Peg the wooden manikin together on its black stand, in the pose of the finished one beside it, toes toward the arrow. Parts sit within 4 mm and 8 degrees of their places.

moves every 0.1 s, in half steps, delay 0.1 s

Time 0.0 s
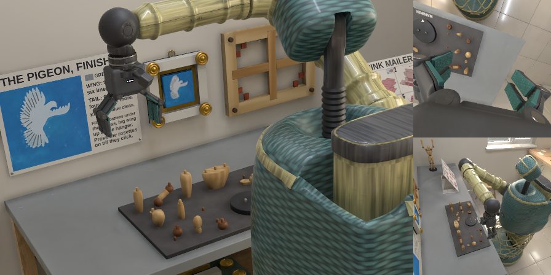C522 R452637604500600500413500451112e556582665

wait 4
Re499494503
hold
Re497490503
Re497490503
Re498486505
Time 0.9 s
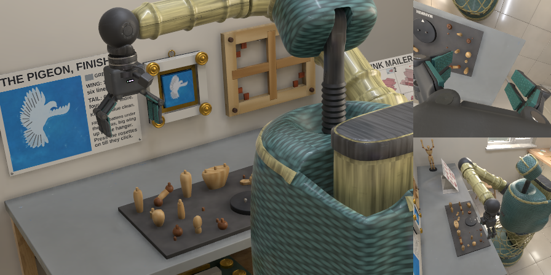C522 R452636604500600500413500451112e556581665

Re498488505
R500502500e498486505
Re496484506
Re496482506
Re496482506
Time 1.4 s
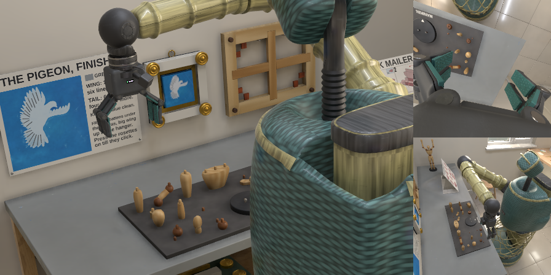C522 R452637604500600500413500451112e555577666

Re496482506
Re494480507
Re494478507
Re494478507
Re494476507
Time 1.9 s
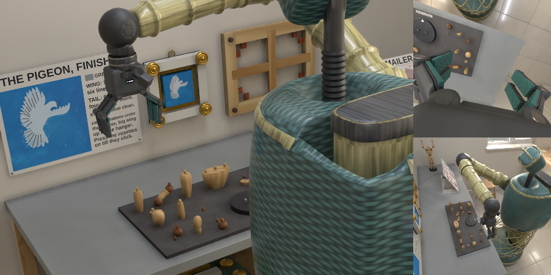C522 R452637604500600500413500451112e554571668

Re492476507
Re492476507
Re492476507
Re492474507
Re491474505
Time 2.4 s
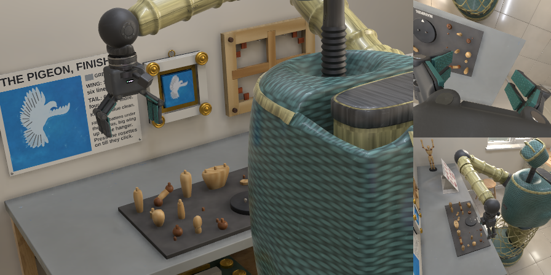C522 R452637604500600500413500451112e552565670

Re491476505
Re491476505
Re491476505
R500500500e491476505
Re491476505
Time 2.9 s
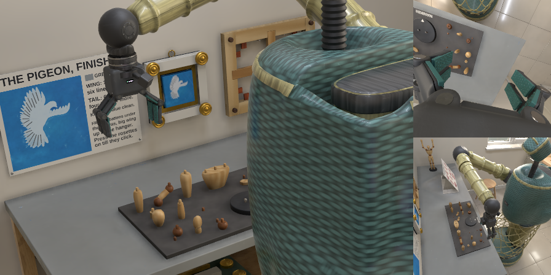C522 R452637604500600500413500451112e550558672

Re491476505
Re491476505
Re491478505
Re491478504
R500500500e491478504
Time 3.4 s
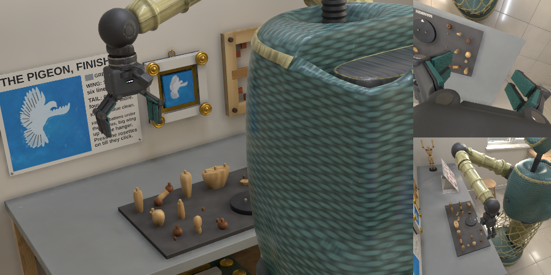C522 R452637604500600500413500451112e547552673

Re491478504
Re491478504
Re491478504
Re491478504
Re491478504
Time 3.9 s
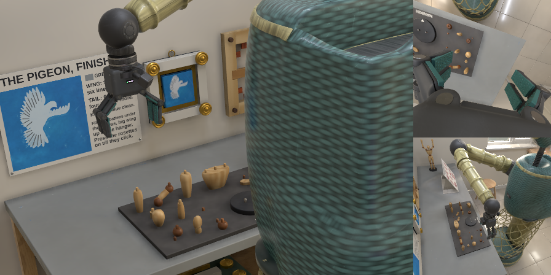C522 R452637604500600500413500451112e545546674

R500498500e491478504
Re491478504
Re488480502
Re488478502
Re488478502
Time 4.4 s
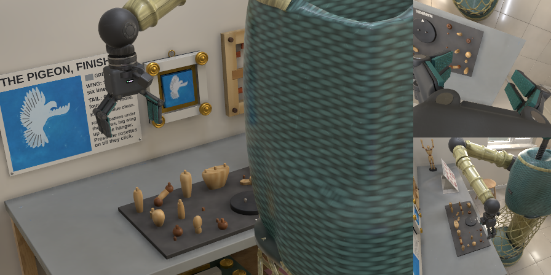C522 R452637604500600500413500451112e542541675

Re488478502
Re490480502
R500498500e492484501
Re492486501
Re494486500
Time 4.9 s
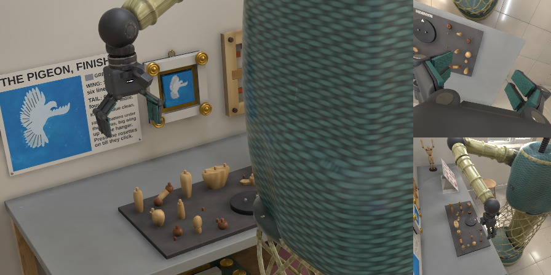C522 R452637604500600500413500451112e539535675

Re494486500
Re494490500
Re494488500
hold
R500498500e496492500
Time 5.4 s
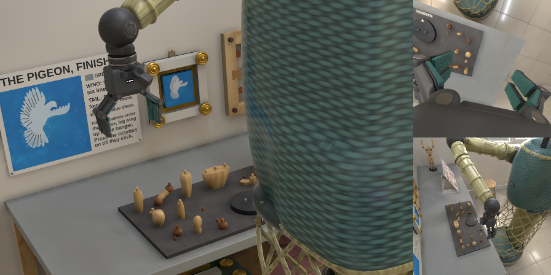C522 R452637604500600500413500451112e537532676

hold
Re497492499
hold
Re497494499
hold
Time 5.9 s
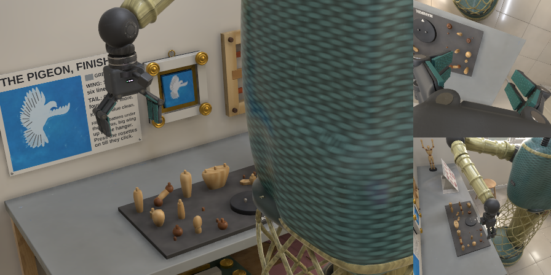C522 R452637604500600500413500451112e536530675

hold
hold
hold
R500498500500502500500
R501498502 B500500501
R500498504 B499500503
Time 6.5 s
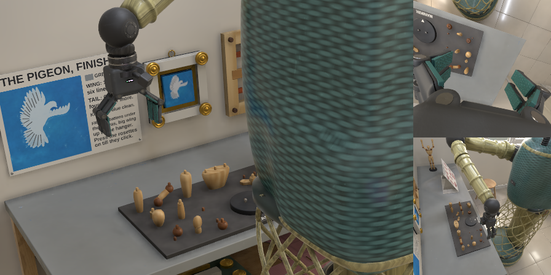C522 R452637604500600500412500452112e536530675

R500500504 B498500504
R500500506 B498500506
R502498510500502500500 B498500507
R503498514 B497500509
R504500516500502500500 B496500510
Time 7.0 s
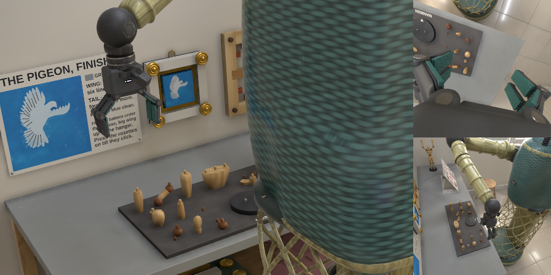C522 R451636603500600500413500451112e535530675

R505500518500504500500 B496500512
R506500521500504500500 B495500513
R506500526500504500500 B494500514
R507500529500506500500 B494500515
R510498531500506500500 B494500516
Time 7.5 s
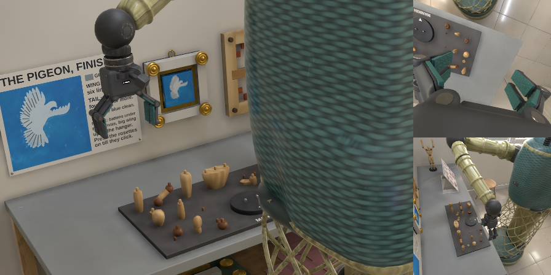C522 R450637601500600500414500450112e534530674

R510498532500506500500 B494500518
R509500535502506499500 B493500519
R509500539502506499500 B493500520
R511500541500508500500 B493500520
R514498542500508500500 B492500521
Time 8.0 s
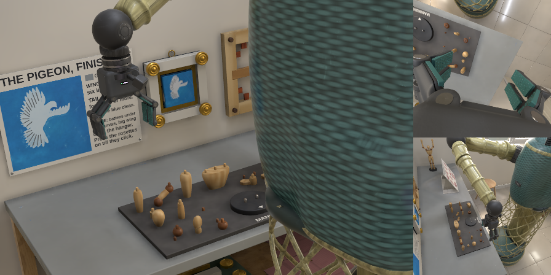C522 R449637600500600501414500449112e532529673

R515500544500508500500 B492500522
R513500544500508500500 B492500523
R512500547500508500500 B491500524
R513500549500508500500 B491500524
R517498549500510500500 B491500525
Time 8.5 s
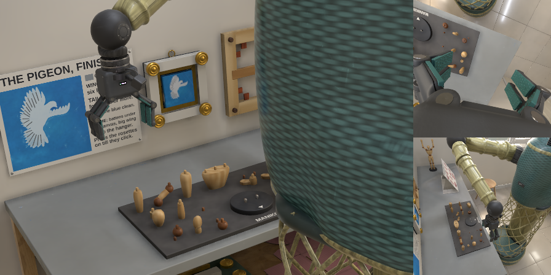C522 R448637599500600500415500448112e531529672

R518498551502510499500 B491500525
R516500552502510499500 B491500525
R516500552500510500500 B491500525
R517500554500510500500 B491500525
R517498554500510500500 B490500525
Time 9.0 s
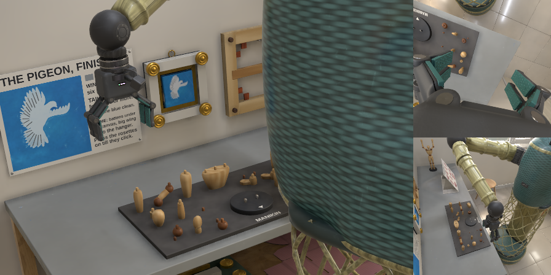C522 R448637599500600500415500448112e530529672

R517498554500510500500 B490500525
R518500551500508500500 B491500525
R518500551502508499500 B491500524
R516500552502510499500e540504525 B491500524
R518500551500510500500 B492500524
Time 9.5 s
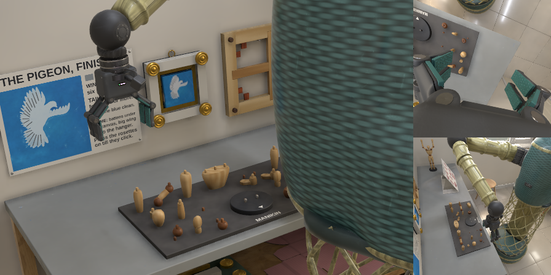C522 R448637598500600501415500448112e530528671

R518500551500510500500 B492500523
R515500550500510500500 B492500521
R516500547500510500500 B492500521
R517500545500508500500 B492500521
R515500544502508499500 B493500520
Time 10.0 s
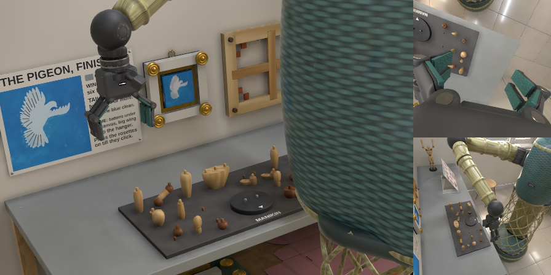C522 R448637599499600500414499448112e531529672

R515498544502508499500 B493500518
R514498542500508500500 B494500517
R515500539500508500500 B494500516
R514500535500506500500 B494500515
R512500532500506500500 B495500513
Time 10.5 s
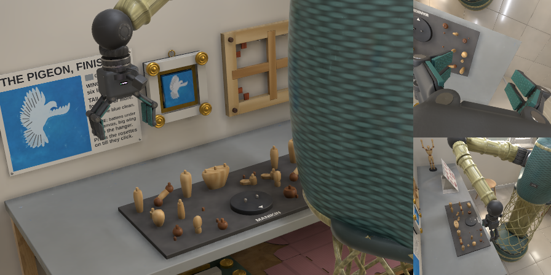C522 R449637600499600500414500449112e532529672

R512498530500506500500 B496500512
R511500528500506500500 B496500511
R510500526 B496500510
R511500522502504499500 B497500508
R509500518502504499500 B497500507
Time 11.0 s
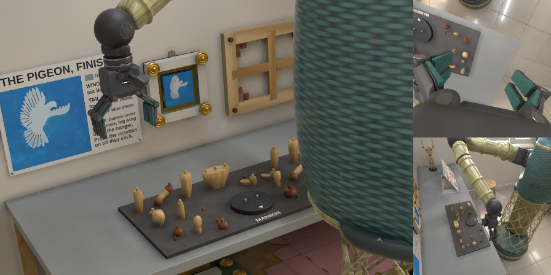C522 R450636601499600500414499449112e534529672

R508500516500504500500 B498500505
R508500514 B499500504
R507498512500502500500
R505500509
R504500505500502500500
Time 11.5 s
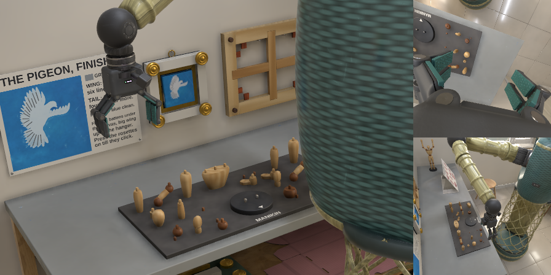C522 R451637603499600500413500450112e536529673

R503498503
R501498502
hold
hold
hold
Re499494498
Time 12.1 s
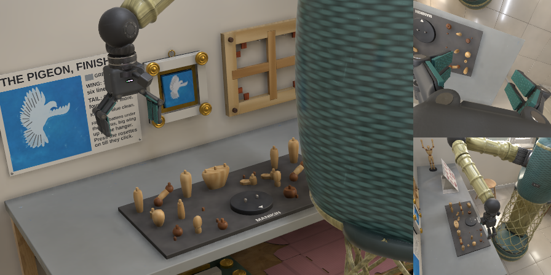C522 R452637604499600500413500451112e537529674

Re492466486
Re485442473
Re480434465
Re481434462
R501500497e480434459
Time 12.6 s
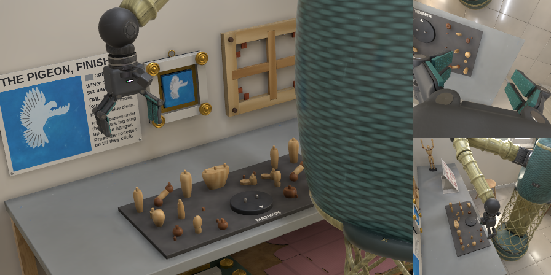C522 R452637604499600500413499451112e534520669

Re479436457
Re478438455
Re476440449
Re477442447
Re480452454
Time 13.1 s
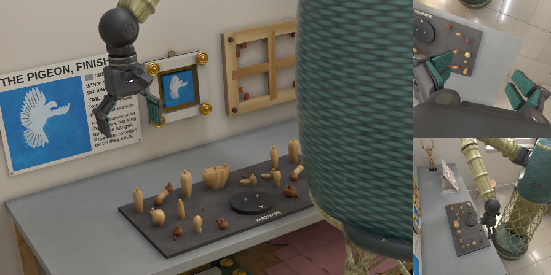C522 R452637604499600500413500451112e529502657

hold
hold
hold
hold
hold
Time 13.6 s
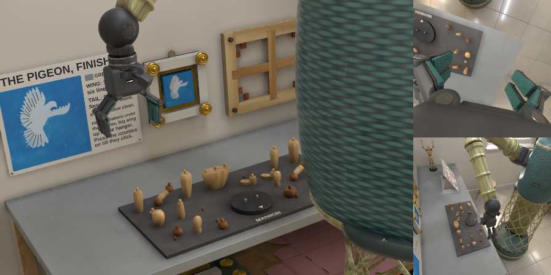C522 R452637604499600500413500451112e526496651

R514486503503502497495
R531470509503502492484
R554448518506502487500e542460499
R573434523511502483487
R580422525512504480500
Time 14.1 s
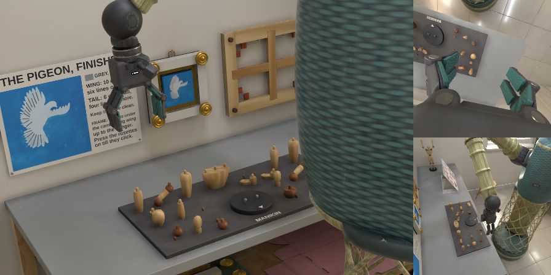C522 R458631606505600503412505452096e532492652

R585420525511504479486
R588420528513504478500
R586422529513504478487e564446484
R586420527512504476500
R585420525514504475489
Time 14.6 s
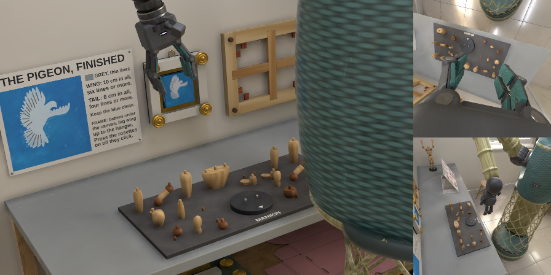C522 R481610613522597513413525457061e550477650

R581422526513504478500
R577430526512504480495
R559446520511502483500
R539464511508502488500e525476482
R517482504e509486486
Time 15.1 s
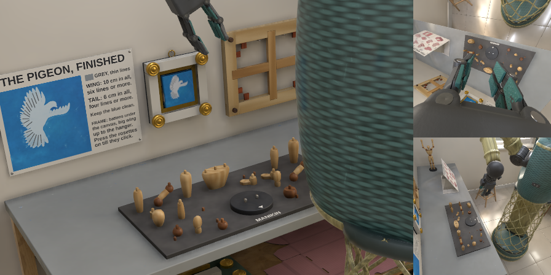C522 R501591620538590522418544463045e568468647

hold
hold
hold
R505512509503508503500
R512526519505518509500
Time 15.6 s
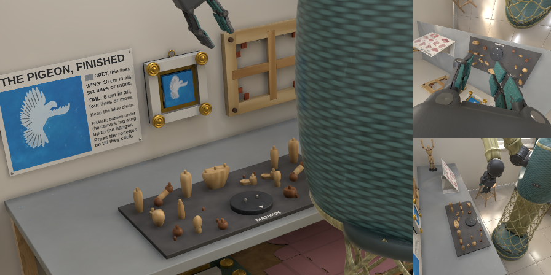C522 R503589621541588523419546465045e569466645

R520546535510532513500
R529562547514542518497
R534574553515550522500
R532578556513554523497
R532578556513554523500
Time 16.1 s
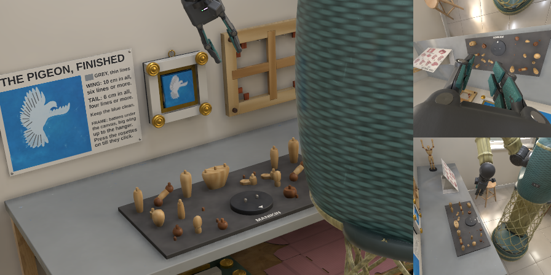C522 R509602631535592519407536497042e574469650

R535582557513554523500e518520523
R535582557511556522500e516522524
R533582558511558522500e513528527
R533584558510556520500e512532530
R533586558507556519497
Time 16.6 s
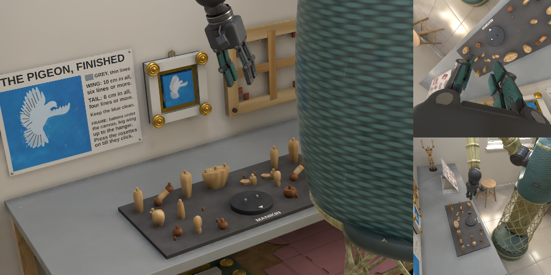C522 R519624647525596513414516548041e578476657

R534588560507558519500
R534588560505558518500
R533590558505558518500
R533594558502558516497
R533594558501558514500
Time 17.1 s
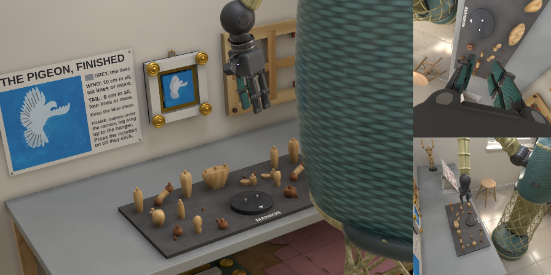C522 R528649663514599507449501586038e581488668

R532598556501558514500
R530600555501554513500
R530602550498552511500
R525596542498542511500e529586540
R519586533499532509500e521580533
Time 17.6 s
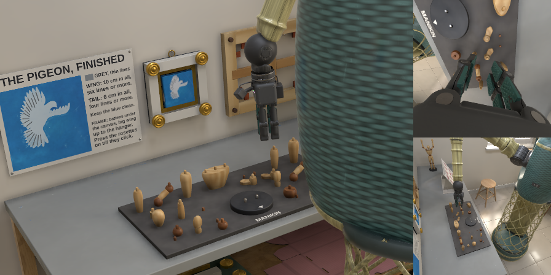C522 R537676678504600501499499600035e586509680

R510564520500520504500
R503542507501510502500
R497518499
hold
hold
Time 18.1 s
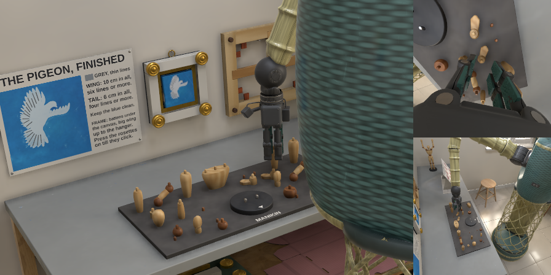C522 R540692683501600500517500599035e588523685

hold
hold
hold
hold
hold
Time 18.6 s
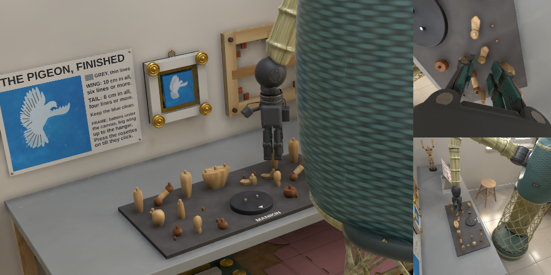C522 R540691683500600500516500599035e588523685

R499498498
hold
hold
R499516498
R497536497
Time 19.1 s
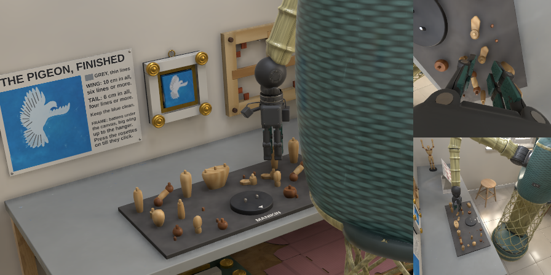C522 R540691683500600500516500599035e588523685

R497556499
R500566500
R502556499
R499536498501500502476
R499516498
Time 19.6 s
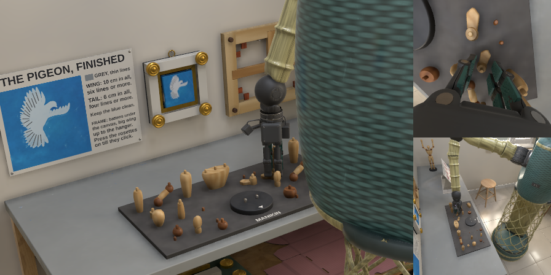C522 R540705683501600500516500599035e583535688

hold
hold
R499494498
R500478500
R499458496500496500500
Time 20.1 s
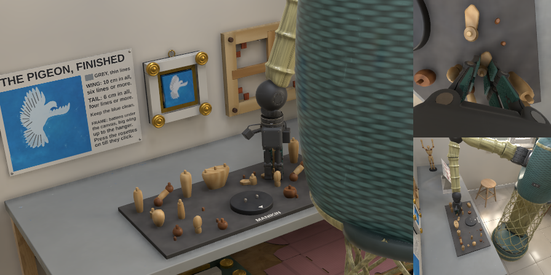C522 R540707683500600500516500599020e582537688

R493434488500482500500
R486420475499464498500
R478428459499440498500
R471450447500420500500
R469468441500408500500
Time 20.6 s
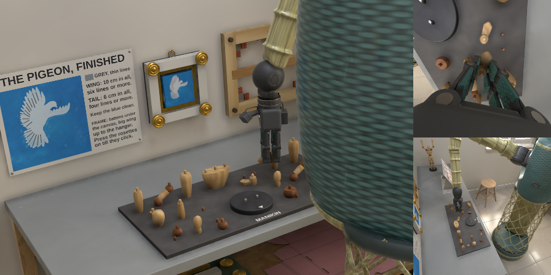C522 R537691678500600500490500600020e582522684

R469480441500408500500
R469490443500410500500
R469494443500410500500
R471500441500408500500
R469504441500408500500
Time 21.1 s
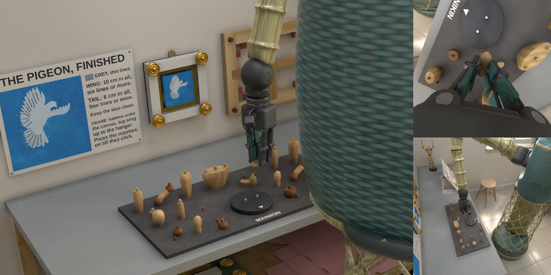C522 R529686663500600500418500558020e561513677

R469510441500410500500
R468516444500410500500e415510469
R470528445500412500500
R474536450500420500500
R482536464498446501500
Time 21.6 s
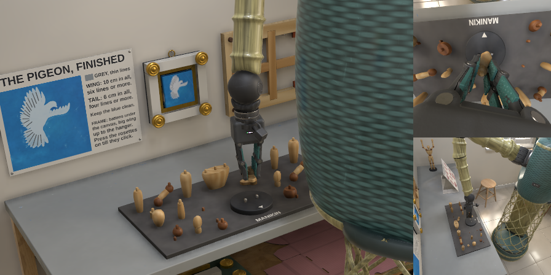C522 R520690647500600500403500476020e537515669

R491532482498472501500
R497520493500488500500
hold
hold
hold
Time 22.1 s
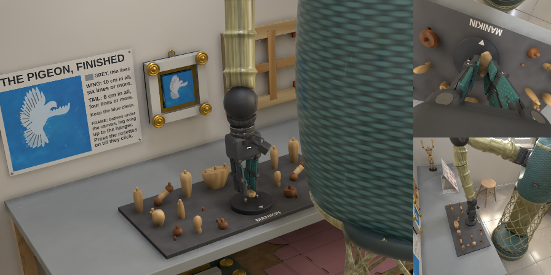C522 R518697642501600500413500450020e529522667

R500498500
hold
hold
R500498500
hold
hold
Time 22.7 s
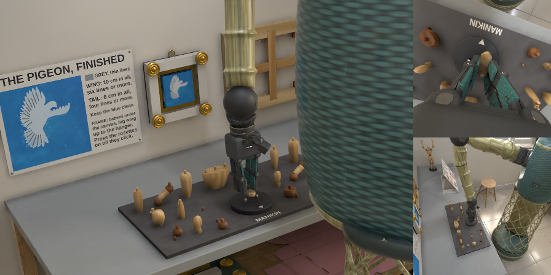C522 R517697642501600500413501450020e529522667

hold
R497510497501498502500
R494520496
R497520497500498500500
R497514499
R499512498
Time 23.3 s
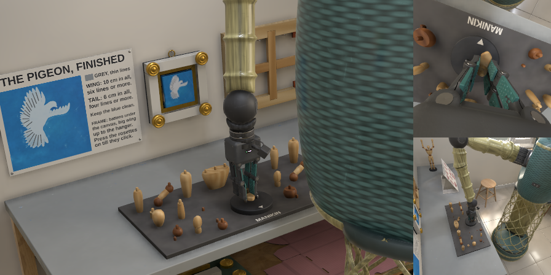C522 R517700642500600500414500449020e529525668

R501512497
R502512499
R500512500
R500510500
R500508500
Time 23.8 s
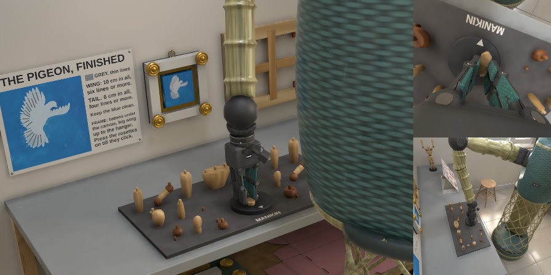C522 R517703642500600500414500449020e529529669

hold
hold
R499502498500500500510
hold
hold
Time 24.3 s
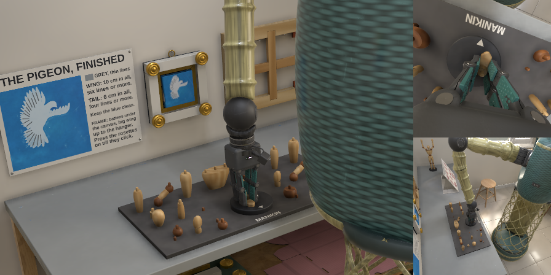C522 R517704642500600500414500449021e528529669

hold
R500496500e511498506
R500482500e511484502
R500466500e505464492
R501450508500504500500e502444482
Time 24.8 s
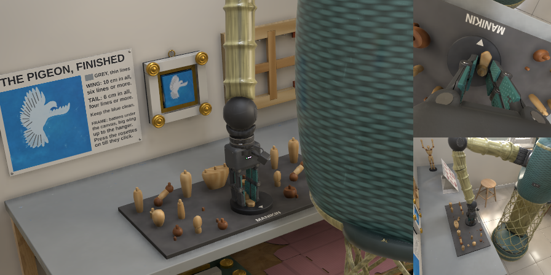C522 R517703642500600500414500449030e529529669

R502440523500510500508e504432477
R507440551500522500500e504428473
R511448579500536500516e495432465
R512464598500544500500
R513478604500546500522
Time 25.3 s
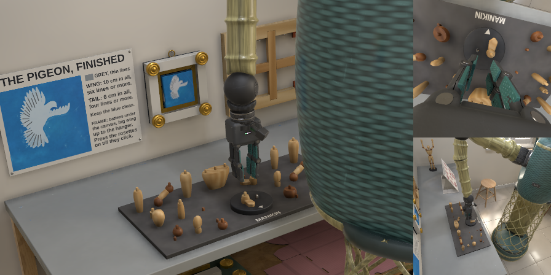C522 R518689653500600500407499464030e531512664

R510498597502542499500
R510514580502534499500
R507526551502522499500
R504528526502512499500
R501518508
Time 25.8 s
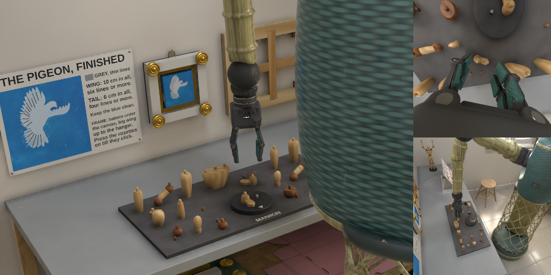C522 R521689675500600500400500497052e522512658

R502506499
hold
hold
hold
hold
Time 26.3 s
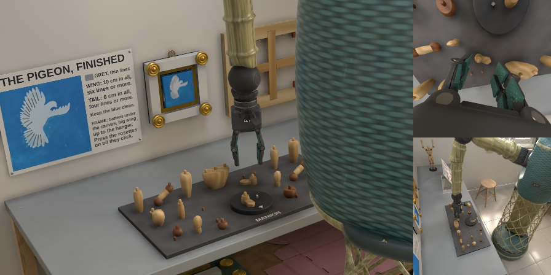C522 R521691676500600500400500499052e522514659

hold
R499500496
hold
hold
hold
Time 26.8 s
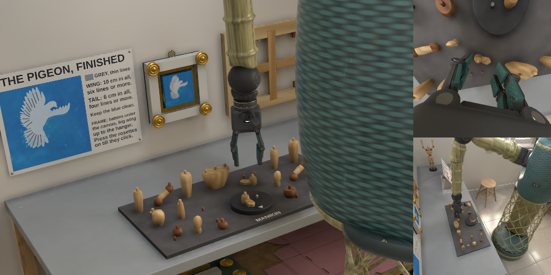C522 R521692676500600500400500499052e522515659

R499516498
R499536498499498498500
R500556500
R498566501500500500500
R500554500
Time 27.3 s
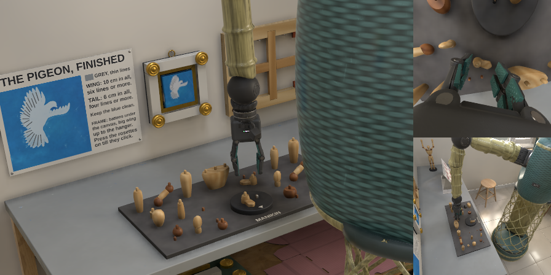C522 R521701676501600500400501498052e521521662

R502534499501500502483
R499516498
R499504496500500500500
hold
R499498498
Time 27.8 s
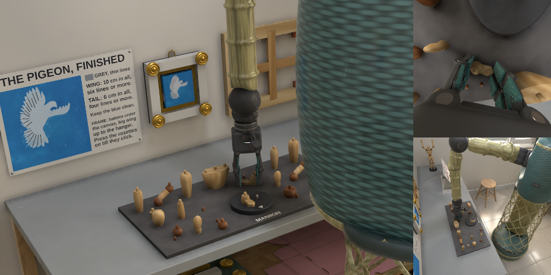C522 R521707676500600500400500498044e526530667

R502480499
R503456497500494500500
R502432482500472500500
R504422466500446500500
R505436457500426500500
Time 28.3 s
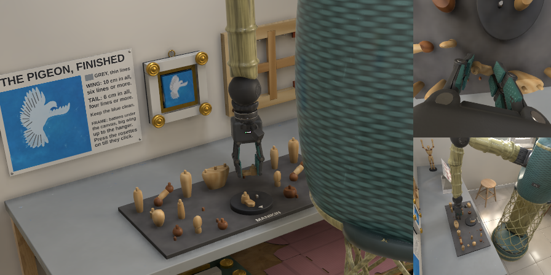C522 R521697674500600500401500484044e526521665

R507458452500412500500
R508476450499406498500
R508486450500408500500
R508492448500408500500e502494499
R508498448500408500500e495500498
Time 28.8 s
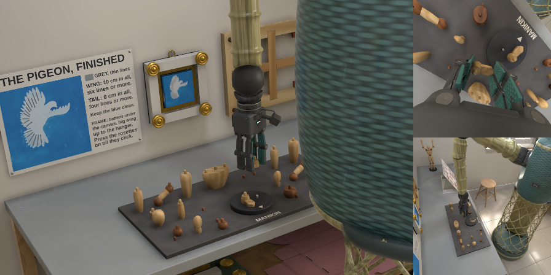C522 R523688661500600500445500417044e529510662

R508506450500408500500
R508514450500408500500
R506522450500410500500
R507530452500414500500
R506534466500438500500
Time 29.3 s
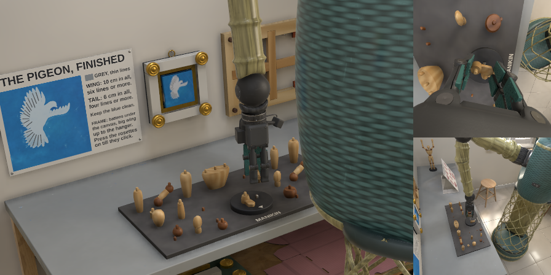C522 R525692647500600500527500404044e524513660

R504532481500464500500
R502520493500484500500
R499506498
hold
hold
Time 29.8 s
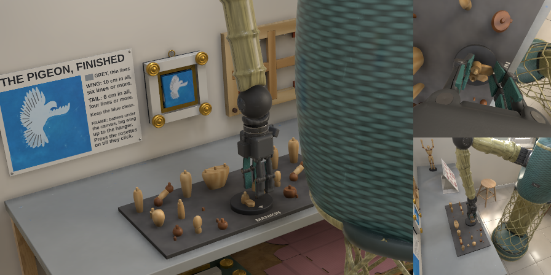C522 R526698644500600500550500413044e518520659

R502508499500498500500
R502518499500494500500
R502520499
R499518498
R501516497
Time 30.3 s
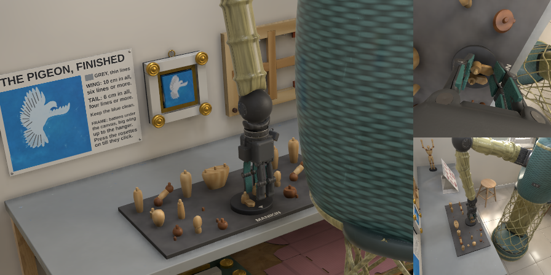C522 R526701644500600500552500415044e517523659

R499512498
R500510500
R500510500
hold
hold
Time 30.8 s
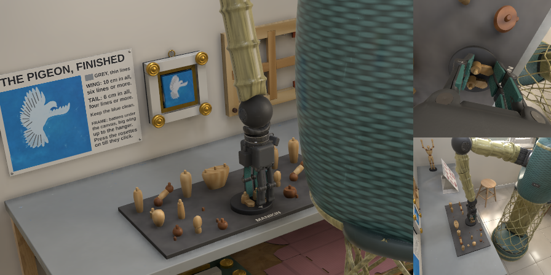C522 R526704643500600500552500415044e516527660

R499502498500500500510
hold
hold
hold
R500496500
R500478500
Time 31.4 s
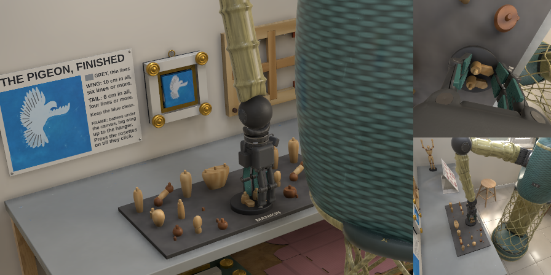C522 R526704643500600500552500415054e516528660

R500456500
R503442507
R509438522500500500496
R516442558
R525450591500502500491
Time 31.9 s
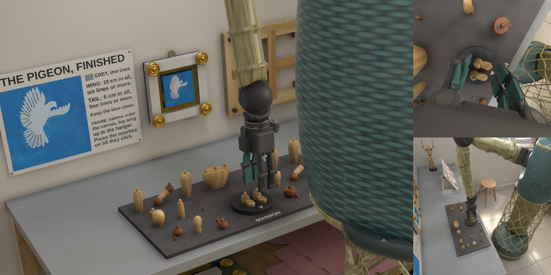C522 R527693646500600500552500415053e520516658

R531460612
R533468623500502500496
R533476624500502500500
R534486622500504500496
R532500616
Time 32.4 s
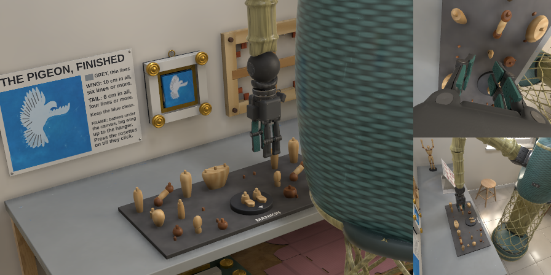C522 R535683675500600499551500414040e541505666

R529510607502502499500e539524528
R518520574e517530521
R509526539
R503518514
hold
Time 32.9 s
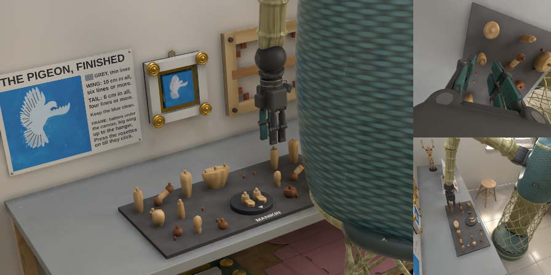C522 R541686699500600499549499413036e552511674

hold
hold
hold
hold
R501512497
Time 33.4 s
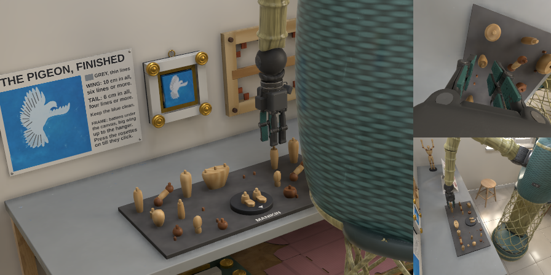C522 R542687699500600500549500413036e552512674

R503530497
R501546497
R500554500
R500546500
R502530499500500500477
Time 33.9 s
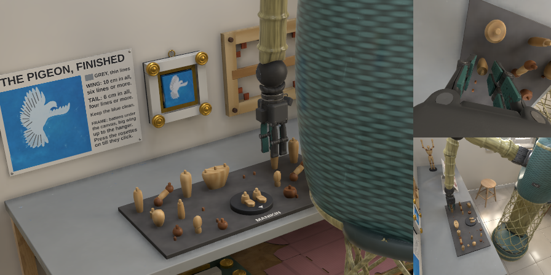C522 R542697699500600500549500413036e551520677

R501512497
hold
hold
R499496498
R499480498
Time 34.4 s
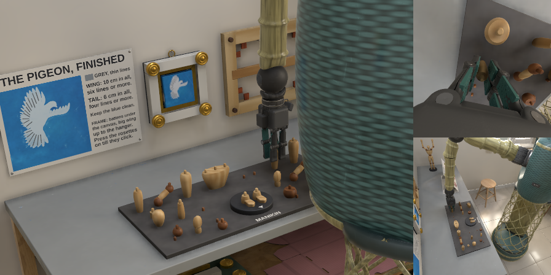C522 R542700699500600500549500413021e551524678

R497462493
R487448471
R476442443
R463446416
R454454398
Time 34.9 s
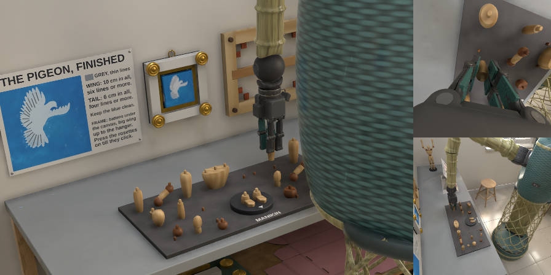C522 R538689691500600500549500413021e549514673

R450464388
R451472386
R451478384
R451486384
R454498391
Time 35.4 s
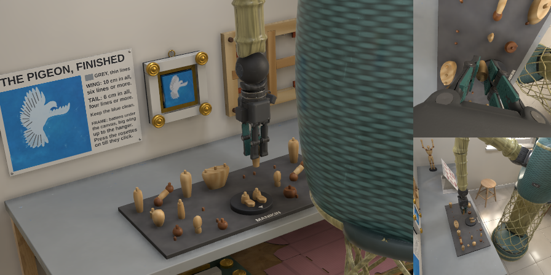C522 R525681661500600500549500413021e530503658

R457508401500500500500
R469518431e453520473
R484524463
R495518487
hold
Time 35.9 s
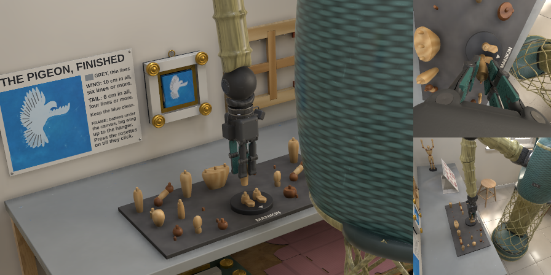C522 R517685642500600500549500413021e514506648

hold
hold
R500510500
R501520502
R501522502
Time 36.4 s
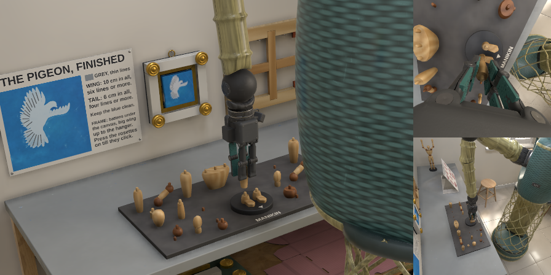C522 R517686642500600500549500413021e514507649

R500518500
R502516499
R501514497
R500512500
R498510501
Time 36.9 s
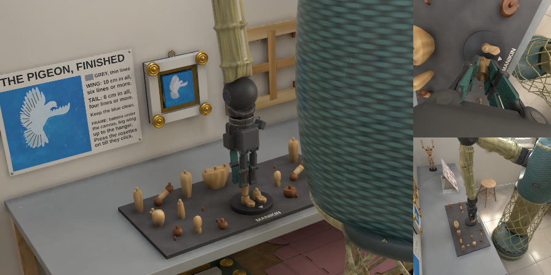C522 R517691642500600500549500413021e513513651

hold
hold
hold
hold
R500500500500500500511
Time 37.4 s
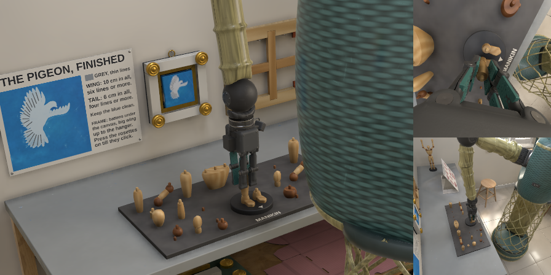C522 R517692642500600500549500413021e513514651

hold
hold
R501500497
R501490497
R499472498
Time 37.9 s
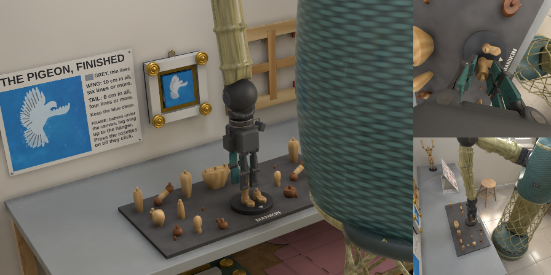C522 R517692642500600500549500413032e513514651

R499452498
R499438498
R487438499
R460452503
R431468503
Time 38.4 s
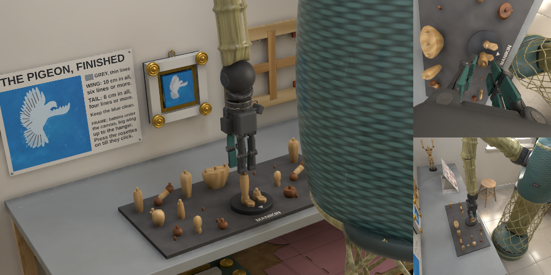C522 R515678642500600500549500413032e515502646

R403480503
R386490504
R379496504
R377504505500500500503
R379510504
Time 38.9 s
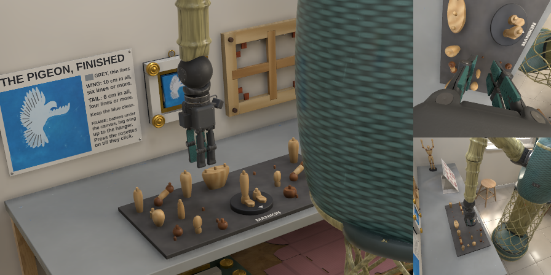C522 R487675643501600500549500413032e503498630

R379516504e447534452
R382520505e448542456
R386526506e450552459
R399534505e454560469
R423536502e464554480
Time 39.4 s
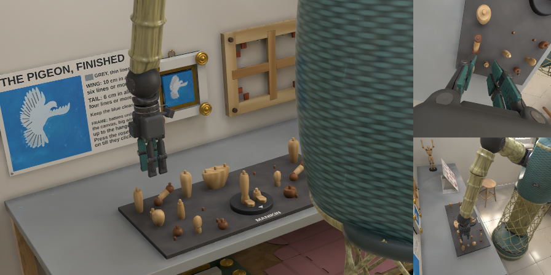C522 R456680644501600500549500413035e488508616

R456534502e478542493
R479524502e490526502
R494510502e498510505
Re501502504
hold
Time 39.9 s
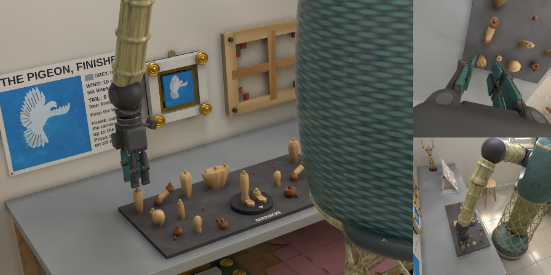C522 R446687645501600500549500413035e482518613

R502500499
hold
hold
R503500501
hold
hold
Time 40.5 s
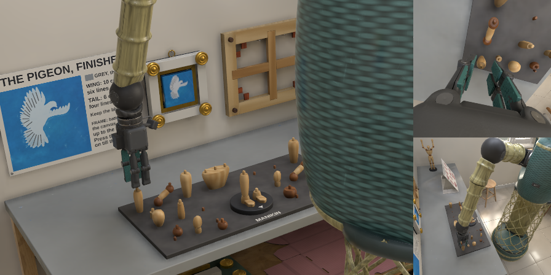C522 R447687645500600500549500413035e483518614

hold
R497514499
R495530498498502501500
R495546498
R496554501e485550506
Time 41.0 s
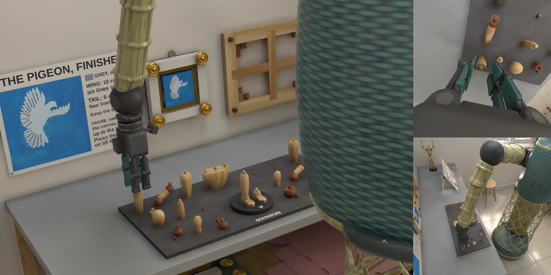C522 R446691645500600500549500413035e482521615

R500548500e487540501
R500530500503500501478e493528503
R502512499e497514503
R501504497
hold
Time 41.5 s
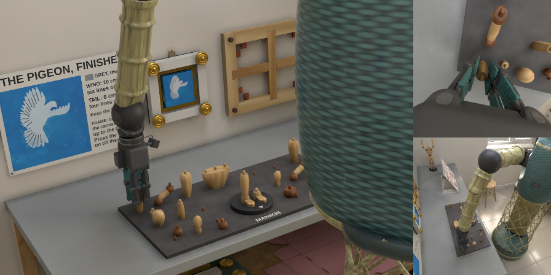C522 R446700645500600500549500413021e480530616

R500496500
R500482500
R506464500
R525444499
R549432500
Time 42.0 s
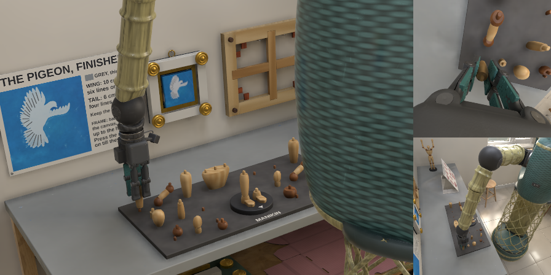C522 R447695645500600500549501413021e480527615

R575428501
R595428502
R606434502
R608440501
R610444500
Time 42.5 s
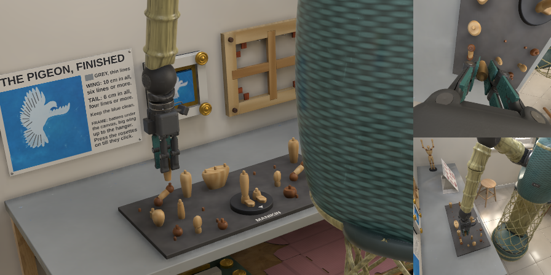C522 R470677645499600501548501413021e493505621

R614448501
R618456501
R619466503499498498500
R621478502
R618494501
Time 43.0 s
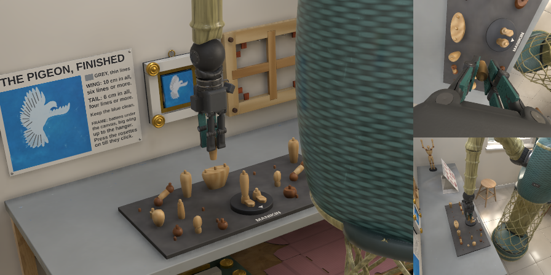C522 R501665646499600500549501413021e512489632

R608520501
R589546502
R558572501
R530584501e495584558
R511572500
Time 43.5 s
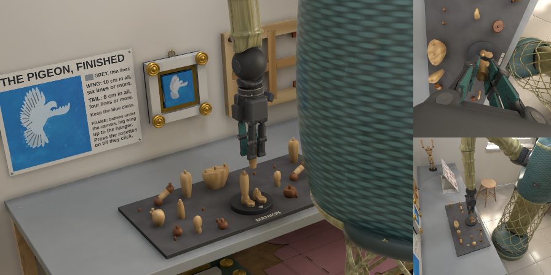C522 R524676646500600500549500413021e524495648

R502548499
R499520498
R501504497
hold
R500500500
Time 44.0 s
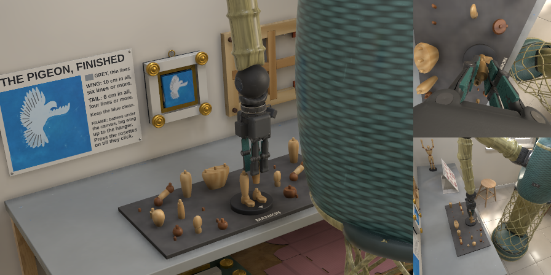C522 R525685646500600500549500413021e522507655

hold
hold
R497498499
hold
hold
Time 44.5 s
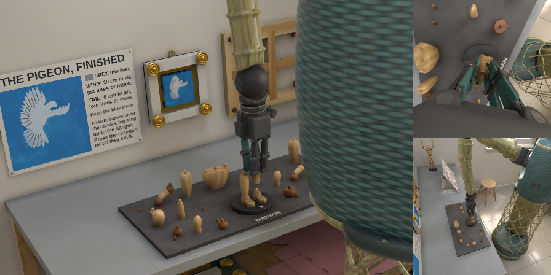C522 R525685646500600500549500413021e522507655

hold
R500510500
R502520499
R500522500
R499518498
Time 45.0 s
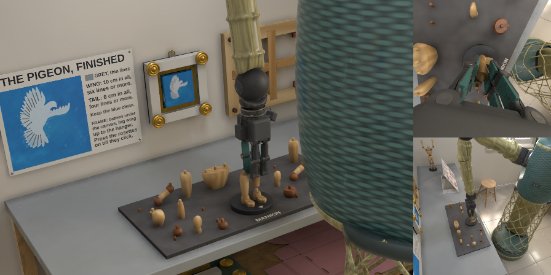C522 R525688646500600500549500413021e521509655

R499514498
R499512498
R502512499
R502510499
R500506500
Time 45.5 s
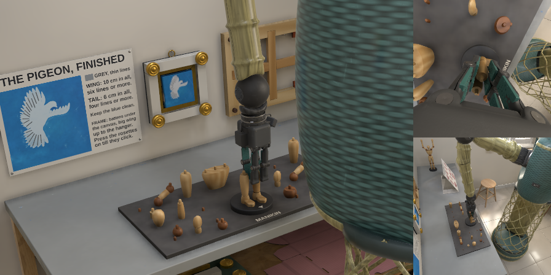C522 R525692646500600500549500413021e520513657

hold
hold
R499500498
hold
R500500500
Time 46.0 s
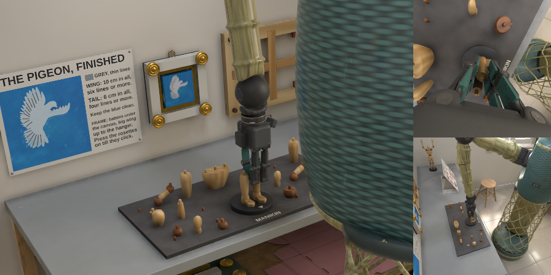C522 R525692646500600500549500413021e520514657

hold
hold
R499500498
hold
hold
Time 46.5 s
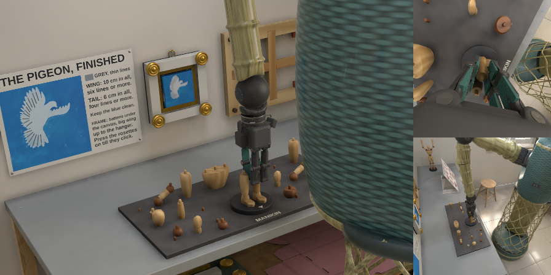C522 R525692646500600500549500413021e520514657

hold
R500500500500500500511
hold
hold
hold
R499496498
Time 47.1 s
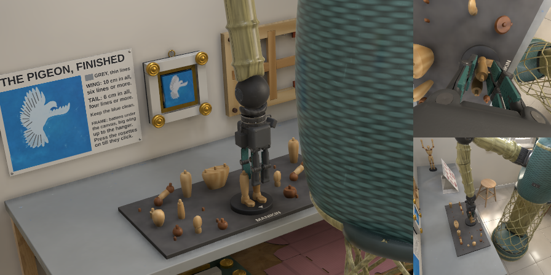C522 R525692646500600500549500413032e520514657

R499482498
R500464500
R501444497
R497432493
R482440475
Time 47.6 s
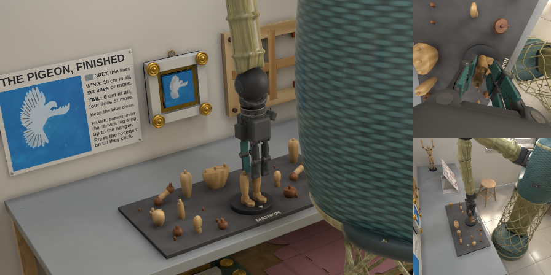C522 R525685646500600500549500413032e522507655

R465458454
R445484431
R431508415
R428536410
R433554415
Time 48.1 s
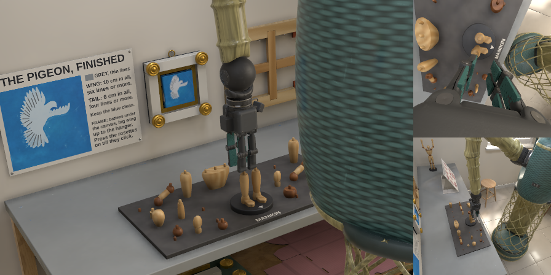C522 R514677632500600500549500413032e511498639

R445572431e428576468
R462582451e444586488
R479570474e467576504
R491550488e482552509
R499524496e496528512
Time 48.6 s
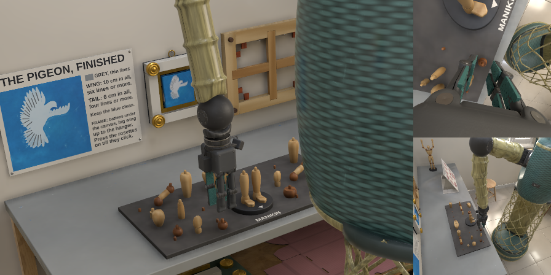C522 R501695616500600500549500413032e492517630

R499508498e502512510
R500500500e504502505
Re503502503
hold
hold
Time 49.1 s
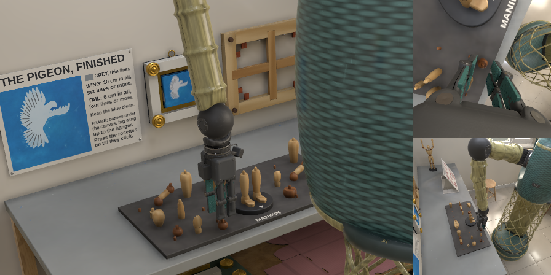C522 R501698616500600500549500413032e492521631

R499520498
R499540498
R501546497
R500538500500500500482
R502522499
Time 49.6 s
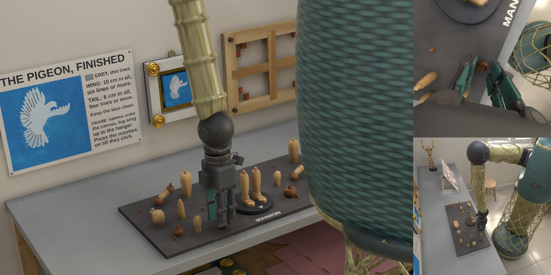C522 R501705616500600500549500413032e490528632

hold
hold
R500498500
R500484500500500500492
R501462502
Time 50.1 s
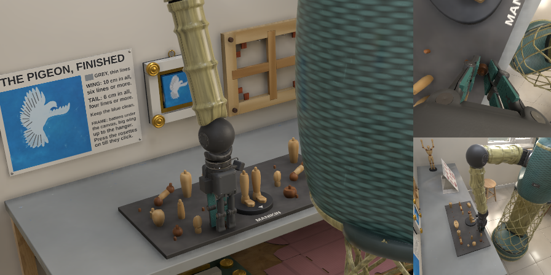C522 R501707615500600500549500413021e490531633

R509436512
R519418527
R528410545
R537412561
R542420570
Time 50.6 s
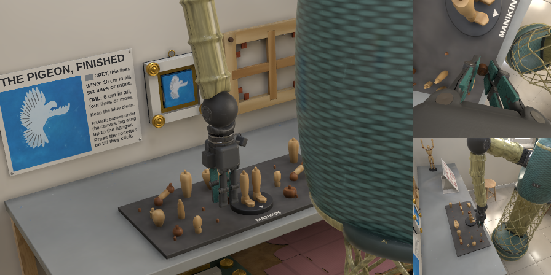C522 R504690621499600500549500413021e498513634

R545430573
R541452568
R535474557
R523498538
R512514519
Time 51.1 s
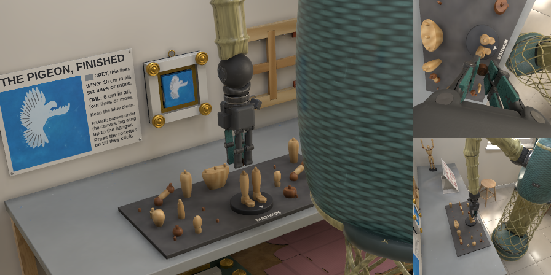C522 R515674639500600500549500413021e516496642

R505514507
R501506502
hold
hold
R497508499
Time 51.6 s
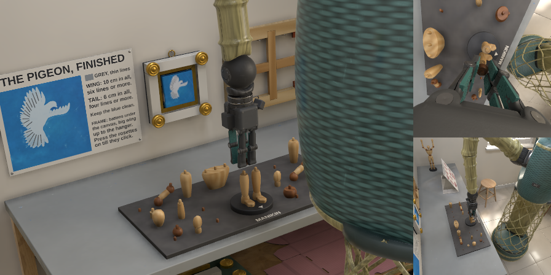C522 R517677642500600500549500413021e517498645

R497518499
R497522499
R500518500
R502516499
R501514497e501516513
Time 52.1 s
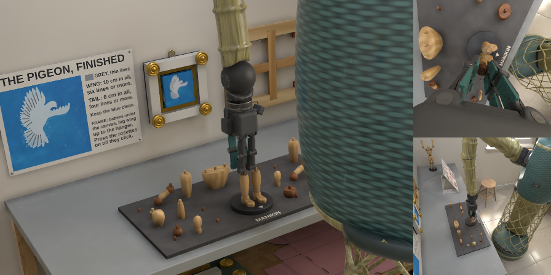C522 R517681642500600500549500413021e515502646

R499512498e502514510
R500510500
hold
hold
R500500500
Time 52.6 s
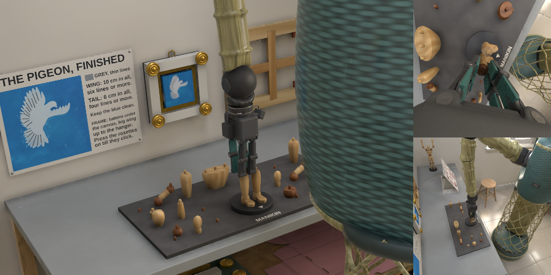C522 R517683642500600500549500413021e515505648

hold
hold
hold
R499500498500500500512
hold
hold
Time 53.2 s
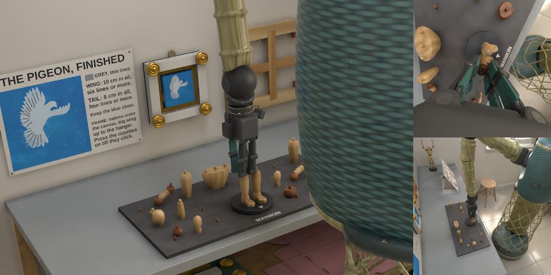C522 R517683642500600500549500413026e515505648

hold
R500498500
R500486500
R499470498
R496456495
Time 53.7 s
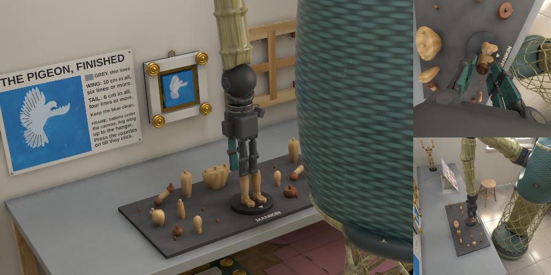C522 R517681642500600500549500413033e515504648

R493452492500496500500
R475462480500486500500
R453478467502472499500
R429498450502460499500
R411514438500452500500
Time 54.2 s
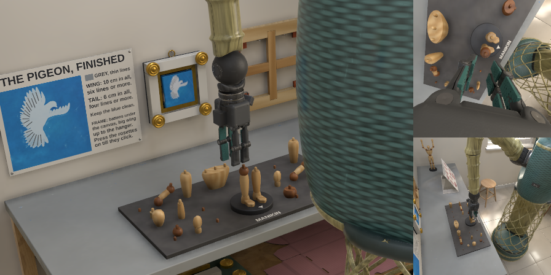C522 R509672637500600501562501421033e513494638

R408526435500450500500
R411532436500448500503
R413540437500448500500
R415546441498452501500
R423550446498456501500
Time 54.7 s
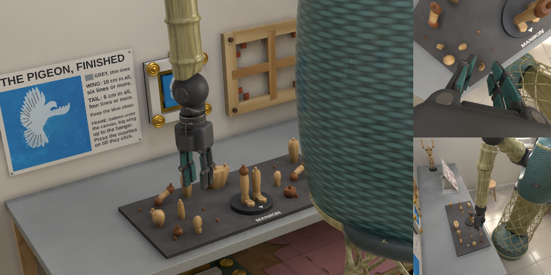C522 R485681620501600501591500458036e493501617

R435552454501464502500
R456546470501476502500
R476538483499486503500
R492522495
hold
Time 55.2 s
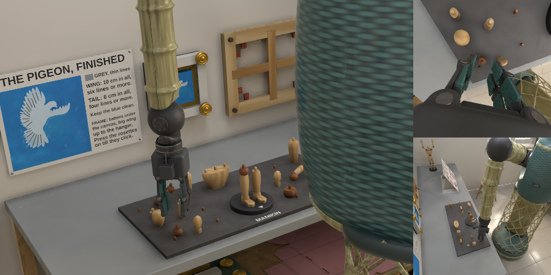C522 R472693611500600500598500482036e481514607

hold
hold
hold
hold
hold
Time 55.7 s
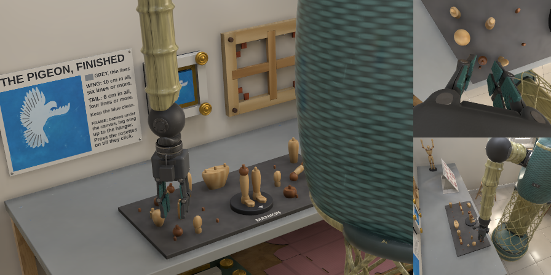C522 R472693611500600500598500481036e481515608

R503500501
hold
hold
hold
R500514500
R500532500
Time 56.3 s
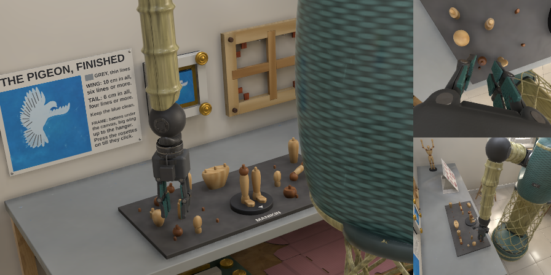C522 R473694611500600500598500481036e481515608

R500550500
R498558501502500499500
R500550500
R500534500500500500478
R502514499
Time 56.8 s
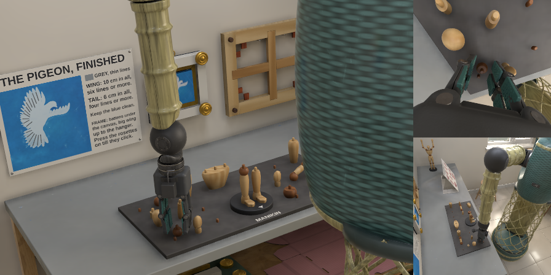C522 R473706611500600500598500481036e477527608

R500504500
hold
R499496498
R499480498500500500492
R503458501
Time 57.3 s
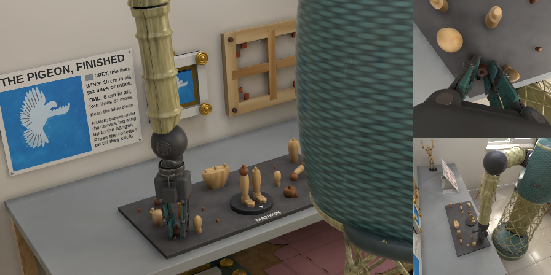C522 R473708611500600500598500481021e477529609

R517432511500508500500
R534416521500516500500
R552410535500526500500
R569418546499532498500
R581428554499538498500
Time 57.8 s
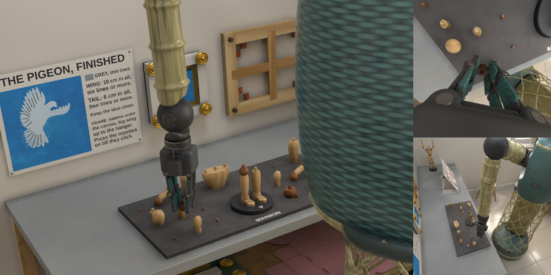C522 R479690616500600501596501471021e485511612

R586436557500542500500
R590442560500544500500
R592450561499544498500
R594458564499544498500
R594466564499546498500
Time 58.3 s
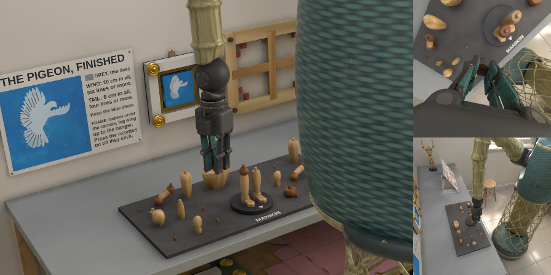C522 R502673631499600500577500437021e506494629

R587480558501542497500
R578494551502536499500e567494556
R552516535502526499500e541516551
R527532520501514497500e513534538
R509540507e490542525
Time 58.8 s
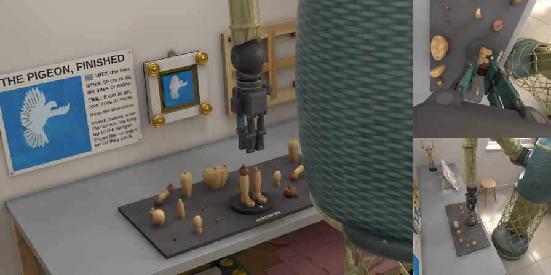C522 R524669645499600500551500414021e526491646

R500538500e486540520
R497522499501500502500e491524510
Re499508503
hold
hold
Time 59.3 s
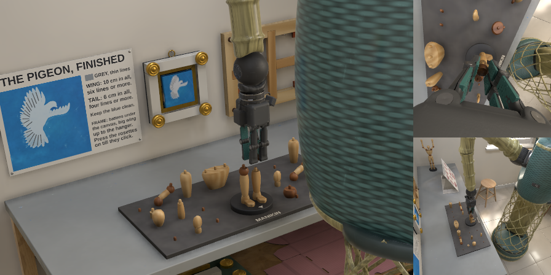C522 R525676646500600500549500413021e524498650

hold
R500500500
hold
R499500498
hold
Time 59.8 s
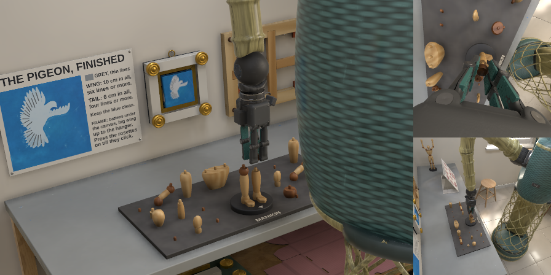C522 R525676646500600500549500413021e524498650

hold
hold
hold
R502510499
R502520499
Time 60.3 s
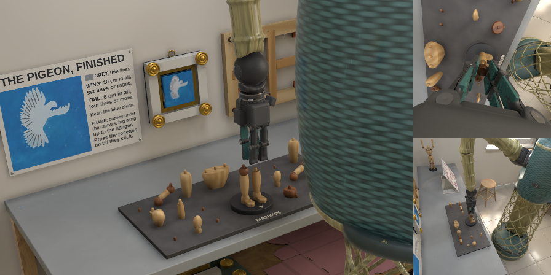C522 R525677646500600500549500413021e524498650

R500522500
R500518500
R499516498
R499514498
R500512500
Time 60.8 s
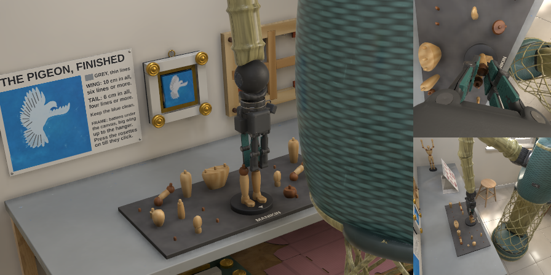C522 R525682646500600500549500413021e522504653

R500508500
R500504500
hold
hold
hold
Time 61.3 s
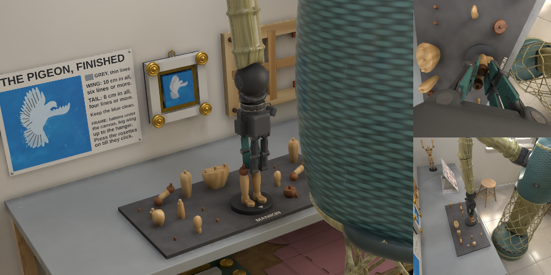C522 R525684646500600500549500413021e522506654

R501500497500500500511
hold
hold
R500500500
R500492500
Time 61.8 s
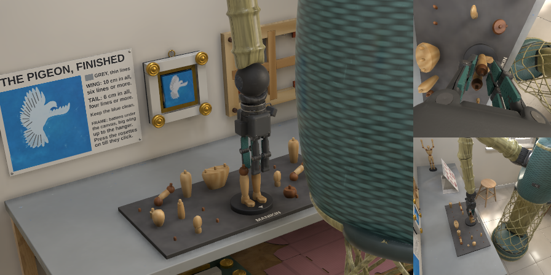C522 R525684646500600500549500413032e522506654

R500476500
R500460500
R500452500
R508456514
R518464536
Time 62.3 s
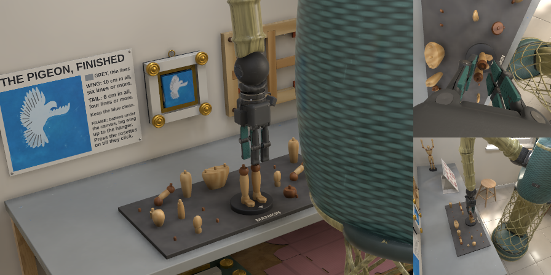C522 R525675647500600500549500413032e524498651

R531476563499500498503
R545488588
R552498600500500500503
R555504608
R557512609
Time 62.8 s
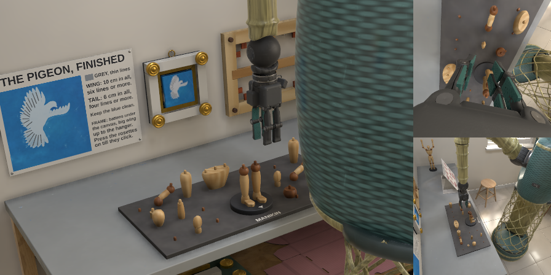C522 R536671668500600500549500413038e539493657

R555518609
R555522608502500499503e563534546
R554528606e558540544
R550534594e551546542
R539536577e540546536
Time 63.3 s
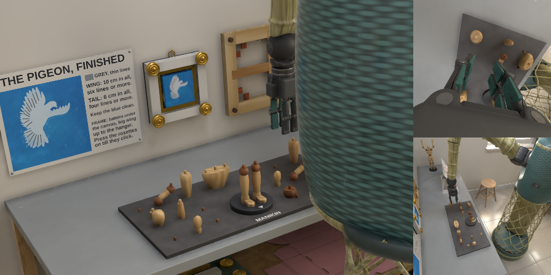C522 R551677697500600500549500413041e559501670

R527534554e526542528
R515530528e512534519
R504520511e502522510
R499506503e499510503
Re498502501
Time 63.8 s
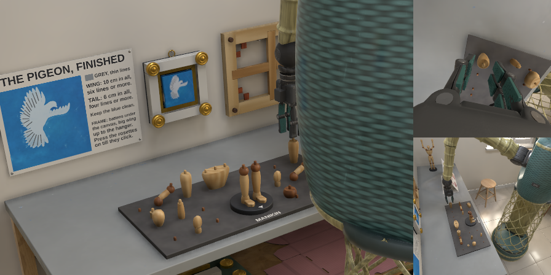C522 R556685708500600500549500413041e566511677

hold
hold
hold
R504514499
R508528499
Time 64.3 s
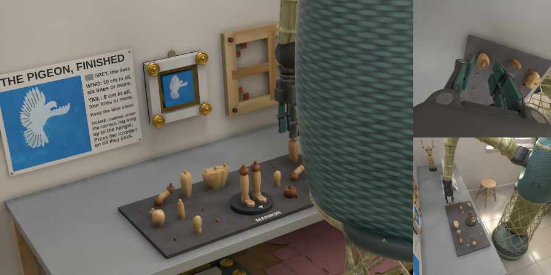C522 R556685708500600500549500413041e566511678

R506544498
R502550499
R500544500
R500528500501500502480
R499512498
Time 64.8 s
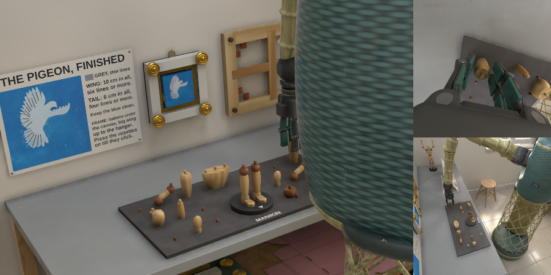C522 R557697708501600500549500413040e565521681

R501500497500500500500
hold
hold
R499486498500500500492
R499470496
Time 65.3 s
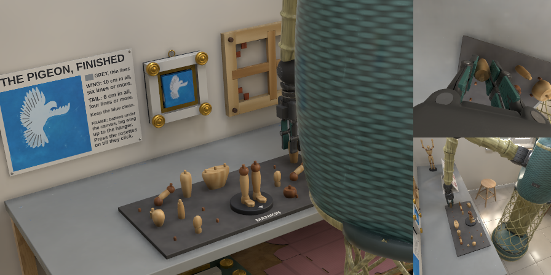C522 R557698708500600500549500413028e566522682

R494460490
R487454477
R475448458
R464444441
R454444426
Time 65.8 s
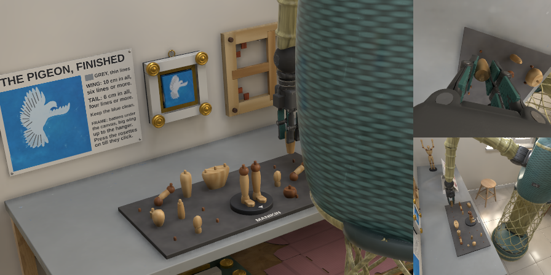C522 R554686702500600500549500413028e564512678

R448442415
R445444408
R442446407
R443452404
R442454405
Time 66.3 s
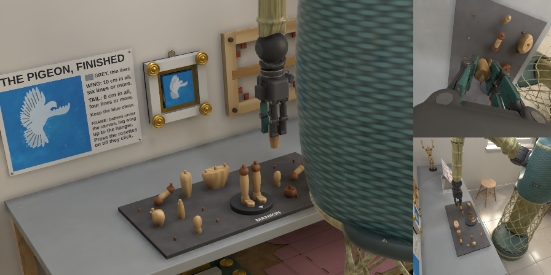C522 R539671678500600501549501413028e549496664

R441458403
R440460401
R442468407
R448476415
R455486429
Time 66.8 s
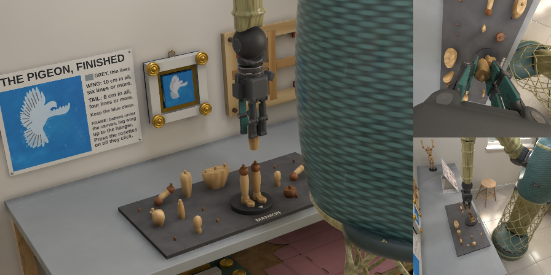C522 R524661653500600501549501413028e532484645

R466496445
R477508464
R488514481
R495510493
R499504498
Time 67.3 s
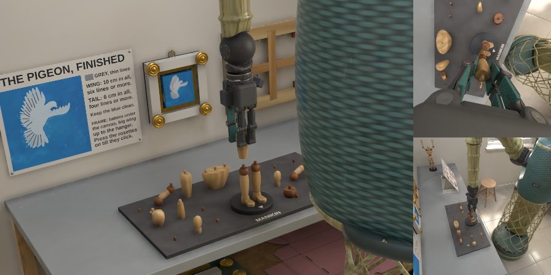C522 R517662642500600500549500413028e522484637

hold
hold
hold
hold
R501510502
R501518502
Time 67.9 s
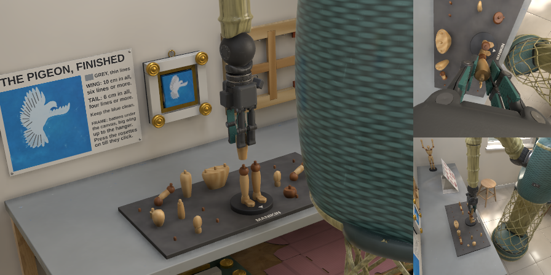C522 R517662642500600500549500413028e522484637

R500520500
R500518500
R500516500
R500514500
R500512500
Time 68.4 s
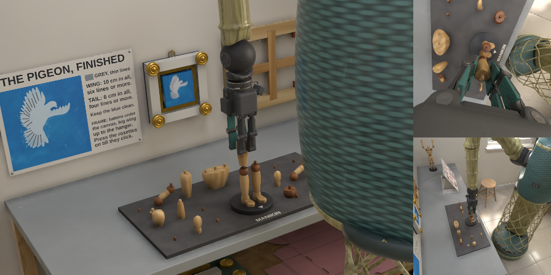C522 R517667642500600500549500413028e520489640

R500510500
hold
hold
hold
hold
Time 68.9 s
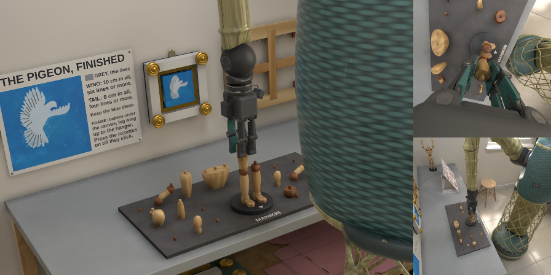C522 R517669642500600500549500413028e519491641

R499500498500500500512
hold
hold
R500500500
R500490500
R502472499
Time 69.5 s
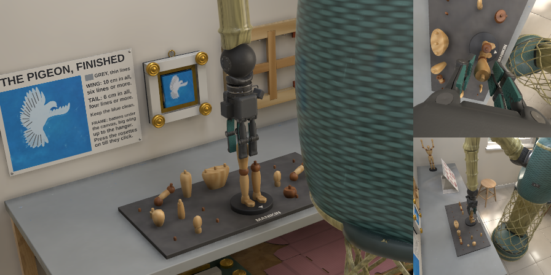C522 R517670642500600500549500413040e519491641

R499454498
R499440498
R489442504
R469458514
R443484531e480492469
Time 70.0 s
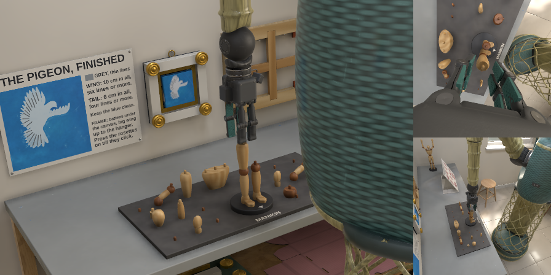C522 R516658643499600500549500413040e524480635

R420508542e460518479
R405528548500500500503
R406542550
R411556547
R419570544
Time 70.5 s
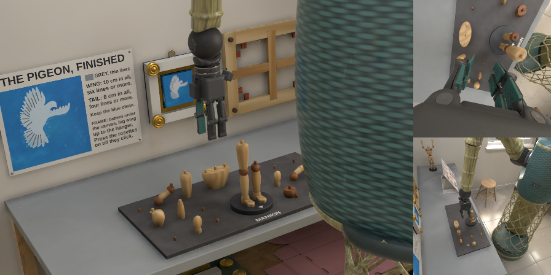C522 R495661653500600500549500413043e514486631

R430580536
R446584527
R468574517
R487556510
R497530503
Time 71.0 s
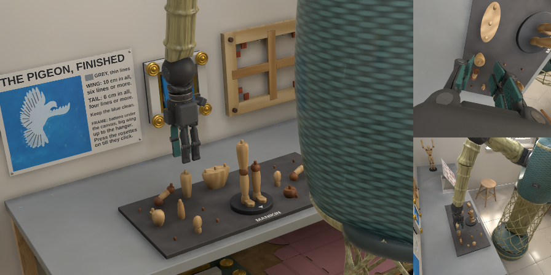C522 R479681662501600500549499413043e502508636

R502512499
hold
R499498498500500500500
hold
R500500500
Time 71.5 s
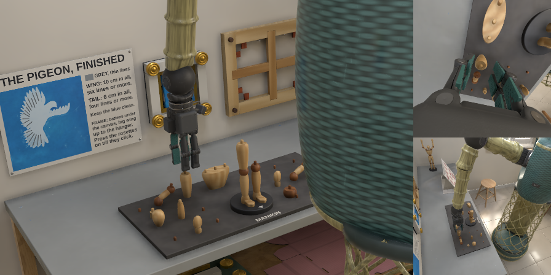C522 R478685663500600500549500413043e501511638

R499508498
R496520500
R496536500
R497550499
R498550501
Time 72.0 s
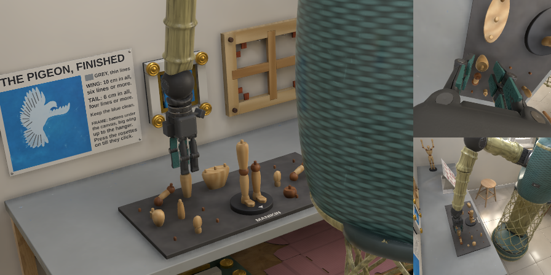C522 R478689663500600500549500413043e500515638

R500538500
R502522499500500500478
hold
hold
hold
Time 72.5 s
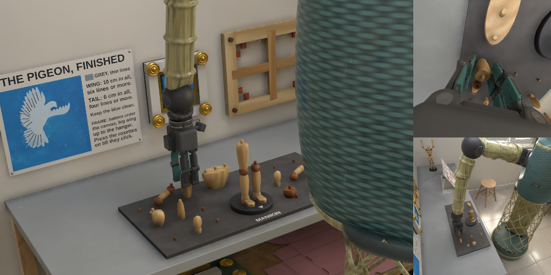C522 R477698663500600500549500413028e498523641

hold
R499500498500500500492
R499488498
R499470498
R507444497
R521416492e522422479
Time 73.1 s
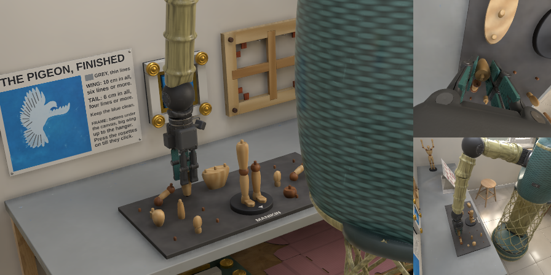C522 R477695663500600500549500413028e499521640

R537400486e534404476
R554396479e545398478
R568400476e554400479
R575406473
R581412471
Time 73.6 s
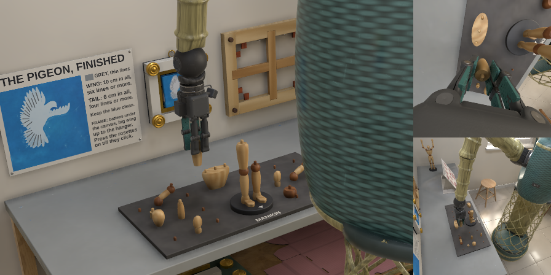C522 R489670659499600500549501413028e509496635

R585416469
R589422470
R592428466
R590442467
R580462473
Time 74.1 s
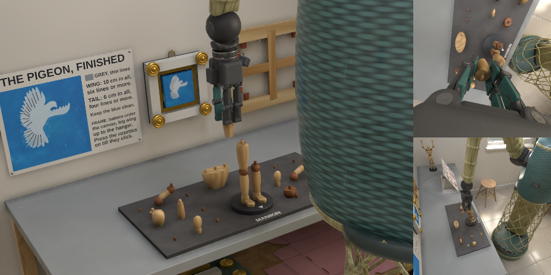C522 R511648651499600500549500413028e529473630

R557492480
R530522488
R512552498
R503576501
R500578500
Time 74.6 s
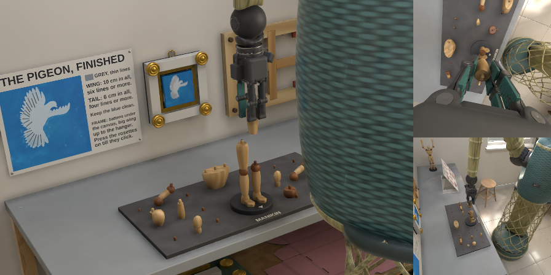C522 R525649646500600500549500413028e534472634

R500560500
R501534497
hold
hold
R500498500
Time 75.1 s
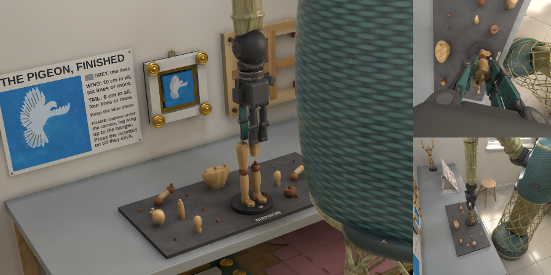C522 R525662646500600500549500413028e529484642

hold
R500506500
R500514500
R500520500
R500520500
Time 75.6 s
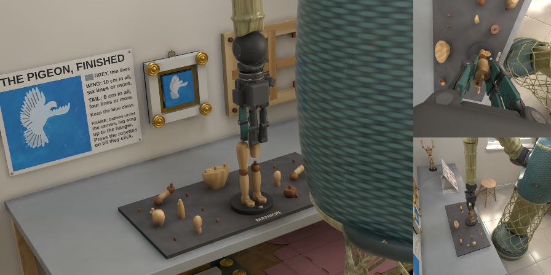C522 R525664647500600500549500413028e528486643

R500516500
R502514499
R502514499
R500510500
R499506498
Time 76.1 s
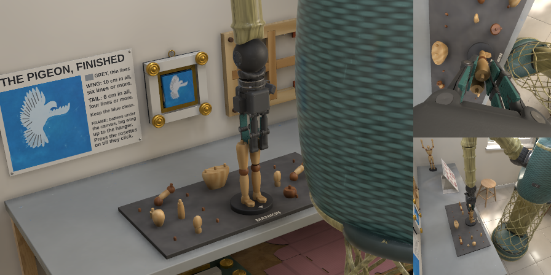C522 R525669647500600500549500413028e526490646

hold
hold
hold
R500502500
R500502500500500500512
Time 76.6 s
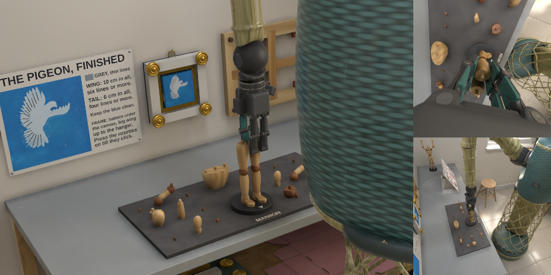C522 R525669647500600500549500413028e526491647

hold
hold
hold
R499488498
R499466498
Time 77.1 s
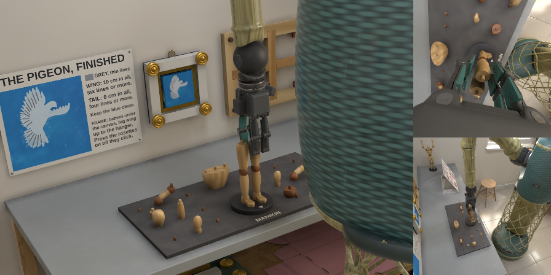C522 R525670647500600500549500413040e526491647

R502448499
R504438500
R519450504500498500500
R546476512500494500500
R573508523500492500504
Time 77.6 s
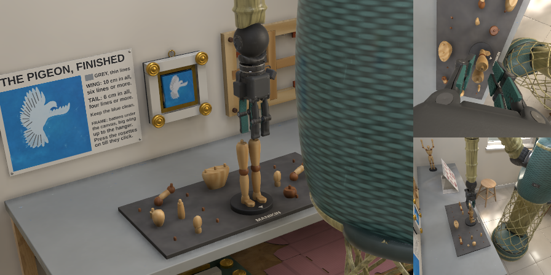C522 R526657647500600500550500413040e532480641

R596536531500490500500
R607554532500488500503e563554585
R606564530502488499500e564566589
R603574529501490497500
R597582529501490497500
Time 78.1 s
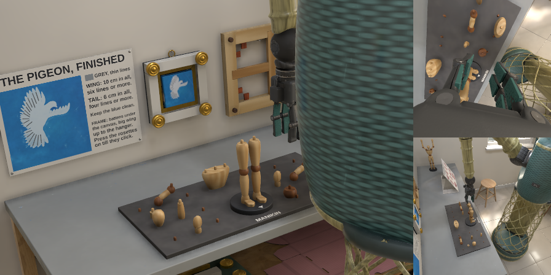C522 R551667655499600500558500418047e549489659

R587586526502490499504
R574590520500492500500
R551580515500496500500
R528560506502498499500
R509534501
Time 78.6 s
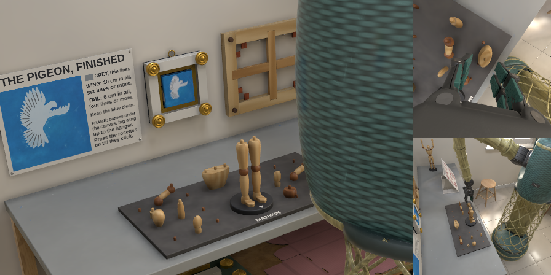C522 R572690661500600499564500423051e563514678

hold
hold
hold
hold
R501514497
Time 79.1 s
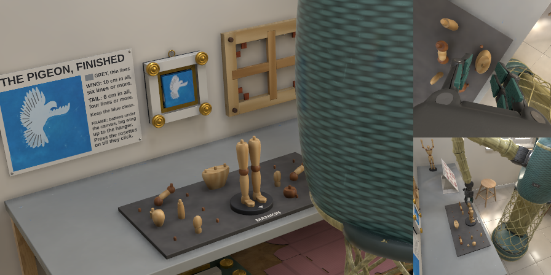C522 R574695661500600500564500423051e562519680

R503530497
R503544497500498500500e502548516
R502550499e502554516
R499544498
R499528498500500500478
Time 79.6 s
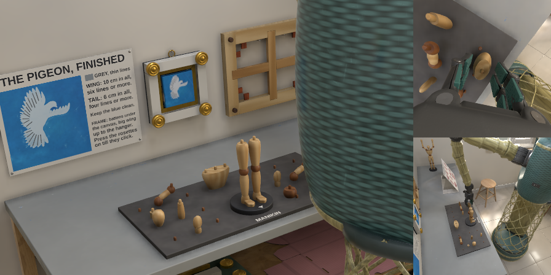C522 R574703661500600500565500424051e562528683

R499512498
hold
hold
R500496500
R500478500500500500492
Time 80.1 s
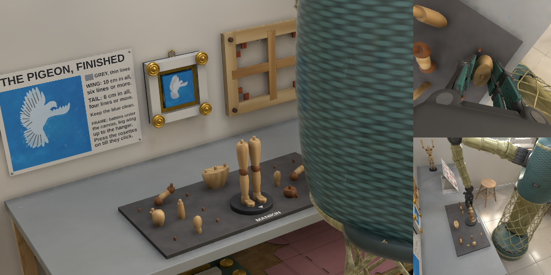C522 R574707661500600500565500424036e561532684

R497454499
R489422494500502500500
R479398491
R463388487500504500500
R445390480500506500500
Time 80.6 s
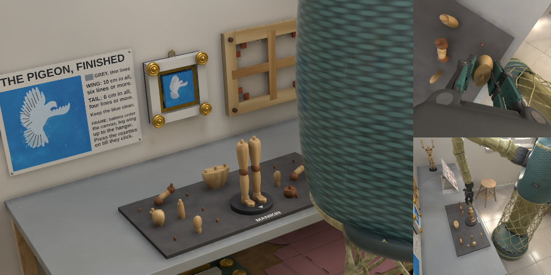C522 R572692660500600500564500423036e561516678

R429396478499508498500
R420404475499508498500
R409412471500510500500
R403422467500510500500
R397432467500510500500
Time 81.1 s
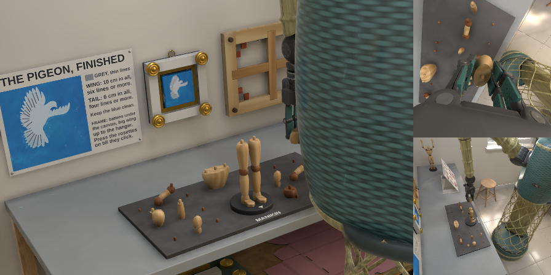C522 R553665654500600500558500419036e550487658

R393444467498510501500
R394460466498512501500
R405478470498510501500
R433500481501506502500
R461516489501504502500
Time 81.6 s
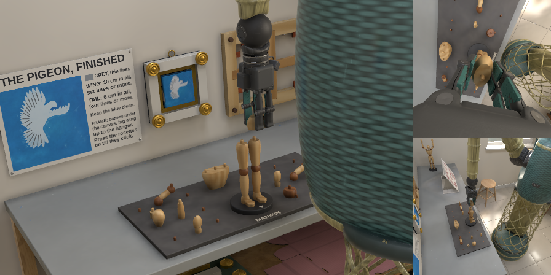C522 R526652646501600500550500413036e533475636

R486516497
hold
R502500499498500501500
hold
hold
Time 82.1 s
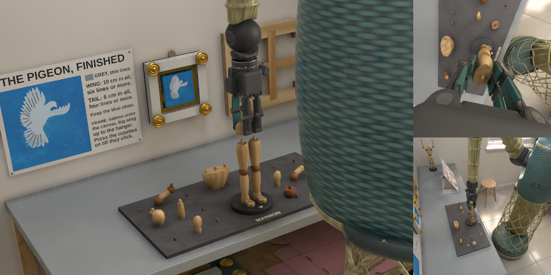C522 R521655644500600500548500412036e529477635

R500510500
R503520501
R503522501
R500518500
R500516500
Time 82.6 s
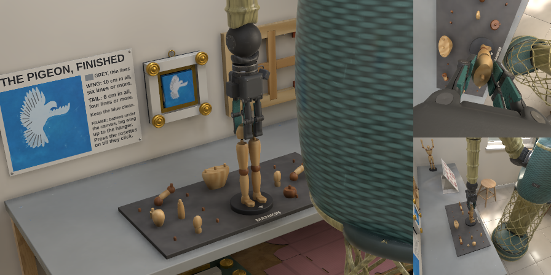C522 R521658644500600500548500412036e528480638

R499514498
R499512498
R500508500
R500504500
hold
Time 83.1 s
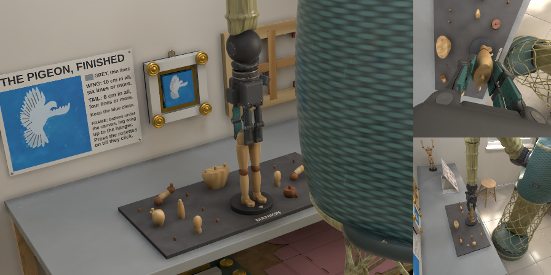C522 R521662644500600500548500412036e526483640

hold
R500500500
hold
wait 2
R499500498500500500512
hold
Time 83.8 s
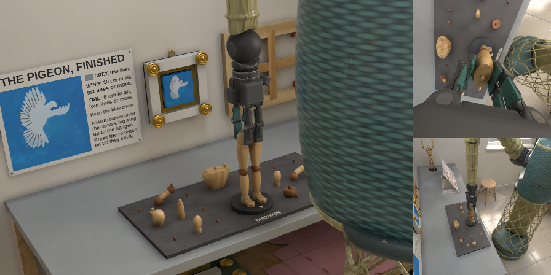C522 R521662644500600500548500412036e526483640

hold
hold
R500492500
R500474500
R500454500
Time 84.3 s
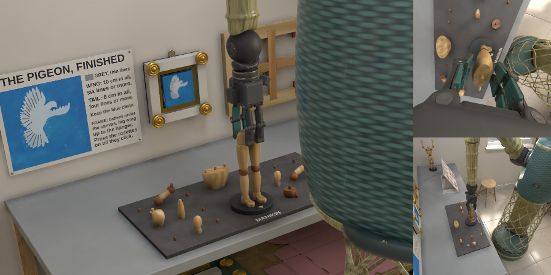C522 R521661644500600500548500412048e526483640

R504436499502502499500
R515438501502512499500
R535464508500532500500
R557500519498552501500
R577540528498570501500
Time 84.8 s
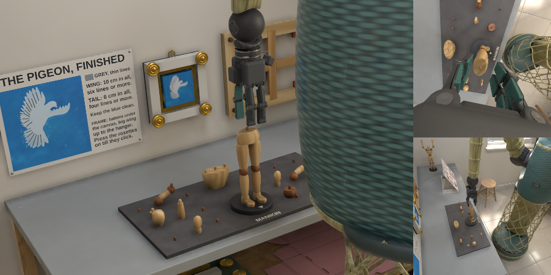C522 R525648645500600501538501408048e534471633

R583568532499578498500
R579588527499574498500
R563602518502560499500
R546614512502542499500
R529618508500524500500e525626591
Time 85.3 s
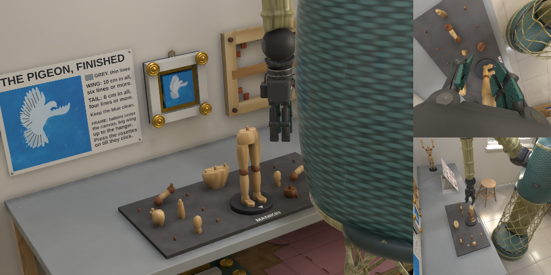C522 R544667652500600500476500403048e547489658

R510614505500510500500e514624574
R502598499e504608554
R499570498e500578534
R499540496e503546518
R499516496e505522509
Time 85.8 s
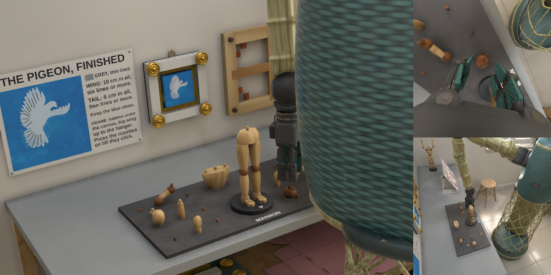C522 R548695654500600500465500406048e549518675

hold
hold
hold
hold
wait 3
R499510498
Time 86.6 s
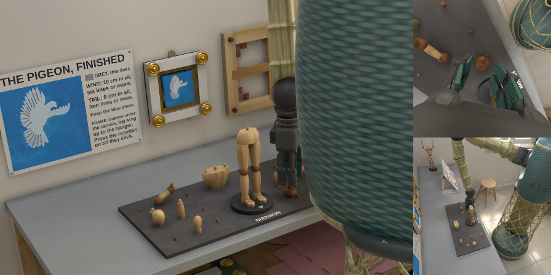C522 R548697653500600500465500406048e550521676

R498522501
R498536501
R500542500
R500536500
R500522500500500500478
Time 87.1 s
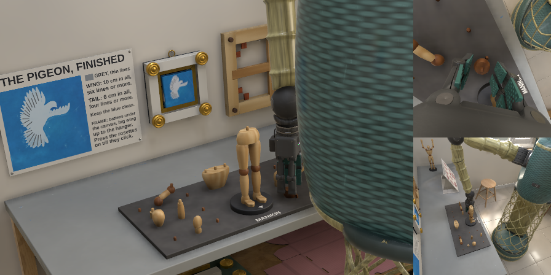C522 R548704653500600500465500406048e549528678

R501510497
R499502498
hold
R499496498
R499480498500500500491
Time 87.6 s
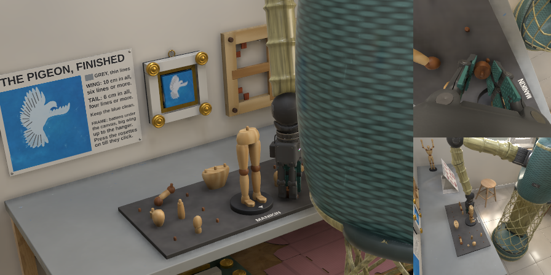C522 R548707653500600500465500406033e548532679

R499460498
R499428498
R501402497
R501388497
R499380496e502374439
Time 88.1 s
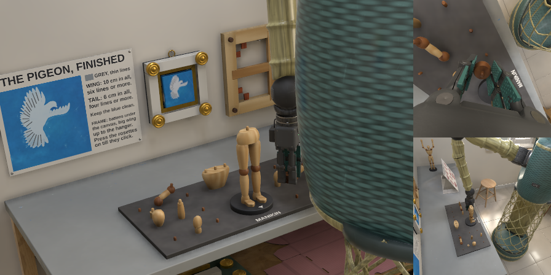C522 R548693653500600500465500406033e549517675

R492378497e497372426
R484378493
R470386488
R452390482
R433402477
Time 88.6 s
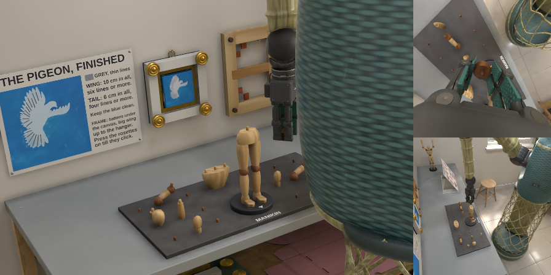C522 R544661652500600500465500406033e549483654

R420420471
R416450471
R421476473
R444504483
R469520493
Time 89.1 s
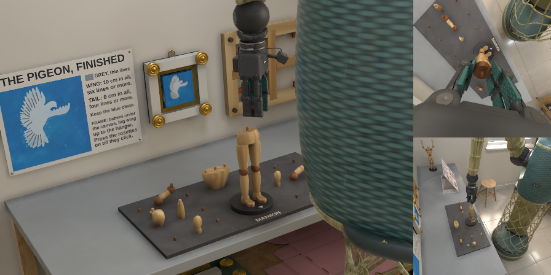C522 R525644645501600500465501406033e532467626

R490518497
hold
hold
hold
R500508500
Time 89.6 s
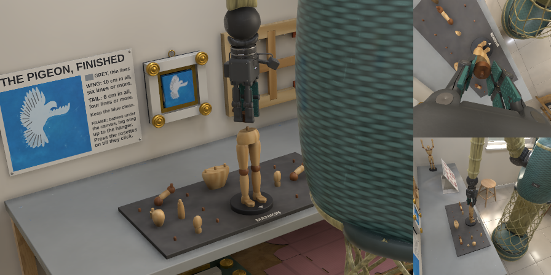C522 R521647644500600500465500406033e529470627

R501518502
R501520502
R500518500
R499514498
R501514497
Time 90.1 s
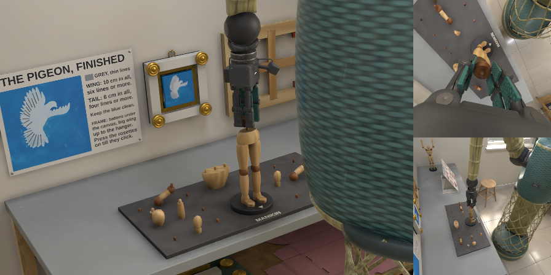C522 R521650644500600500465500406033e528473630

R499512498
R500510500
hold
hold
hold
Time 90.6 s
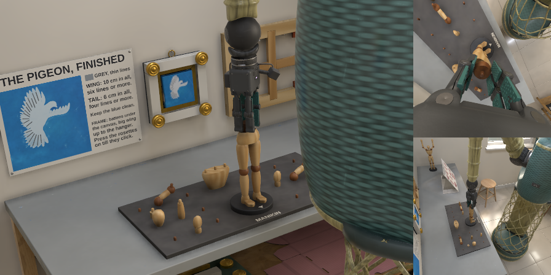C522 R521653644500600500465500406033e528476633

hold
R499500498500500500511
hold
hold
R500500500
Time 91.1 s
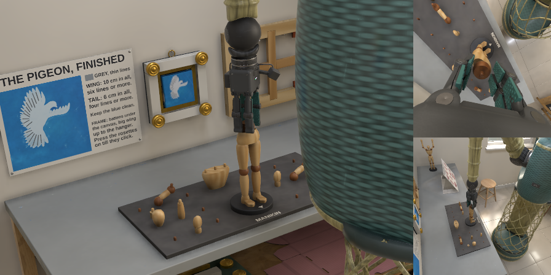C522 R521653644500600500465500406045e528476633

R500496500
R500480500
R499460498
R495450498500498500500
R484454498500492500503
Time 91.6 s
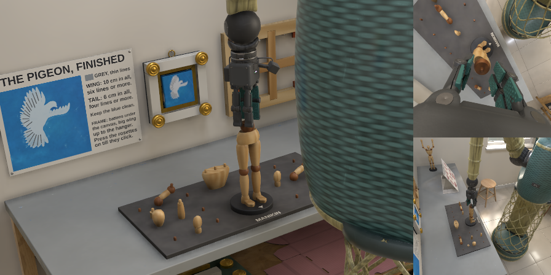C522 R520648644500600500465500406044e529472629

R456480502500480500500
R428510513500466500503
R413544530500452500500e439550502
R412566543500444500503e438572528
R433582558500442500500
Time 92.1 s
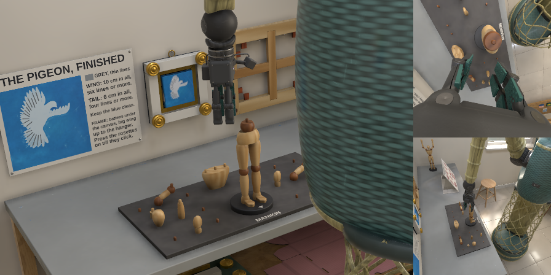C522 R504649648500600500494500400051e521473622

R457592572501442502500
R482598582501448504500
R497600581501456502503
R506598571501466502500
R509594557503474501500
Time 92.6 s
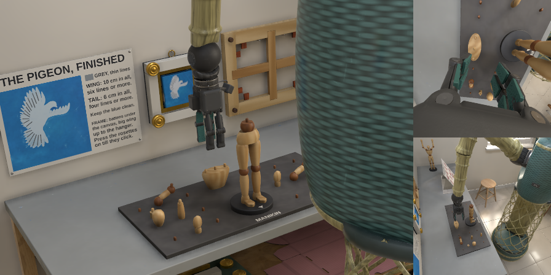C522 R497675668501600499540499409055e514497642

R509572535503484501500
R508550514
R503524503501498502500
hold
R500498500
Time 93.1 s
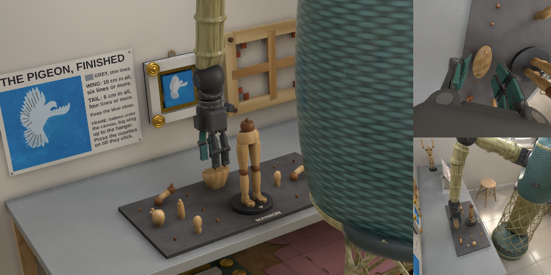C522 R498689674500600500550500413055e515514653

hold
hold
hold
R500520500
R502542499
R503550501
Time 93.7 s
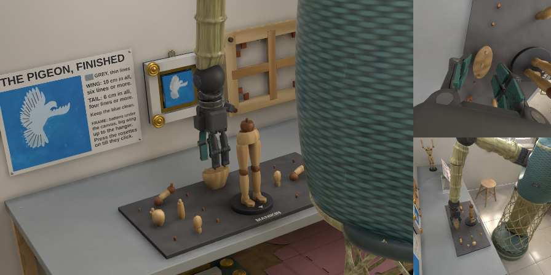C522 R498690674500600500550500413055e515515653

R500542500500500500478
R500524500
hold
hold
R499496498
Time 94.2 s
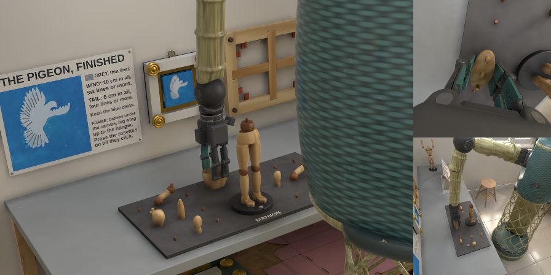C522 R498699675500600500550500413040e513523656

R499478498
R501454497500500500492
R502422495
R502394493
R508380486e523392455
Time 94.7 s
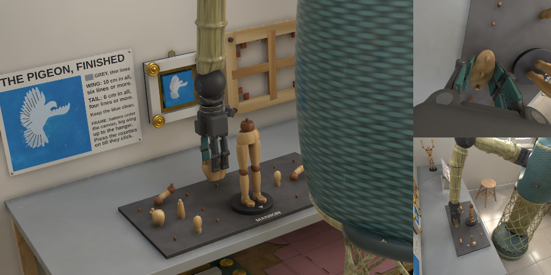C522 R498690674500600500550500413039e515515654

R517378476500500500500e528388446
R524378467e536388443
R531382458e541390439
R538386449e545396433
R541394441e548402430
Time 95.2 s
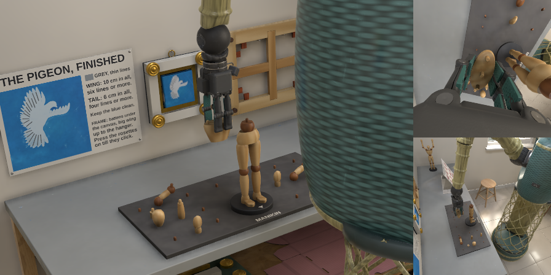C522 R503658668499600501550501413039e525485640

R547400433
R552410428
R552430430
R546454437
R534486455
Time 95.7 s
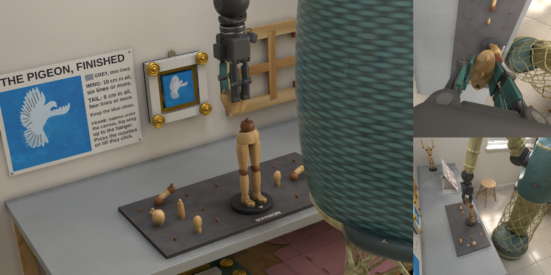C522 R516633651499600501550501413039e539461622

R518508476499502498500
R507514491
hold
hold
hold
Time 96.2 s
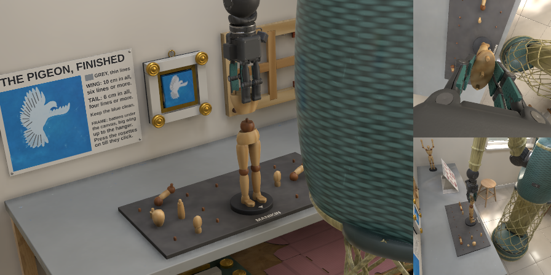C522 R521633644500600500549500413039e540459620

R500508500
R499520503502500499500
R499522503
R500518500
R501514497
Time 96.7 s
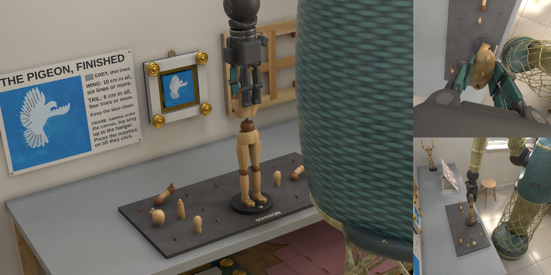C522 R521636645500600501549501413039e538461621

R501514497
R500512500
R500510500
hold
hold
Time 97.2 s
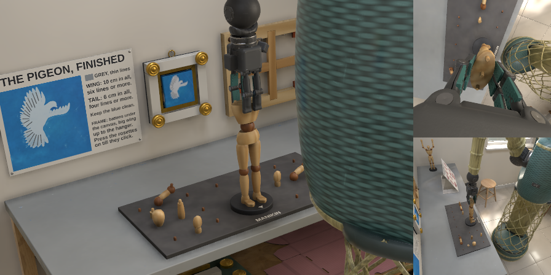C522 R521640645500600501549501413039e536464624

R499500498
hold
hold
hold
hold
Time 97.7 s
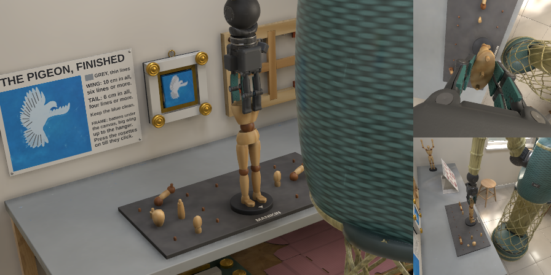C522 R521640644500600501549501413039e536464624

R500500500500500500512
hold
hold
R501500497
R501490497
R499472498
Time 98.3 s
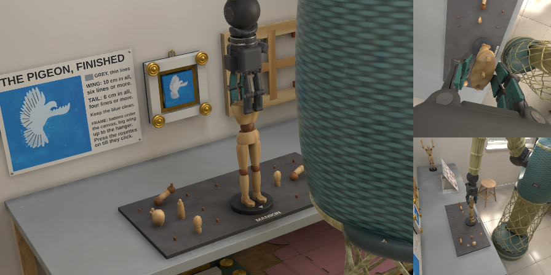C522 R521640644500600501549501413052e536464624

R497450499
R492436497500504500500
R476442494500518500496
R452466493500534500500
R425498490500550500494
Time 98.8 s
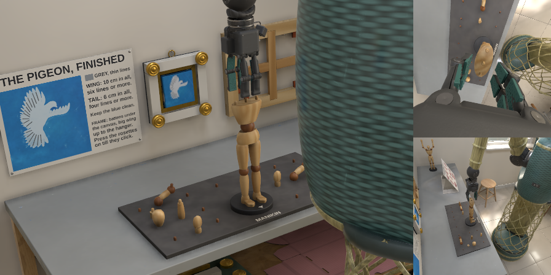C522 R519628644500600501544501410050e541455614

R405528488498564501500e407536459
R399550488498570501496e393554467
R398562486498570501500
R405570488501566502496
R409576488501564502500
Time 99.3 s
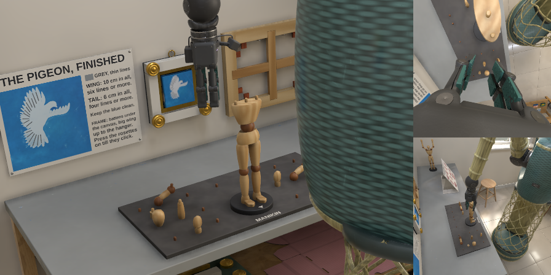C522 R495635641501600501488501401039e517465603

R412582489499562503497
R417586489499558503500
R424592491501556502497
R430596491500552500500e420600477
R434602491501546502500e427604483
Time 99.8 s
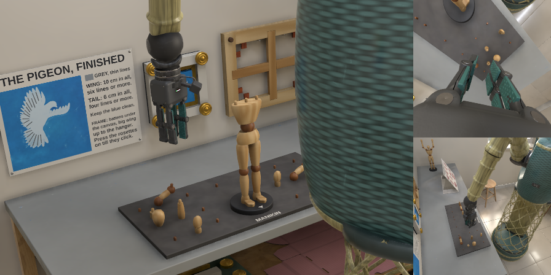C522 R472658638500600501437501422029e492488597

R441604493501540502500
R454604497501534502497
R467602498501524502500
R481586501501516502500
R493560503
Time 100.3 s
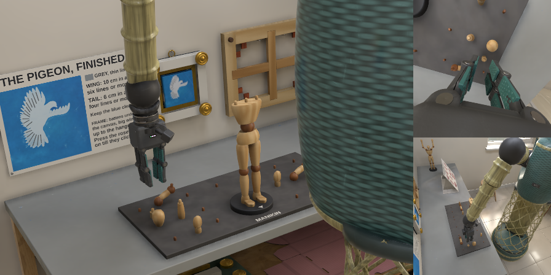C522 R457685635501600500415501448026e476516594

R499534503
hold
R502502499
hold
hold
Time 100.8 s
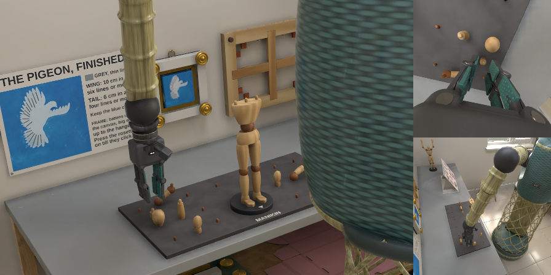C522 R456694636500600500413500450026e474523597

hold
hold
R502500499
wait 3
R497514499
R496532500500502500500e489534500
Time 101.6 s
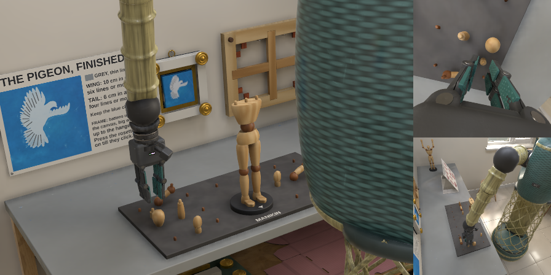C522 R456694636500600500413500450026e475523597

R497548499
R497556499
R500548500
R502532499500500500481
R500514500
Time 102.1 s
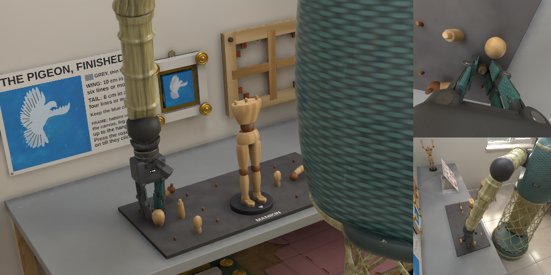C522 R456707636500600500413500451026e472534600

hold
hold
R500496500
R500480500
R500460500
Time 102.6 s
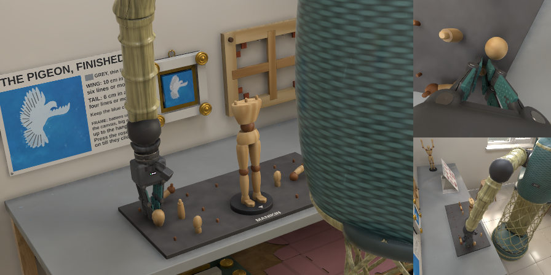C522 R456707636500600500413500451012e472536600

R504430500
R511408500
R527396503500502500500e524406474
R543392505
R553394505499504498500
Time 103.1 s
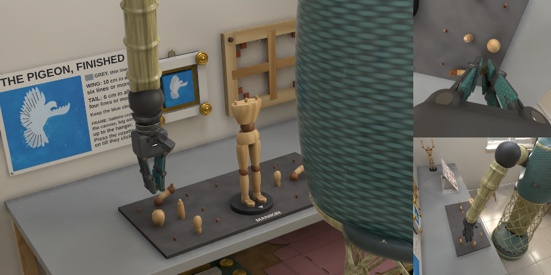C522 R460686636499600501412500452012e476518597

R562398506499506498500
R569402507499506498500
R573404510499504498500e552412491
R575408510499504498500e553416486
R576410509499506498500e556420483
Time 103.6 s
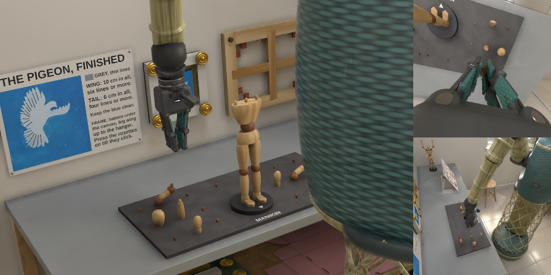C522 R477659638499600501410500456012e490491596

R579410510499506498500e559424479
R583412511499506498500e560426477
R586416512499508498500e559430475
R589420513499508498500e559436475
R591428512499506498500e560442479
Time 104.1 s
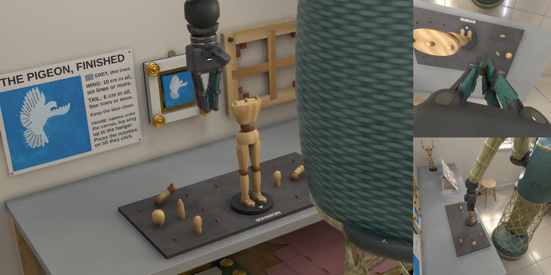C522 R499635641499600500408500462012e507470592

R591438512499506498500e556452485
R579462510499506498500e545466500
R564488510499506498500e533482517
R540514508e515500533
R517526504e503508535
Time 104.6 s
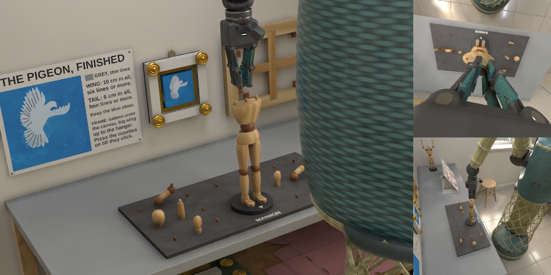C522 R520625644500600500406500467012e522458592

R505518502502500499500e498508522
Re500502506
hold
hold
R499512498
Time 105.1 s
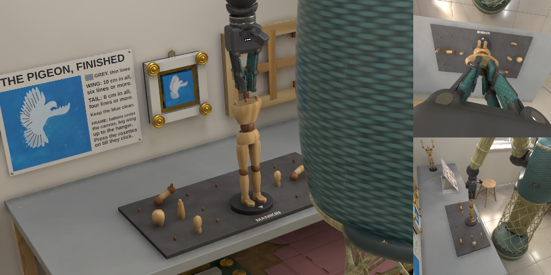C522 R521627644500600500406500467012e523459597

R499522498
R502522499
R502518499
R499516498
R500514500
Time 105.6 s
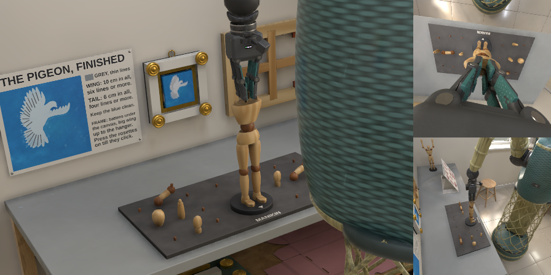C522 R521633644500600500406500467012e523461603

R500512500
R499510498
hold
hold
R500502500500500500511
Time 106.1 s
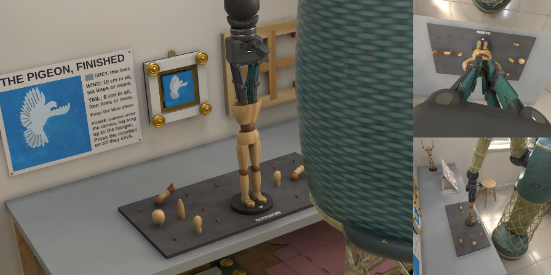C522 R521635644500600500406500467012e524462607

hold
hold
hold
R499496498
R499478498
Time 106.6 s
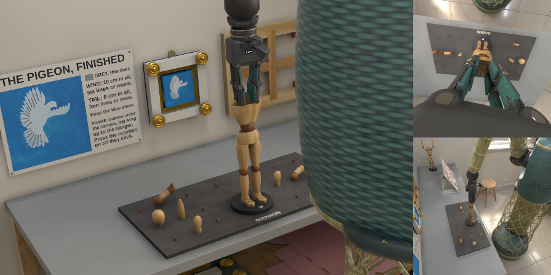C522 R521635644500600500406500467023e523463607

R497458499500502500500
R489440500500508500500
R477436501500514500500
R456464502498526501500e456508419
R436502508498540501504
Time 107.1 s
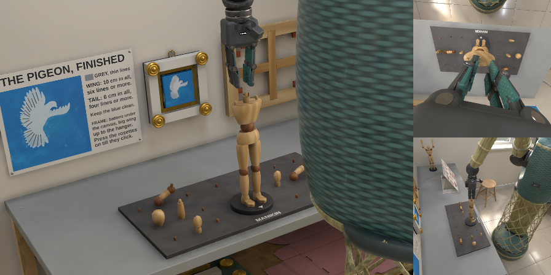C522 R517622644500600500403500474023e521458591

R417544513496552501500
R409572514497558503500
R410588511497558503500e411588515
R414594510497556503503
R417598507499554503500
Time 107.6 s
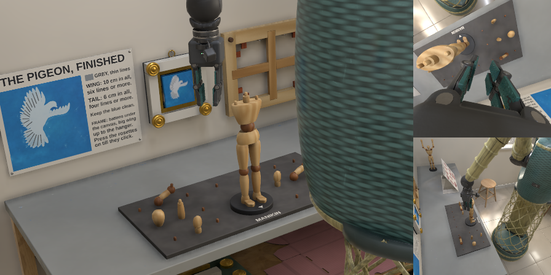C522 R495638647498600498403499523030e500475585

R420600510499552503500
R423602511497550503500
R425604510496550501503e456590541
R426604509496548501500
R427604511499548503500
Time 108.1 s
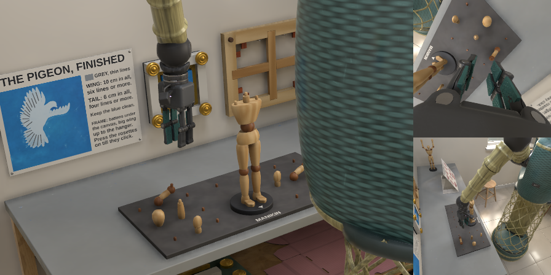C522 R474665649497600496424500565033e482501591

R433598509499544503500
R443590507499538503500
R460570507499526503500e478572509
R476546505499516503500e487548505
R489520504501508502500e496520506
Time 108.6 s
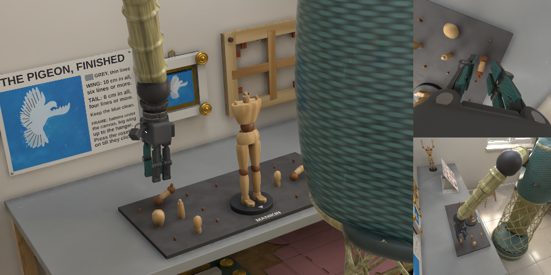C522 R459688651495600496449501586033e473525593

hold
hold
R502500499
R503502501
R508514503497498508500
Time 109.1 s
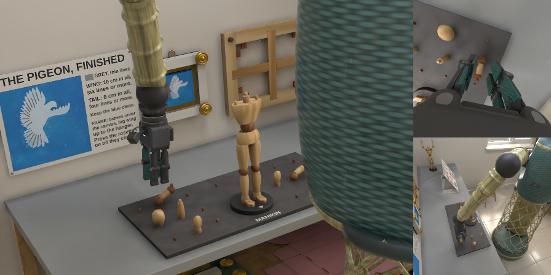C522 R458690652494600496451501587033e472528594

R513530506494498513500
R510554505494498511500
R500572500
R492564495e495554521
R491542493503500501480e494538507
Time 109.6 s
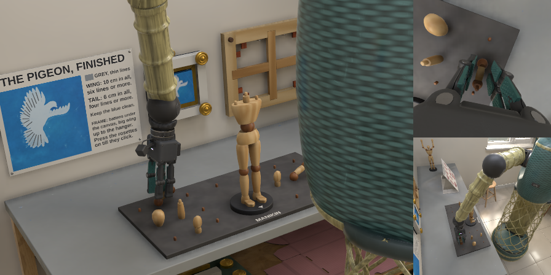C522 R459703652487599492450501586033e476533609

R498518494
R502504499
hold
R503496501
R503482501499500498491
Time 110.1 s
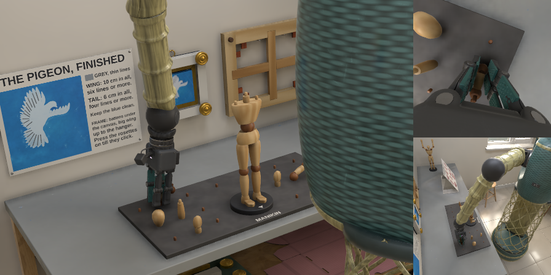C522 R458707651487599493450499586021e475538610

R504460500500496500500
R516434496503476501500
R531416492507454502500e522418496
R543406490510434503500e532402498
R550402489510420505500e543396505
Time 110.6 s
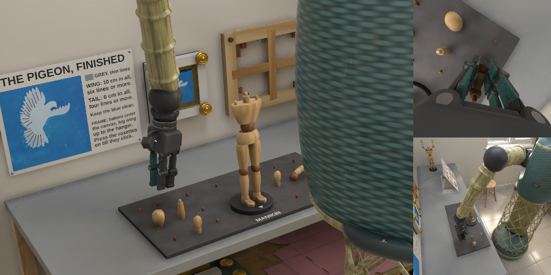C522 R463691651487599494431496572021e478526609

R553404488510414503500e550396508
R555406487510412503500e556400511
R555410487510412503500e560404511
R555414487510414503500e565408511
R554416485510414503500e570412509
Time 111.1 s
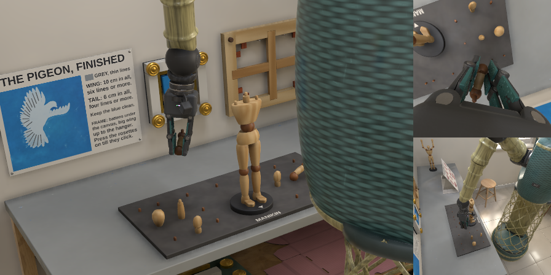C522 R477666648488599494401488501021e493498613

R553416488510412503500e573414506
R553420488510412503500e574420501
R553422488510412503500e573424495
R553426488510412503500e574430493
R553428488510412503500e575432488
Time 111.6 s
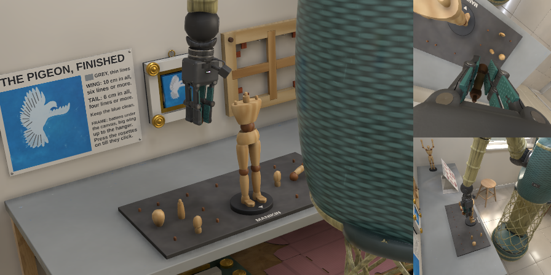C522 R492645645490599494431489428021e514475616

R553432488510412503500
R554436490510414503500
R554442490509414501500
R553448488509414501500
R549464487507420502500
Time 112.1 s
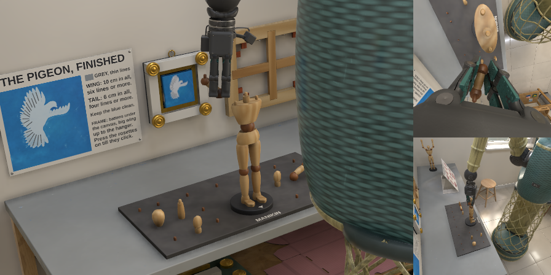C522 R506628642491599495505496400021e536458614

R543482490507430502500
R528506495504454500500
R514522499502476499500
R504518499
hold
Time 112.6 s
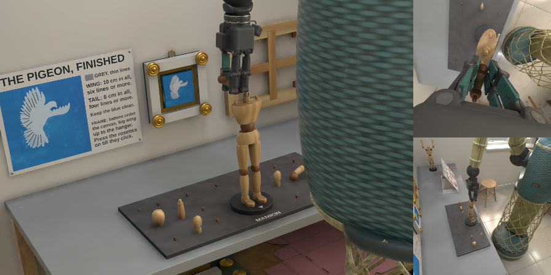C522 R515627641493600495549499413021e547455618

hold
hold
R500510500505498502500
R499520503510498503500
R500522500
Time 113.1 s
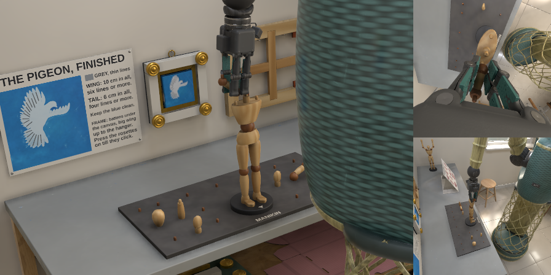C522 R515629641492600498550502413021e547455619

R501518497
R501516497
R500514500
R500512500
R499508498
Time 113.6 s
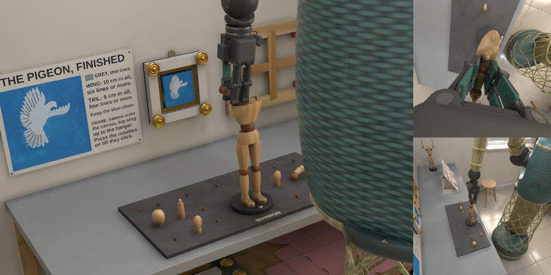C522 R515633641491600499550504413021e544459622

hold
R501500497
hold
hold
R500500500500500500511
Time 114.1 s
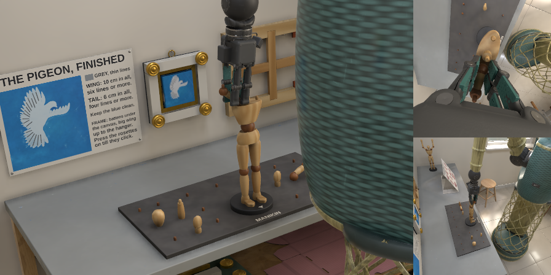C522 R515634640491600500550504413021e543460623

hold
hold
hold
R499496498
R499480498
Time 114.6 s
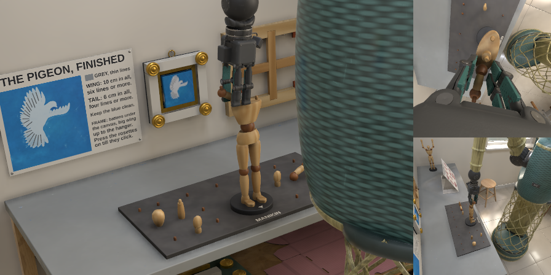C522 R515634641491600499550504413032e543460623

R500458500
R508440505e528458446
R518438514e539458451
R537460535
R558494555498500501500
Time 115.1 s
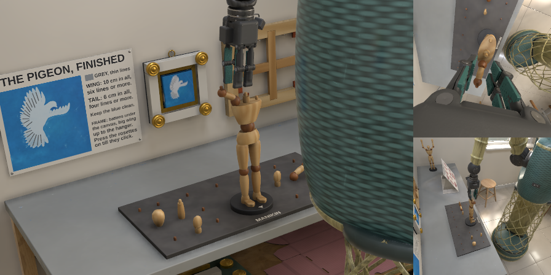C522 R517621643491600500550504413032e550452614

R572530571496502501500
R577554577496502501503
R576570574498502501500
R571580567
R564588561500502500500
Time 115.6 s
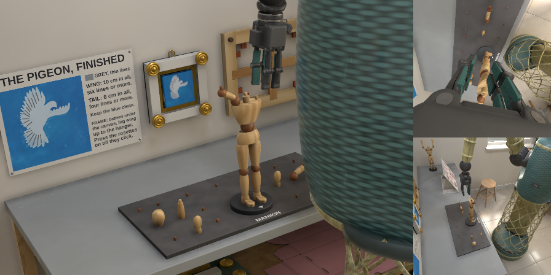C522 R537633661489599497549502413035e566459635

R558596557
R554606552500502500500
R546612542
R533616530500500500500
R521620520500500500500
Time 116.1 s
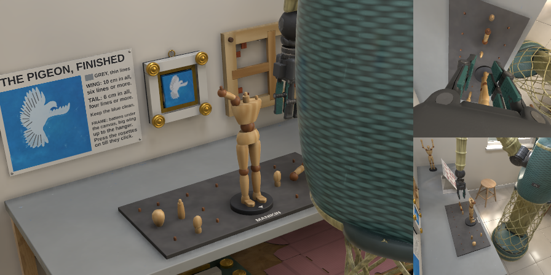C522 R551661675489599495548501412035e575482662

R510618509
R503606501
R499578498
R499550498
R499522496
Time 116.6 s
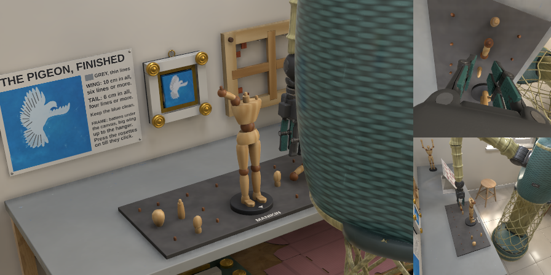C522 R553688677489599495548501412035e574510679

R499506498
hold
hold
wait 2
R499498496
hold
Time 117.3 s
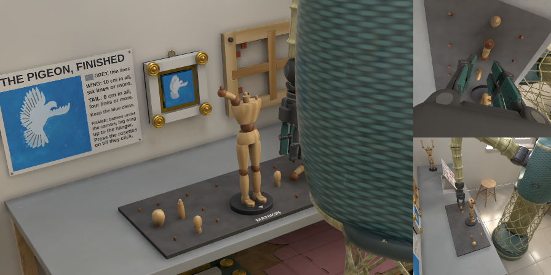C522 R553690677489599495548501412035e574513680

hold
hold
R510514505496500501500
R517532506494498502500
R510556505495498504500
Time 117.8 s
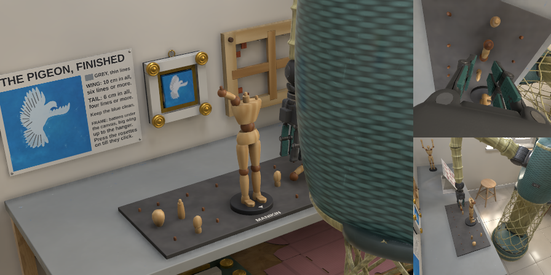C522 R554692678489599494548500412035e576514681

R497568499
R492560495500500500500
R492540495502500499478
R496518495
hold
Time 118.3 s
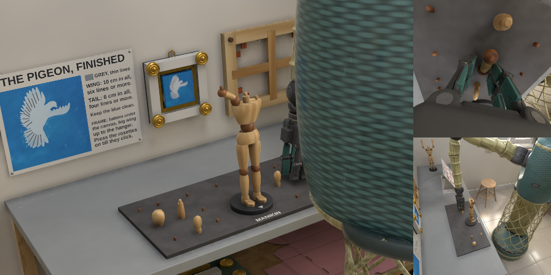C522 R554706678488599492549499413029e577529686

R501498497
R499496498
R501482497
R501462497
R498432494
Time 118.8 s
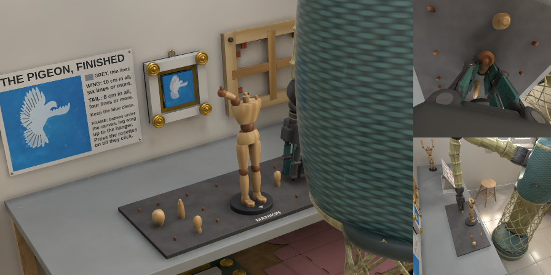C522 R554704677487599492549500413021e577528686

R491406488501500497500
R485390484
R481382478502500495500
R476380471503500492500
R472380468503498492500
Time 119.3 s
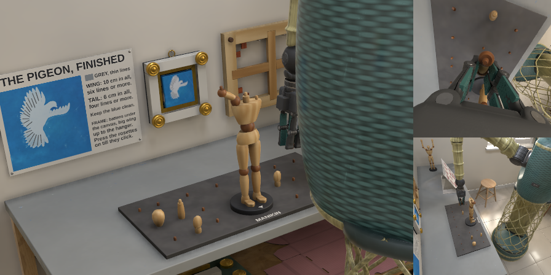C522 R551677674489599494548500412021e574504676

R469384465503498492500e440388407
R468386463503500492500
R465388460503500490500
R462390457505500490500
R455392451506500489500
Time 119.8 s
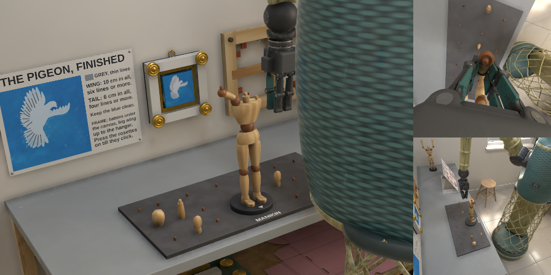C522 R542647664496600498549500413021e559473650

R454396447506500489500
R454410447505500490500
R457430450505498490500
R463462461505500490500
R471492469503500492500
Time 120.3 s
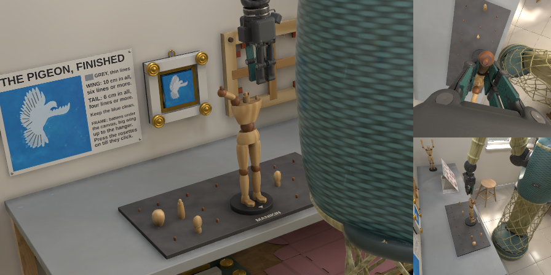C522 R531623651506600505549501413021e542454611

R482516481
R493526492
R499520498
R500508500
hold
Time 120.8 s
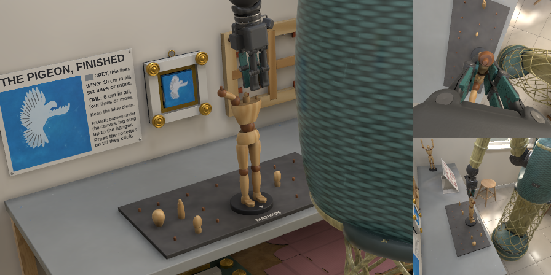C522 R528627648508600505549501413021e534456606

hold
hold
hold
R501500502
hold
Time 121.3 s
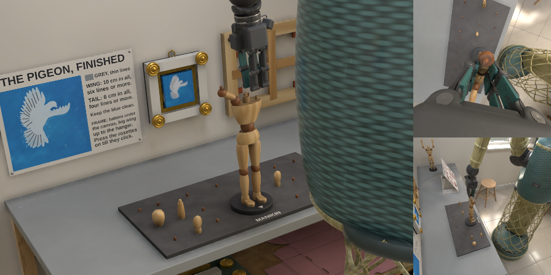C522 R527627648508600505549501413021e534456606

hold
R501502497505498507500
R504504499508498516500
R506504498511496522500
R504504500510496520500
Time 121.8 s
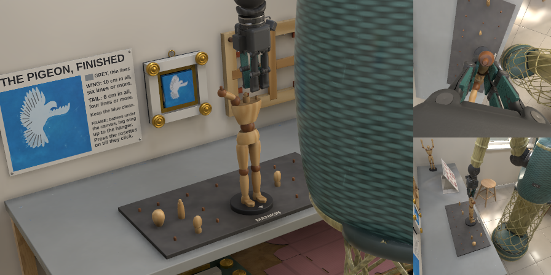C522 R528628648501600509549508413021e538455610

R502502499504498511500
R499500498501500504500
hold
hold
R500506500
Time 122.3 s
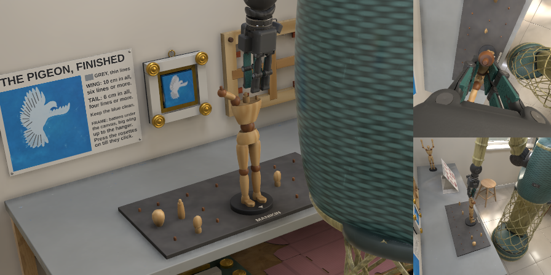C522 R528628648493599513550514415021e547454616

R500512500
R498516501
R497516499
R499514498
R501514497
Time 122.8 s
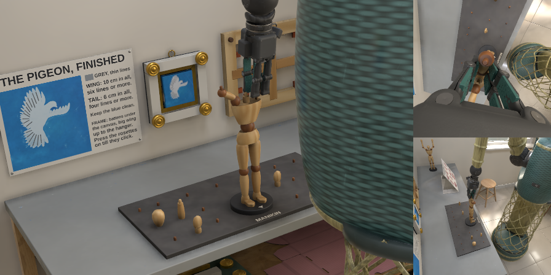C522 R528632648493599513550514415021e545456619

R502512499
R500508500
hold
hold
hold
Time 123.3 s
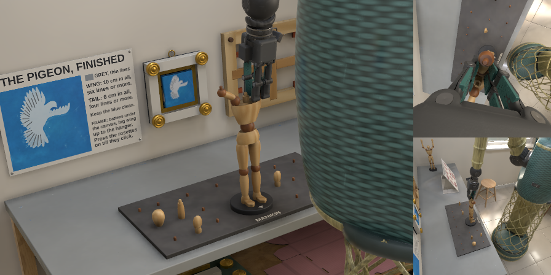C522 R528634648493599513550514415021e544458622

hold
R500502500500500500515
hold
hold
R499498498
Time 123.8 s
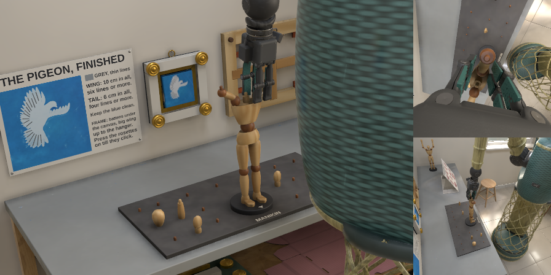C522 R528634648493599513550514415036e544459622

R499494498
R501478497
R499458498
R496430500
R489412500
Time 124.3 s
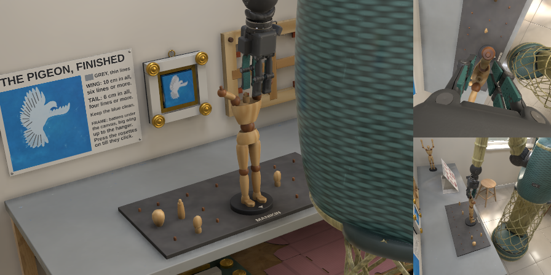C522 R528628648493599513550514415036e546455618

R468424506497500499500e512460414
R444452511497500497503e479486440
R413492514495500498500e445512474
R394524513495500498500e419534501
R392552503495500498500e406552517
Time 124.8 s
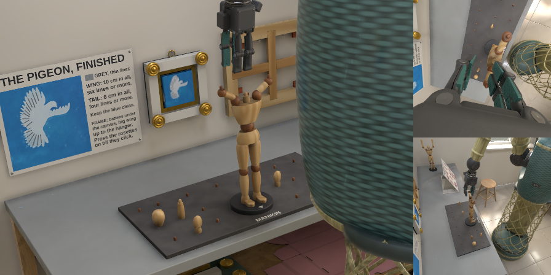C522 R513615650495599510550512414039e545448600

R396568493495502498500e404562524
R405578481495502498500
R411584475496500500503
R419592467496500500500
R425596462
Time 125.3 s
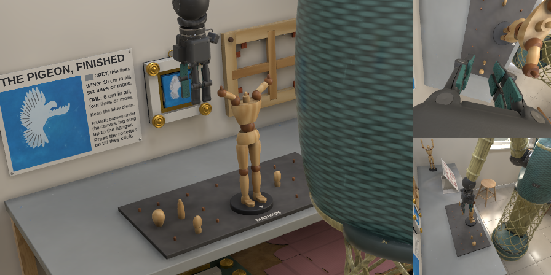C522 R487635646498600506550506413042e520464604

R430598458497500499500
R438598456496500500500
R443600452
R449604451498502501500
R456606453497502499500
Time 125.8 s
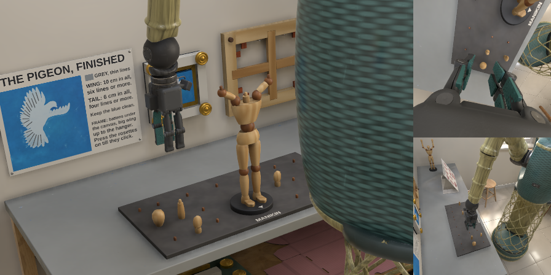C522 R470661635500600502550502413042e498486607

R460608453e439596502
R470608460498500501500e446598506
R480600471e459590510
R490578485e473572515
R495550493e486546514
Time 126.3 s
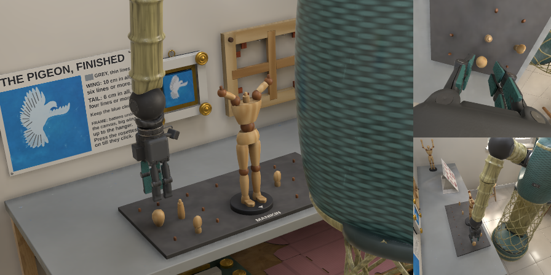C522 R461689624501600500549500413042e482512606

R499522498e495522510
R501506497e500506506
R502500499e501500504
Re501500502
hold
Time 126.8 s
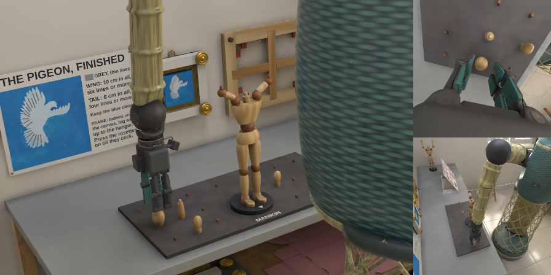C522 R461694624500600501549501413042e480518608

R500502500
R498512501
R496524501
R498538501
R498546501
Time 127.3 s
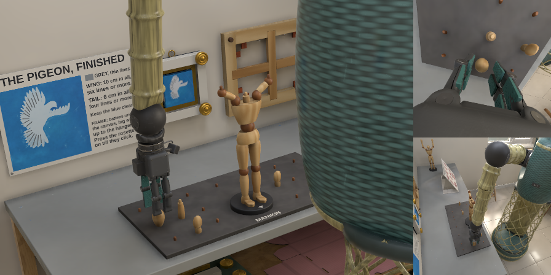C522 R460697624500600501549500413042e479521608

R500540500
R500526500500500500480
hold
R500502500
hold
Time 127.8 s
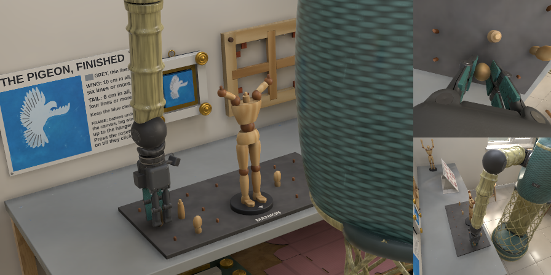C522 R460705624500600500549500413029e477529610

R500496500
R500478500500500500492
R503454503
R510422513
R521398526
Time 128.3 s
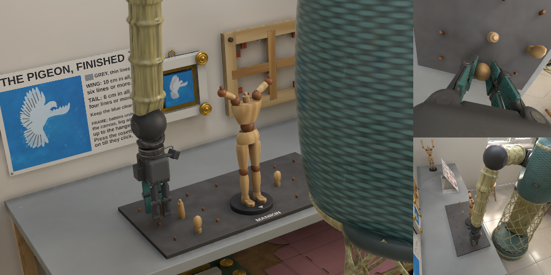C522 R461698625500600501549500413028e479524610

R530386538e549398505
R538386543e556398506
R543388545e560400505
R548388546e565400503
R552390544e568406497
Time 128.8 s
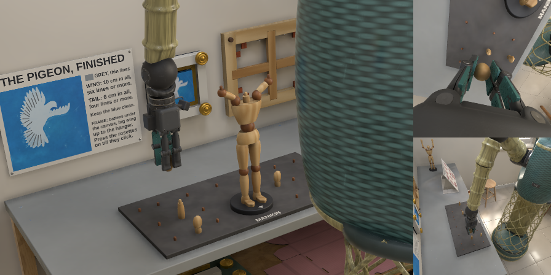C522 R470668636500600501549501413028e492497612

R556390540e572408491
R561390536e576410486
R566390532e579412482
R571394524e580416475
R576398518e584420467
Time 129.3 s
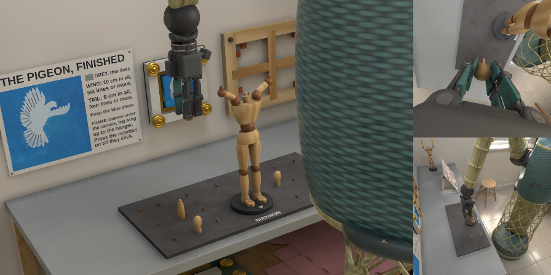C522 R486639646500600501549501413028e513472610

R582402511499498498500e586424462
R589406504e589426459
R596422493e587436460
R596444486e577450466
R580482484e550474489
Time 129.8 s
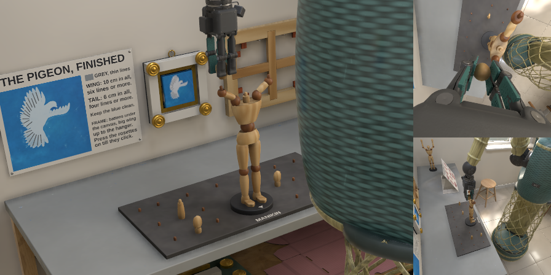C522 R510615647499600500549501413028e538452602

R556518485e519496516
R529540491e493514531
R511542496e483520533
R504526499500500500500e487514522
hold
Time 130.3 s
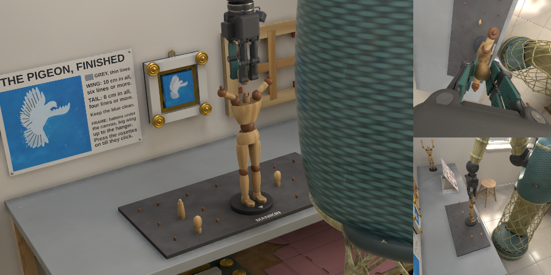C522 R520621644501600500549500413028e544451605

hold
hold
R500510500
R503520501
R503522501
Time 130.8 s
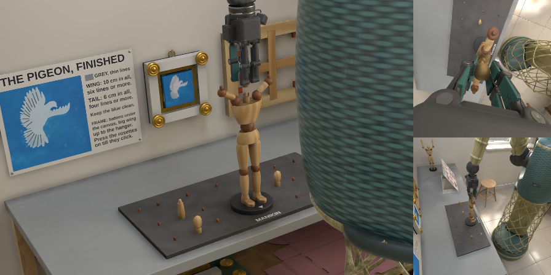C522 R521622644500600500549500413028e543452607

R502518499
R499514498
R499514498
R500512500
R500510500
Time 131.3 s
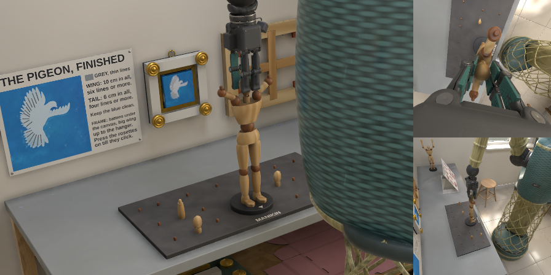C522 R521627644500600500549500413028e541455612

hold
hold
hold
hold
hold
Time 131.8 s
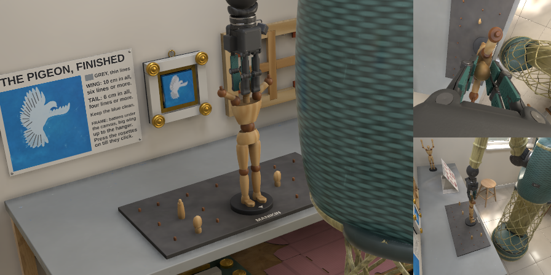C522 R521628644500600500549500413028e540456613

R500500500500500500512
hold
hold
hold
R499498498
R499482498
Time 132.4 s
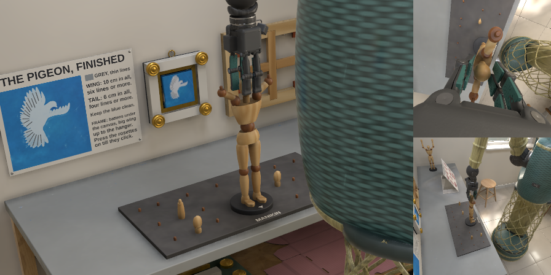C522 R521628645500600500549500413041e540456613

R500464500
R503444501
R504436505
R508450525e526476468
R513474551500500500497e517494504
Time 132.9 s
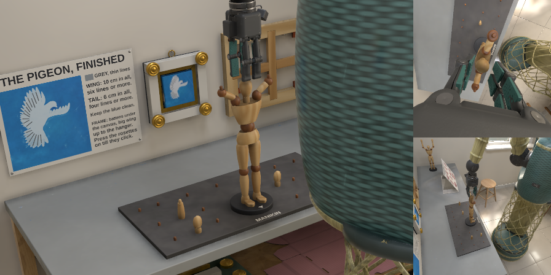C522 R521617645500600500549500413041e546449604

R524504579
R536530593
R550552594
R557566587502500499497
R564576576502500499500
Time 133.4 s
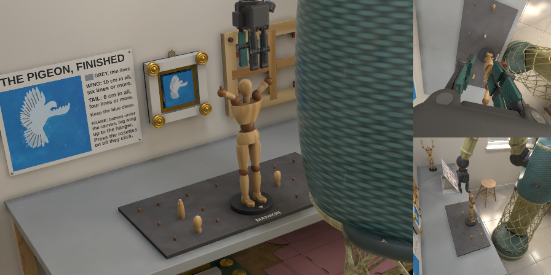C522 R529620665500600500549500413038e552453619

R568580564
R574586553
R575590544502500499496
R576594535
R575596527
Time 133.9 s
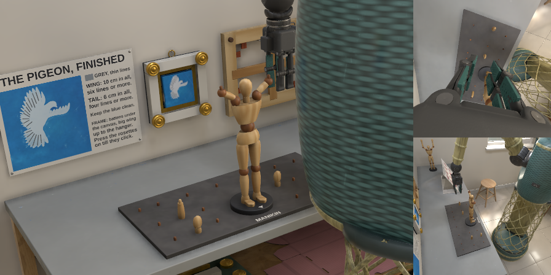C522 R548642682500600499549499413030e560470646

R572598519
R569604512
R561608508
R549608505
R533602502
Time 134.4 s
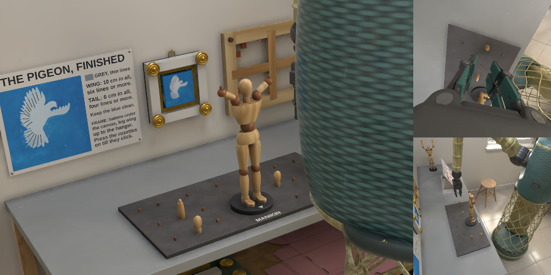C522 R567669687500600500550500413031e571493669

R517590500
R506564498
R501540497
R499518498
hold
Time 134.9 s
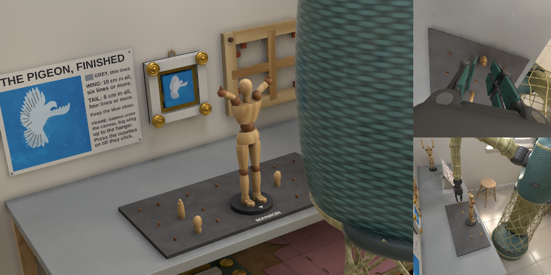C522 R572691688500600500550500413031e573513680

hold
R499498498500502500500
hold
R499502498
R501514497
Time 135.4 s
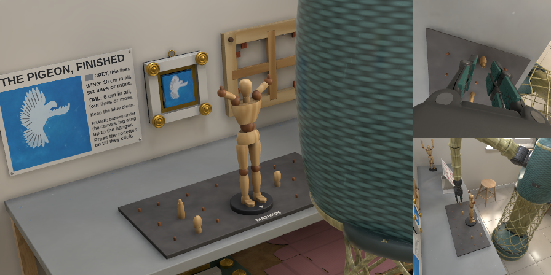C522 R572692688500600500549500413031e573514680

R504530494
R505550496
R502562499
R500552500
R500534500501500502478
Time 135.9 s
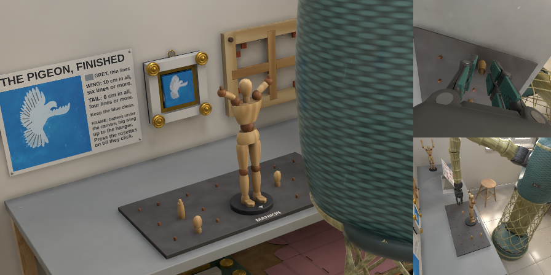C522 R572702687500600500549500413031e572524684

R499514498
hold
hold
R499496498
R499484498
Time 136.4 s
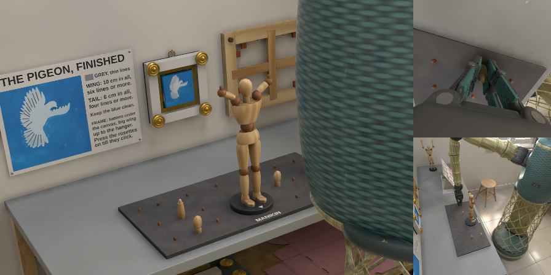C522 R572706687500600500549500413015e573528685

R499466498500500500493
R499440498
R498418494
R492398490
R485388484
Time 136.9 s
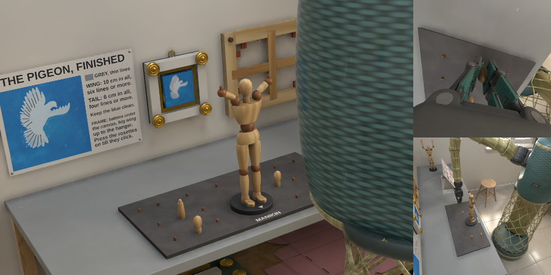C522 R572695687499600500549501413015e574516681

R479382478
R475384473498500501500
R469386469e490394429
R465390466496498501500e483400423
R459392460
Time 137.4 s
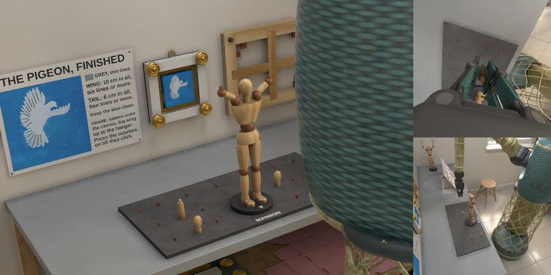C522 R566664682498600500549501413015e573487666

R455394455497500503500
R453396450
R453398450497500503500
R447402447
R443406447497500503500
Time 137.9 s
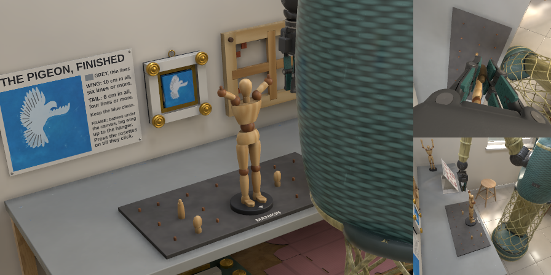C522 R555636670496600499549501413015e570463642

R442414445497500503500
R444424444495500504500
R451444452e494466429
R460466462e491478450
R471490475499500503500e495492481
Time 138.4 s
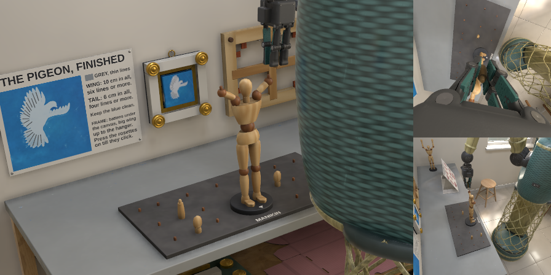C522 R540615657494600497549501413015e569447617

R483506485e495502504
Re497504510
hold
hold
hold
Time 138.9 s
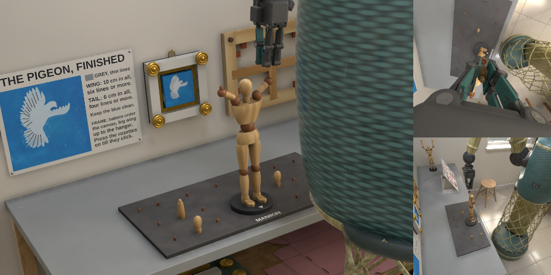C522 R536615653492600496549501413015e568446615

hold
R501512497503500497500
R501522497506500493500
R499522498
R497518499
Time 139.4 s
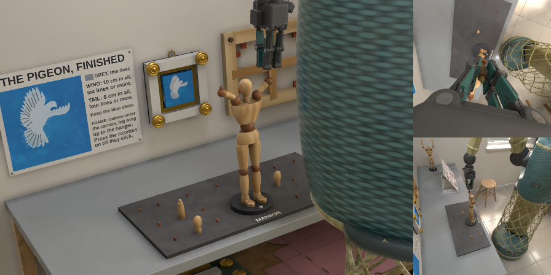C522 R537617653495600499549501413015e563448615

R500516500
R502514499
R499510498
R497508499
hold
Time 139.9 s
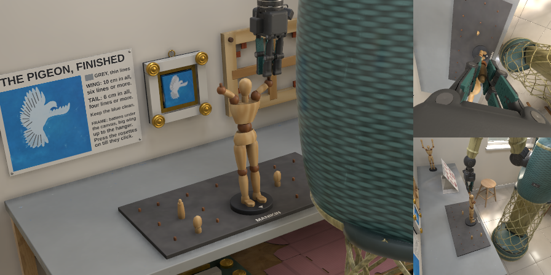C522 R536621653495600499549501413015e561450618

hold
hold
R499500498502500499511
R499500498
hold
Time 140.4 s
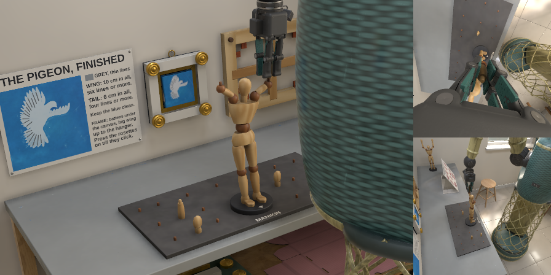C522 R536622653495600500549502413017e560450619

hold
R502490499
R500472500
R499450498
R499434496e523466433
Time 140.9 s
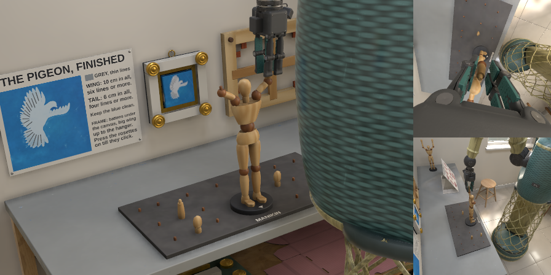C522 R536619653496600500549502413026e561449616

R501436487e522468429
R502454471e517474438
R502474445e509478441
R500488418499498498500e501482437
R498494430e497488454
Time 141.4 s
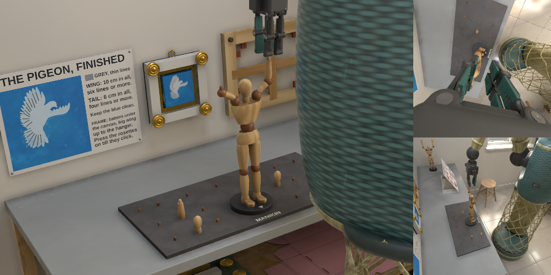C522 R537606647496600500549502413026e566441599

R499498464
hold
hold
hold
hold
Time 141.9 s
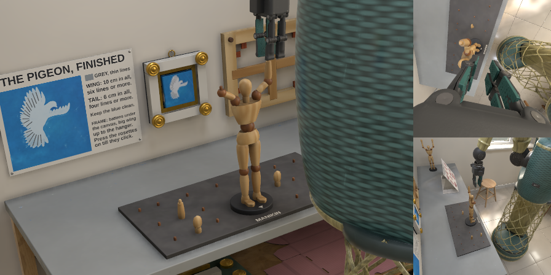C522 R537605638496600500549502413026e565439592

hold
R499496496
R499498498497500499500
hold
R499500498500500500500
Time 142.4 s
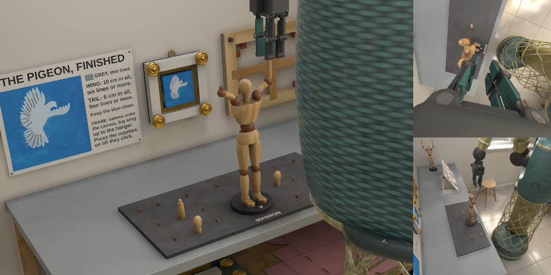C522 R536605637497600499549501413026e565439592

hold
R499498498
R488496492
R469494482
R441494469
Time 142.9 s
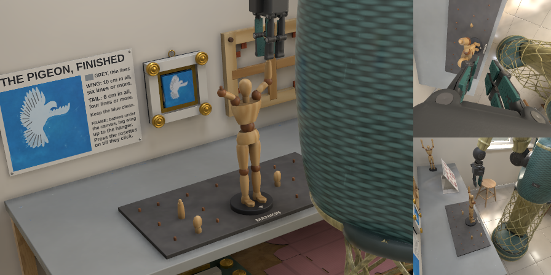C522 R536605637497600499549501413026e565439591

R417496457501500497500
R402510452
R396526448e416524471
R402546452500500500500e408534489
R408564456500498500500e404544507
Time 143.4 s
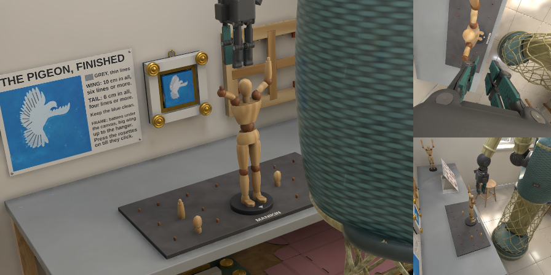C522 R514606626498600500549501413026e548442581

R419580463500498500500
R431594467
R444606472
R453610479
R464614486500500500500
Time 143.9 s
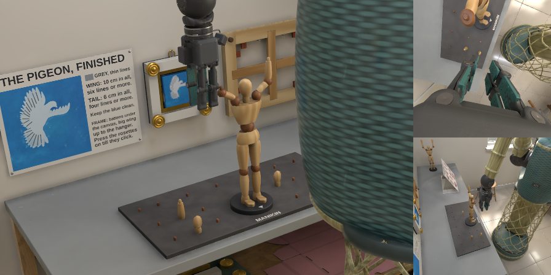C522 R493629616500600501550501414026e521457587

R474618489
R479620491
R486622492
R493622498
R496620500
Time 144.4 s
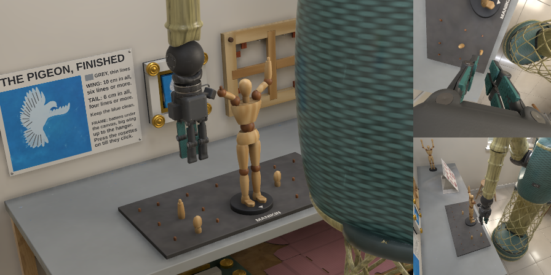C522 R486661612501600500551500414026e499483603

R498616501
R500606500
R503582501e478582543
R503554501e488556530
R501526502e495528515
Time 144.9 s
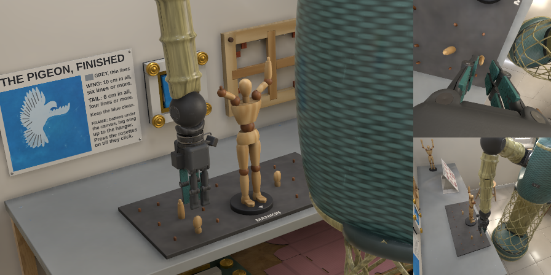C522 R486690612500600500551500414026e487512616

Re500510506
hold
hold
hold
hold
R500500500
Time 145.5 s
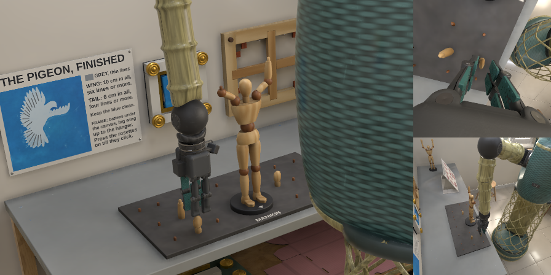C522 R486693613500600500551500414026e487515618

R501502502
hold
hold
hold
R499514498500502500500
R497532497
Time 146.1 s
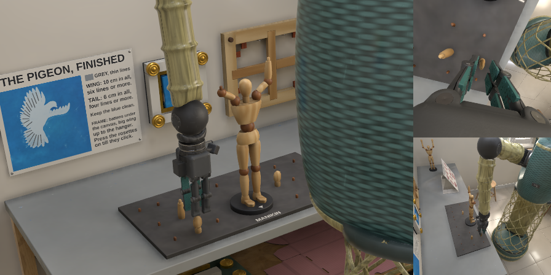C522 R486694613500600500550500414026e487515619

R497550499500502500500
R496558501
R500548500
R499532498500500500481
R501514497
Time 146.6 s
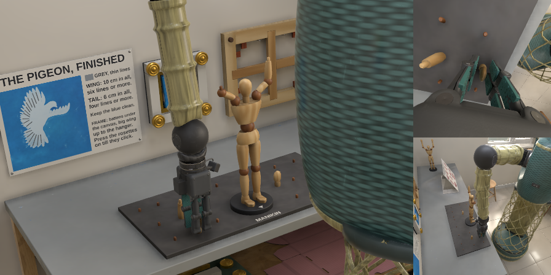C522 R485706613500600500549500413026e484528622

hold
hold
R500496500
R500480500
R500458500
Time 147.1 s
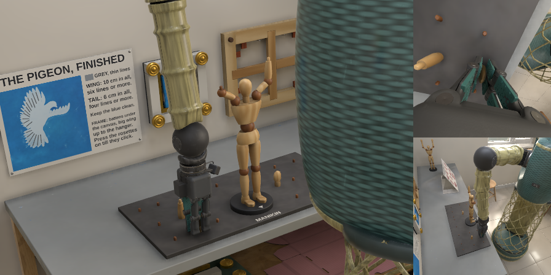C522 R485707613500600500549500413012e483529622

R500426500
R501402497
R501384497
R502380499
R503376501
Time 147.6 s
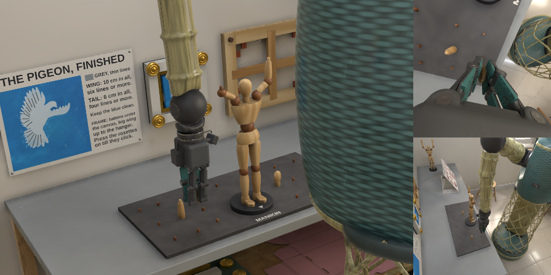C522 R485683613499600500549501413012e488508616

R504378500
R508378503500500500500
R512378508e563390437
R518378512
R521380515
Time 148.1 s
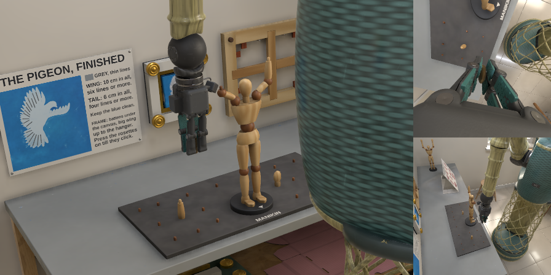C522 R488650614499600501549501413012e504477601

R528384521498500501500
R536386527
R546390536e596426454
R552398540500500500500e595436457
R559406546499500503500e599444472
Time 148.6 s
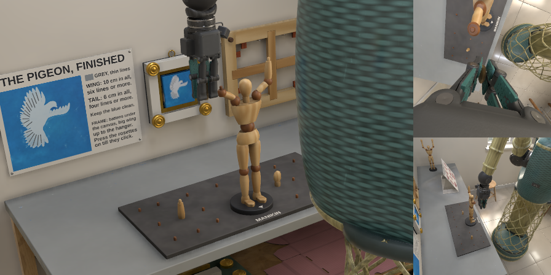C522 R497620621498600500549501413012e528453588

R569416555e597452484
R578430564498500501500e594460498
R586444567498500501500e588470511
R592462572501500502500e583478526
R592480572501500502500e574488540
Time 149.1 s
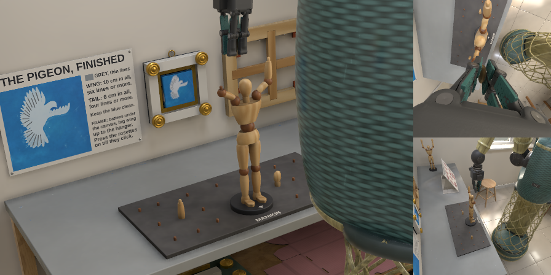C522 R518600637495600498549501413012e555441586

R587500569501500502500e560500554
R578518564500500500500e545508562
R553530544500500500500e522514556
R528530523
R510518509
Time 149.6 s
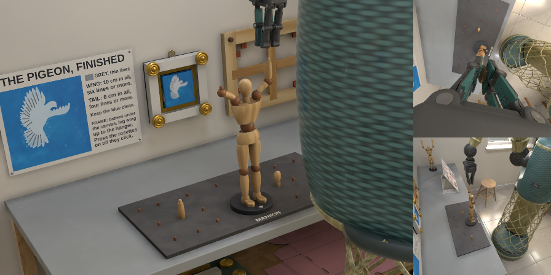C522 R537603652492600497549501413012e572440601

hold
hold
hold
R498510507497500497500
R498520511494502496500
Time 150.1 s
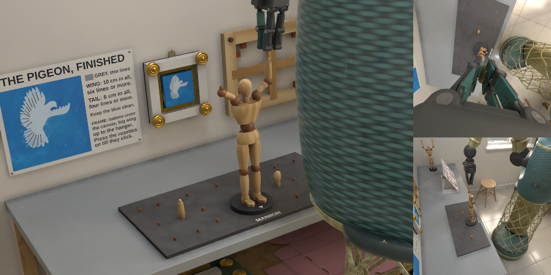C522 R538605653493600498549501413012e571441603

R497520510
R499516503497500499500
R499512498
R499510496
R499510498
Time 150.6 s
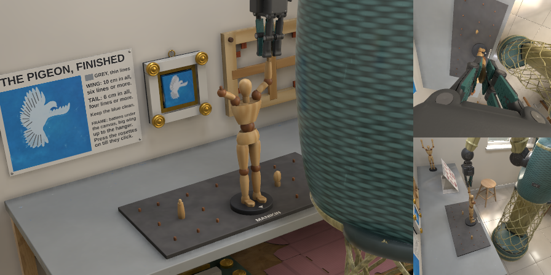C522 R537609654495600495549498413012e567444610

R499510498
R499508498
R499506498
hold
hold
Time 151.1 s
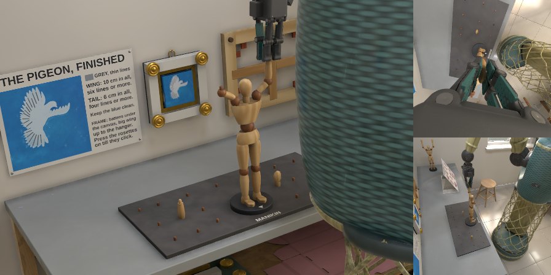C522 R537612654495600495549498413012e566446612

hold
R500500500500500500512
hold
hold
hold
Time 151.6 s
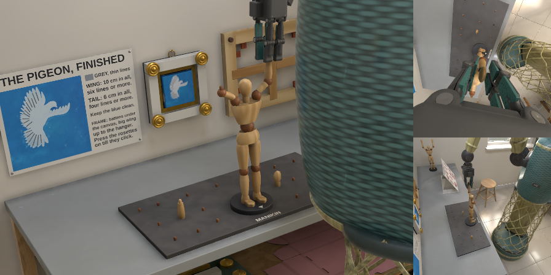C522 R537612654495600495549498413024e566446612

R501490497
R501472497
R499452498
R499440498
R492446495e509478445
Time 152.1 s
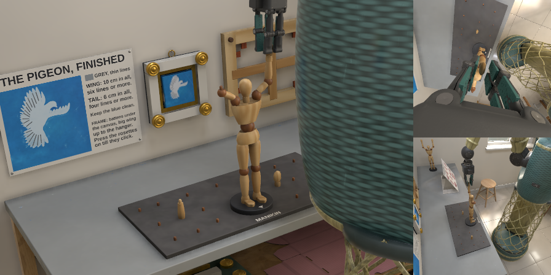C522 R537605654495600495549498413024e569443607

R477462492
R450480483502500499500
R421488473501500497500
R401498466501500497503
R389510462504500499503
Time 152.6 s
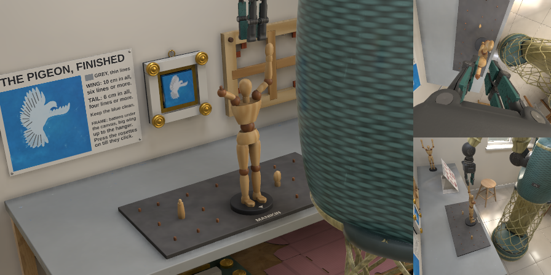C522 R524597650496600496548498413024e564440594

R390528461504500499500e410524477
R394542464e402532486
R401558466502500499500e404540501
R409572469502500499500e407548515
R421586473e410556522
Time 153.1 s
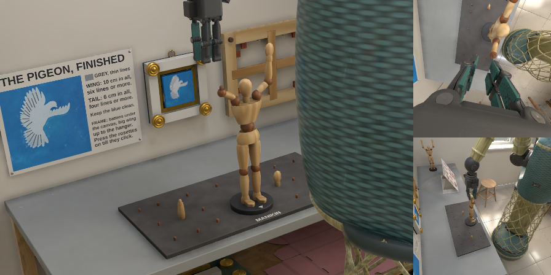C522 R496608640499600499548499413027e539447589

R430596476500500500500e411564530
R440604483503500501500
R449608485503500501500
R461614487503500501503
R470618490501500502503
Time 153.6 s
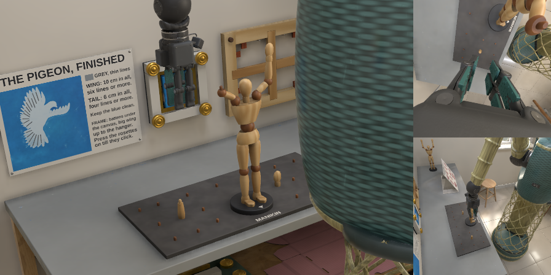C522 R479635634500600500549500413027e514465596

R478620493
R484620498501500502500
R491622499
R495622498
R498618501
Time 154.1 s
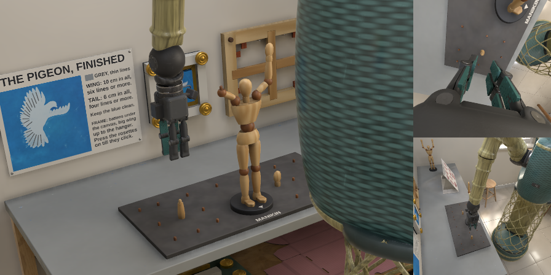C522 R474667633500600500549500413030e497490610

R501612502
R503590501
R503562501
R501534502502500499500
hold
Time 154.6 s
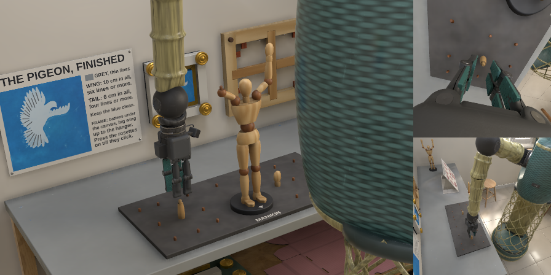C522 R474691633500600500549500413030e489513621

hold
hold
hold
R501516497
R503534497
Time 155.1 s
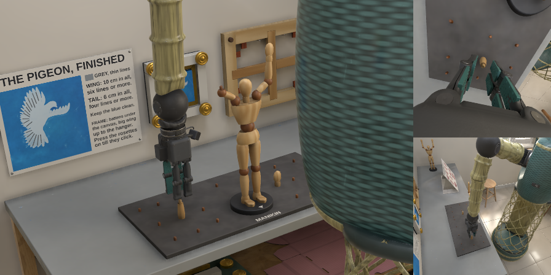C522 R474692633500600501549500413030e488514620

R503554497
R500562500
R502554499
R500534500501500502479
R500516500
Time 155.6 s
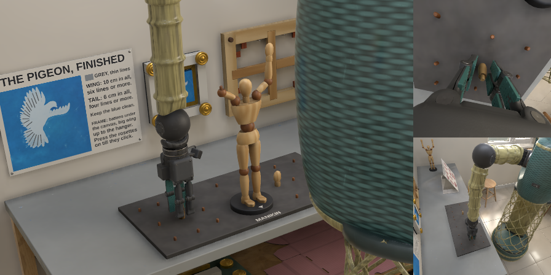C522 R474705632500600500549500413030e485527624

R500504500
hold
hold
hold
hold
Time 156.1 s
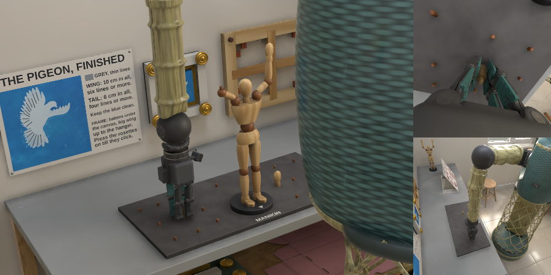C522 R474707632500600501549501413016e485529625

hold
R500496500
R500480500
R500456500
R502424499
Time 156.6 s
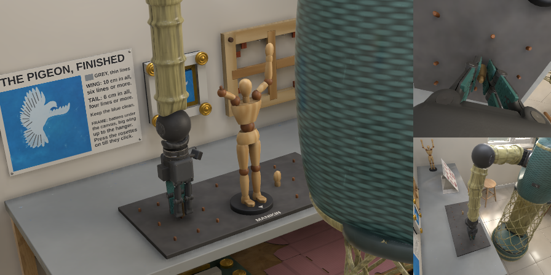C522 R474704633499600501549501413015e485527625

R504400499
R506384498e527394459
R507380497499500498500e530390450
R510376498e537388445
R514376499
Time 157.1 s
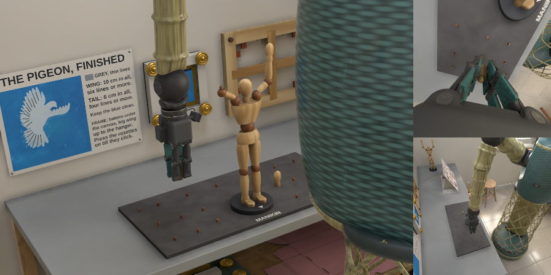C522 R476676632499600501549501413015e492502617

R517376500
R522378502500500496500
R527380503
R533382502500500496500e557412426
R540382504500500496500
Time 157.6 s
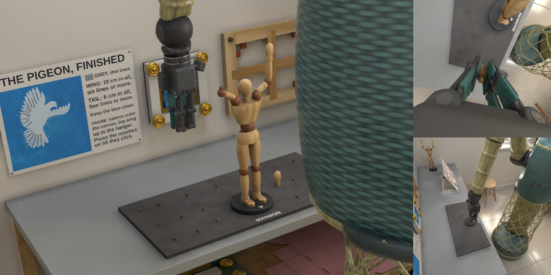C522 R482643633501600501549501413015e506474602

R547386505502500495500
R560392505502500495500
R571404505503500492500
R571434507503500492500e548458447
R566468509502500493500e527478470
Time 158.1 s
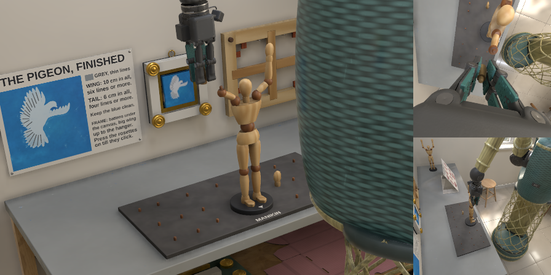C522 R497614635505600504549501413015e526454584

R546500508502500495500
R526520505
R509518501
hold
hold
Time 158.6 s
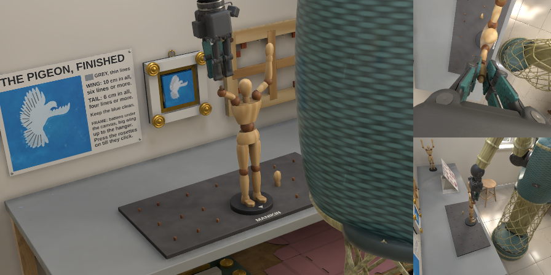C522 R506615636508600505549501413015e528452582

hold
R497508499504500500500
R495516498506500500500
R497516497
R499512498503500501500
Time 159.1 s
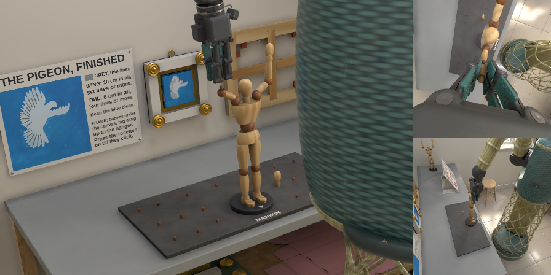C522 R505617635508599508549503413015e526453581

R502512499
R504514500
R502512499
R500510500
R500508500
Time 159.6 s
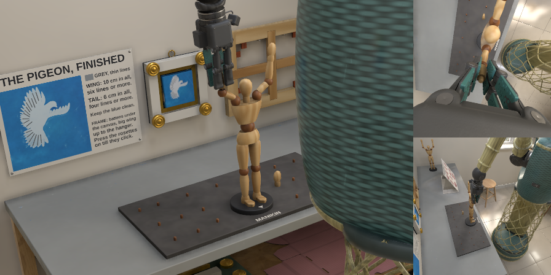C522 R505621635507599509549504413015e524454583

R500506500
hold
hold
hold
R501500497500500500511
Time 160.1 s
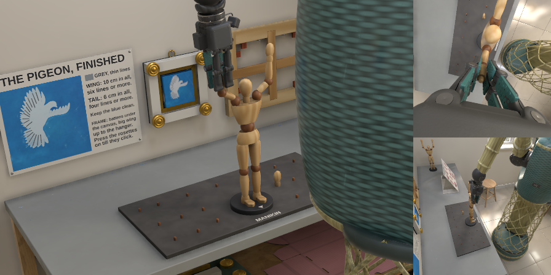C522 R505622636507599509549504413015e523455584

hold
R500500500
hold
hold
hold
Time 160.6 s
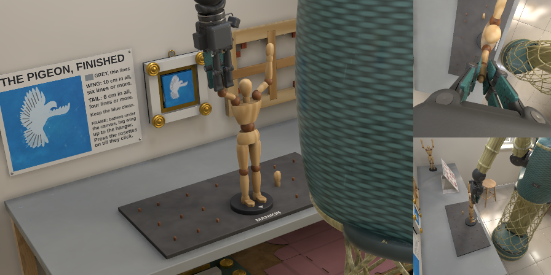C522 R505622635507599509549504413019e523455584

hold
hold
R500496500
R499478498
R499456498
R500434500
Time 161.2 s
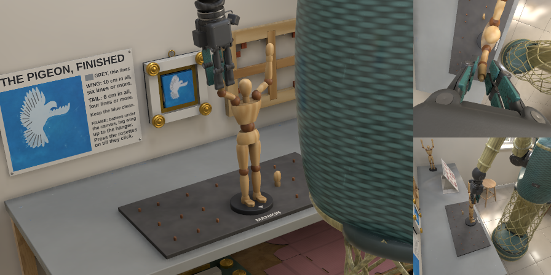C522 R505619635507599508549504413026e525454583

R500424504e538468444
R493440526
R484472553498498501500
R480510587494498502500
R482540608494500502500
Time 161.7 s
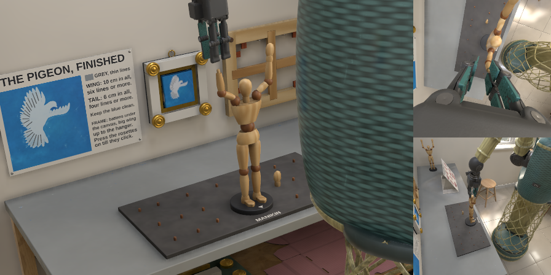C522 R503605643506599508549504413026e532448577

R494566607495500504500
R505582597496500506500e486556636
R521592577498500505500
R535602564498500505500
R551608549498500505500
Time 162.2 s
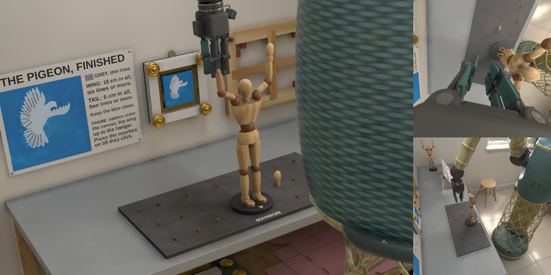C522 R504625668503600502549501413026e529461611

R562612534496500506500
R569608516
R570606503497500503500
R571604494
R573606489499500503500
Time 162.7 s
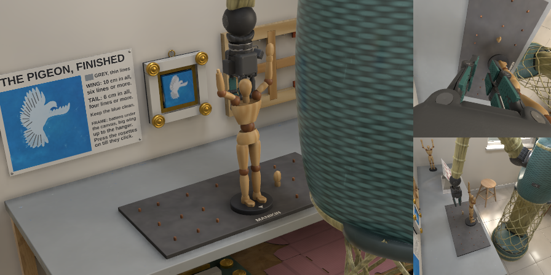C522 R522655675499600498549499413026e537479644

R571608485499500503500
R566608483497500503500
R556606483
R542598486
R524576491
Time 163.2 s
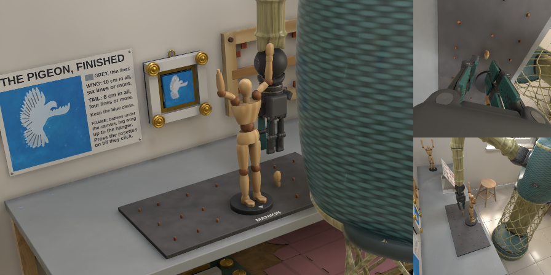C522 R539684671497600496550498413026e548504668

R510550494
R503524497
hold
hold
hold
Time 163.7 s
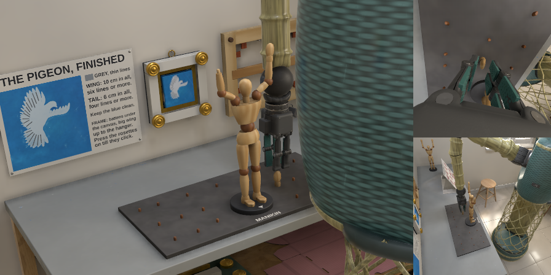C522 R541694670497600496550498413026e548516674

hold
R501514497
R501530497
R499548498
R498556501
R500548500
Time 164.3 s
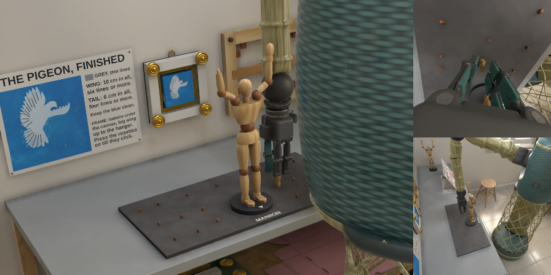C522 R541700670497600496550498413026e547522676

R499530498499500503481
R501512497
R501502497500500500500
hold
R498496501
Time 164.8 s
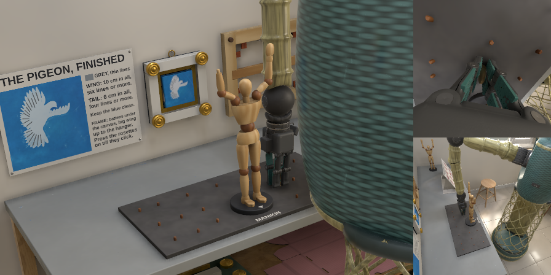C522 R541707670497600496550498413012e548529678

R500480500
R498460501
R488434502
R476414505
R457404510501500497500
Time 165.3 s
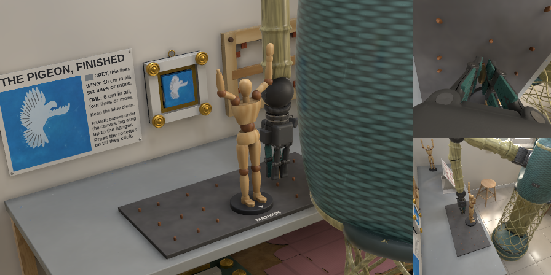C522 R540700671496600496550498413012e548521676

R441400514
R433400515501500497500e447408424
R430402512501500497500e445414418
R430402508503500497500e448418415
R432400503503500497500e454420410
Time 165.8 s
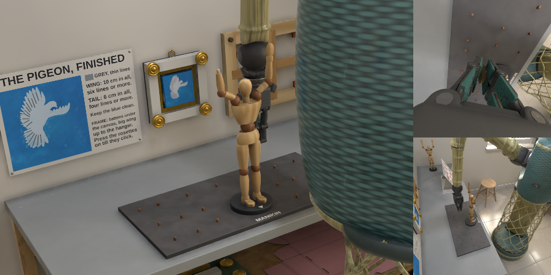C522 R525673674498600497549498413012e538497659

R436398495501500497500
R439398487501500497500
R445396479502500495500
R451398468
R459396456501500497500
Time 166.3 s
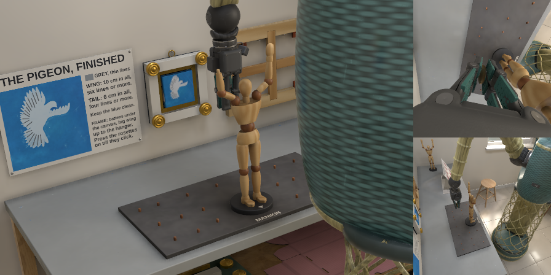C522 R509646673501600499549499413012e528476633

R469398448503500497500e494432386
R482402436502500495500e496436379
R488408425500500496500e508438381
R498414417500500496500e520442381
R507420414e527448382
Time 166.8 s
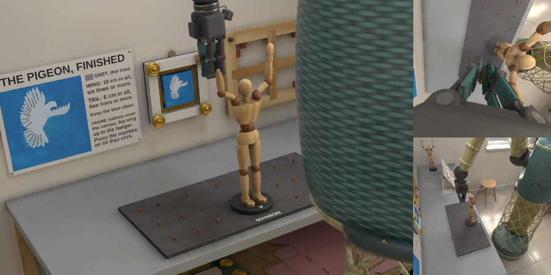C522 R501619657504600502549500413012e528458602

R514436415501500497500e530456394
R516452421501500497500e528466412
R512478444e517482444
R509498467e505496474
R504508488e500500496
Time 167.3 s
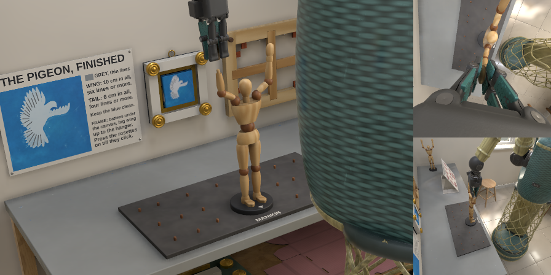C522 R504604637506600504549501413012e535447576

R501504497e501500502
Re499500503
hold
R499502498
R497512497
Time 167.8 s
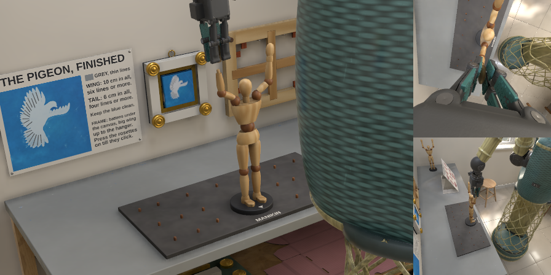C522 R505604635507600503549500413012e535447575

R497520497
R497522499503500501500
R500518500
R502514499
R502514499
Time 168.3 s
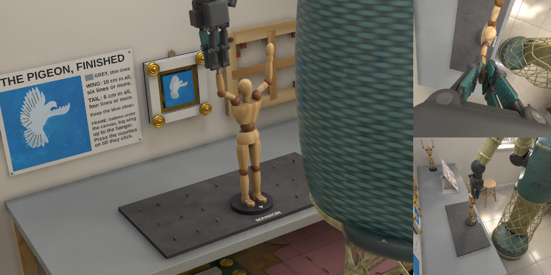C522 R504609635506600504549501413012e532449578

R500512500
R500508500
hold
hold
hold
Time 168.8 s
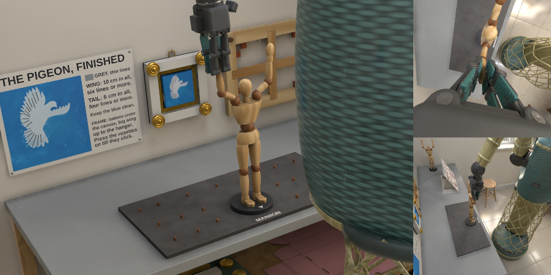C522 R504612635506600504549501413012e531450580

hold
R500500500500500500511
hold
hold
hold
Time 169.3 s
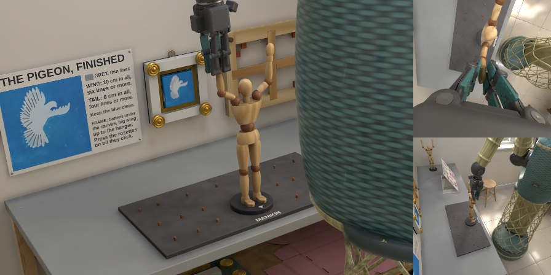C522 R504612635506600504549501413023e531450580

R500496500
R499478498
R499456498
R499432496
R491420493498498501518
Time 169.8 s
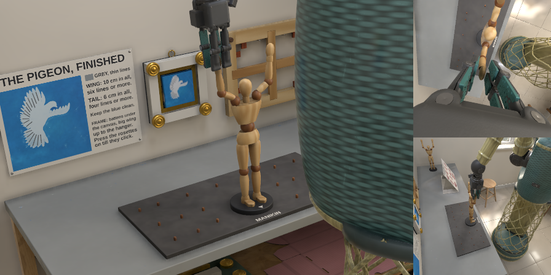C522 R504607635506600504549501413023e534448577

R463430478497498503500e531482443
R434448463497500503536e511494444
R412468450495500504500e493502460
R404482447494500507517e485506473
R425494456496500506500e484508487
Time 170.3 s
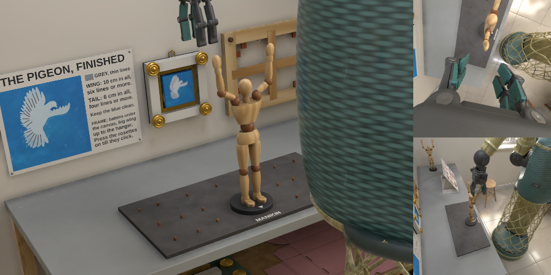C522 R492591628503600502549500413062e540444563

R453500473498500505500e488506496
R478502487e495502504
hold
hold
hold
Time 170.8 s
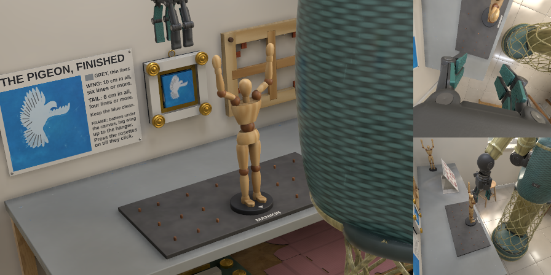C522 R480590621500600501549500413071e537445560

R499500498
hold
hold
R500500500
hold
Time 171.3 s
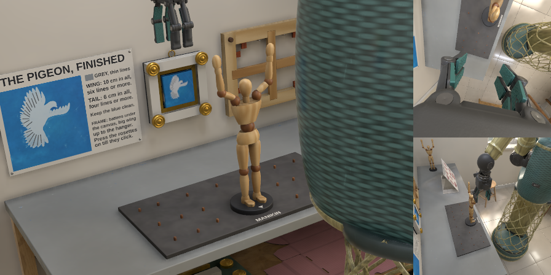C522 R480590621500600500550500413071e537445560

hold
hold
hold
hold
hold
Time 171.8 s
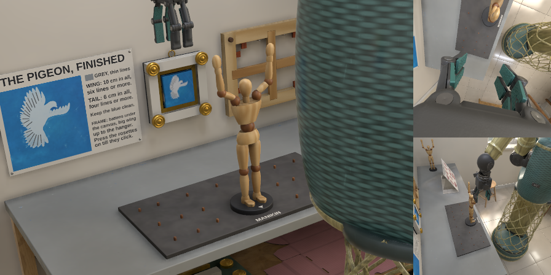C522 R480590621500600500550500413071e537445560

done
